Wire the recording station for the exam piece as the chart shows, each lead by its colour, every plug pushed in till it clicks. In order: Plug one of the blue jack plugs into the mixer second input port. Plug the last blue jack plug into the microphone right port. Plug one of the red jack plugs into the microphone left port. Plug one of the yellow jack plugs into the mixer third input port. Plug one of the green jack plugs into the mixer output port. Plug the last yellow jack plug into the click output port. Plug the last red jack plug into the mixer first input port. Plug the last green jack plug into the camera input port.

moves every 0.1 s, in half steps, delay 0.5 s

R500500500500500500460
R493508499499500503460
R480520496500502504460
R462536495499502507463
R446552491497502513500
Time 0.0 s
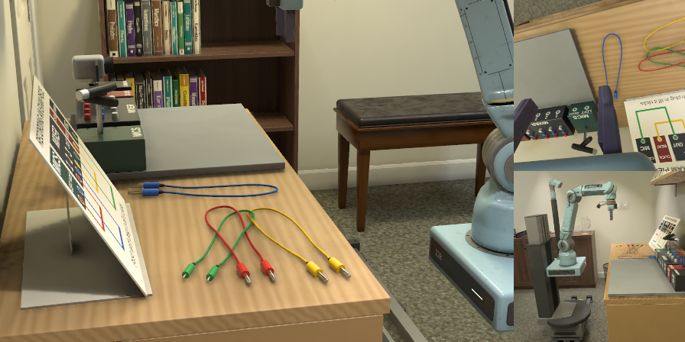C518 R519573673500600500519500402072e597528650

R435566490496504515500
R425574488497504517500
R418578488496504520500
R419580487497506521500
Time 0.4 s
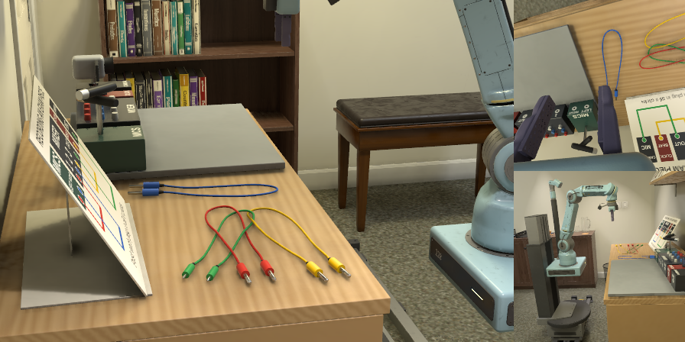C518 R516576673498600500518500402044e596528650

R420578488497506521500
R420578488498504519500
R419580489498506519500
R418580488497506521500
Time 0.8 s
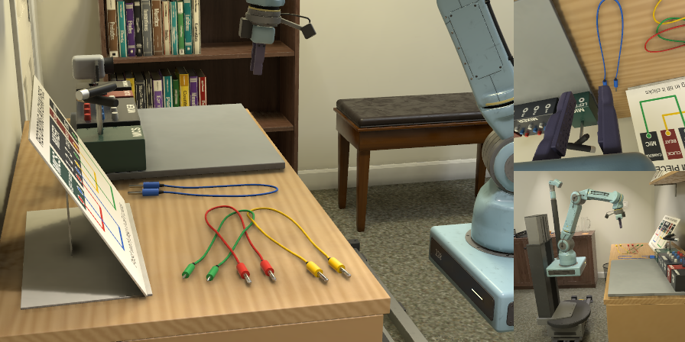C518 R500591670487599498516500401027e588531650

R423574489499504521500
R431564492500504518500
R446550491498504514500
R462536495498502510500
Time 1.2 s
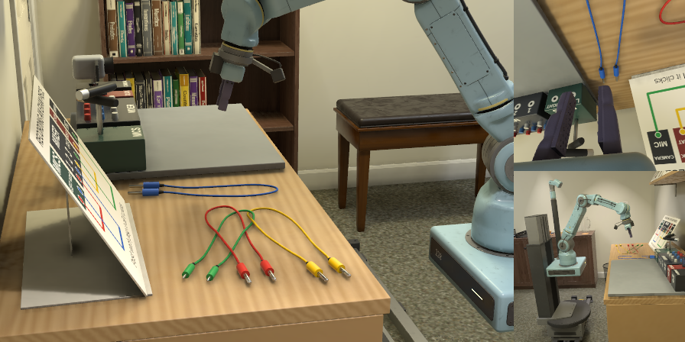C518 R483608668473596497512500401027e576537651

R479520499499502507500
hold
hold
R500500500
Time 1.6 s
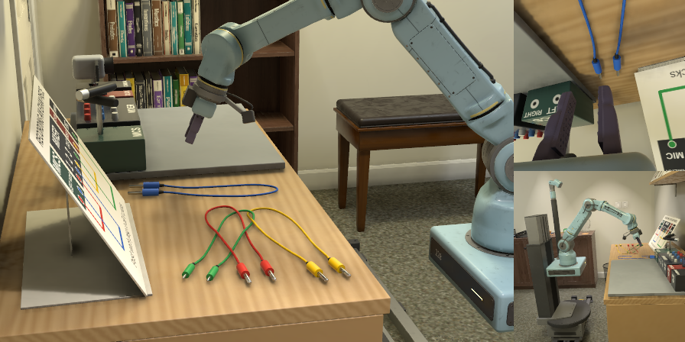C518 R467624665460592497509500400027e563546652

hold
R493508499
R481518498499500503500
R465534497501500506500
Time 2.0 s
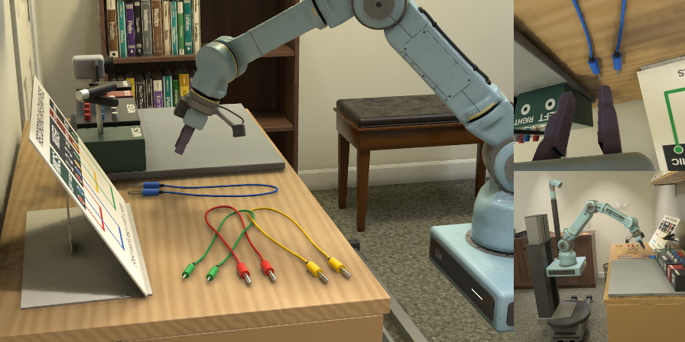C518 R463627665456590497507500400027e560549652

R450548498500500509500
R449558496499500507500
R457558499498502505500
R470548499500502504500
R479540499
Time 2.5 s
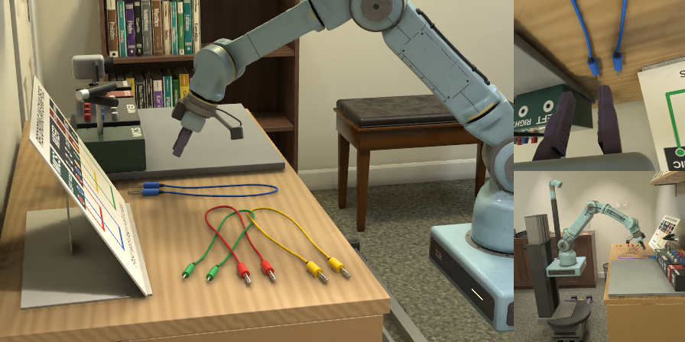C518 R460630665455589496507500400027e556553652

R490524498
hold
hold
R500500500500500500474
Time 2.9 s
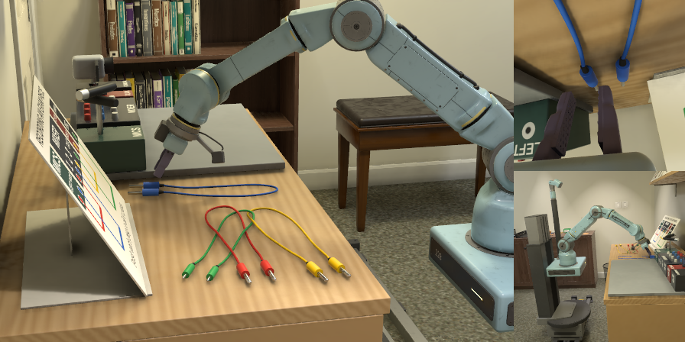C518 R451641664451587496507500400027e549561654

hold
hold
hold
hold
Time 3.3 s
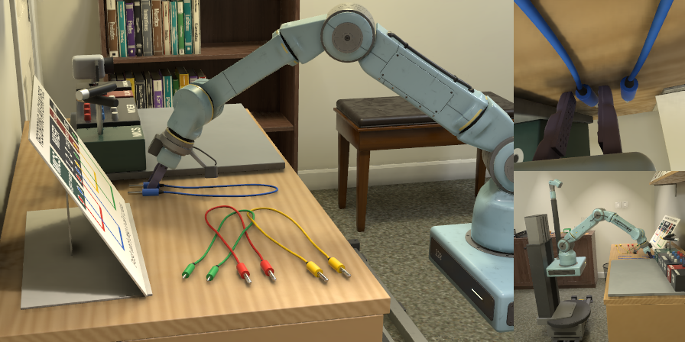C518 R448647664450587497507500400027e546565654

hold
R503480501
R505454502500498500500
R518426504500494500500
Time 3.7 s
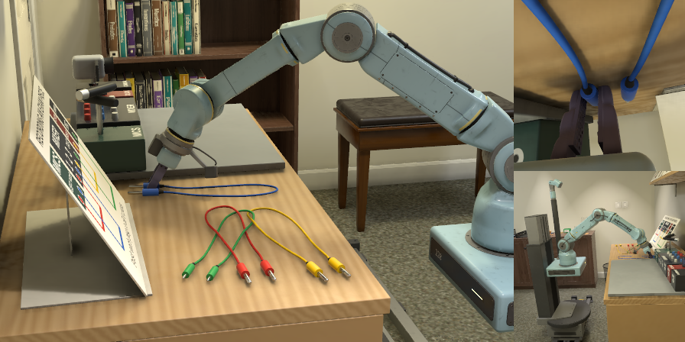C518 R448647664450587497507500400014e546565654

R535414507500490500500
R563422513500486500500
R578450517500486500500
R569474517500490500500
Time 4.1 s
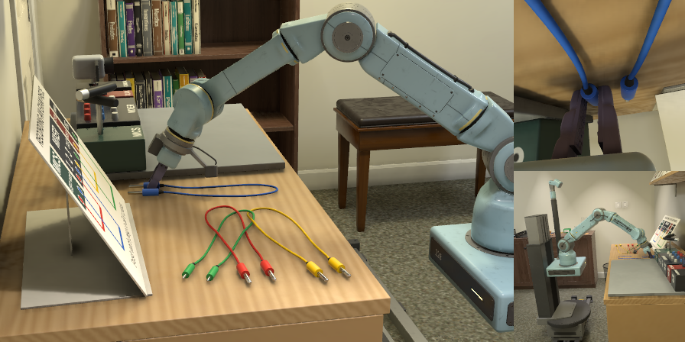C518 R449645664450587497507500400014e546564654

R550492511499494498500
R525502505
hold
hold
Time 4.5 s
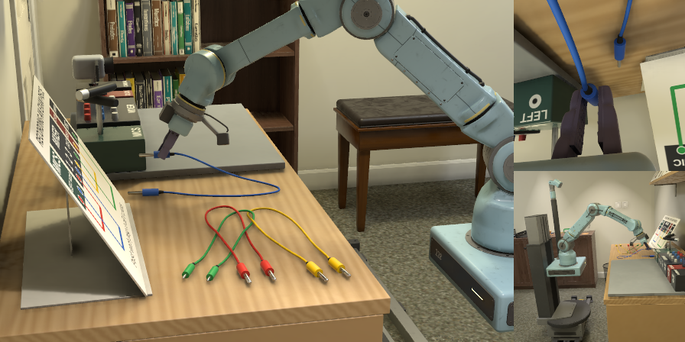C518 R457629666450586493514500401014e556553656

hold
hold
hold
B500494500
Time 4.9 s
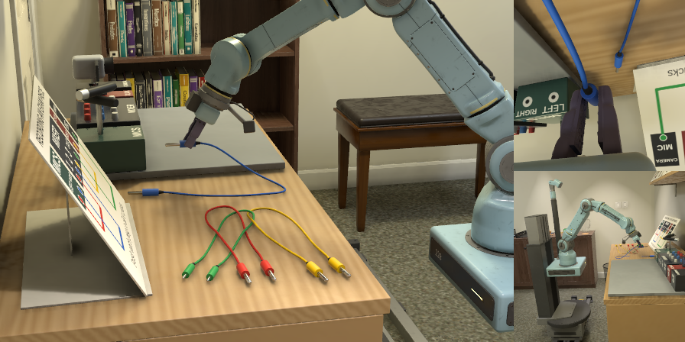C518 R468625668451587491519500402014e565545660

B500483500
B500471500
B500460500
B500452499
B500444499
B500440500
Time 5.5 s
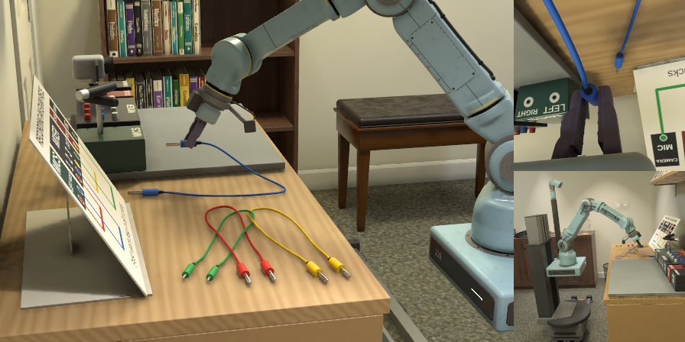C518 R468625669451587491519500402014e565546661

B500438500
B500439500
B500441500
B501447499
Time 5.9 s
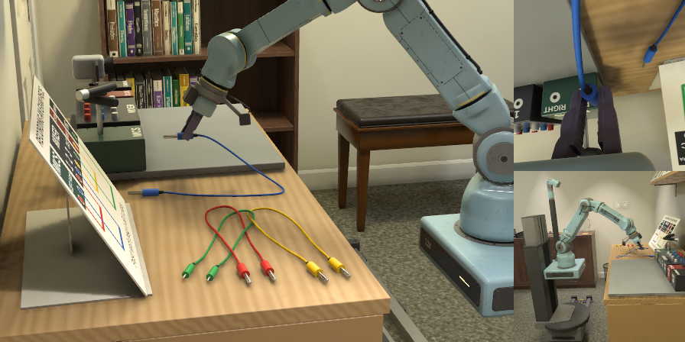C518 R465625685451587491518500402014e562546677

B501453499
B499463500
B500473500
B501485500
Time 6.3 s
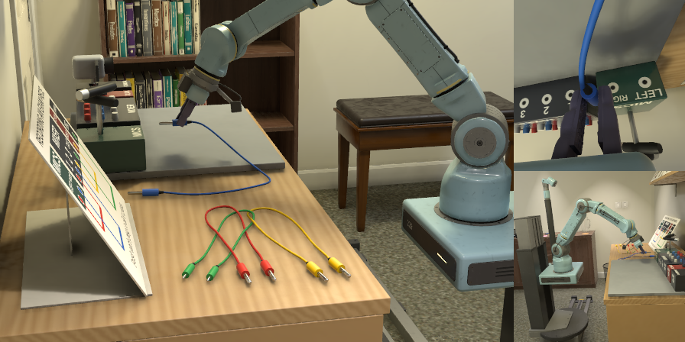C518 R460625712451587491518500402014e557546703

hold
hold
hold
hold
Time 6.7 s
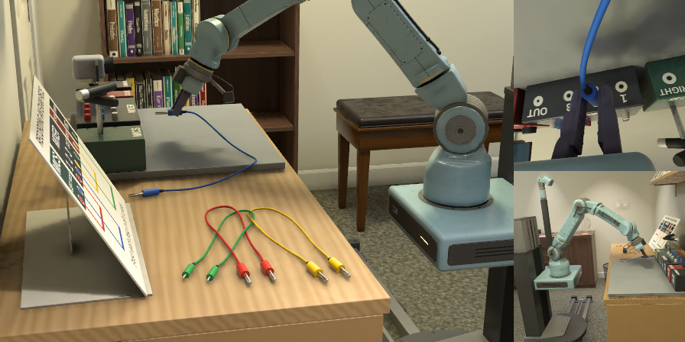C518 R456626733451587491518500402014e553546724

hold
hold
R494510496
R486520494
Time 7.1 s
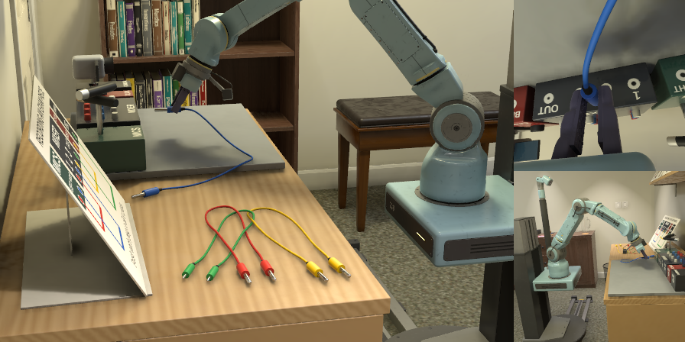C518 R455625736451587491518500402014e552545728

R478530491
R475532490
R478530491
R484522495
R492510497
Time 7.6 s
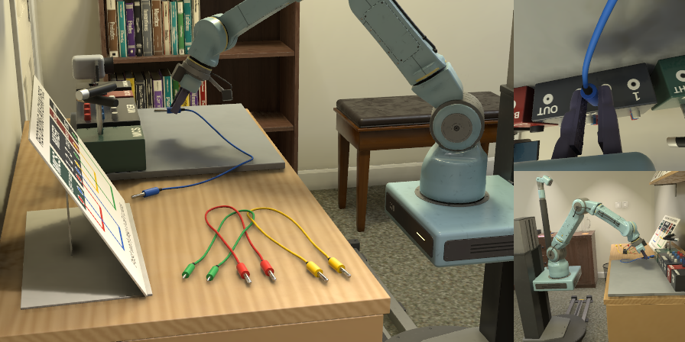C518 R454626736451587491518500402014e552546728

hold
R500500500
hold
hold
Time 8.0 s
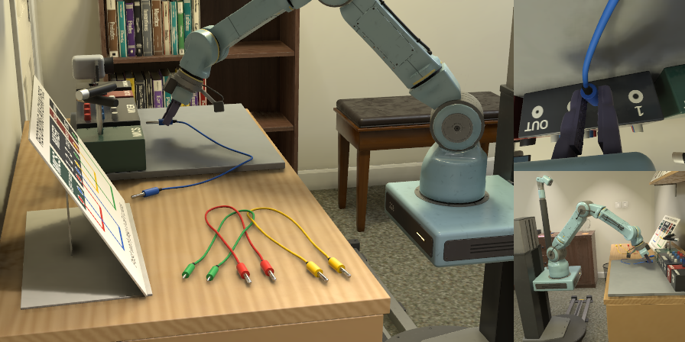C518 R449633734451587491518500402014e546551727

R497500499
R492500497
R489500496
R487500497
R487500497
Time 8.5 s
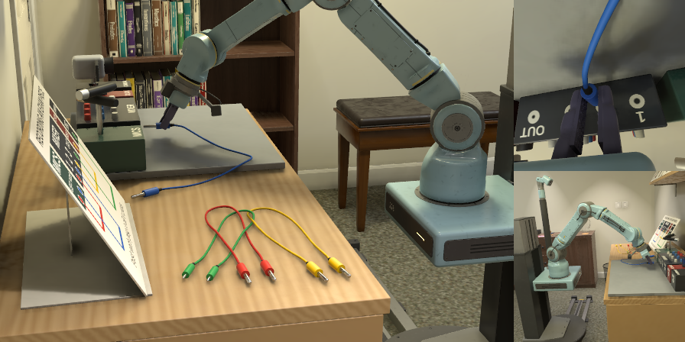C518 R448634734451587491518500402014e545552727

R489500496
R490500498
R488500499
R488500499
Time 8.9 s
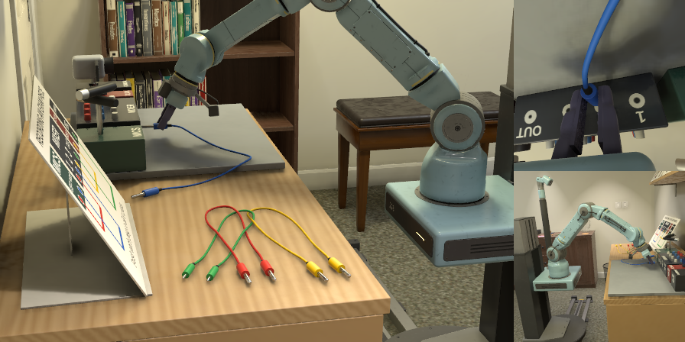C518 R446634733451587491518500402014e544553727

R487500497
R487500497
R486500498
R487500497500500500500
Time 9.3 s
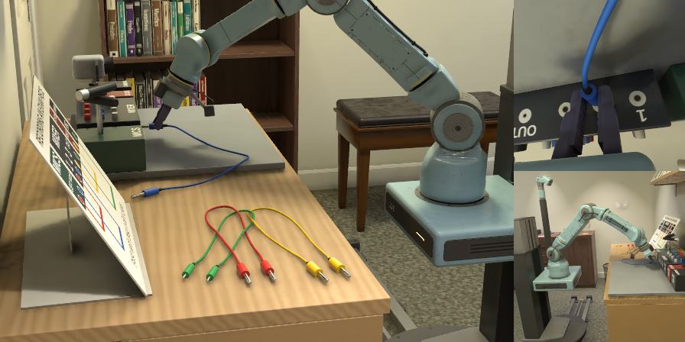C518 R444634733451587491518500402014e542554726

R487500497
R485502496
R480502496
R479502495
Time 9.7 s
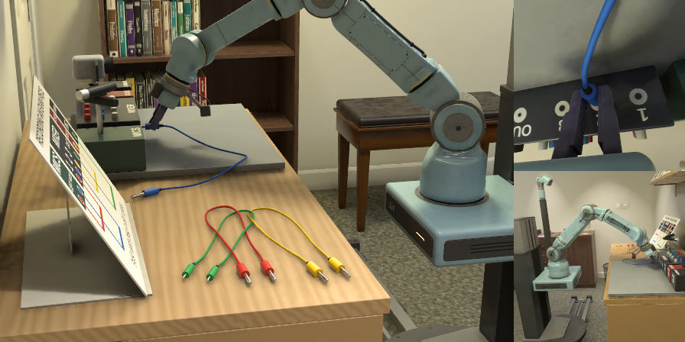C518 R442634732451587491518500402014e541556726

R482502496
R485502496
R489502496
hold
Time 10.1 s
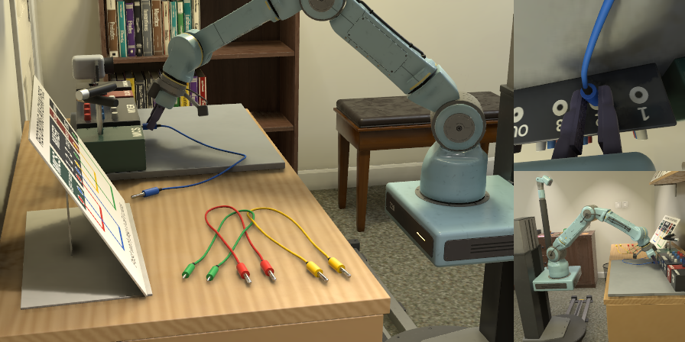C518 R440634732452587491518500402014e539557725

hold
R495502498
R497502499501500502512
R499502498
hold
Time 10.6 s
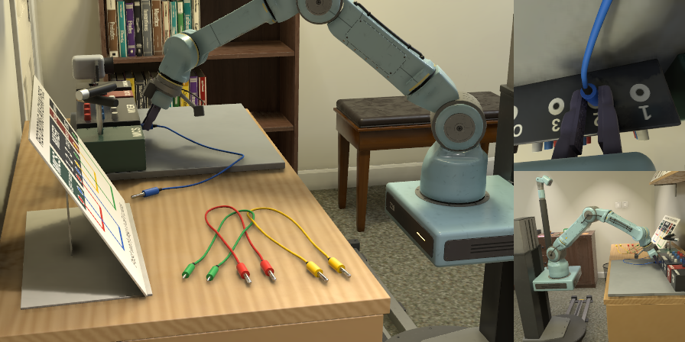C518 R438634732452587491518500402014e538559725

hold
hold
hold
R509484500500498500500
R520468495
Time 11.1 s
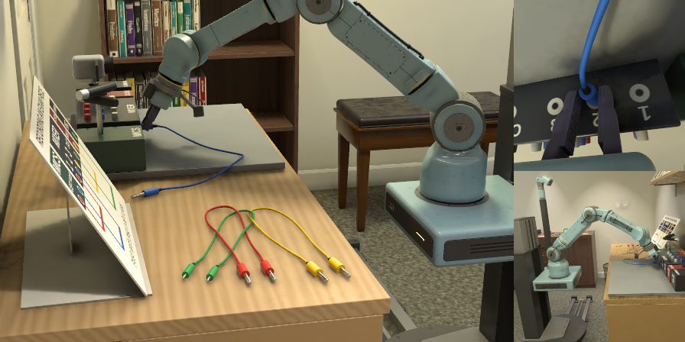C518 R438635731451587491518500402026e538559724

R531458478500490500500
R538460454499482498500
R535474427501480497500
R531492402501478497500
R529502389500478496500
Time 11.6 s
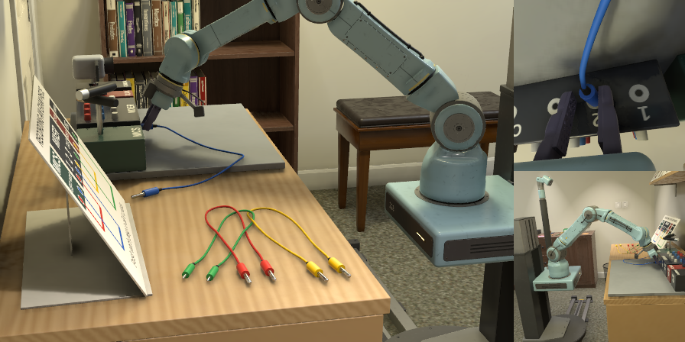C518 R439633731451587491519500402026e539558725

R529502389501478497500
R529504387503478496500
R529504389501478497500
R529504392501478497500
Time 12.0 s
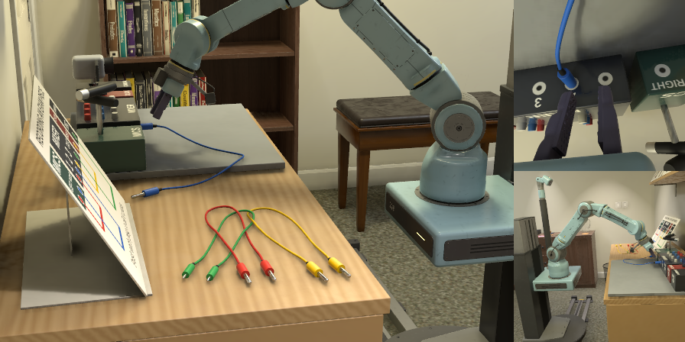C518 R446625722453587486529500404026e546550722

R529504392501478497500
R526504400501480497500
R523502412501482497500
R517502436502486499500
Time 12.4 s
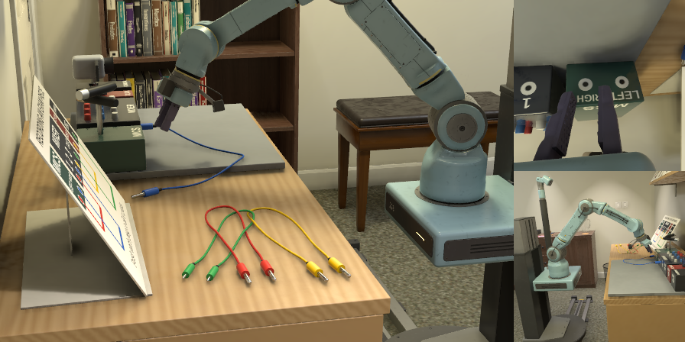C518 R453626697458589479545500411026e548547714

R511502459500492500500
R505502479500496500500
hold
hold
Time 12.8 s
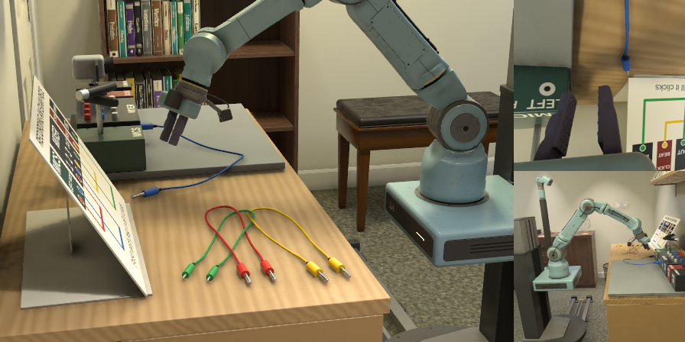C518 R459627672465590473560500420026e549547704

hold
R492512493498500501500
R481526485496500502500
R468542476496500504500
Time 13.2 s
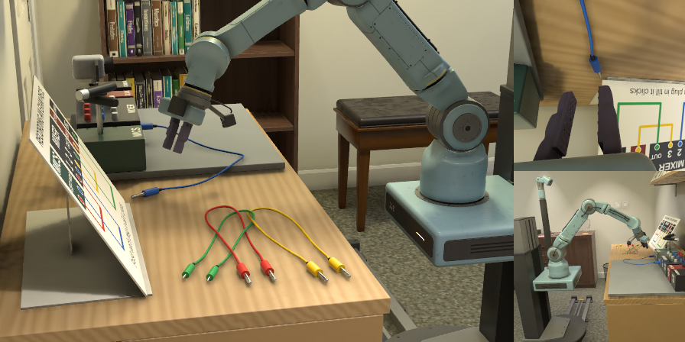C518 R462627664466590472564500424026e550547701

R462552468495500507500
R464560469496500506500
R470556477497502504500
R479546486
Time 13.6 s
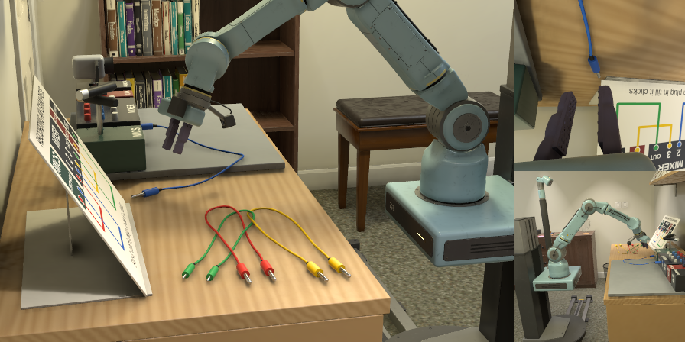C518 R461628663466590471564500424026e549548701

R489534492498500501500
R496518496
hold
hold
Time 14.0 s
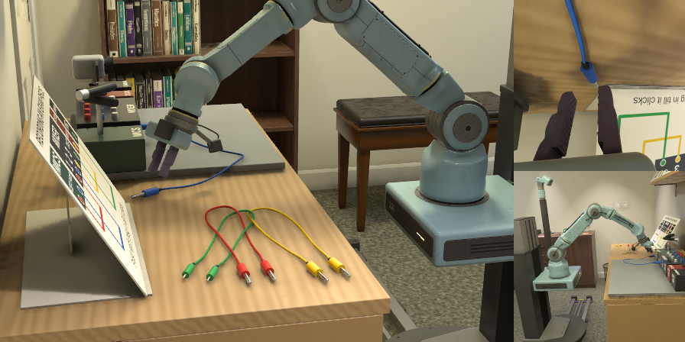C518 R454639657463587469565500424026e540556698

R500500500500500500474
hold
hold
hold
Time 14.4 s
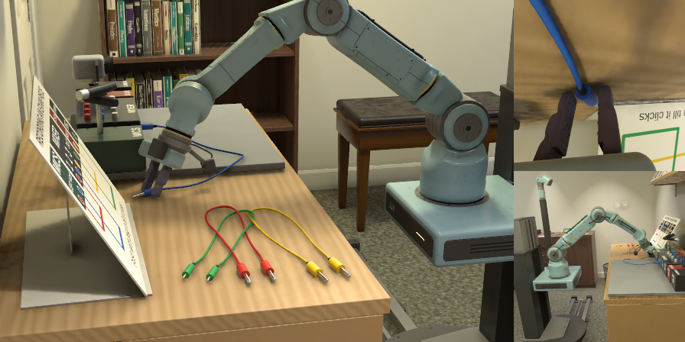C518 R451647655462587468564499423026e536562697

hold
hold
hold
hold
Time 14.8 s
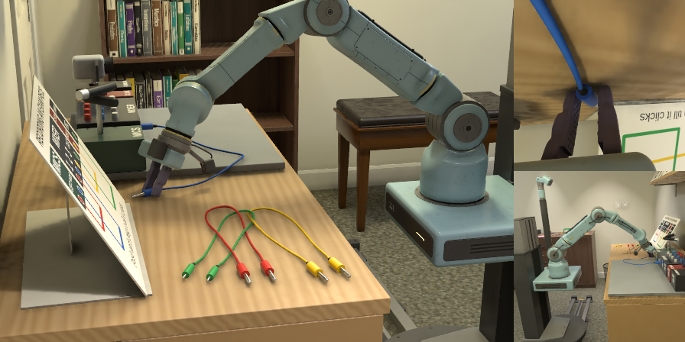C518 R451647655462587468564500423015e536562697

R501484502
R504462503500502500500
R511438504501510502500
R521424507500516500500
R536424527500522500500
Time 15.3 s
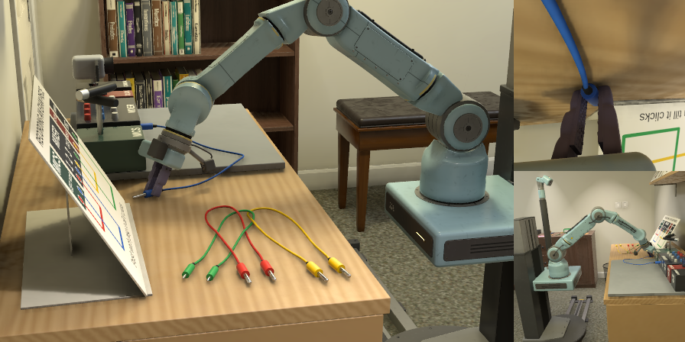C518 R451647655462587468564500423014e536562697

R543436555500526500500
R540462580500526500500
R530488601501526497500
R520502611501526497500
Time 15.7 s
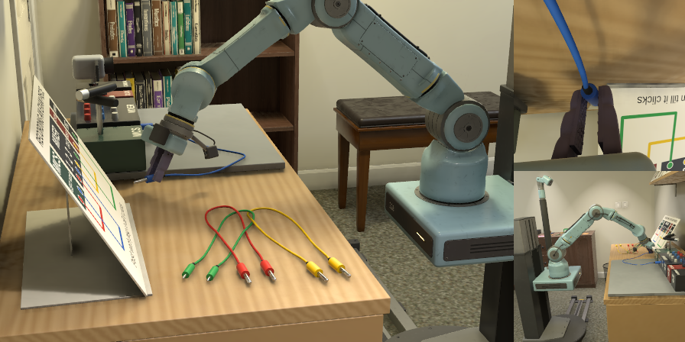C518 R452637655460587470560500420014e540557696

R513500612500524500500
R502500611500524500500
R489506608500524500500
R472522579500518500500
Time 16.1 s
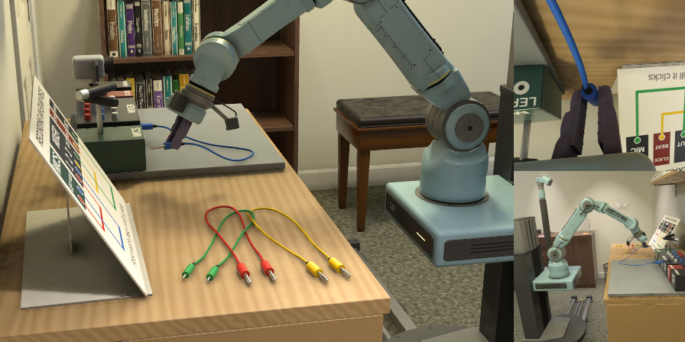C518 R461626669455586478544500410014e553545698

R458538550502512499500
R461540520
R474530502
R487516497
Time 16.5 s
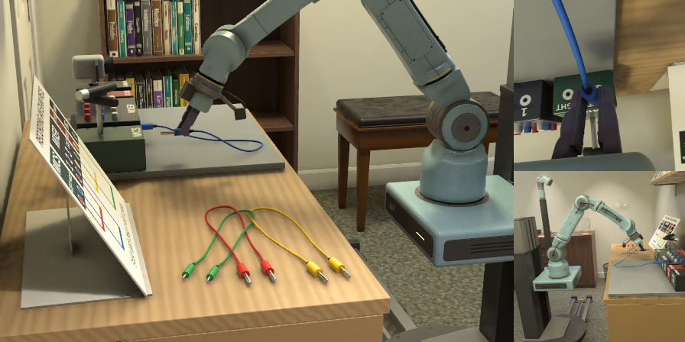C518 R462626694452587487526500403014e558540706

hold
hold
hold
hold
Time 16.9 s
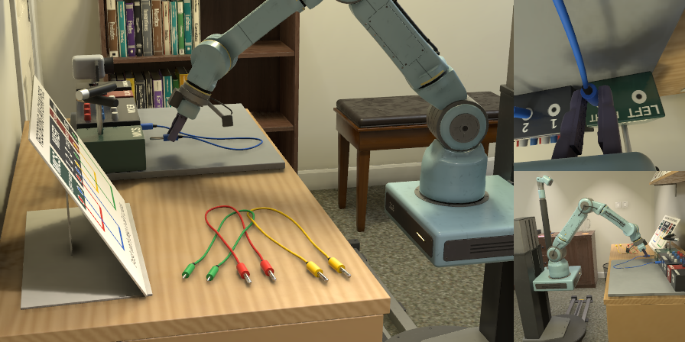C518 R455633703452587491519500402014e551546709

hold
hold
R495498498498502501500
R492498497
R490500498
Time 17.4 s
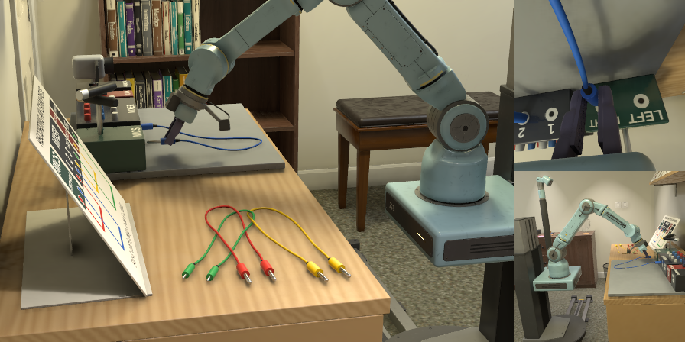C518 R454634703451587491519500402014e549547709

R490500498
R490500498
R488500499
R488500499
R488500499
R488500499
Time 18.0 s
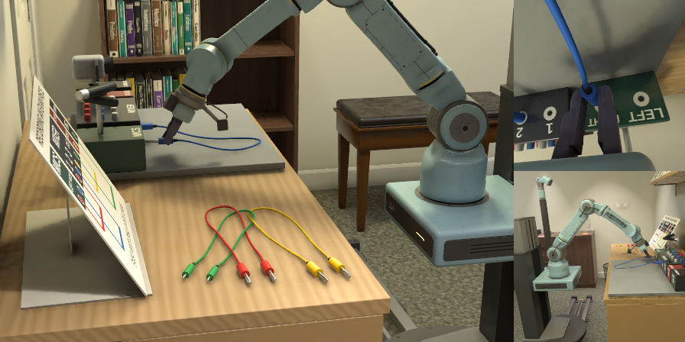C518 R452634702451587491518499402014e547548709

R487500497
R487500497
R486500498
R487500497500500500500
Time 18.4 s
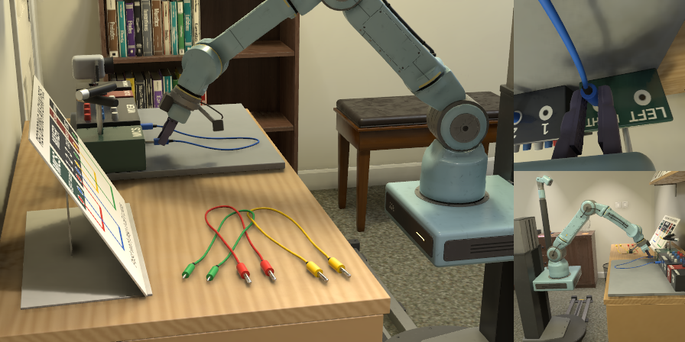C518 R450634702451587490518499402014e546549708

R486500498
R483502497
R480502496
R480502496
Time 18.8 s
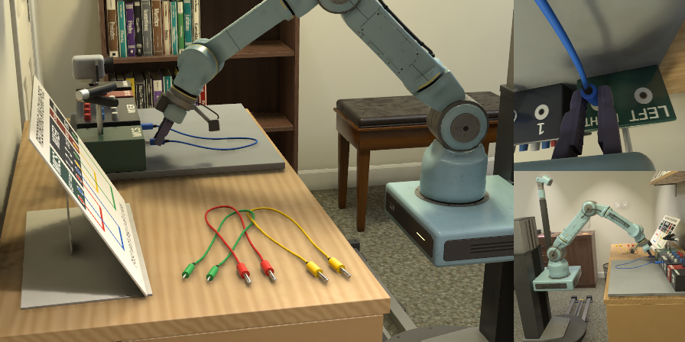C518 R448634701451587491518500402014e544551708

R482502496
hold
hold
R495502498
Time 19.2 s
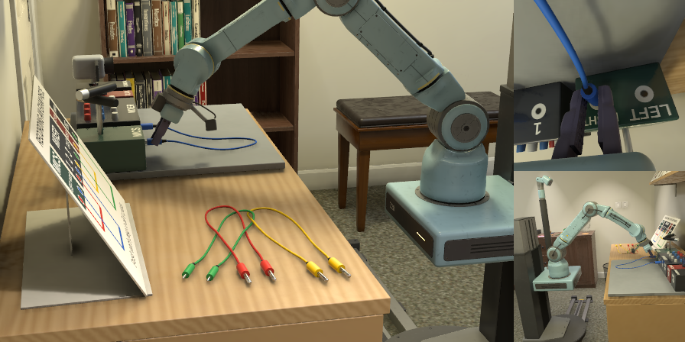C518 R446634701452587491518499402014e543552707

R497502499501500502512
hold
R500502500
hold
hold
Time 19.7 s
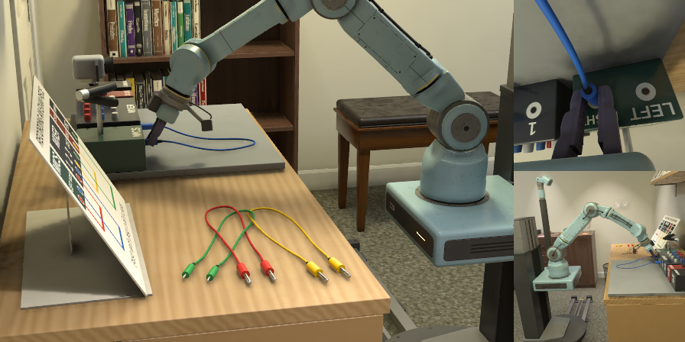C518 R444634701452587491518499402014e542553707

hold
R509482500500498500500e511488495
R521466494500494500500
R535456471500482500500
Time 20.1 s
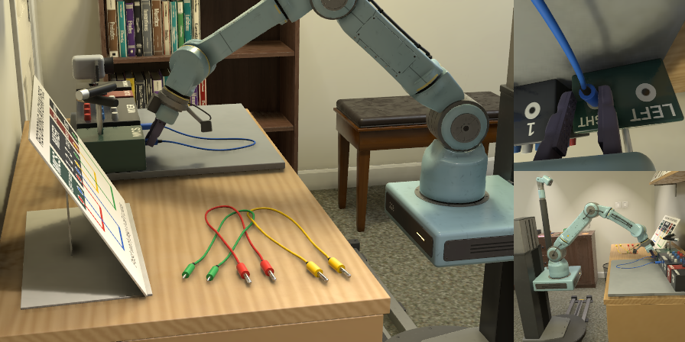C518 R444634701451587491518500402026e542553707

R544460449499468498500
R546474419501460497500
R544492395501458497500
R542502383501458497500
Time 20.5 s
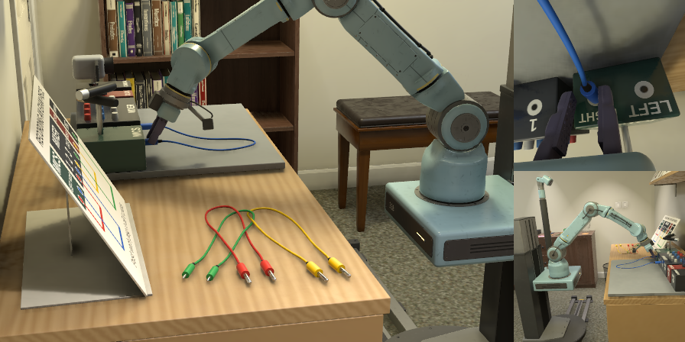C518 R446632701451587490519500402026e543552706

R544502386500458500500
R544502386500458500500
R544504386501458497500
R544504386501460497500
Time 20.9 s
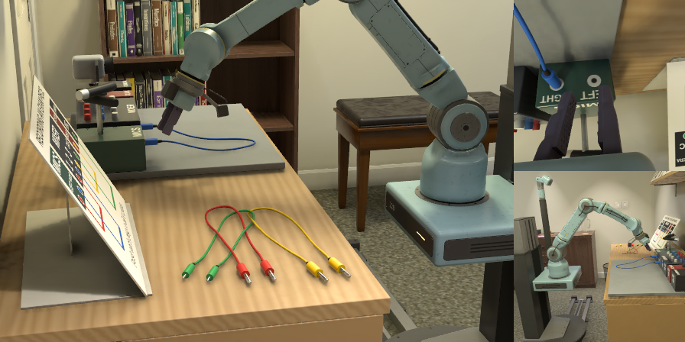C518 R455625687456587479542500409026e550546707

R544502386502458499500
R545500388500458500500
R545502388500460500500
R543504389502460499500
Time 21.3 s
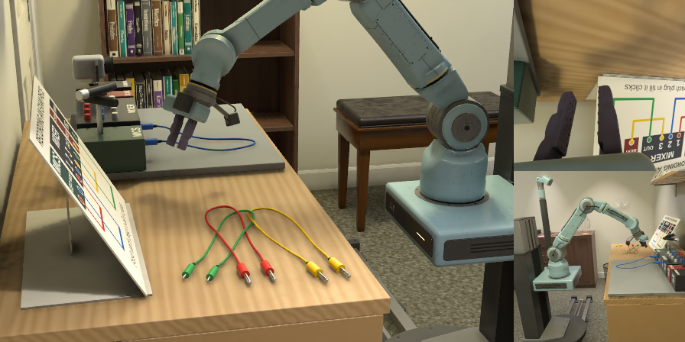C518 R466626658467588466572500430026e551545702

R544502386502458499500
R543502389502458499500
R546502387500458500500
R545502388500460500500
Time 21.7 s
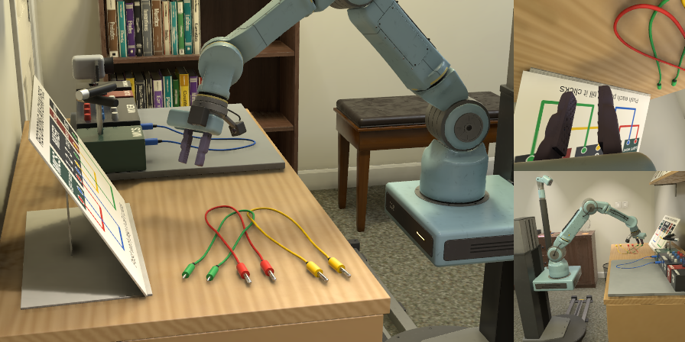C518 R475626636478588459588500453026e550547697

R544502391502460499500
R540502397502462499500
R536502411500468500500
R528502435500476500500
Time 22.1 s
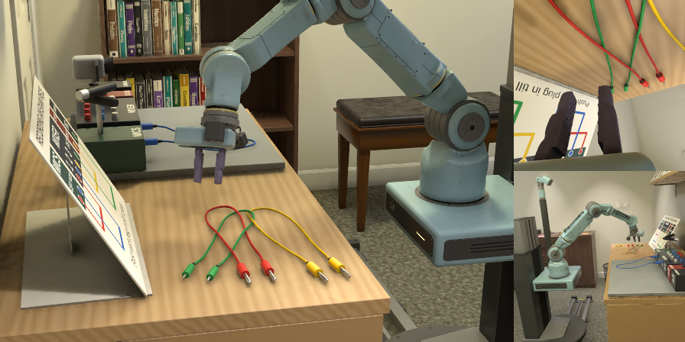C518 R484627611493589456599500484026e546553687

R518502455500482500500
R507500479
hold
hold
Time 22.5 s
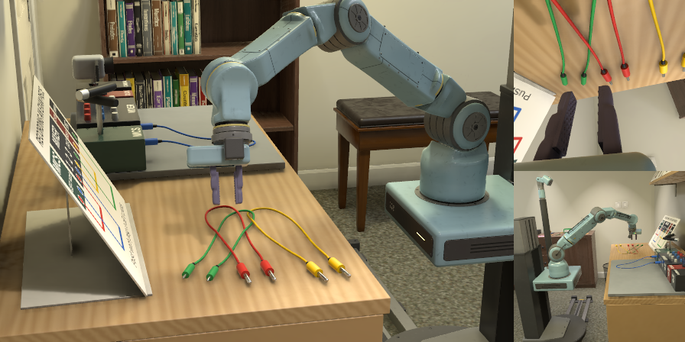C518 R494627588506590457599499513026e543564672

hold
R501512488497500499500
R502528477496498500500
R503546461495498498500
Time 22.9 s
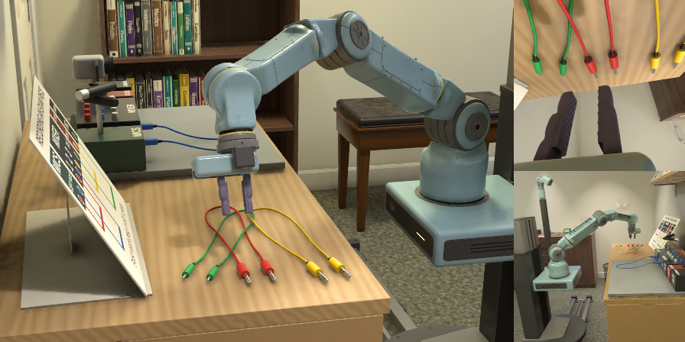C518 R497627579511590458597499524026e543571664

R504554451492498497500
R507560452493500499500
R506556463496500500500
R504544476497500499500
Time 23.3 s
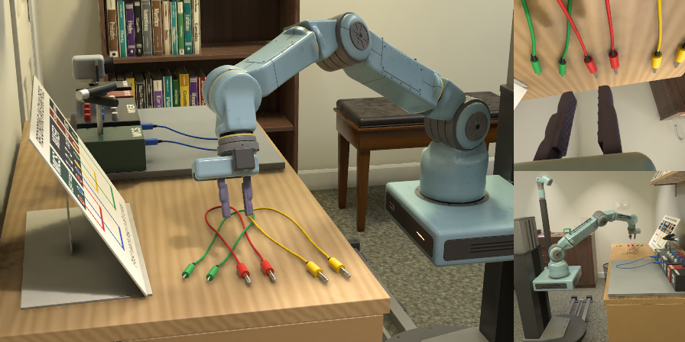C518 R497630577511589456597500524026e542573663

R502534486
R502518495498500501500
hold
hold
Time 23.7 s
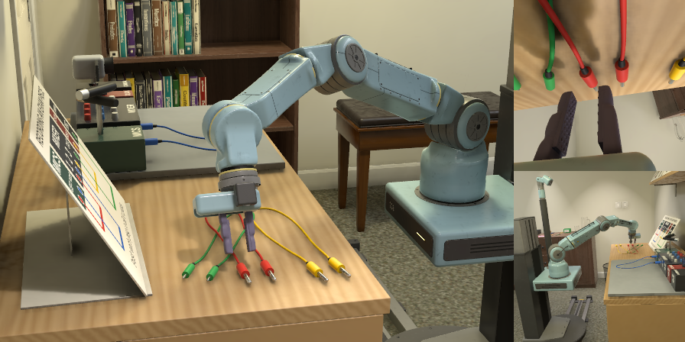C518 R498641568512587453597500525026e541581657

R500502500500500500474
hold
hold
hold
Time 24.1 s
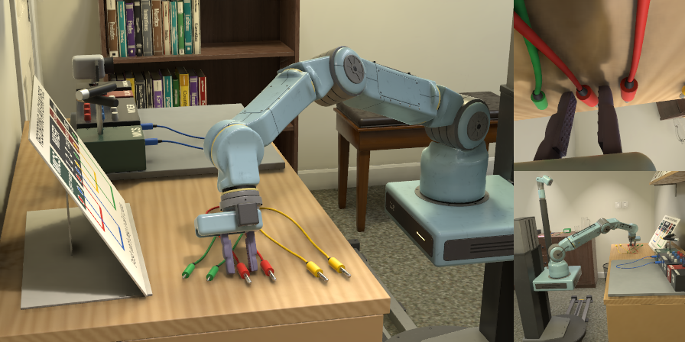C518 R499647565513586451597500525026e540586655

hold
hold
hold
hold
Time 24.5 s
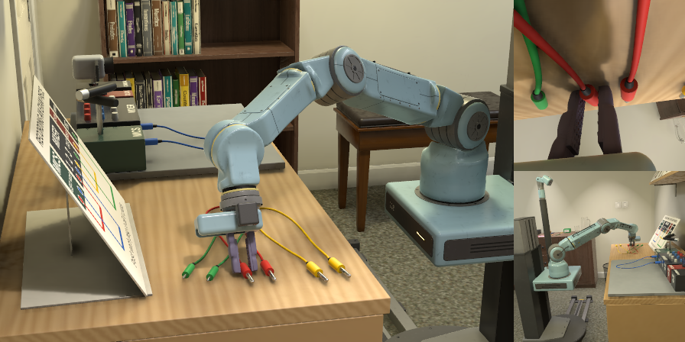C518 R499647565513586451597500525015e540586655

R499482503502502499500
R499460507502506499500
R495434521500516500500
R488422539500528500500
R479422564500538500500
R473436585500542500500
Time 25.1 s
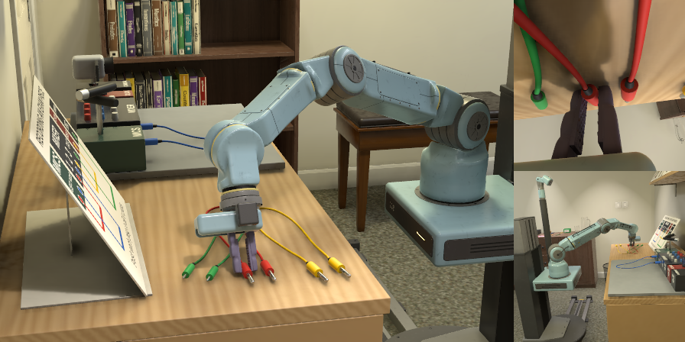C518 R499647565512586451597500525014e540586655

R468464601500542500500
R467486613500542500500
R468498615500540500500
R466500615502540499500
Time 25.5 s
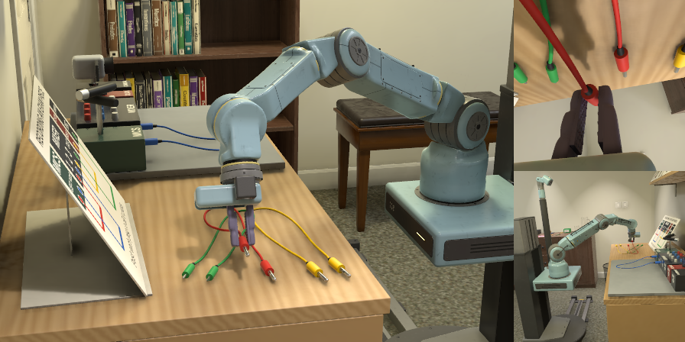C518 R497632572505586450600500509014e544570663

R467500613502540499500
R466500615500540500500
R468500615500538500500
R466502615502538499500
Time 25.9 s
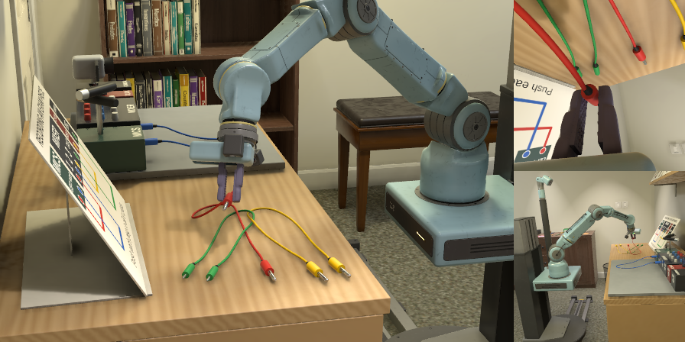C518 R491625592490586450598500480014e548557675

R466500615502540499500
R467500617500540500500e524480521
R467500617501540502500e521484519
R468500615501540502500
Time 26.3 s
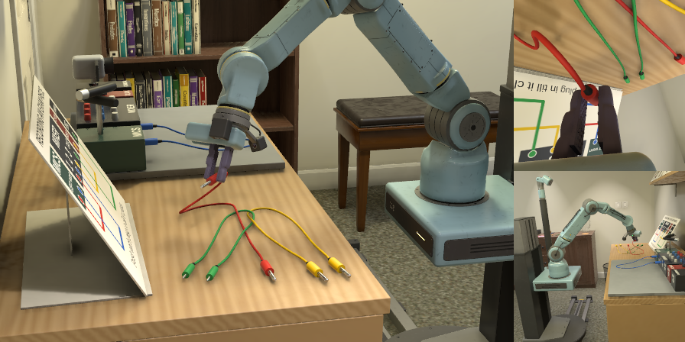C518 R483625617476586455587500451014e553547687

R467500617502540499500
R469500616502540499500
R467502617500540500500
R466504611500538500500
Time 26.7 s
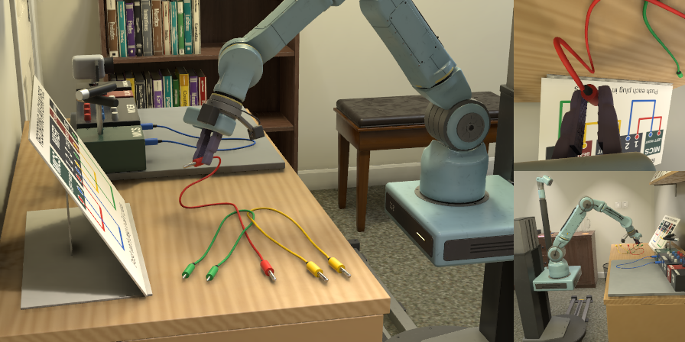C518 R476625643464586465569499427014e558542694

R460520589500532500500
R457536562500522500500
R462540530500512500500
R472530507
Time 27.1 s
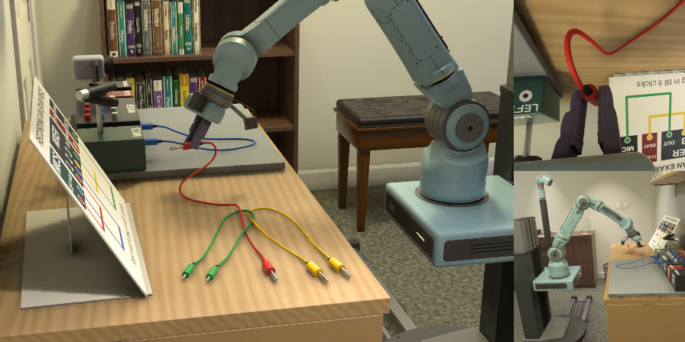C518 R469625669455586478543500410014e560540699

R486518498
hold
hold
hold
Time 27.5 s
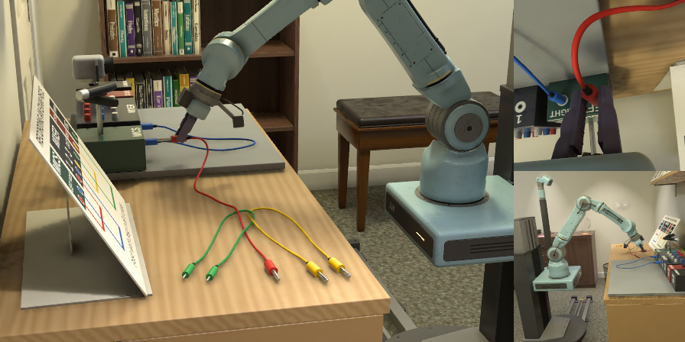C518 R459631690451587490520499402014e553544701

hold
hold
R501498497
hold
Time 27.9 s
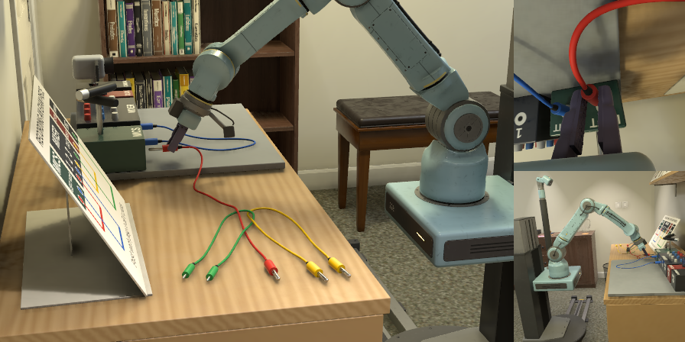C518 R457634690450586490519500402014e551546701

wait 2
R497502499500502500500
R493502499501504502500
R488502499
R488502499501502502500
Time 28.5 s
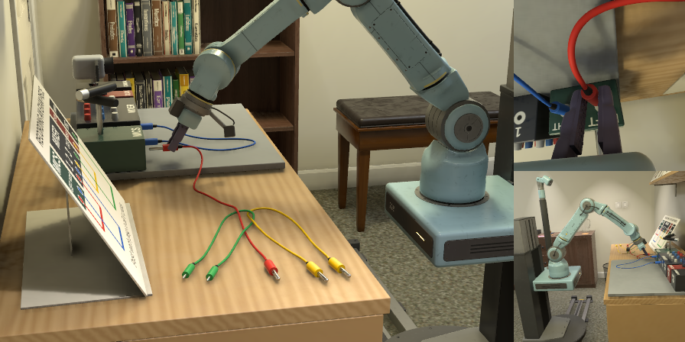C518 R457634689450586490519500402014e551546701

R488502499
R490500498
R488500499
R488502499
R488500499
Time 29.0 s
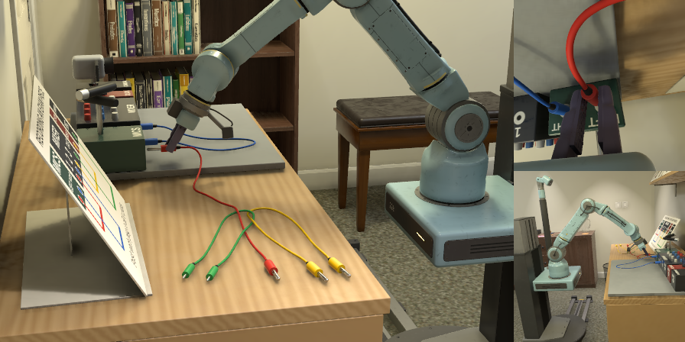C518 R455634689450586491518500402014e550547700

R488500499
R486500498
R486500498
R487500500
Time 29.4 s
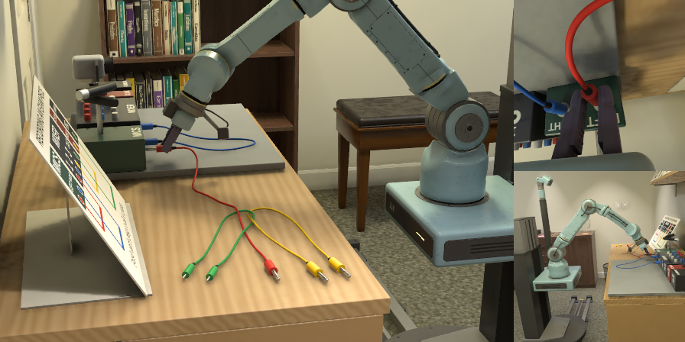C518 R453634689449586491517500401014e549548699

R486500498
R483502497
R479502497
R479502499
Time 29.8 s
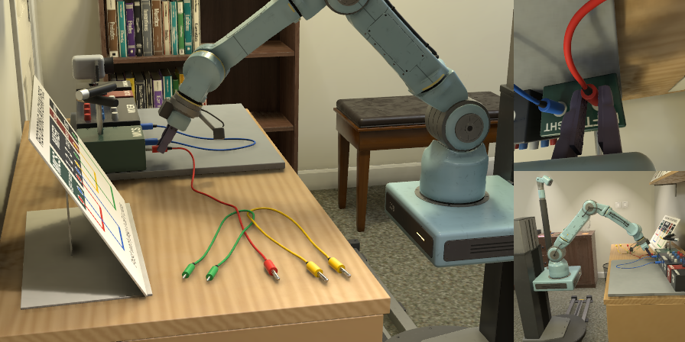C518 R451634688450586492517500401014e547550698

R481502498
R484502499
R484502499
hold
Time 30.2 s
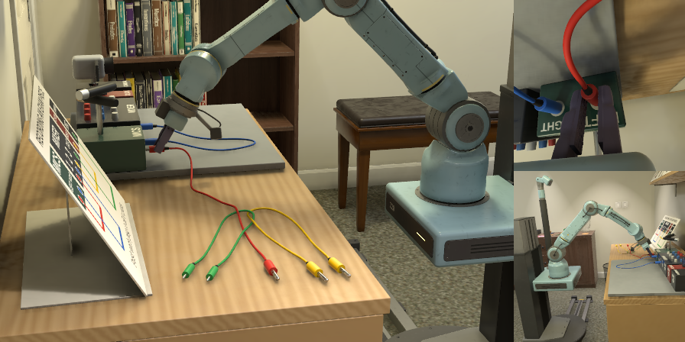C518 R449634688450586492517500401014e546551698

hold
R491502500
R496502502500500504512
R498502501
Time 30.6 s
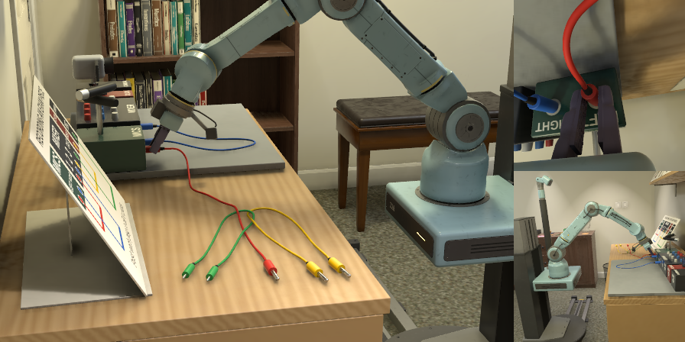C518 R447634688450586492517500401014e545552698

hold
hold
hold
hold
R510484502500498500500
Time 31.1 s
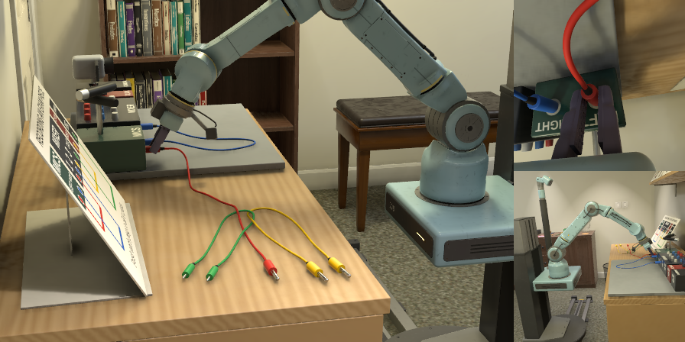C518 R447634688449586492517500401019e545552698

R523468497500494500500
R541456479499482498500
R554458455501466497500
R561474429501458497500
R564492405501454497500
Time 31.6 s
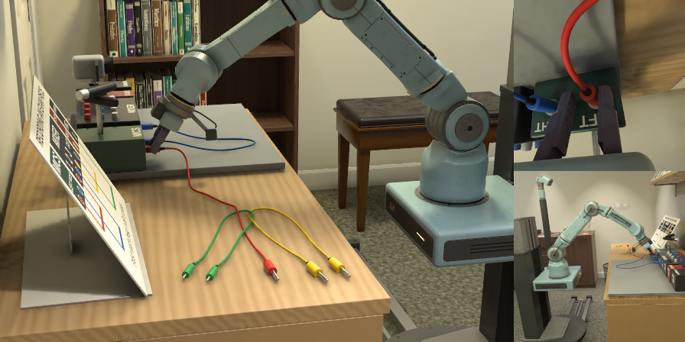C518 R447634688449585492517500401026e545552698

R565502398501454497500
R567502397502454499500
R565500398502454499500
R566502395501454497500
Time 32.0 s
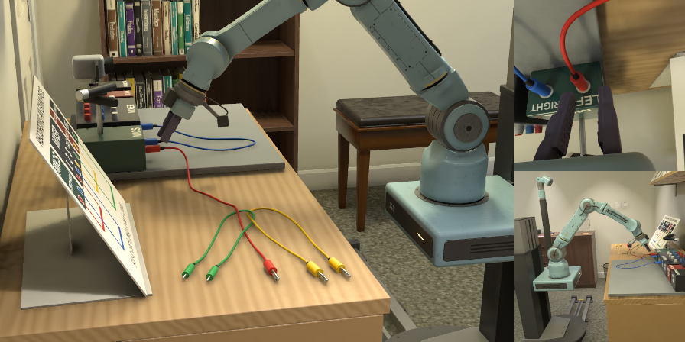C518 R457625681452586483535500406026e554544702

R567504397501456497500
R567504397501456497500
R566502400502454499500
R567502397502454499500
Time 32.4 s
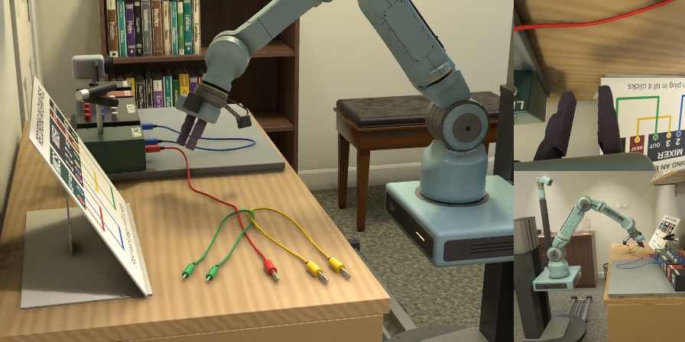C518 R470625662461587470561501421026e557541702

R568502399502456499500
R566502400502456499500
R566502400502454499500
R567502402502454499500
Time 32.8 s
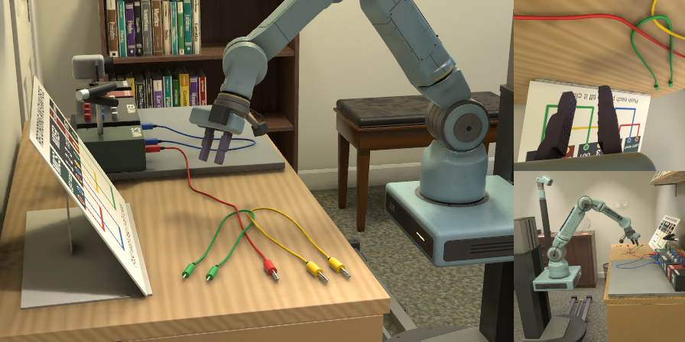C518 R486626636476588459587500450026e557542697

R565502402502456499500e491524446
R567502402502456499500
R561502411502460499500
R553502422500464500500
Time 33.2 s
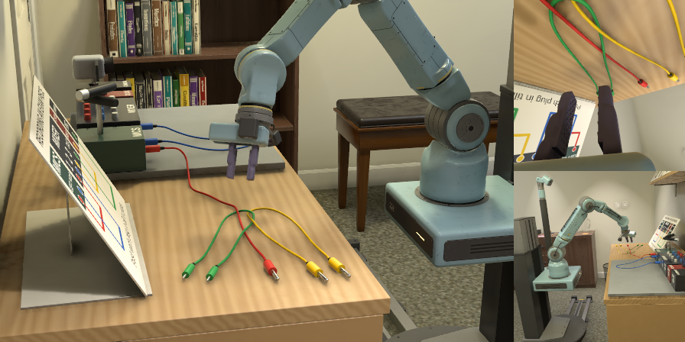C518 R499627616490589455598501479026e556544691

R539502440501474502500
R529502459501482502500
R513500482500492500500
R503500496
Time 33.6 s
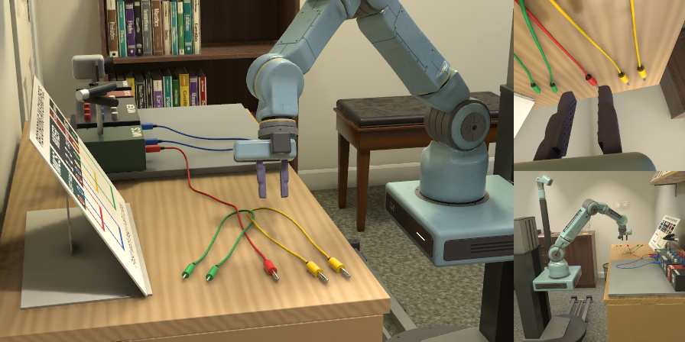C518 R514627594506590456599500514026e553550680

hold
hold
hold
hold
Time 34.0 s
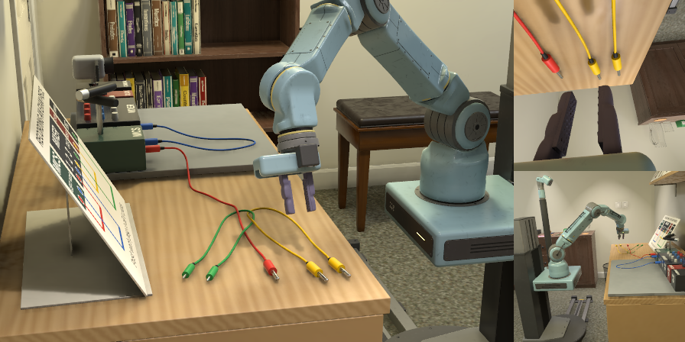C518 R523627581515590459594501535026e553556670

R501512488497498499500
R505526475
R510544462494498496500
R511554454492498497500
R510560457492498497500
R512556465
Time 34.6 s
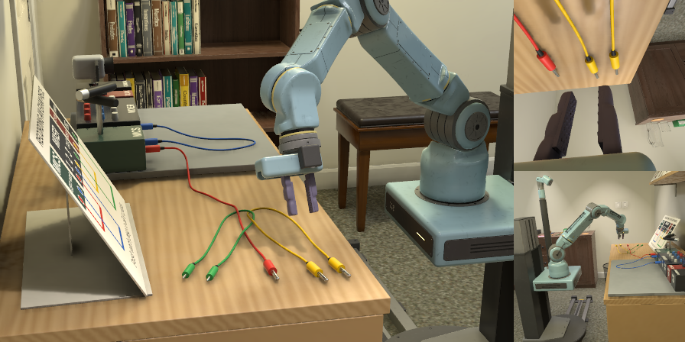C518 R524627580515590459594500535026e552556670

R506546477497500499500
R504534487
R504516494
hold
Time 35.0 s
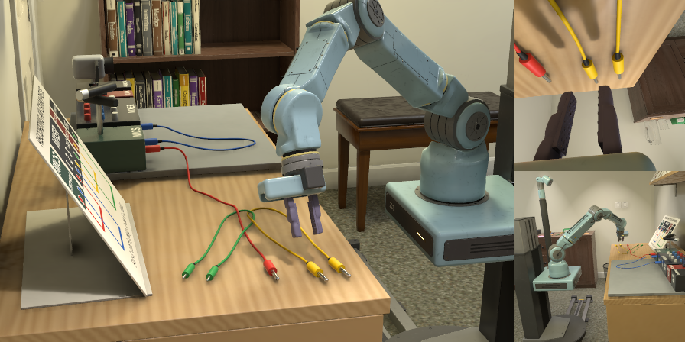C518 R525636573517588456593500537026e549563665

R500500500
R498500501500500500474
hold
hold
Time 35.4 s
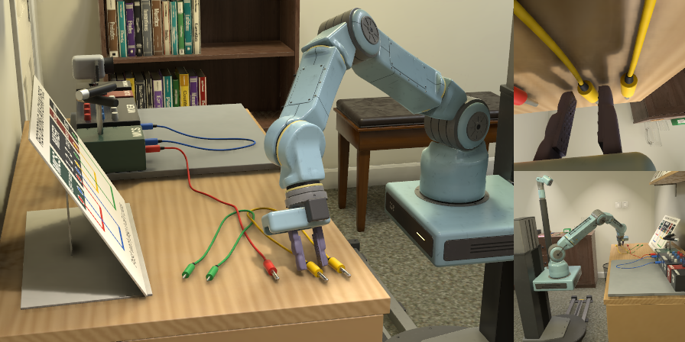C518 R527646567519587454593500537026e547570660

hold
hold
hold
hold
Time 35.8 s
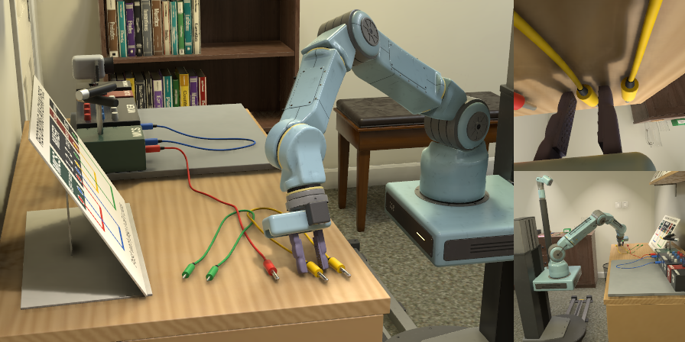C518 R527647567518587454593500537023e547570660

hold
R499480503500502500500
R497456508500506500500
R490430525500514500500
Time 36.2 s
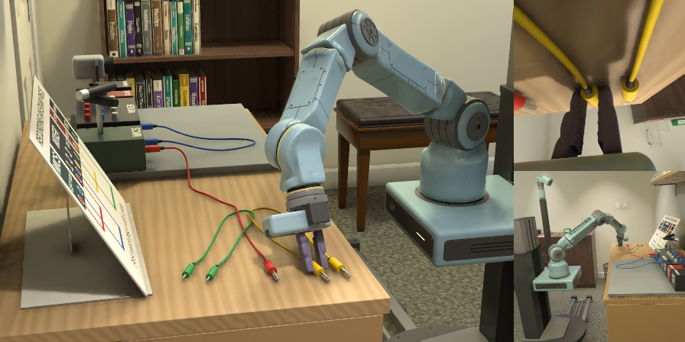C518 R527647567518587454593500537014e547570660

R481418543500522500500
R470422569500530500500
R461442591500534500500
R454470606500532500500
R451490612502530499500
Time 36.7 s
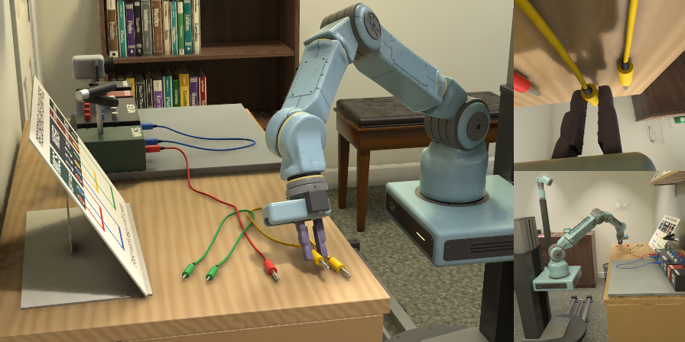C518 R527641568517587453594500534014e548567661

R450500615502530499500
R450500615500530500500
R451500616500532500500
R451502616502532499500
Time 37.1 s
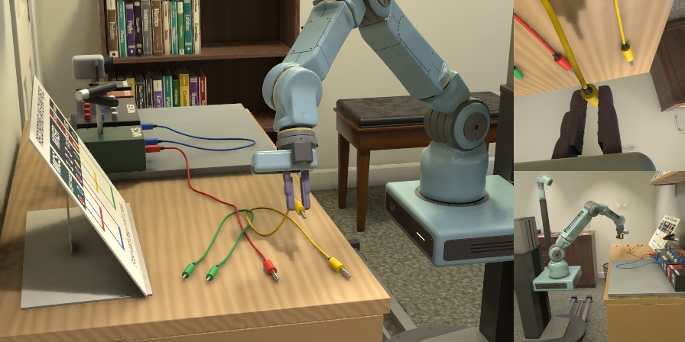C518 R519626585505586450599501511014e554552674

R452500614502530499500
R449500617500530500500
R451500616500530500500
R451502616500532500500
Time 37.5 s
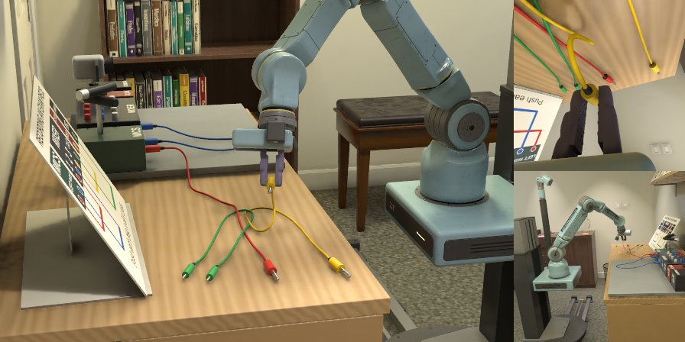C518 R508625610494586450599500488014e557544690

R452500614501530502500
R450500619502532499500
R450500619502532499500
R450500615500530500500
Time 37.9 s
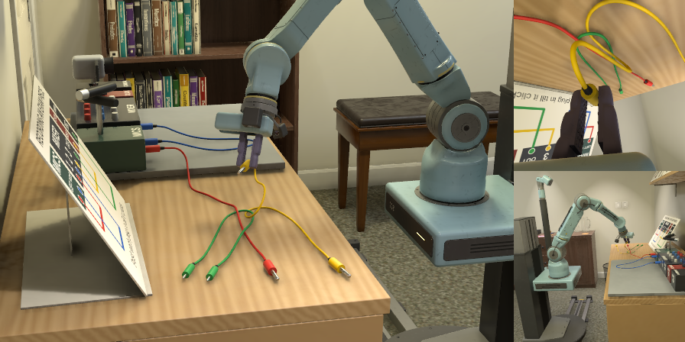C518 R496625640481587454592500461014e561538705

R453500615500530500500
R452502618500532500500
R452500618501532502500e494506523
R451500616501530502500e490510521
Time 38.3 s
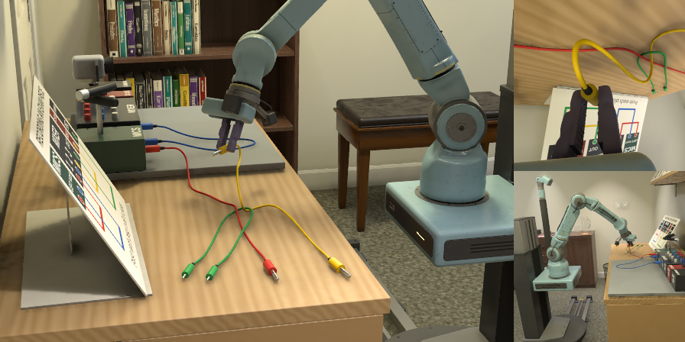C518 R487625662472587459582500443014e563537712

R452500618500530500500
R454500617500532500500
R453498620500532500500
R452500618500532500500
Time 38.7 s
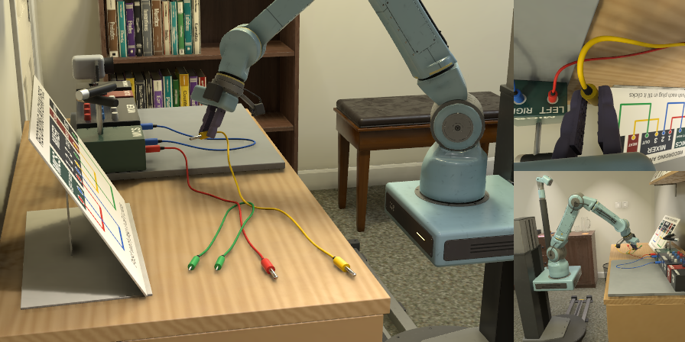C518 R476625688463587467566500425014e563537720

R450500619500532500500
R452504614500530500500
R448518593502526499500
R445534570503520501500
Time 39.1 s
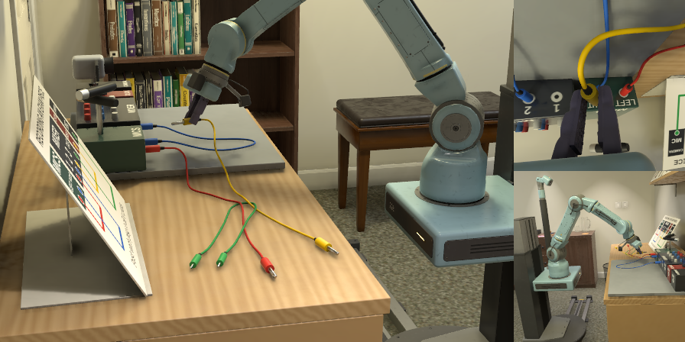C518 R464625717455587478544500410014e558541727

R455540531501510502500
R470534508
R485520496
R495506498
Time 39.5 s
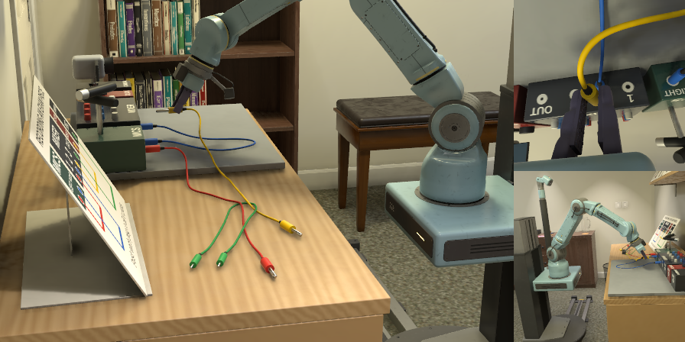C518 R455626740452587487525500403014e553546731

hold
hold
R499500498
R498502496500502500500
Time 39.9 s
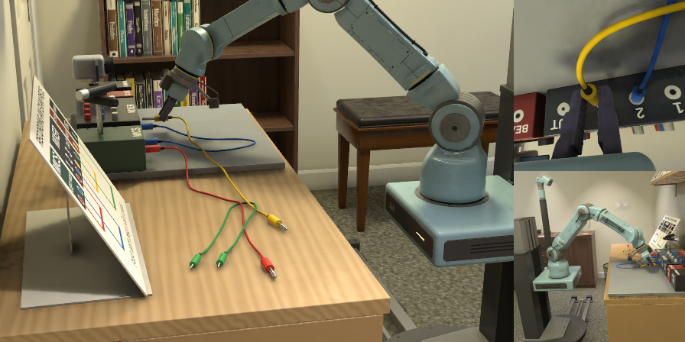C518 R446634746451587491519500402014e544555734

R496504496
R491502496
R489500496
R489500496
R488500499
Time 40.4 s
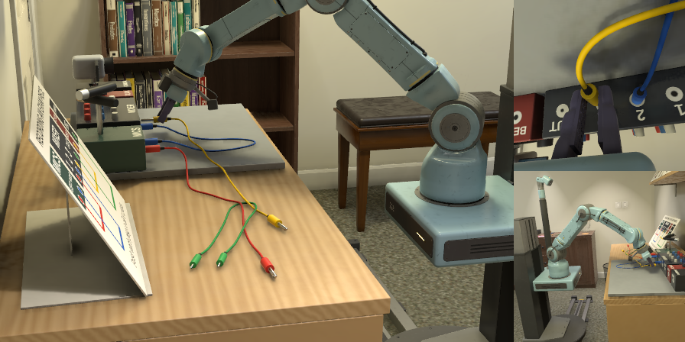C518 R446634746451587491519500402014e543555734

R488500499
R487500497
R489500496
R489500496
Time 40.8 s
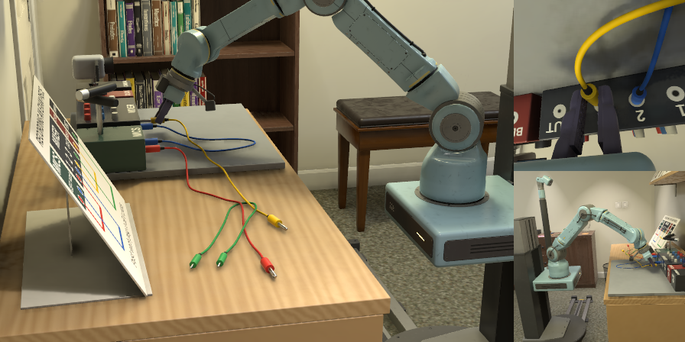C518 R444634745451587491518500402014e542556733

R487500497
R485500496
R487500496
R487500496
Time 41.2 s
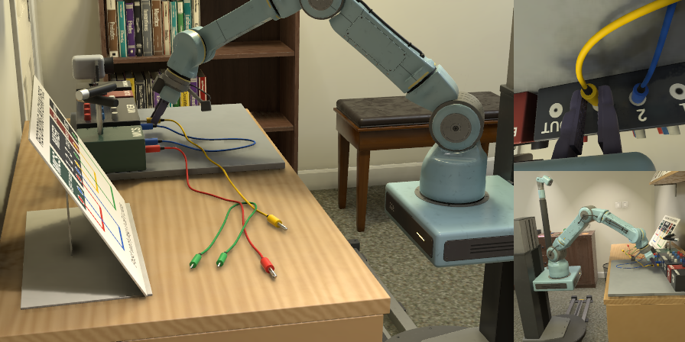C518 R441634745451587491518500402014e540558733

R484500495499500503500
R481502494
R479502493
R481500494
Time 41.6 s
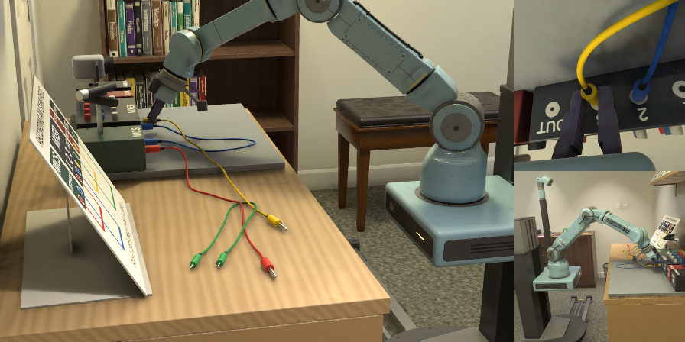C518 R439634744451587491518500402014e539560732

R484500495
hold
hold
R494500496
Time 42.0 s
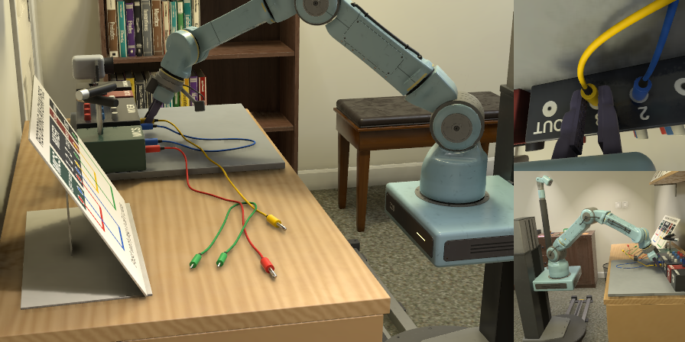C518 R438634744451587491517500401014e537561732

R498502496501498502512
hold
R498500496498500501500
hold
hold
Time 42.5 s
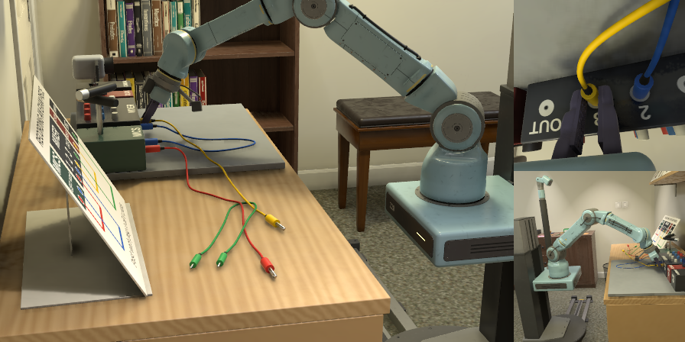C518 R436634743451587491517500401014e536562731

hold
R511484499
R523466493500496500497
R537456470502488499500
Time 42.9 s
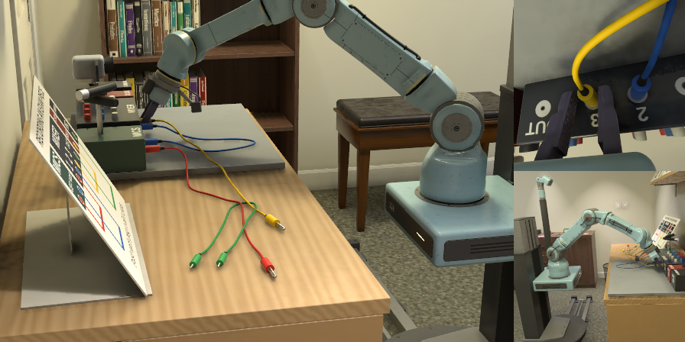C518 R436634743451587491518500402026e536562731

R543462443502480499500
R542476410501474497500
R539494391499474498500
R538502380499474498500
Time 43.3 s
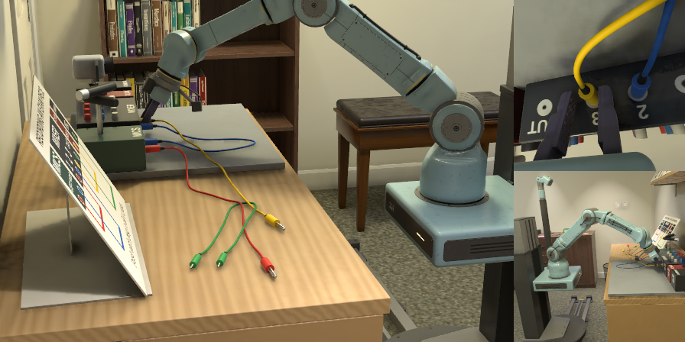C518 R437633743451586491517500402026e538561731

R539500382502474499500
R538502380501474497500
R538502380501474497500
R538502385501474497500
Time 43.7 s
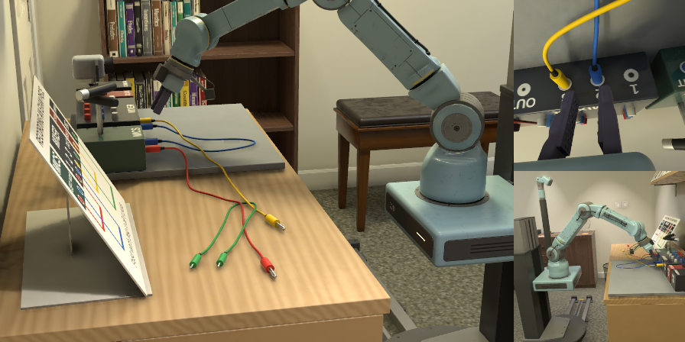C518 R446625731453587485531500405023e545552728

R538502380502474499500
R537502383500474500500
R539502382499474498500
R538500385501476497500
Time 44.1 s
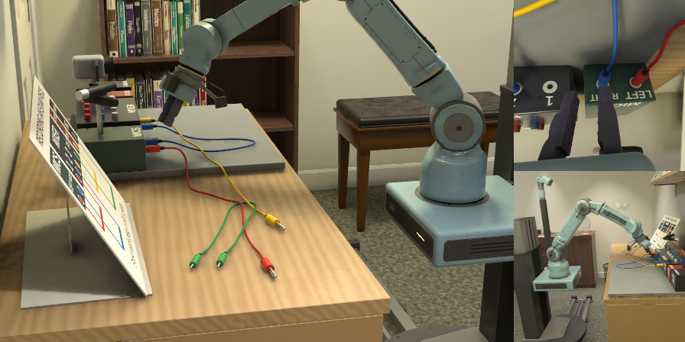C518 R454625704458587476549500413023e550546720

R538502380502474499500
R537502383502474499500
R537502383502474499500
R539500382500474500500
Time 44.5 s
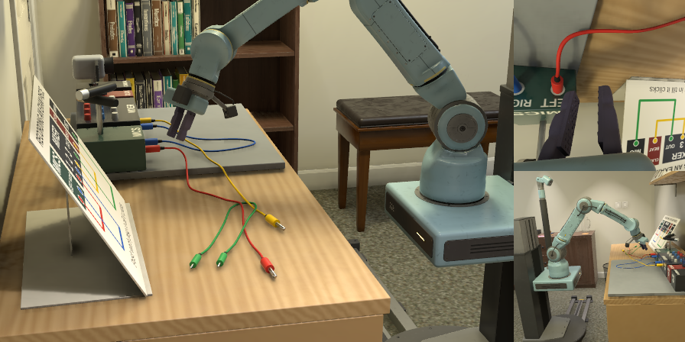C518 R463626678464588469565500424023e552544712

R540502384499474498500
R539502382501474497500
R539502382502476499500
R539502382500476500500
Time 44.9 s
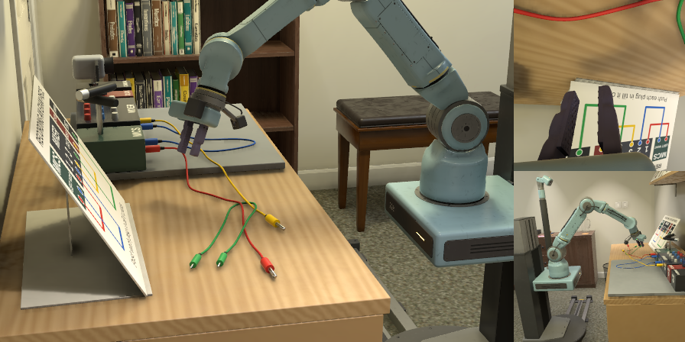C518 R471626653471589464579500438023e552545702

R538502385500474500500
R536502393502476499500
R532500403502480499500
R524500428500484500500
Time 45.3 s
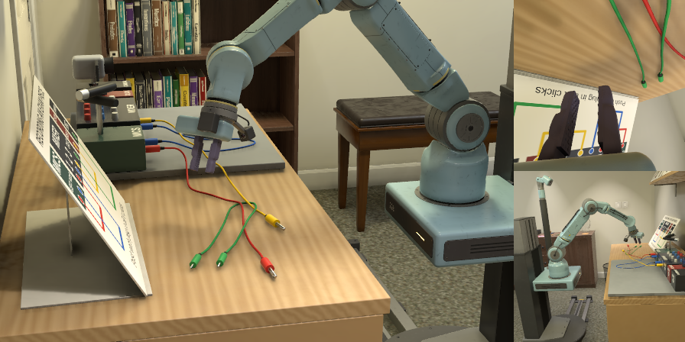C518 R480627627480589460589500455023e551548691

R515502454500490500500
R509500478
R503500492500498500500
hold
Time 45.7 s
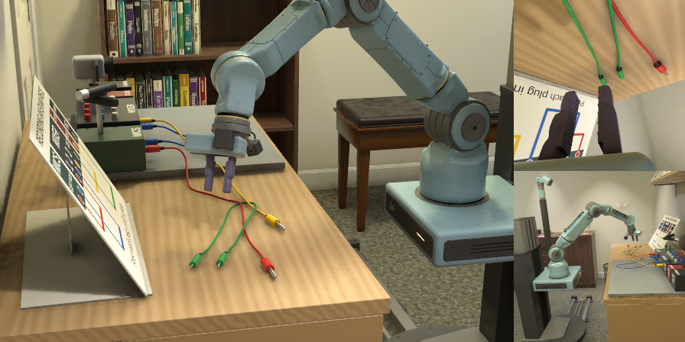C518 R488627601488590458596500473023e549555678

hold
R497512490498500501500
R495526476494500501500
R491544460492500502500
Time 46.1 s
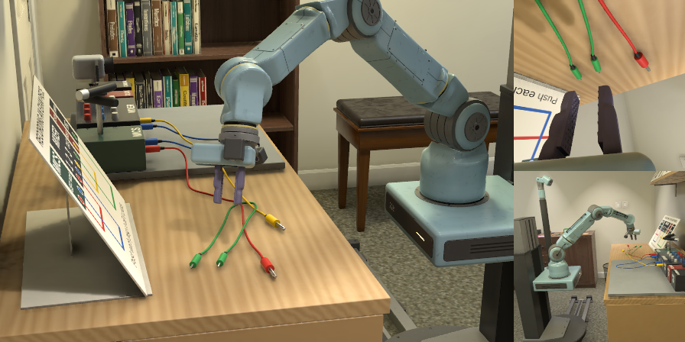C518 R492627590492590457598500481023e549559670

R489556452492500502500
R490562453494500501500
R493560463494502501500
R496546475
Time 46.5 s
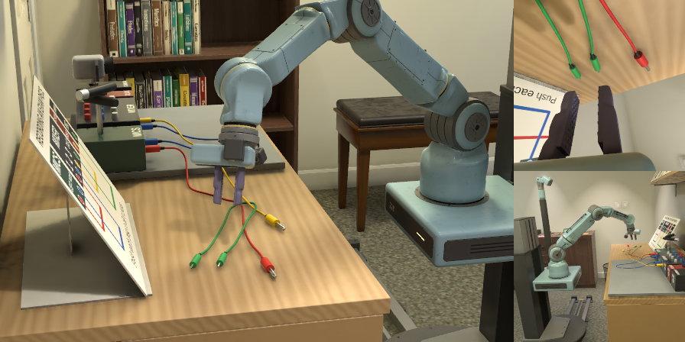C518 R492628589492590457598500481023e548560670

R497534486
R497518495
hold
R500502500
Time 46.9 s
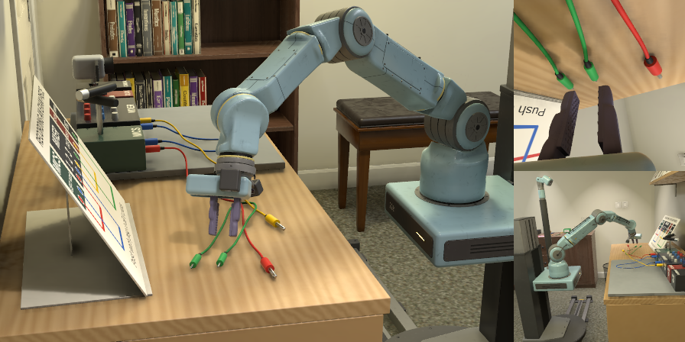C518 R490640579491587452598500482023e544570664

R500502500500498500490
R500502500500498500490
R500502500500500500477
hold
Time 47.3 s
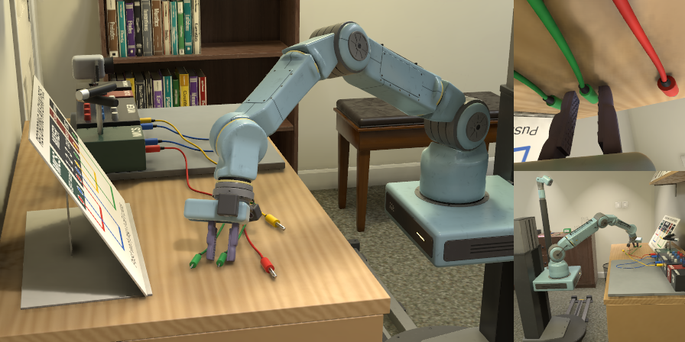C518 R489647576490587451598500481023e542575661

hold
hold
hold
hold
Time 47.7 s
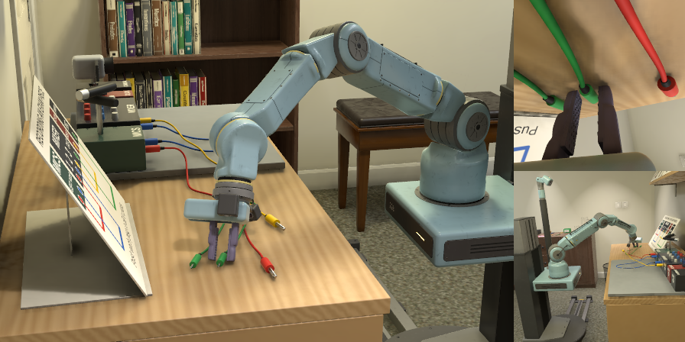C518 R489647576491586451598500482015e542575661

R499482503
R497458508500504500500
R494430523500510500500
R490418543502516499500
R482420572502520499500e530432541
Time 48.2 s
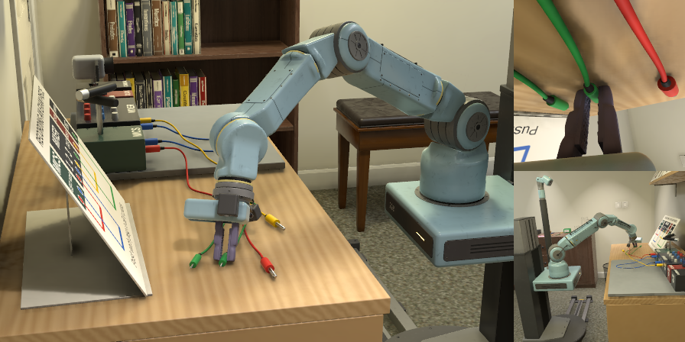C518 R489647576490586451598500481010e542575661

R477436592500522500500e528432555
R473466607500522500500e519442564
R471490617500522500500e513452567
R471500620500520500500
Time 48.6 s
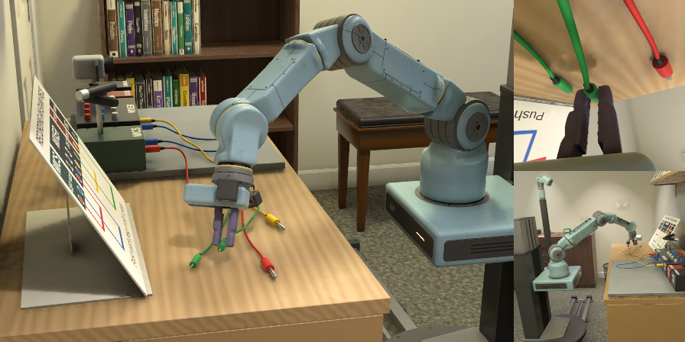C518 R489639578489586451598500478010e544570663

R471500622500520500500
R471500622502522499500
R471500620502522499500
R469500621500520500500
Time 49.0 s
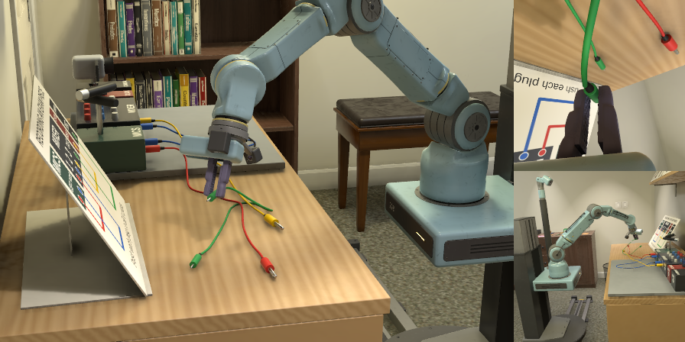C518 R484625597481587454593500462010e550556675

R471500620500520500500
R471500622500520500500
R471500622500522500500
R471500620500522500500
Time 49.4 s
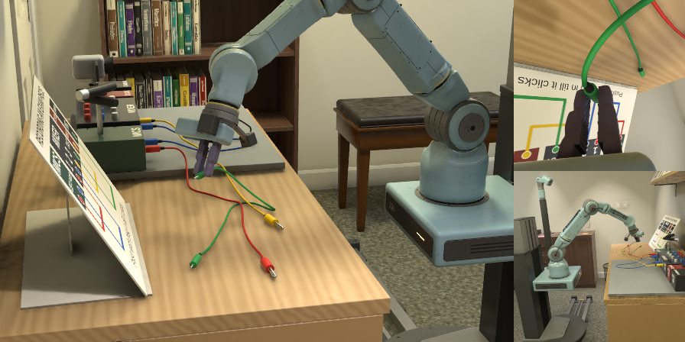C518 R477625624474587457585500448010e552548689

R472500619502520499500
R471502622502520499500
R471500622500522500500
R471500620500522500500
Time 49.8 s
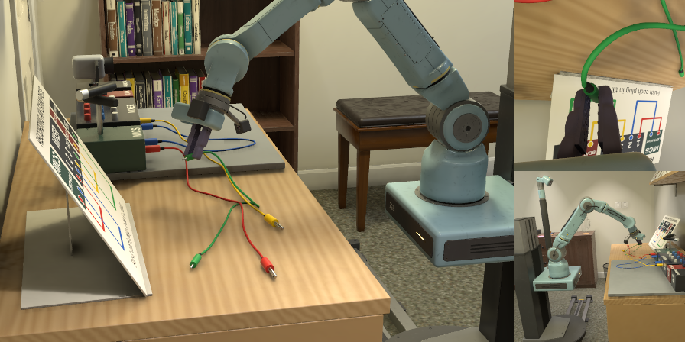C518 R471625651467586462576500435010e554544702

R471500620500520500500
R472500619500520500500
R471500622500522500500
R471500620500522500500
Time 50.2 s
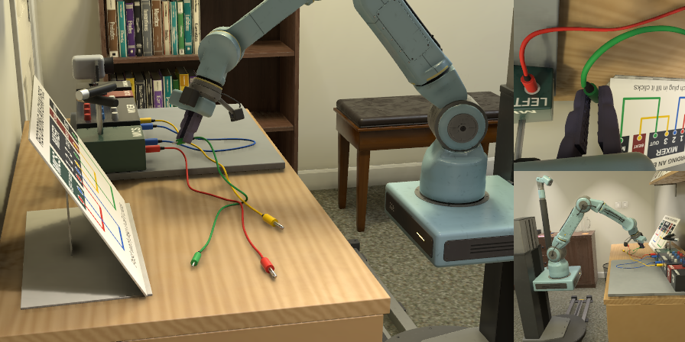C518 R465625678462587468564500423010e554543713

R471500622500520500500
R471500622501520502500
R473500621501522502500
R472500619500522500500
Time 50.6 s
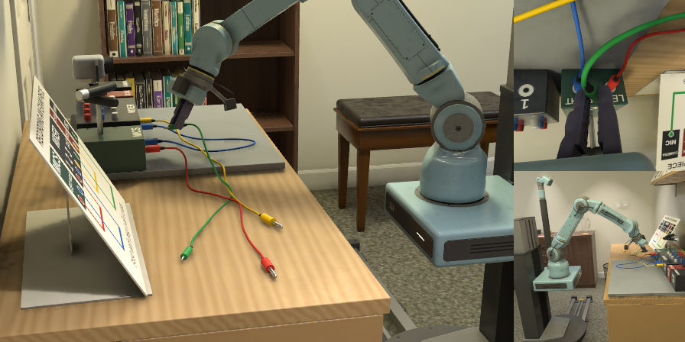C518 R458625704457587474551500414010e553544722

R471502620500522500500
R463518597500518500500
R457534571500512500500
R460540536500506500500
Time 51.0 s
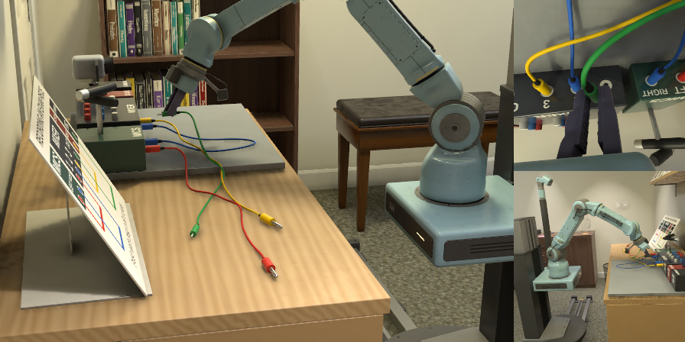C518 R452625731453587482536500407010e550548732

R471534510
R485518496501502502500
hold
hold
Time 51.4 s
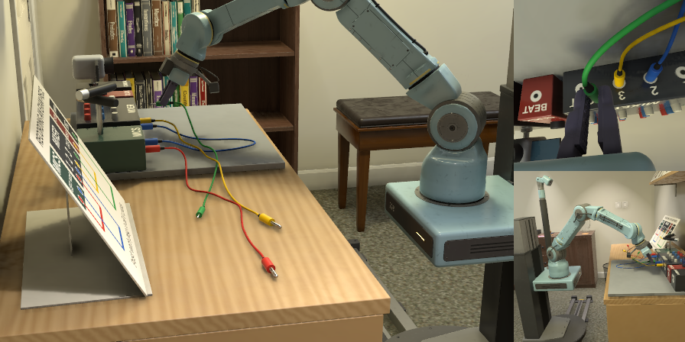C518 R445626756451587489522500402010e545556740

hold
R496502497
R494502496
R490502498
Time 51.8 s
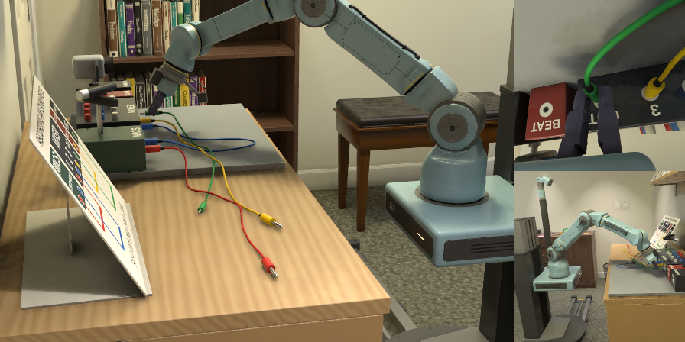C518 R439634760451587491519500402010e538564742

R490500498
R489500496
R487500497
R488500499
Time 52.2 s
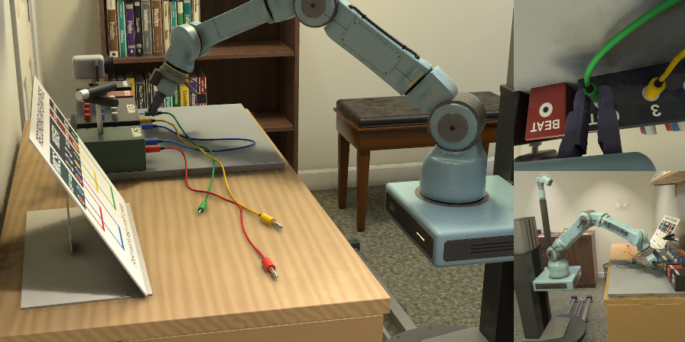C518 R438634760451586491518500402010e538564742

R487500497
R487500496
R487500496
R484500495
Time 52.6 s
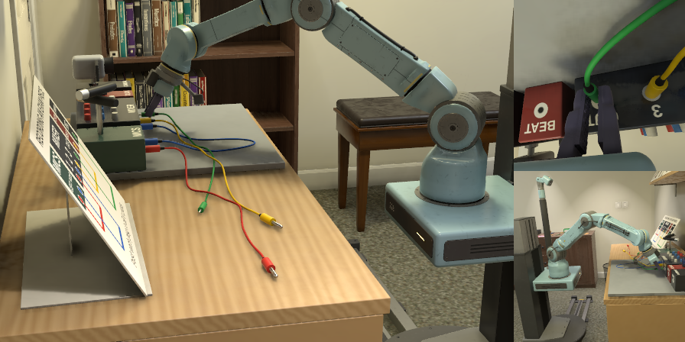C518 R436634760451587491518500402010e536566742

R481500494
hold
R488500495
hold
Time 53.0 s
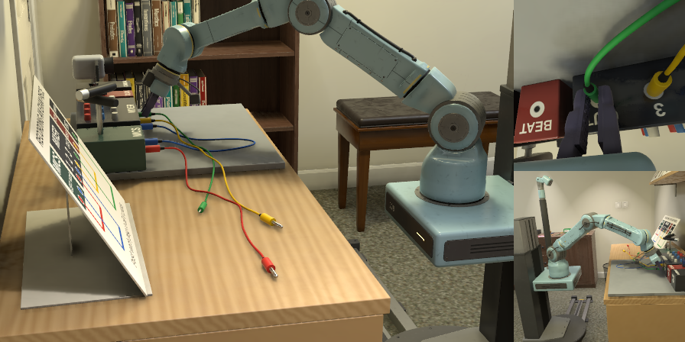C518 R434634759451587491518500402010e535568741

hold
R494500496
R498500496499500503513
hold
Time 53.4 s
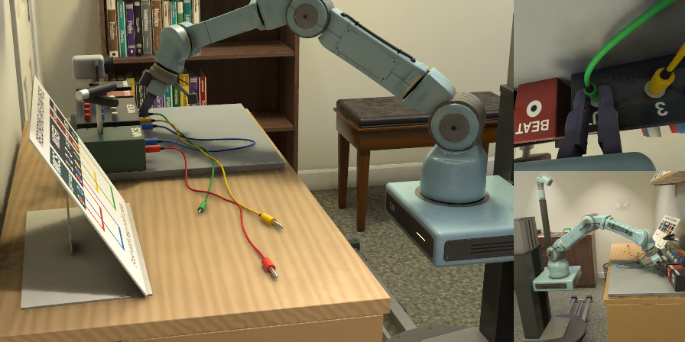C518 R433634759452587491518500402010e534570741

hold
hold
hold
hold
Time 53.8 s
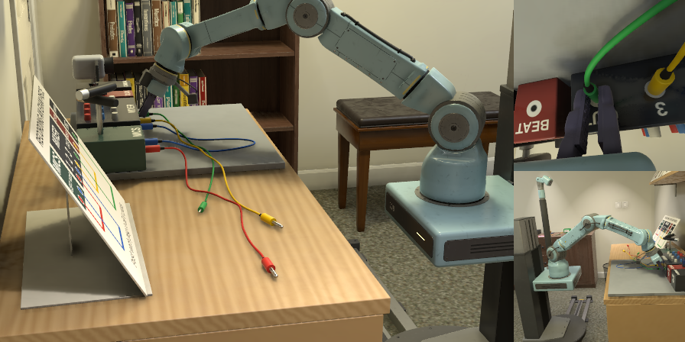C518 R433634759451587491518500402011e534569741

hold
R512482501500498500500
R526464494502494499503
R543458470502478499500
R555466439501462497500
R561478411499454498500
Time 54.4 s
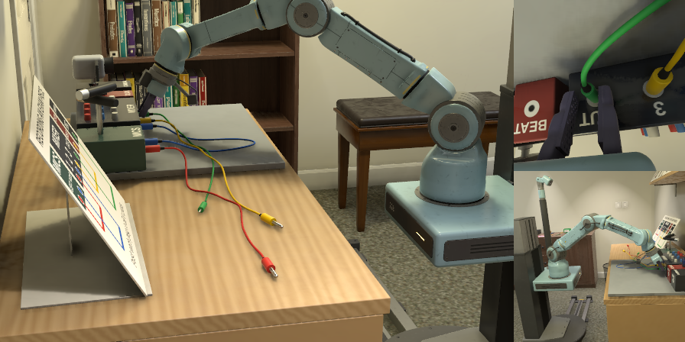C518 R433634759451587491518500402024e534569741

R562492391499454498500
R563502385501454497500
R565502385502452499500
R564502383502452499500
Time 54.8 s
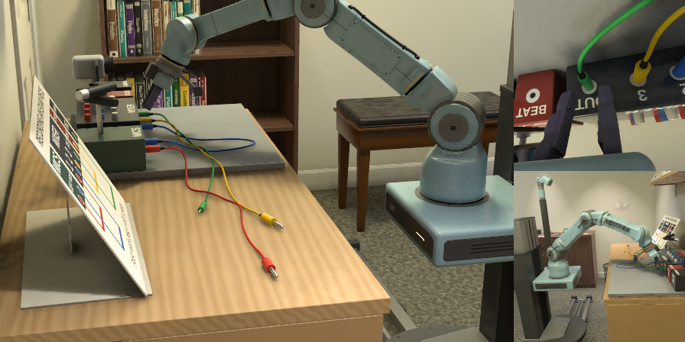C518 R438628756452587488526500403027e539563741

R563504385501454497500e520474472
R563504385501452497500
R563502385501452497500
R563502388502454499500
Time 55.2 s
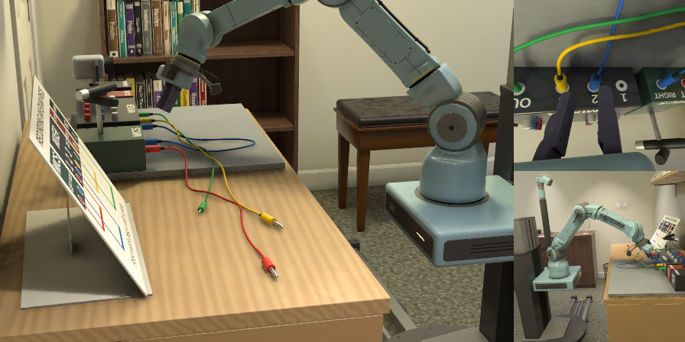C518 R452625734460587472557500418027e548552739

R562502386502454499500
R563502390502454499500
R563502390502454499500
R565502389502454499500
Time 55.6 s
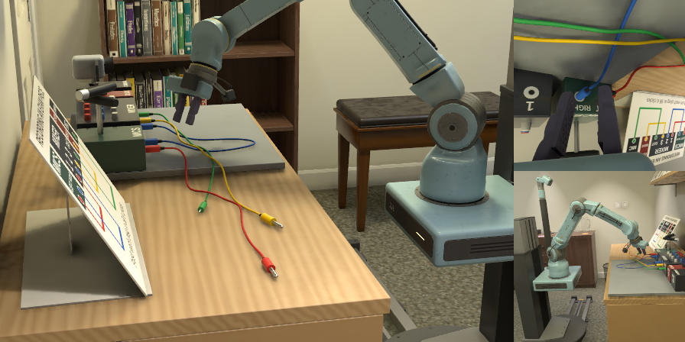C518 R466626708473588461582500443027e554546733

R563504390502454499500
R563502393502454499500
R563502390502454499500
R560502396500456500500
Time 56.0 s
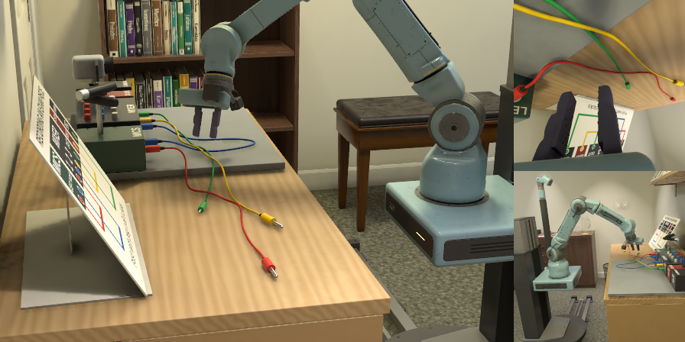C518 R480626684488589456597501476027e555543727

R554502408500462500500
R540502433502472499500
R528500453500480500500
R513500476500490500500
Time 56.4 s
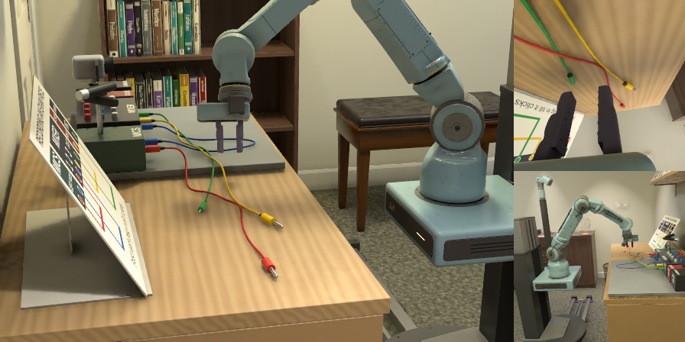C518 R494627659505590456599500511027e554543719

hold
hold
hold
hold
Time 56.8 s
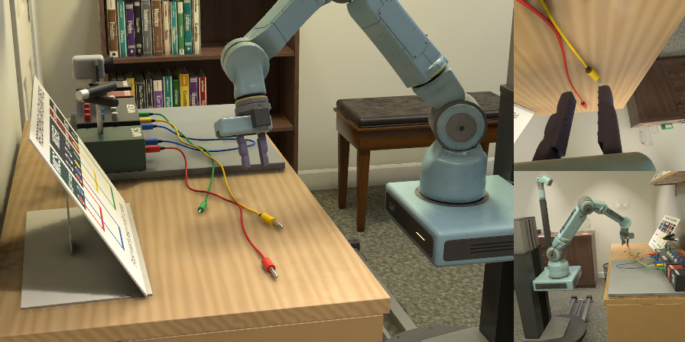C518 R506627639517590460592500539027e551545710

hold
hold
hold
R501512484497494499500
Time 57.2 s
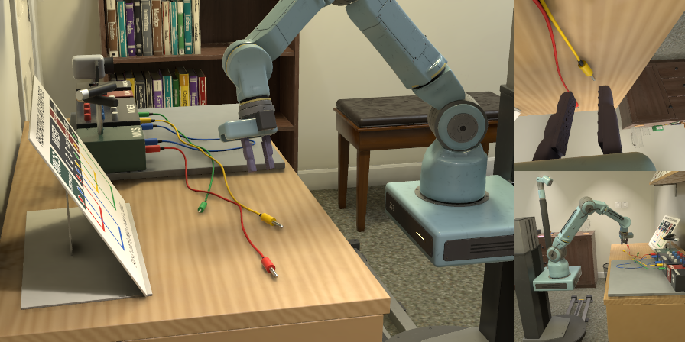C518 R507627636519590461590500543027e550546708

R504526462495490498500
R505542444493484495500
R509550437491482496500
R506554454494488496500
R507550474
R504546487
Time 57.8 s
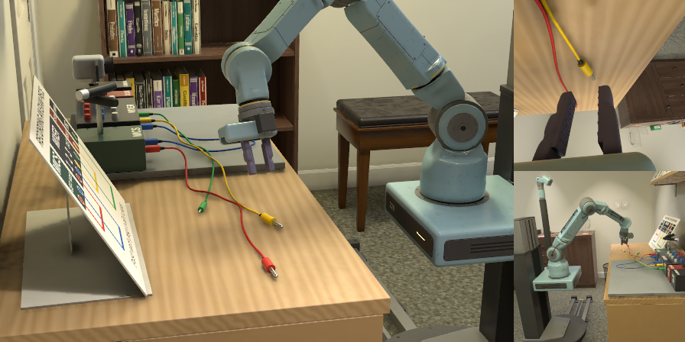C518 R507629634520589460589500545027e549547708

R504538491
R503522496
hold
hold
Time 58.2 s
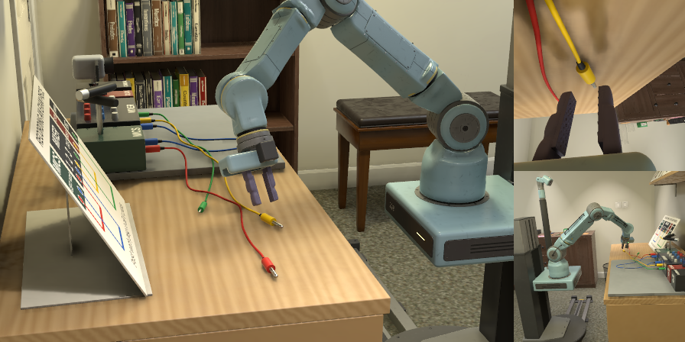C518 R509640623527587458584499554027e540556702

R500498500500500500474
hold
R500500500
hold
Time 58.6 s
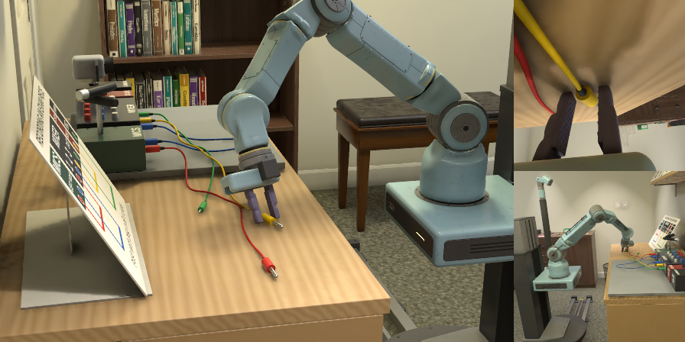C518 R510647621527587458584500554027e537560700

hold
hold
hold
hold
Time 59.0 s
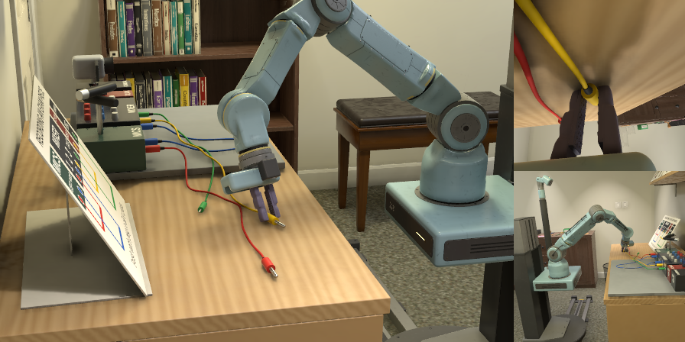C518 R510647621527587458584500554015e537560700

R499482503
R497460508500504500500
R491436522498516501500
R482422540500528500500
R472424565500536500500
R463440583500540500500
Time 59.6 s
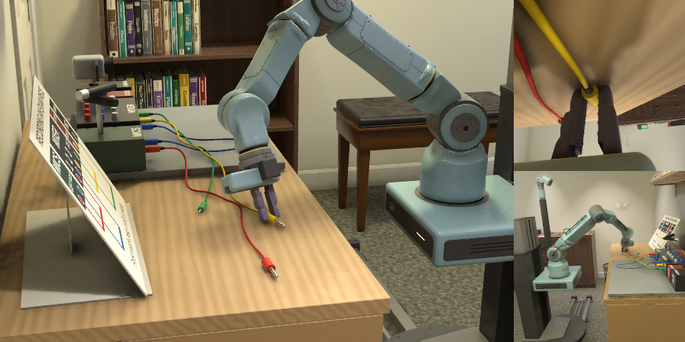C518 R510647621527587458584500554014e537560700

R458466599500540500500
R455488607500538500500
R454500610500536500500
R454502613502536499500
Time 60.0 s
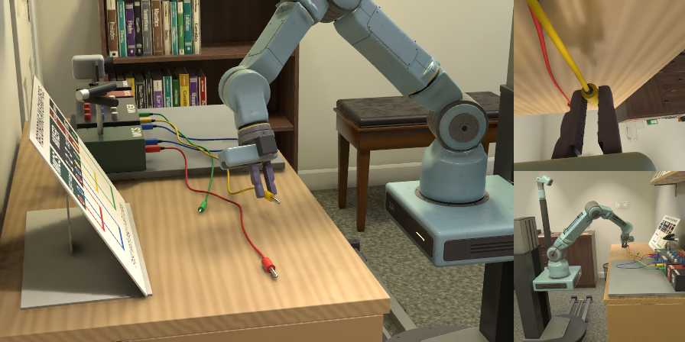C518 R508634626522587455590500544014e543552705

R454500613500538500500
R454502610500538500500e519492533
R454500613500538500500e515494530
R454500613500536500500
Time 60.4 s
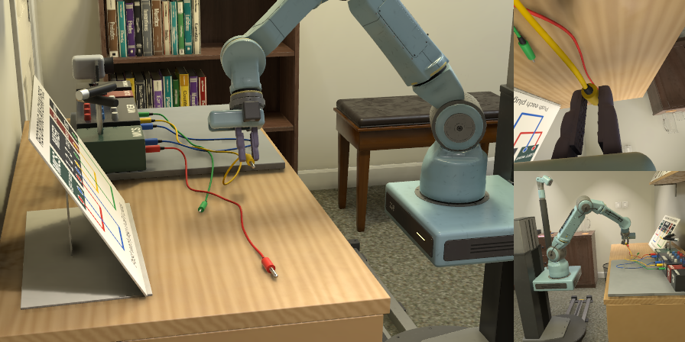C518 R499625647507587450599500515014e553544717

R454500615500536500500
R454500613500538500500
R455500612500538500500
R454500615500538500500
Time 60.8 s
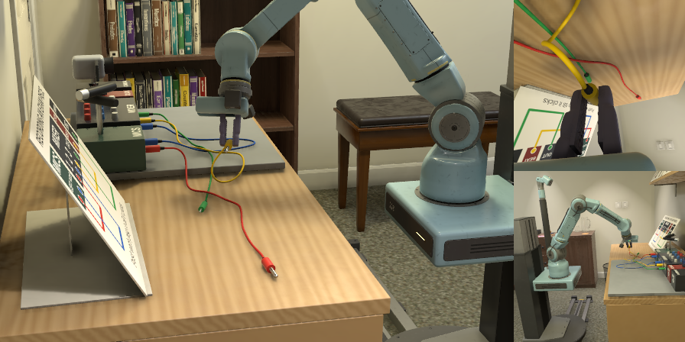C518 R489626672493587450599500487014e557541726

R454500613502538499500
R454500613502538499500
R454500615501536502500
R456500614501536502500
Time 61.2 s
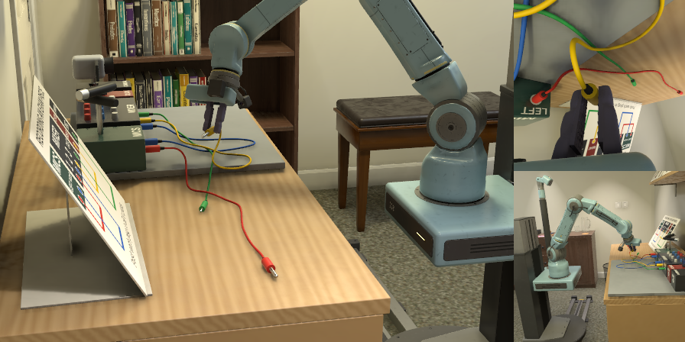C518 R479626697480586454591500459014e559542733

R456500614500538500500
R455500612500538500500
R456500614500538500500
R456502614500536500500
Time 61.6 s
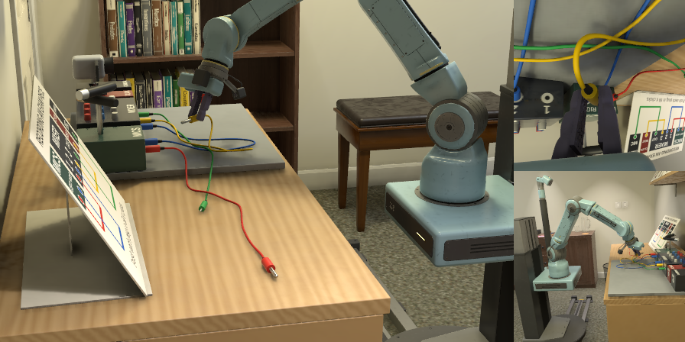C518 R468626722468587462576500435014e558544739

R456500614501536502500
R456504609501536502500
R451518589501532502500
R447536560500522500500
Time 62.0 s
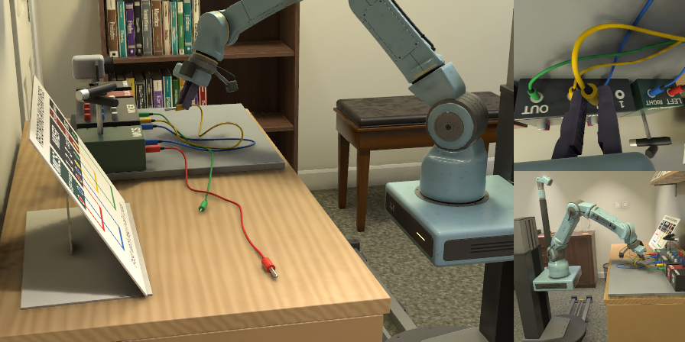C518 R459625748458587473554500416014e554550745

R458540528500512500500
R471534505
R485518496
hold
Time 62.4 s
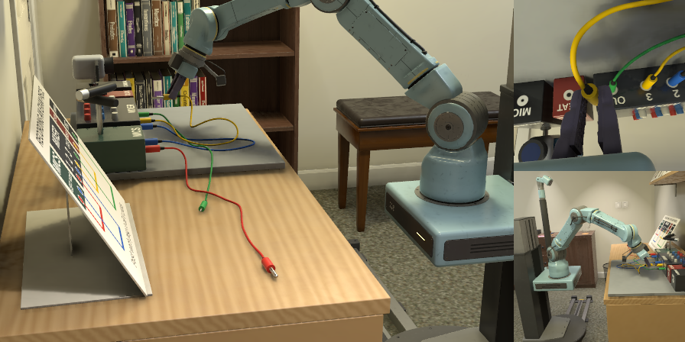C518 R449626773452587485529500404014e546559751

hold
hold
hold
R498500496
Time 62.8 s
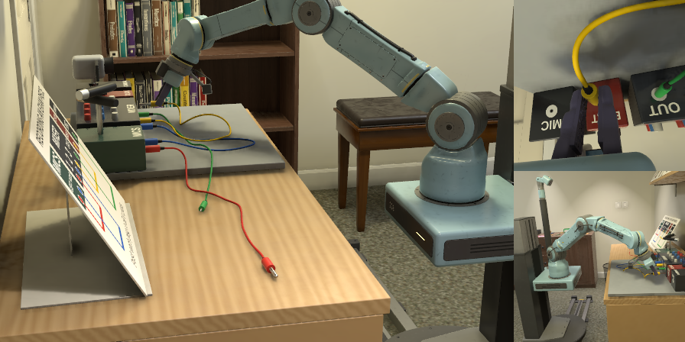C518 R440633781451587490519500402014e538571753

R496500496
R491502496
R489502496
R487500497
R488498499
R488500499
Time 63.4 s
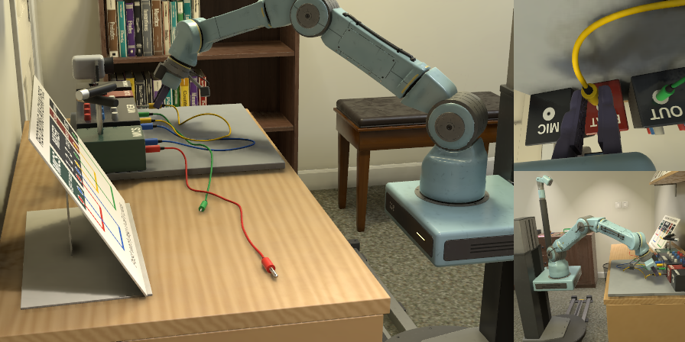C518 R439634780451587490519500402014e537572753

R489500496
R489500496
R489500496
R487500497
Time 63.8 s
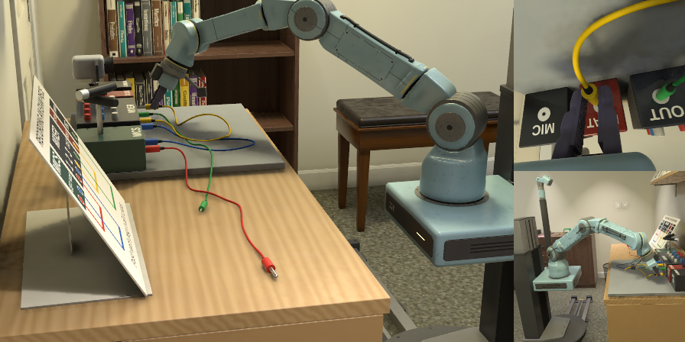C518 R437634779451587490519500402014e536574752

R485500496
R487500496501500502500
R487500496
R484500495
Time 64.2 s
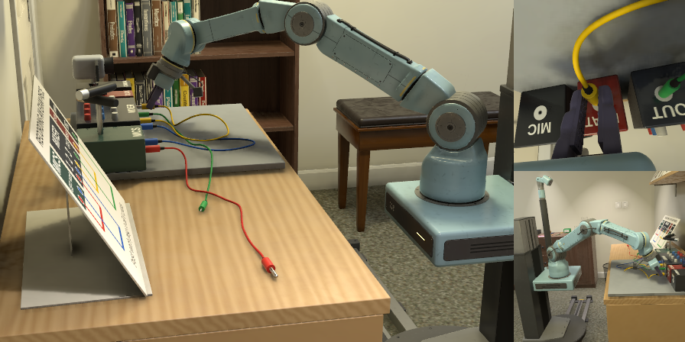C518 R435634779451587491519500402014e534576752

R481502494
R479502493
R481502494
R486502494
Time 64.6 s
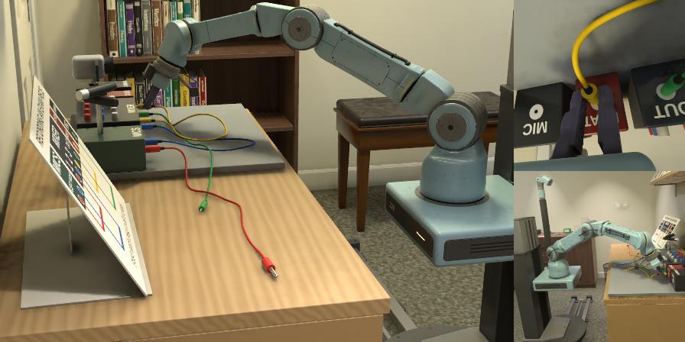C518 R433634779451587491518500402014e532579751

hold
hold
R494502496
R498502496499500503512
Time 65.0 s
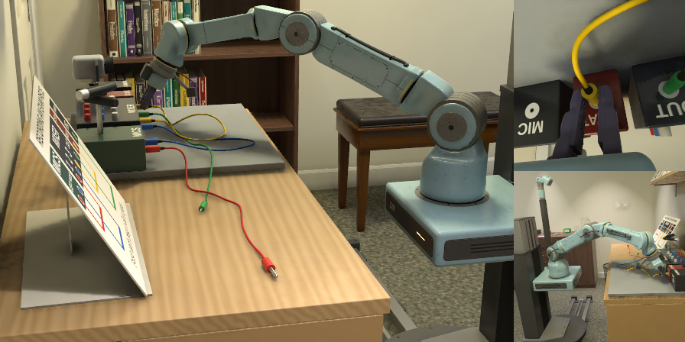C518 R431634778451587491518500402014e530582751

hold
hold
hold
hold
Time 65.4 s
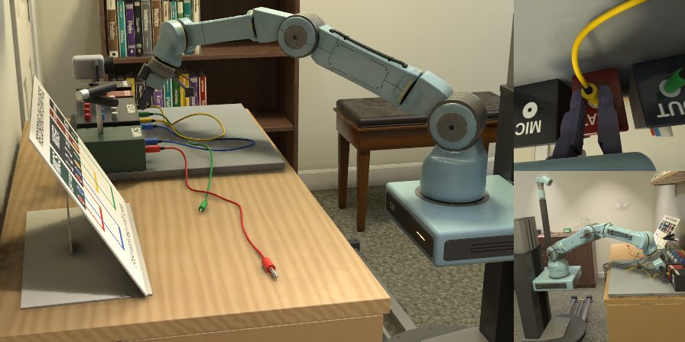C518 R430634778451587491518500402014e530583751

hold
R511482499500498500500
R523464493500496500500
R538454468500488500500
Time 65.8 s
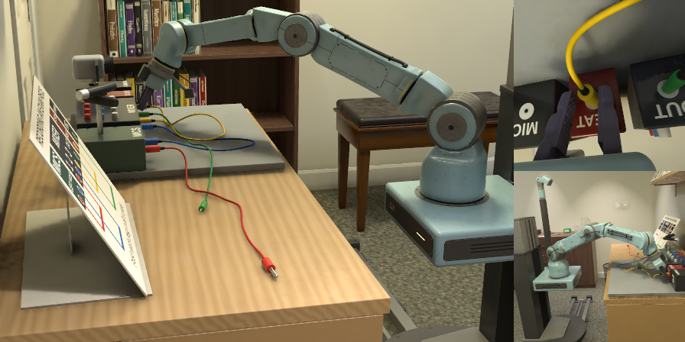C518 R430634777451586491518500402026e530582751

R545462437501478497500
R546476408501472497500
R544494386501470497500
R543502380501472497500
R543500380500472500500
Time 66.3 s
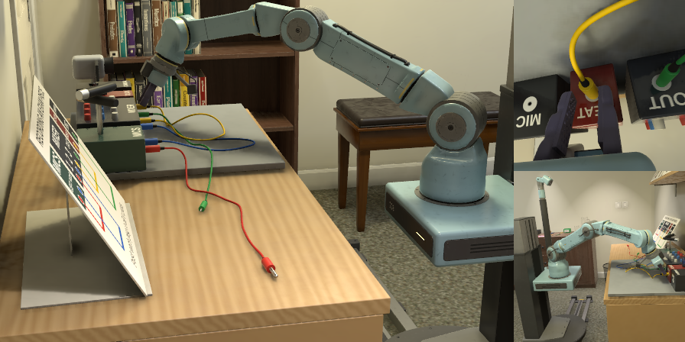C518 R432630777450586490520500402026e532577751

R542500383500472500500
R541502381501472497500
R542502378501472497500
R542502383499472498500
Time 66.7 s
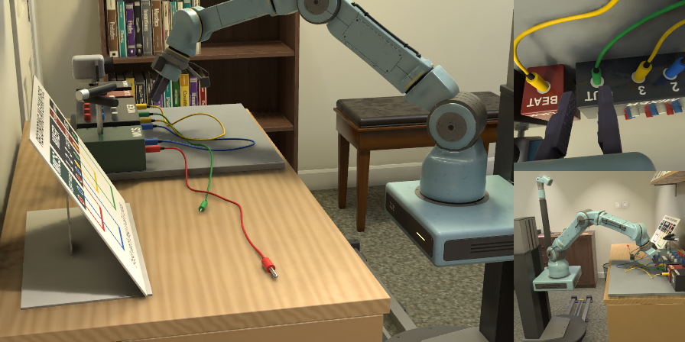C518 R442626758454587482538500407026e541561745

R544500382499472498500
R544500382502472499500
R542500383502472499500
R543502380501470497500
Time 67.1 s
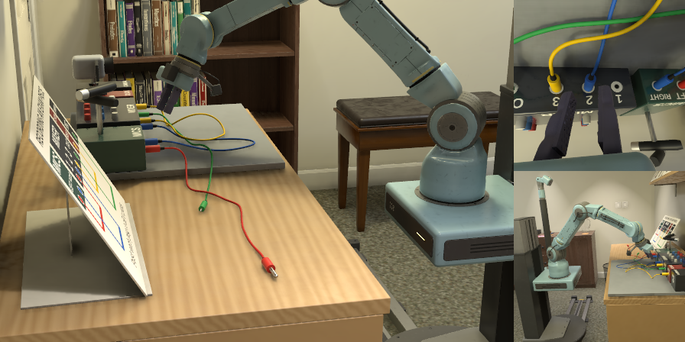C518 R451626732460587473557500418026e548551737

R542502383499472498500
R543502380500472500500
R543502385502472499500
R544500382502472499500e499498449
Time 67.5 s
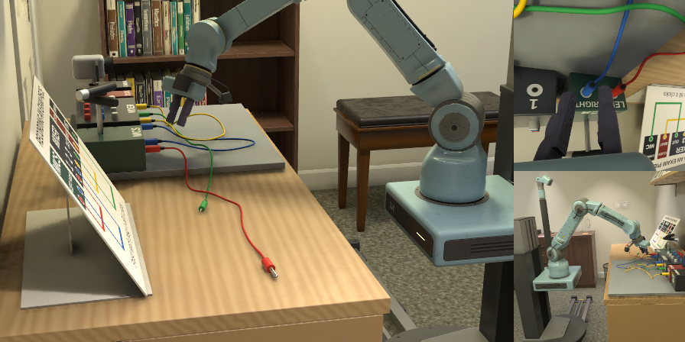C518 R461626706467588466573500431026e552546729

R544500382500472500500e498500447
R544500382500472500500e495504449
R541502385502474499500e491510451
R544502382502472499500e490514449
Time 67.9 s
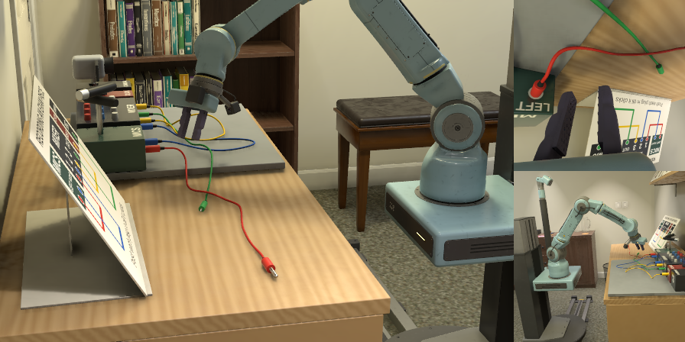C518 R470626679476588460586500449026e553544720

R544502382500472500500e488516445
R543500385500472500500
R544500382502472499500
R544502382502472499500
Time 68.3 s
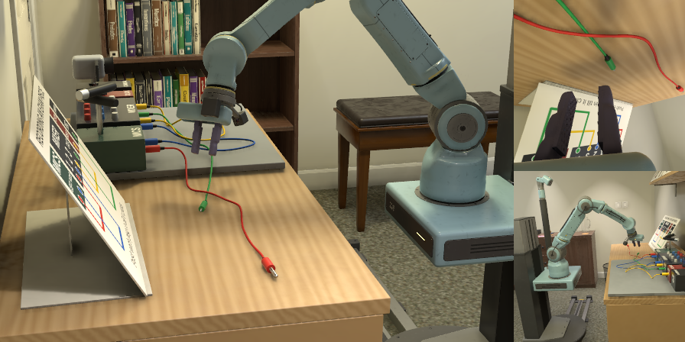C518 R480626653485589456595500468026e552544709

R543500385500472500500
R543500385500472500500
R541502390500474500500
R536502402500478500500
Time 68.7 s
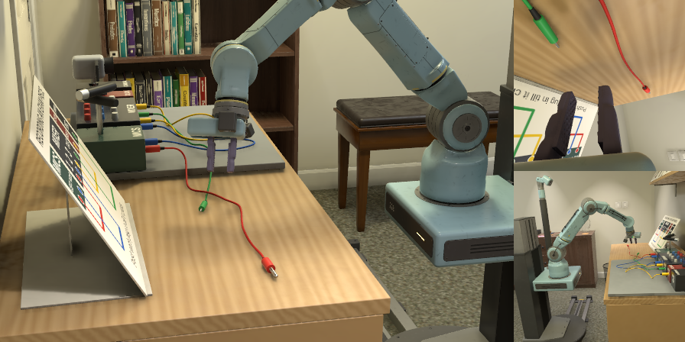C518 R490627627495589455599500489026e550547697

R527500428500484500500
R519500453500488500500
R508500476
hold
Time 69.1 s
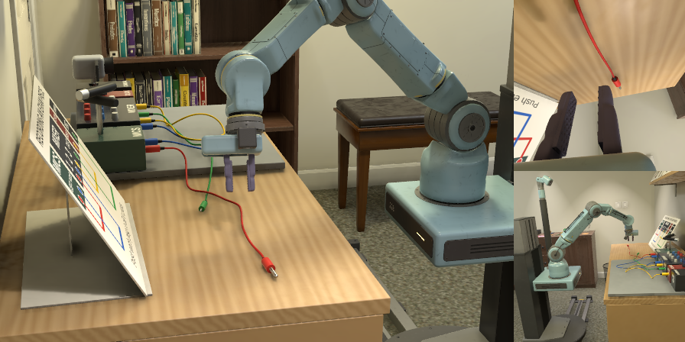C518 R499627602505590456599500511026e547554682

hold
hold
R504512489498500501500
R506526477496498500500
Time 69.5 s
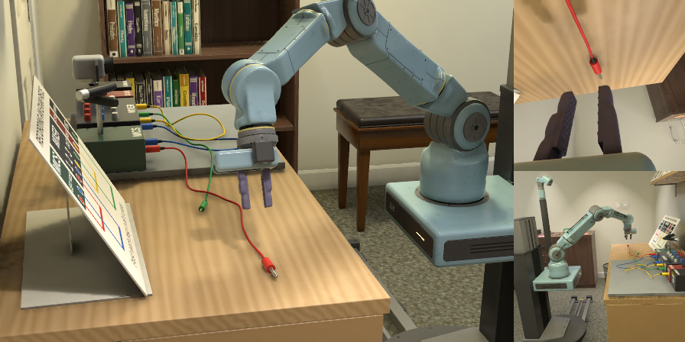C518 R505627585511590458597499525026e547561671

R510544462493498499500
R509556455492498497500
R512560456494498496500
R509558464495500498500
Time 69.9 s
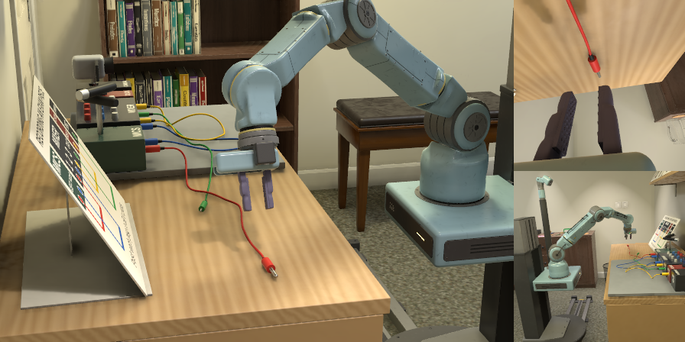C518 R506628583511590457597500525026e546562670

R506546477
R503534487
R502518495
hold
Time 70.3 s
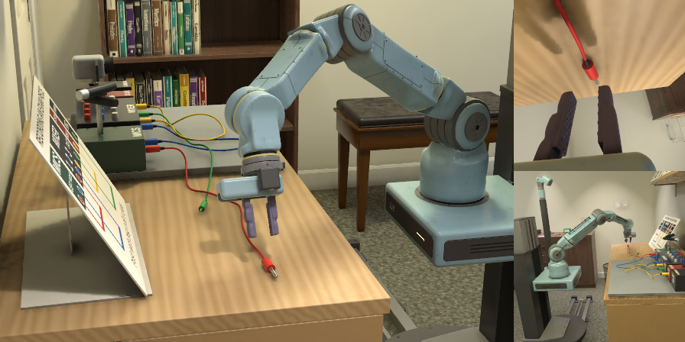C518 R508638575513587453596500527026e544568666

hold
R500500500500500500490
R500500500500500500490
R500500500500500500478
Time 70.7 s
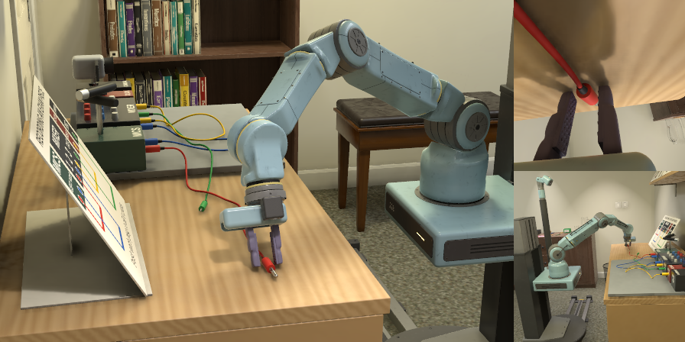C518 R509647571514587452596500526026e542575662

hold
hold
hold
hold
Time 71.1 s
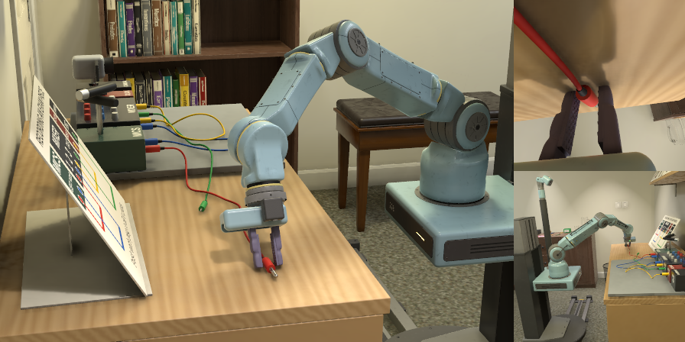C518 R509647571513587452596500526017e542575661

hold
R499480503
R496458506500504500500
R491434522500514500500
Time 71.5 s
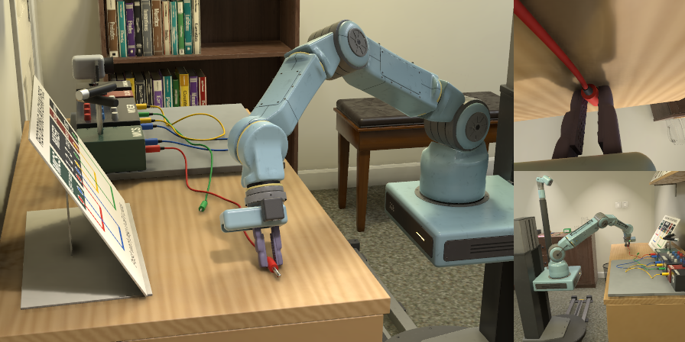C518 R509647571513587452596500526013e542575661

R485424541500524500500
R476424568500532500500
R469442589500536500500
R463468604500536500500
R460488612502536499500
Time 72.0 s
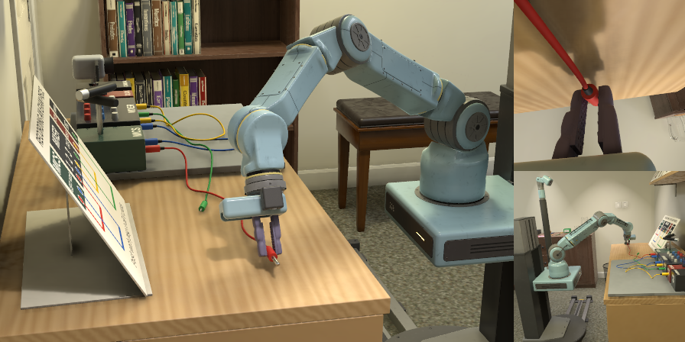C518 R509641572512587451597500524013e543573662

R459500615502534499500
R460502616500534500500
R461500614500532500500
R461500614502532499500
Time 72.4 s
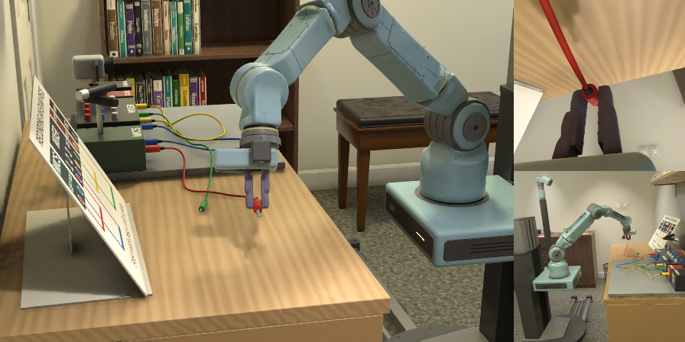C518 R502626588499586449600500499013e549557674

R459500615502534499500
R460500616500534500500
R461500614500534500500
R460502616500534500500
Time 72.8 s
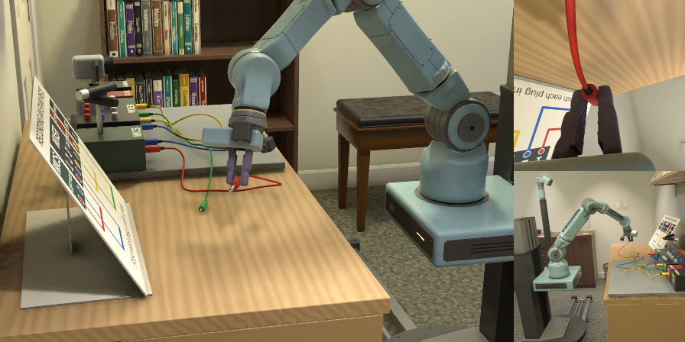C518 R494626614486586452596500472013e553547688

R459500615500532500500
R459500619502534499500
R460500616502534499500
R460500616501534502500
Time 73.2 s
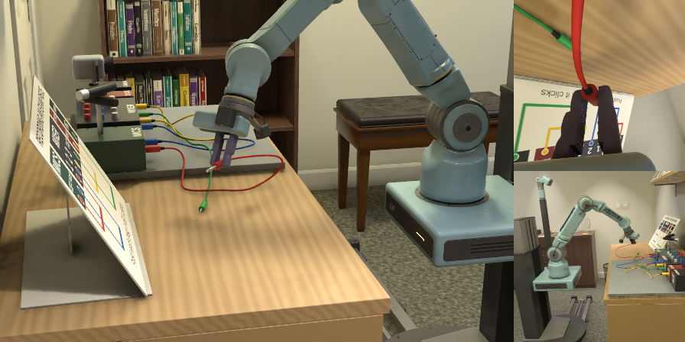C518 R485626639475587457586500449013e557542699

R461500618501534502500
R463500617500534500500
R462500615500534500500
R460502616500534500500
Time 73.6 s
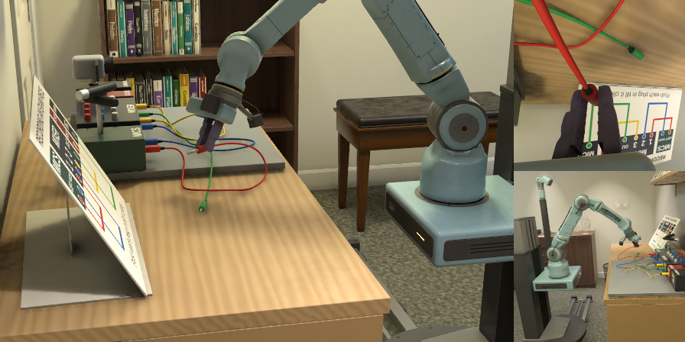C518 R476626665465587465570500428013e559539708

R460500616500534500500
R460504612500532500500e479516513
R455518594502528499500e466526508
R452536564502520499500e454536507
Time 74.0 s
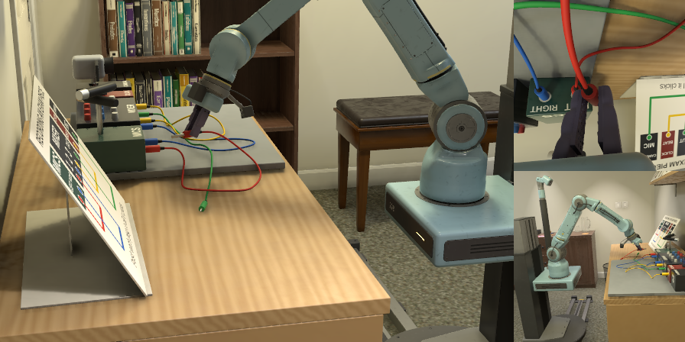C518 R467626691456587475549500413013e559539714

R458540532500512500500
R472532507
R486518498
hold
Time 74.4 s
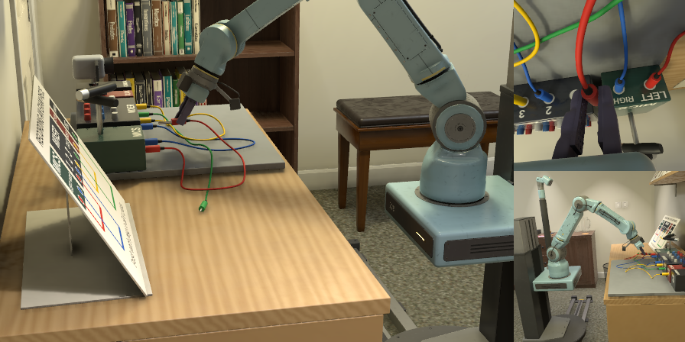C518 R458627716452587487526500403013e556542719

hold
hold
hold
R497500499
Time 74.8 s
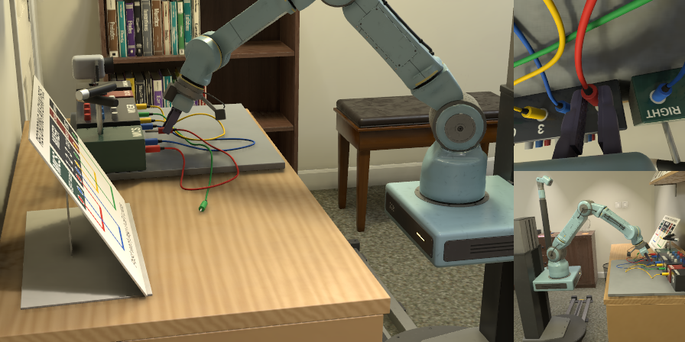C518 R450634722451587491519500402013e546550720

R494500501501500502500
R491500500
R490498498
R489500496
R489500496
R489500496
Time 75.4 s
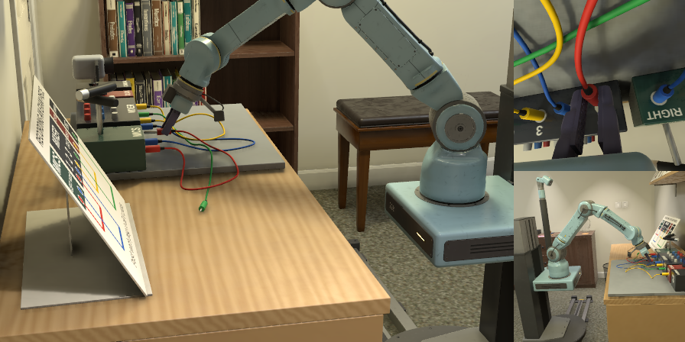C518 R450634722451587490519500402013e546550720

R489500496
R487500497
R488500499
R487500497
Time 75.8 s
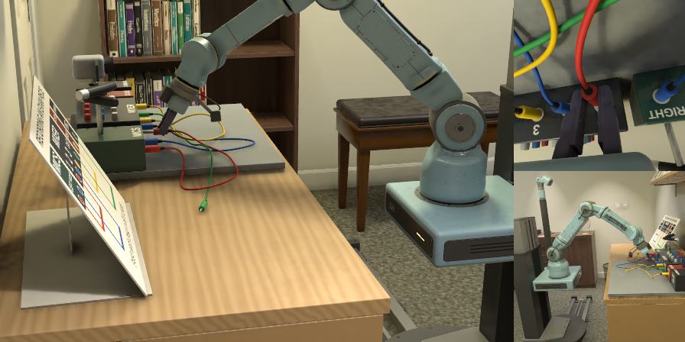C518 R448634722451586491519500402013e545551720

R485500496
R487500497
R487500497
R484500495
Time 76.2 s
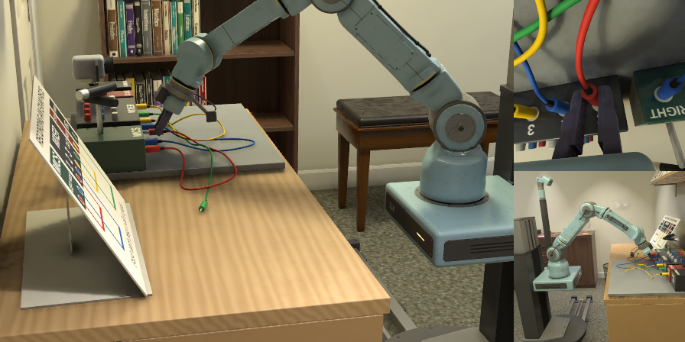C518 R446634721451587491519500402013e543552719

R479500495
R479502495499500503500
R484502495
R487502496
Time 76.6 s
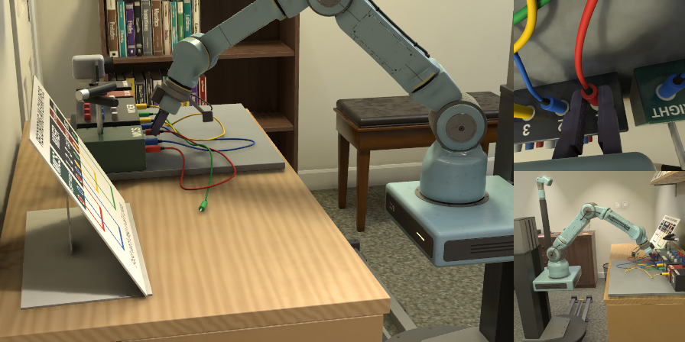C518 R444634721451587491519500402013e542554718

hold
hold
R494500496
R496500497501500502513
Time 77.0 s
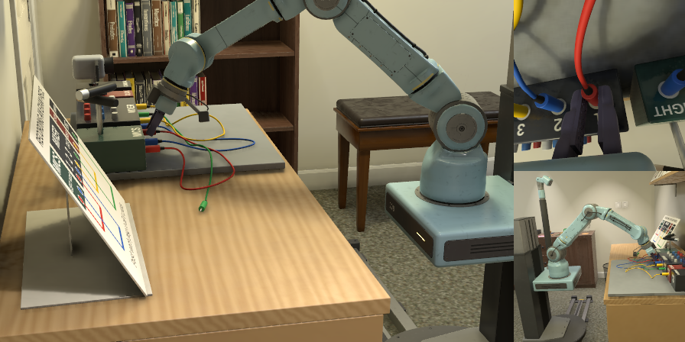C518 R441634720451587491518500402013e540555718

hold
hold
R501502502
hold
hold
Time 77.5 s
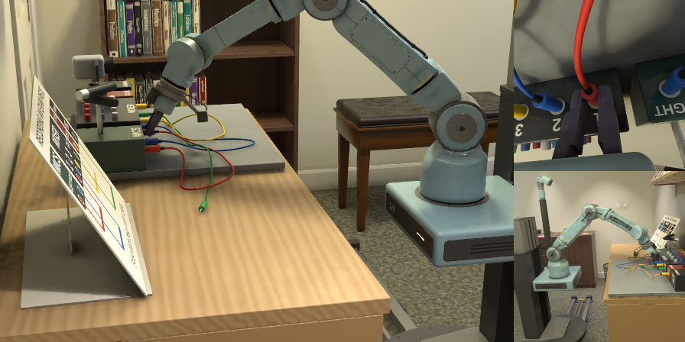C518 R441634720451587491518500402013e540556718

hold
R511482499500498500500
R522466496500494500497
R536456478499478498500
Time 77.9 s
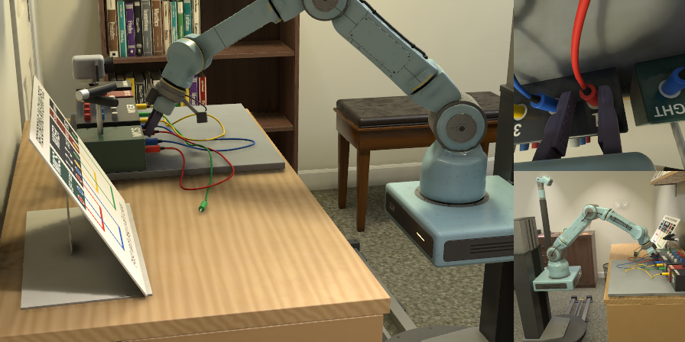C518 R441634720451587491518501402027e540556717

R546462457501462497500
R554476428501454497500
R555494401501450497500
R555502387501446497500
R556502389501446497500
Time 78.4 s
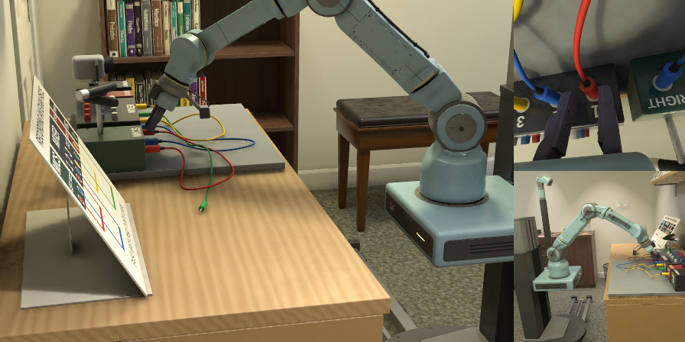C518 R443631719451586490520501402024e543553718

R556504389503446496500
R556506389503446496500
R558504388501446497500
R556504394502448499500
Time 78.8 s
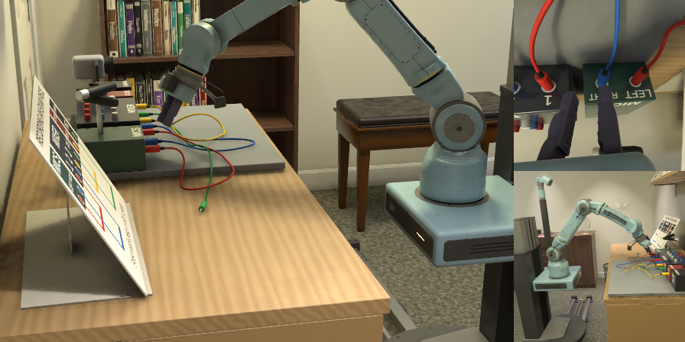C518 R456626701460588474555500417024e551546720

R553504400504452498500
R547502411504456498500
R535502431502466499500
R524502454500478500500
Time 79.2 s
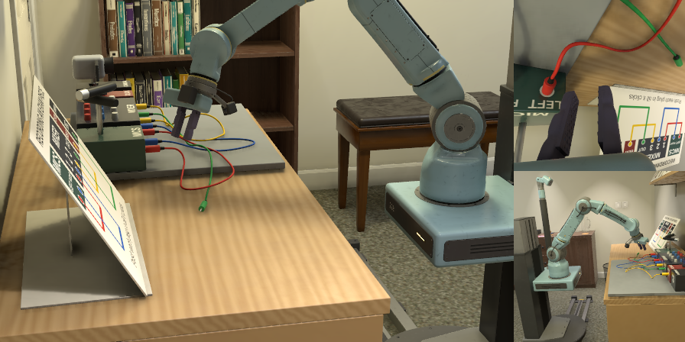C518 R468626677475589462584500446024e551545717

R512500479
R504500494499498498500
R500500500
R498500501500500500500
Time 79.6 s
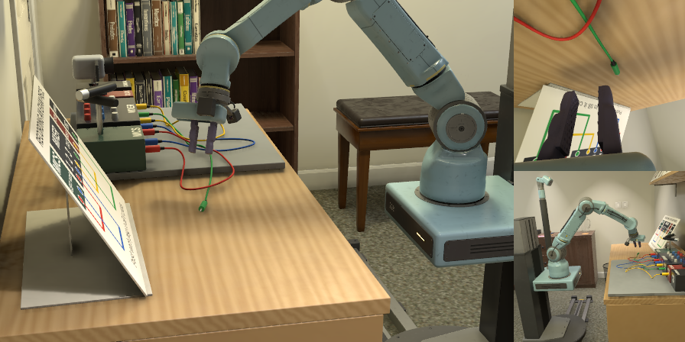C518 R479627656490590457598500478024e550546711

R499502498
R499512489498500501500
R496526478496500500500
R492542462494498501500
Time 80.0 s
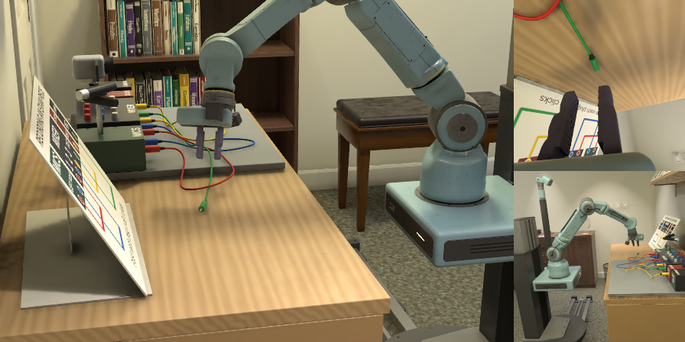C518 R481627651493590457599500485024e549547710

R490556449492498502500
R492562453492500502500
R493558463
R495546476
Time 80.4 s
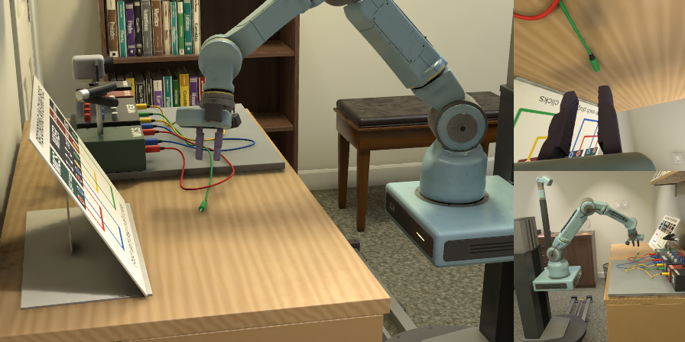C518 R481628651493590456599500485024e549547710

R497532486498500501500
R500516496
R500508500
hold
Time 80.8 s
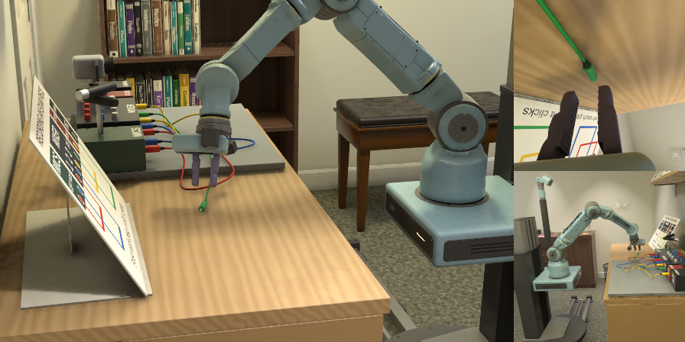C518 R479639641493587452599500486024e541555707

R500502500500500500477
hold
hold
hold
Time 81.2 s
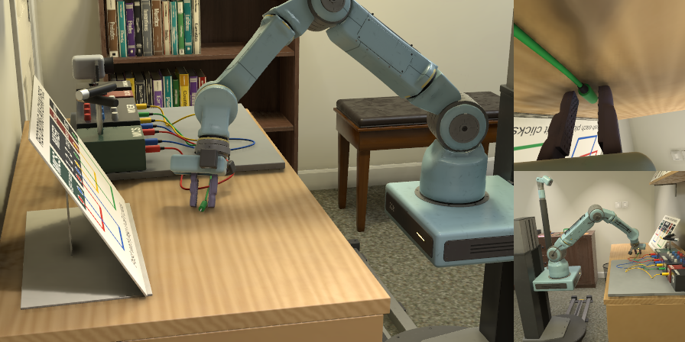C518 R479647637493587450599500486024e537559705

hold
hold
hold
hold
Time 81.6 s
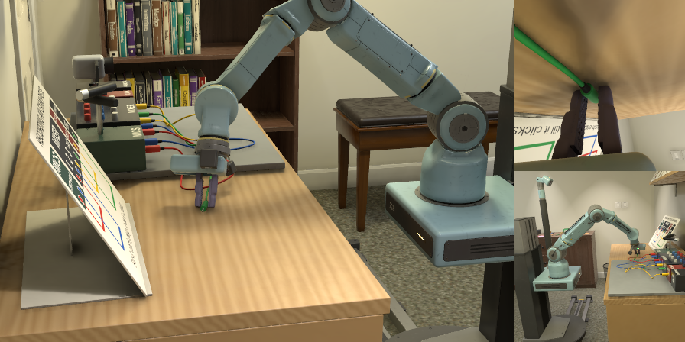C518 R479647637493586450599500486012e537559705

R499482503502502499500
R497458508502506499500
R495428525500512500500
R488414547500520500500
R480422572500528500500
R474440596500530500500
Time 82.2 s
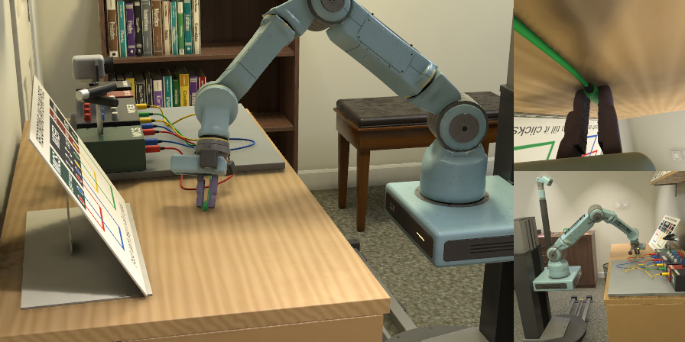C518 R479647637493586450599500486011e537559705

R470468614499530498500
R468490619499530498500
R467500622500528500500
R467500622501528502500
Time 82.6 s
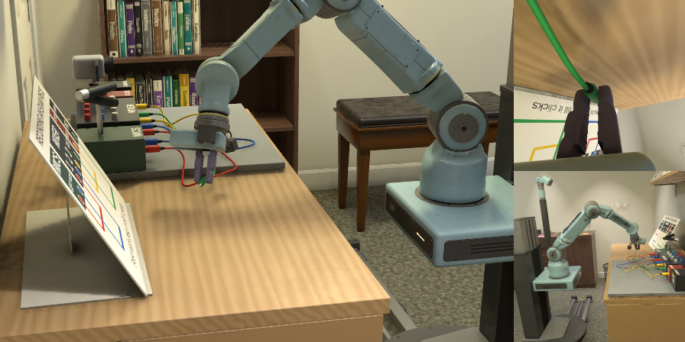C518 R477633643488587452597500477011e544551707

R466500624500528500500e508496534
R469500621500528500500e504500534
R470500623500528500500e501504538
R469502625500528500500
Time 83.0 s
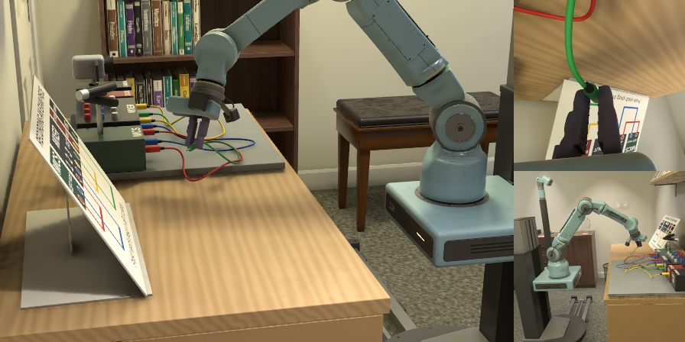C518 R471625667478587455589499454011e551545717

R466500624500528500500
R468500623500528500500
R468500623501528502500
R469500625502530499500
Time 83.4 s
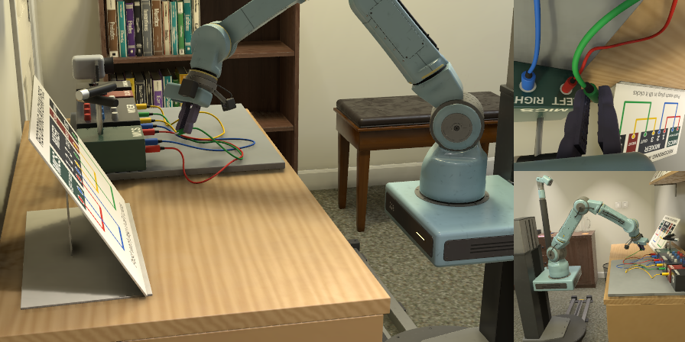C518 R463625697467587462576500435011e553545727

R470500623500530500500
R468500623501528502500
R469500625500528500500
R470500623500528500500
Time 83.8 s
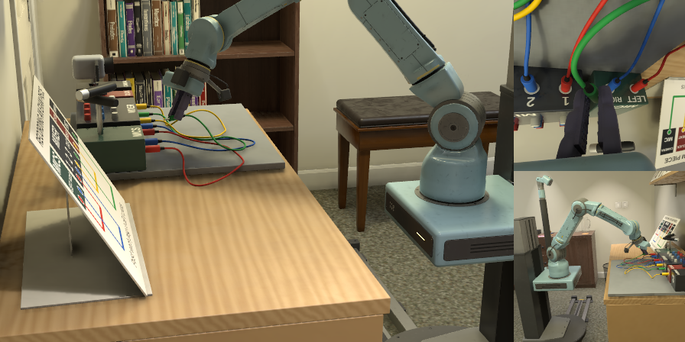C518 R457625721461586468562499422011e551547734

R472500615501526502500
R475500606501524502500
R479500580500518500500
R486500552500512500500
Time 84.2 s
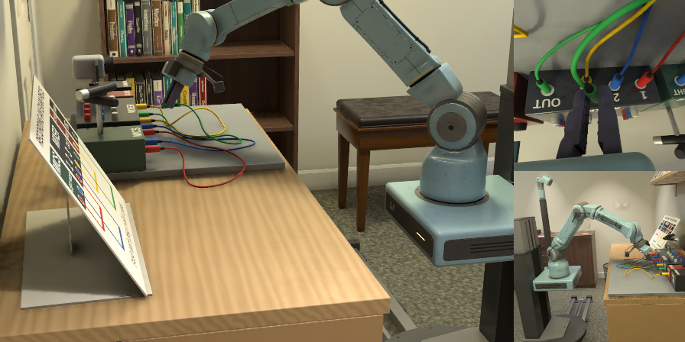C518 R450625749455586478543500410011e548553742

R493500526
R498500510500504500500
hold
hold
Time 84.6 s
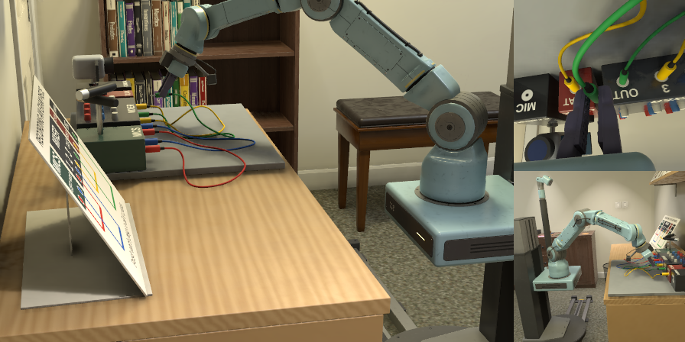C518 R444625774451586487525500403011e542563750

hold
B500495500
B500483500
B500468501
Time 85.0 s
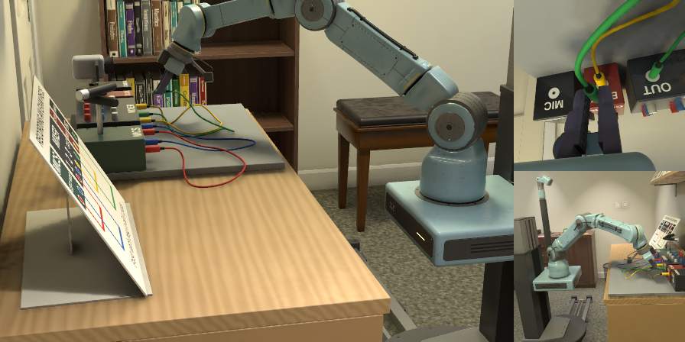C518 R442625781451587490519500402011e540568752

R501502502 B500458501
B500457501
B500466501
B500482501
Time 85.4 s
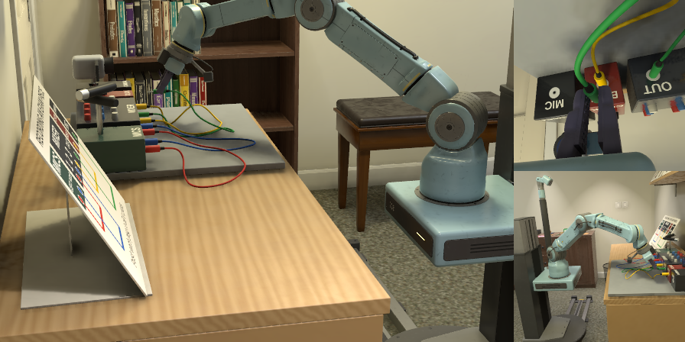C518 R441625782451587491518500402011e539567755

hold
hold
hold
hold
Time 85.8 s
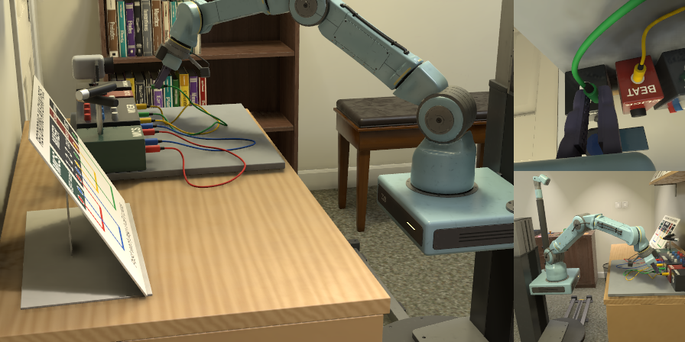C518 R438625797451587490519500402011e537567768

hold
R500502500
R493510499
R486518498
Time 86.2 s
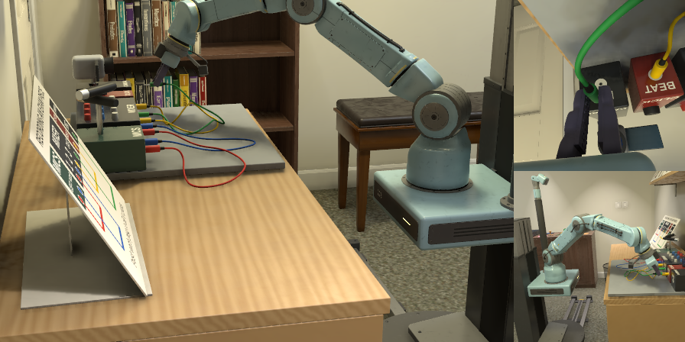C518 R437625801451587490519500402011e536567773

R479528499
R477534498
R477530498
R484520499
R493510499500502500500
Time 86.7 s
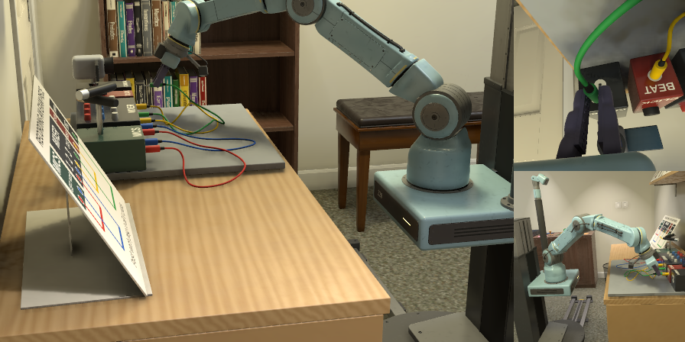C518 R437626801451587490519500402011e535568772

hold
hold
hold
hold
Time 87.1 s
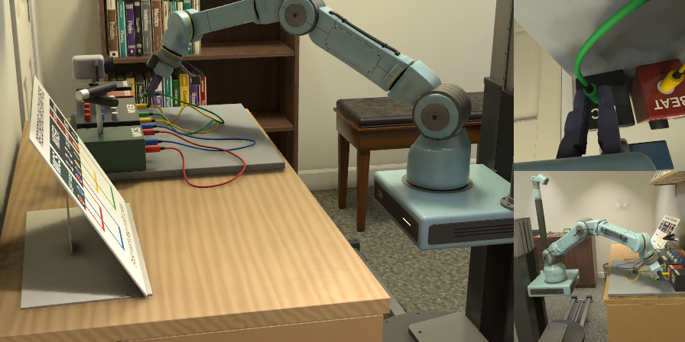C518 R432632801451587490519500402011e531575773

R497502499
R492504497501500502500
R489504496
R489502496
R488502499
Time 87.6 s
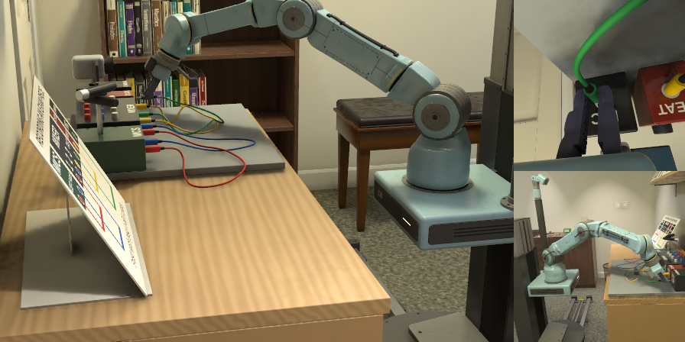C518 R431634801451587491518500402011e530576773

R488500499
R490500498
R487500497
R486500498
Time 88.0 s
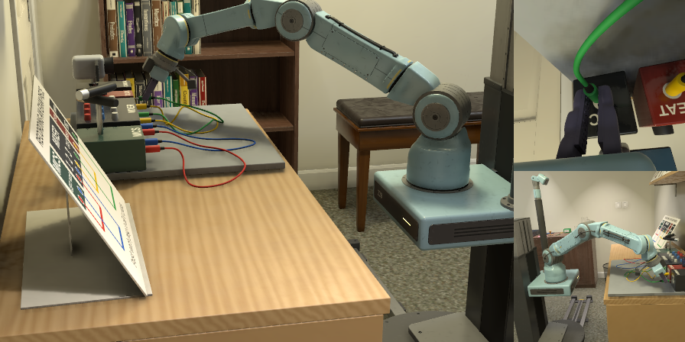C518 R430634800450586491518500402011e529577773

R485502496
R485502496
R482502496
R482502496
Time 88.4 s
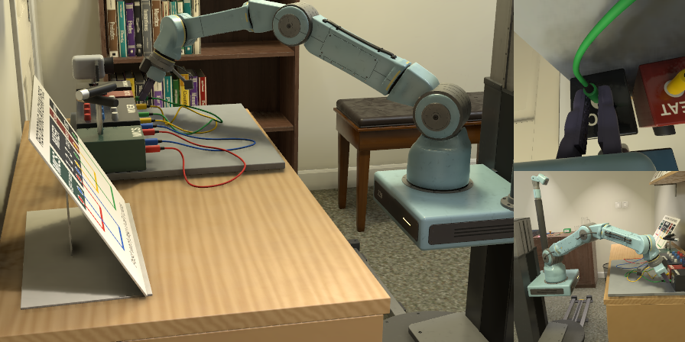C518 R428634800451586491518500402011e527580772

hold
hold
R495502498
R499502498499500503512
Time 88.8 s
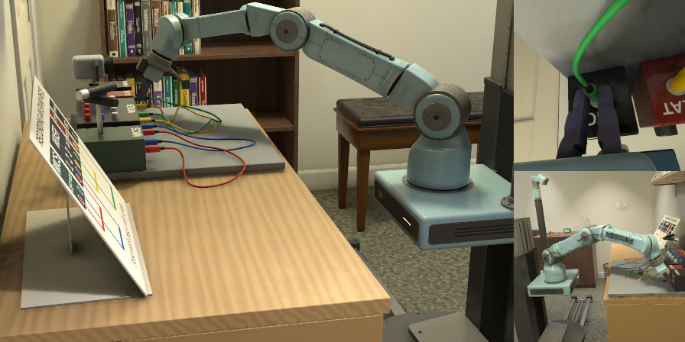C518 R426634799451587491518500402011e526583772

hold
hold
hold
hold
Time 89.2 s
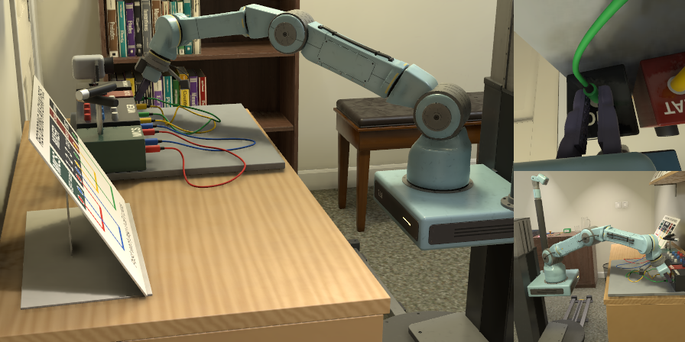C518 R425634799451587491518500402011e525585772

hold
R511484499
R522466500
R535444503
R548434507
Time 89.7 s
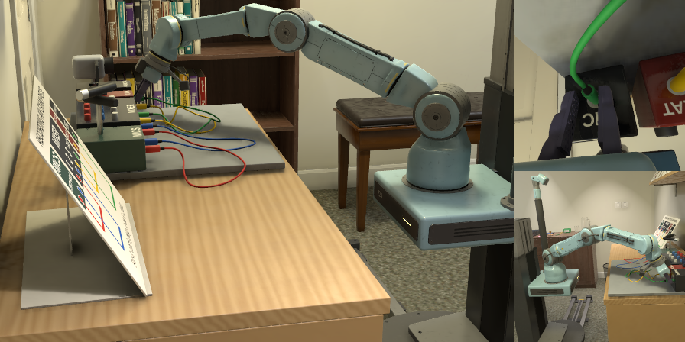C518 R425634799450586491518500402023e525584772

R566428512
R581430515
R583442514
R576454513
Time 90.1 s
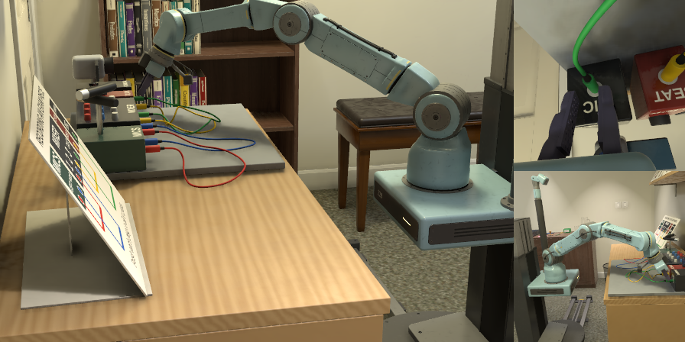C518 R428629799450586491518500402023e528579772

R555472511
R537480506
R517490503
hold
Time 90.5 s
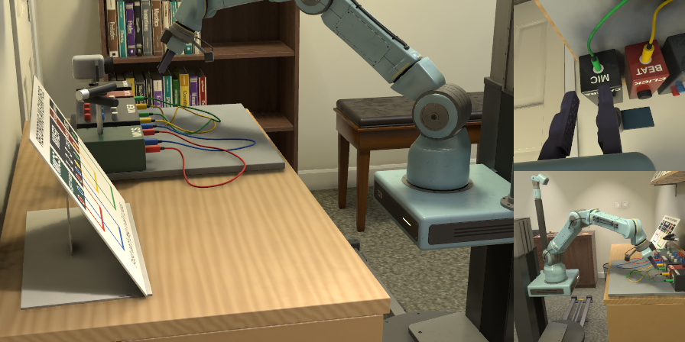C518 R444614802450586491518500402023e540561771

R500502500
hold
hold
hold
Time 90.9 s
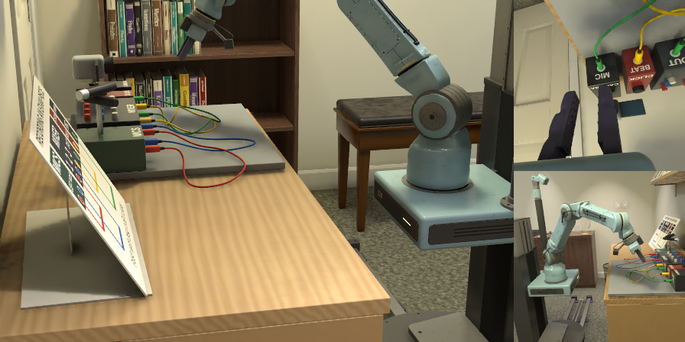C518 R455608804450586491518500402023e551551771

hold
hold
hold
hold
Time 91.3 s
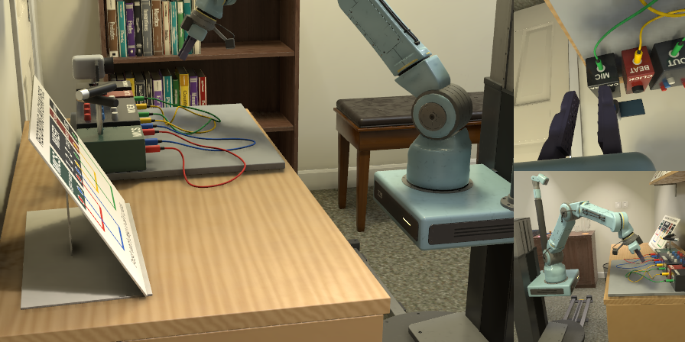C518 R455608804450586491518500402023e552550771

hold
hold
hold
hold
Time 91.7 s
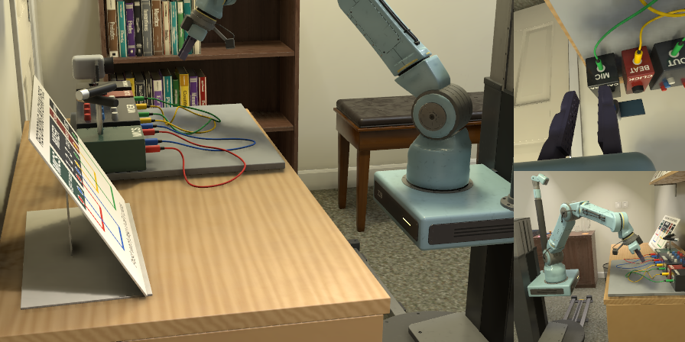C518 R455608804450586491518500402023e552550771

hold
hold
hold
hold
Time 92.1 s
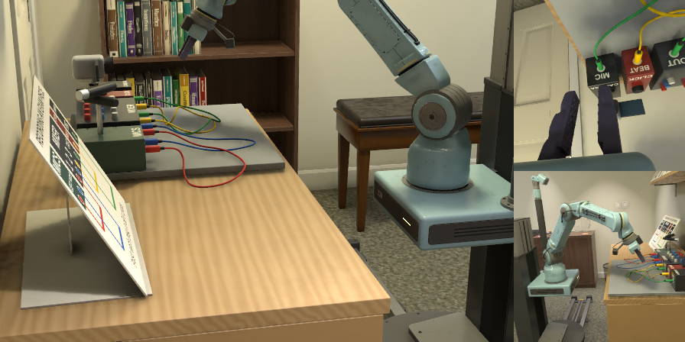C518 R455608804450586491518500402023e552550771

done
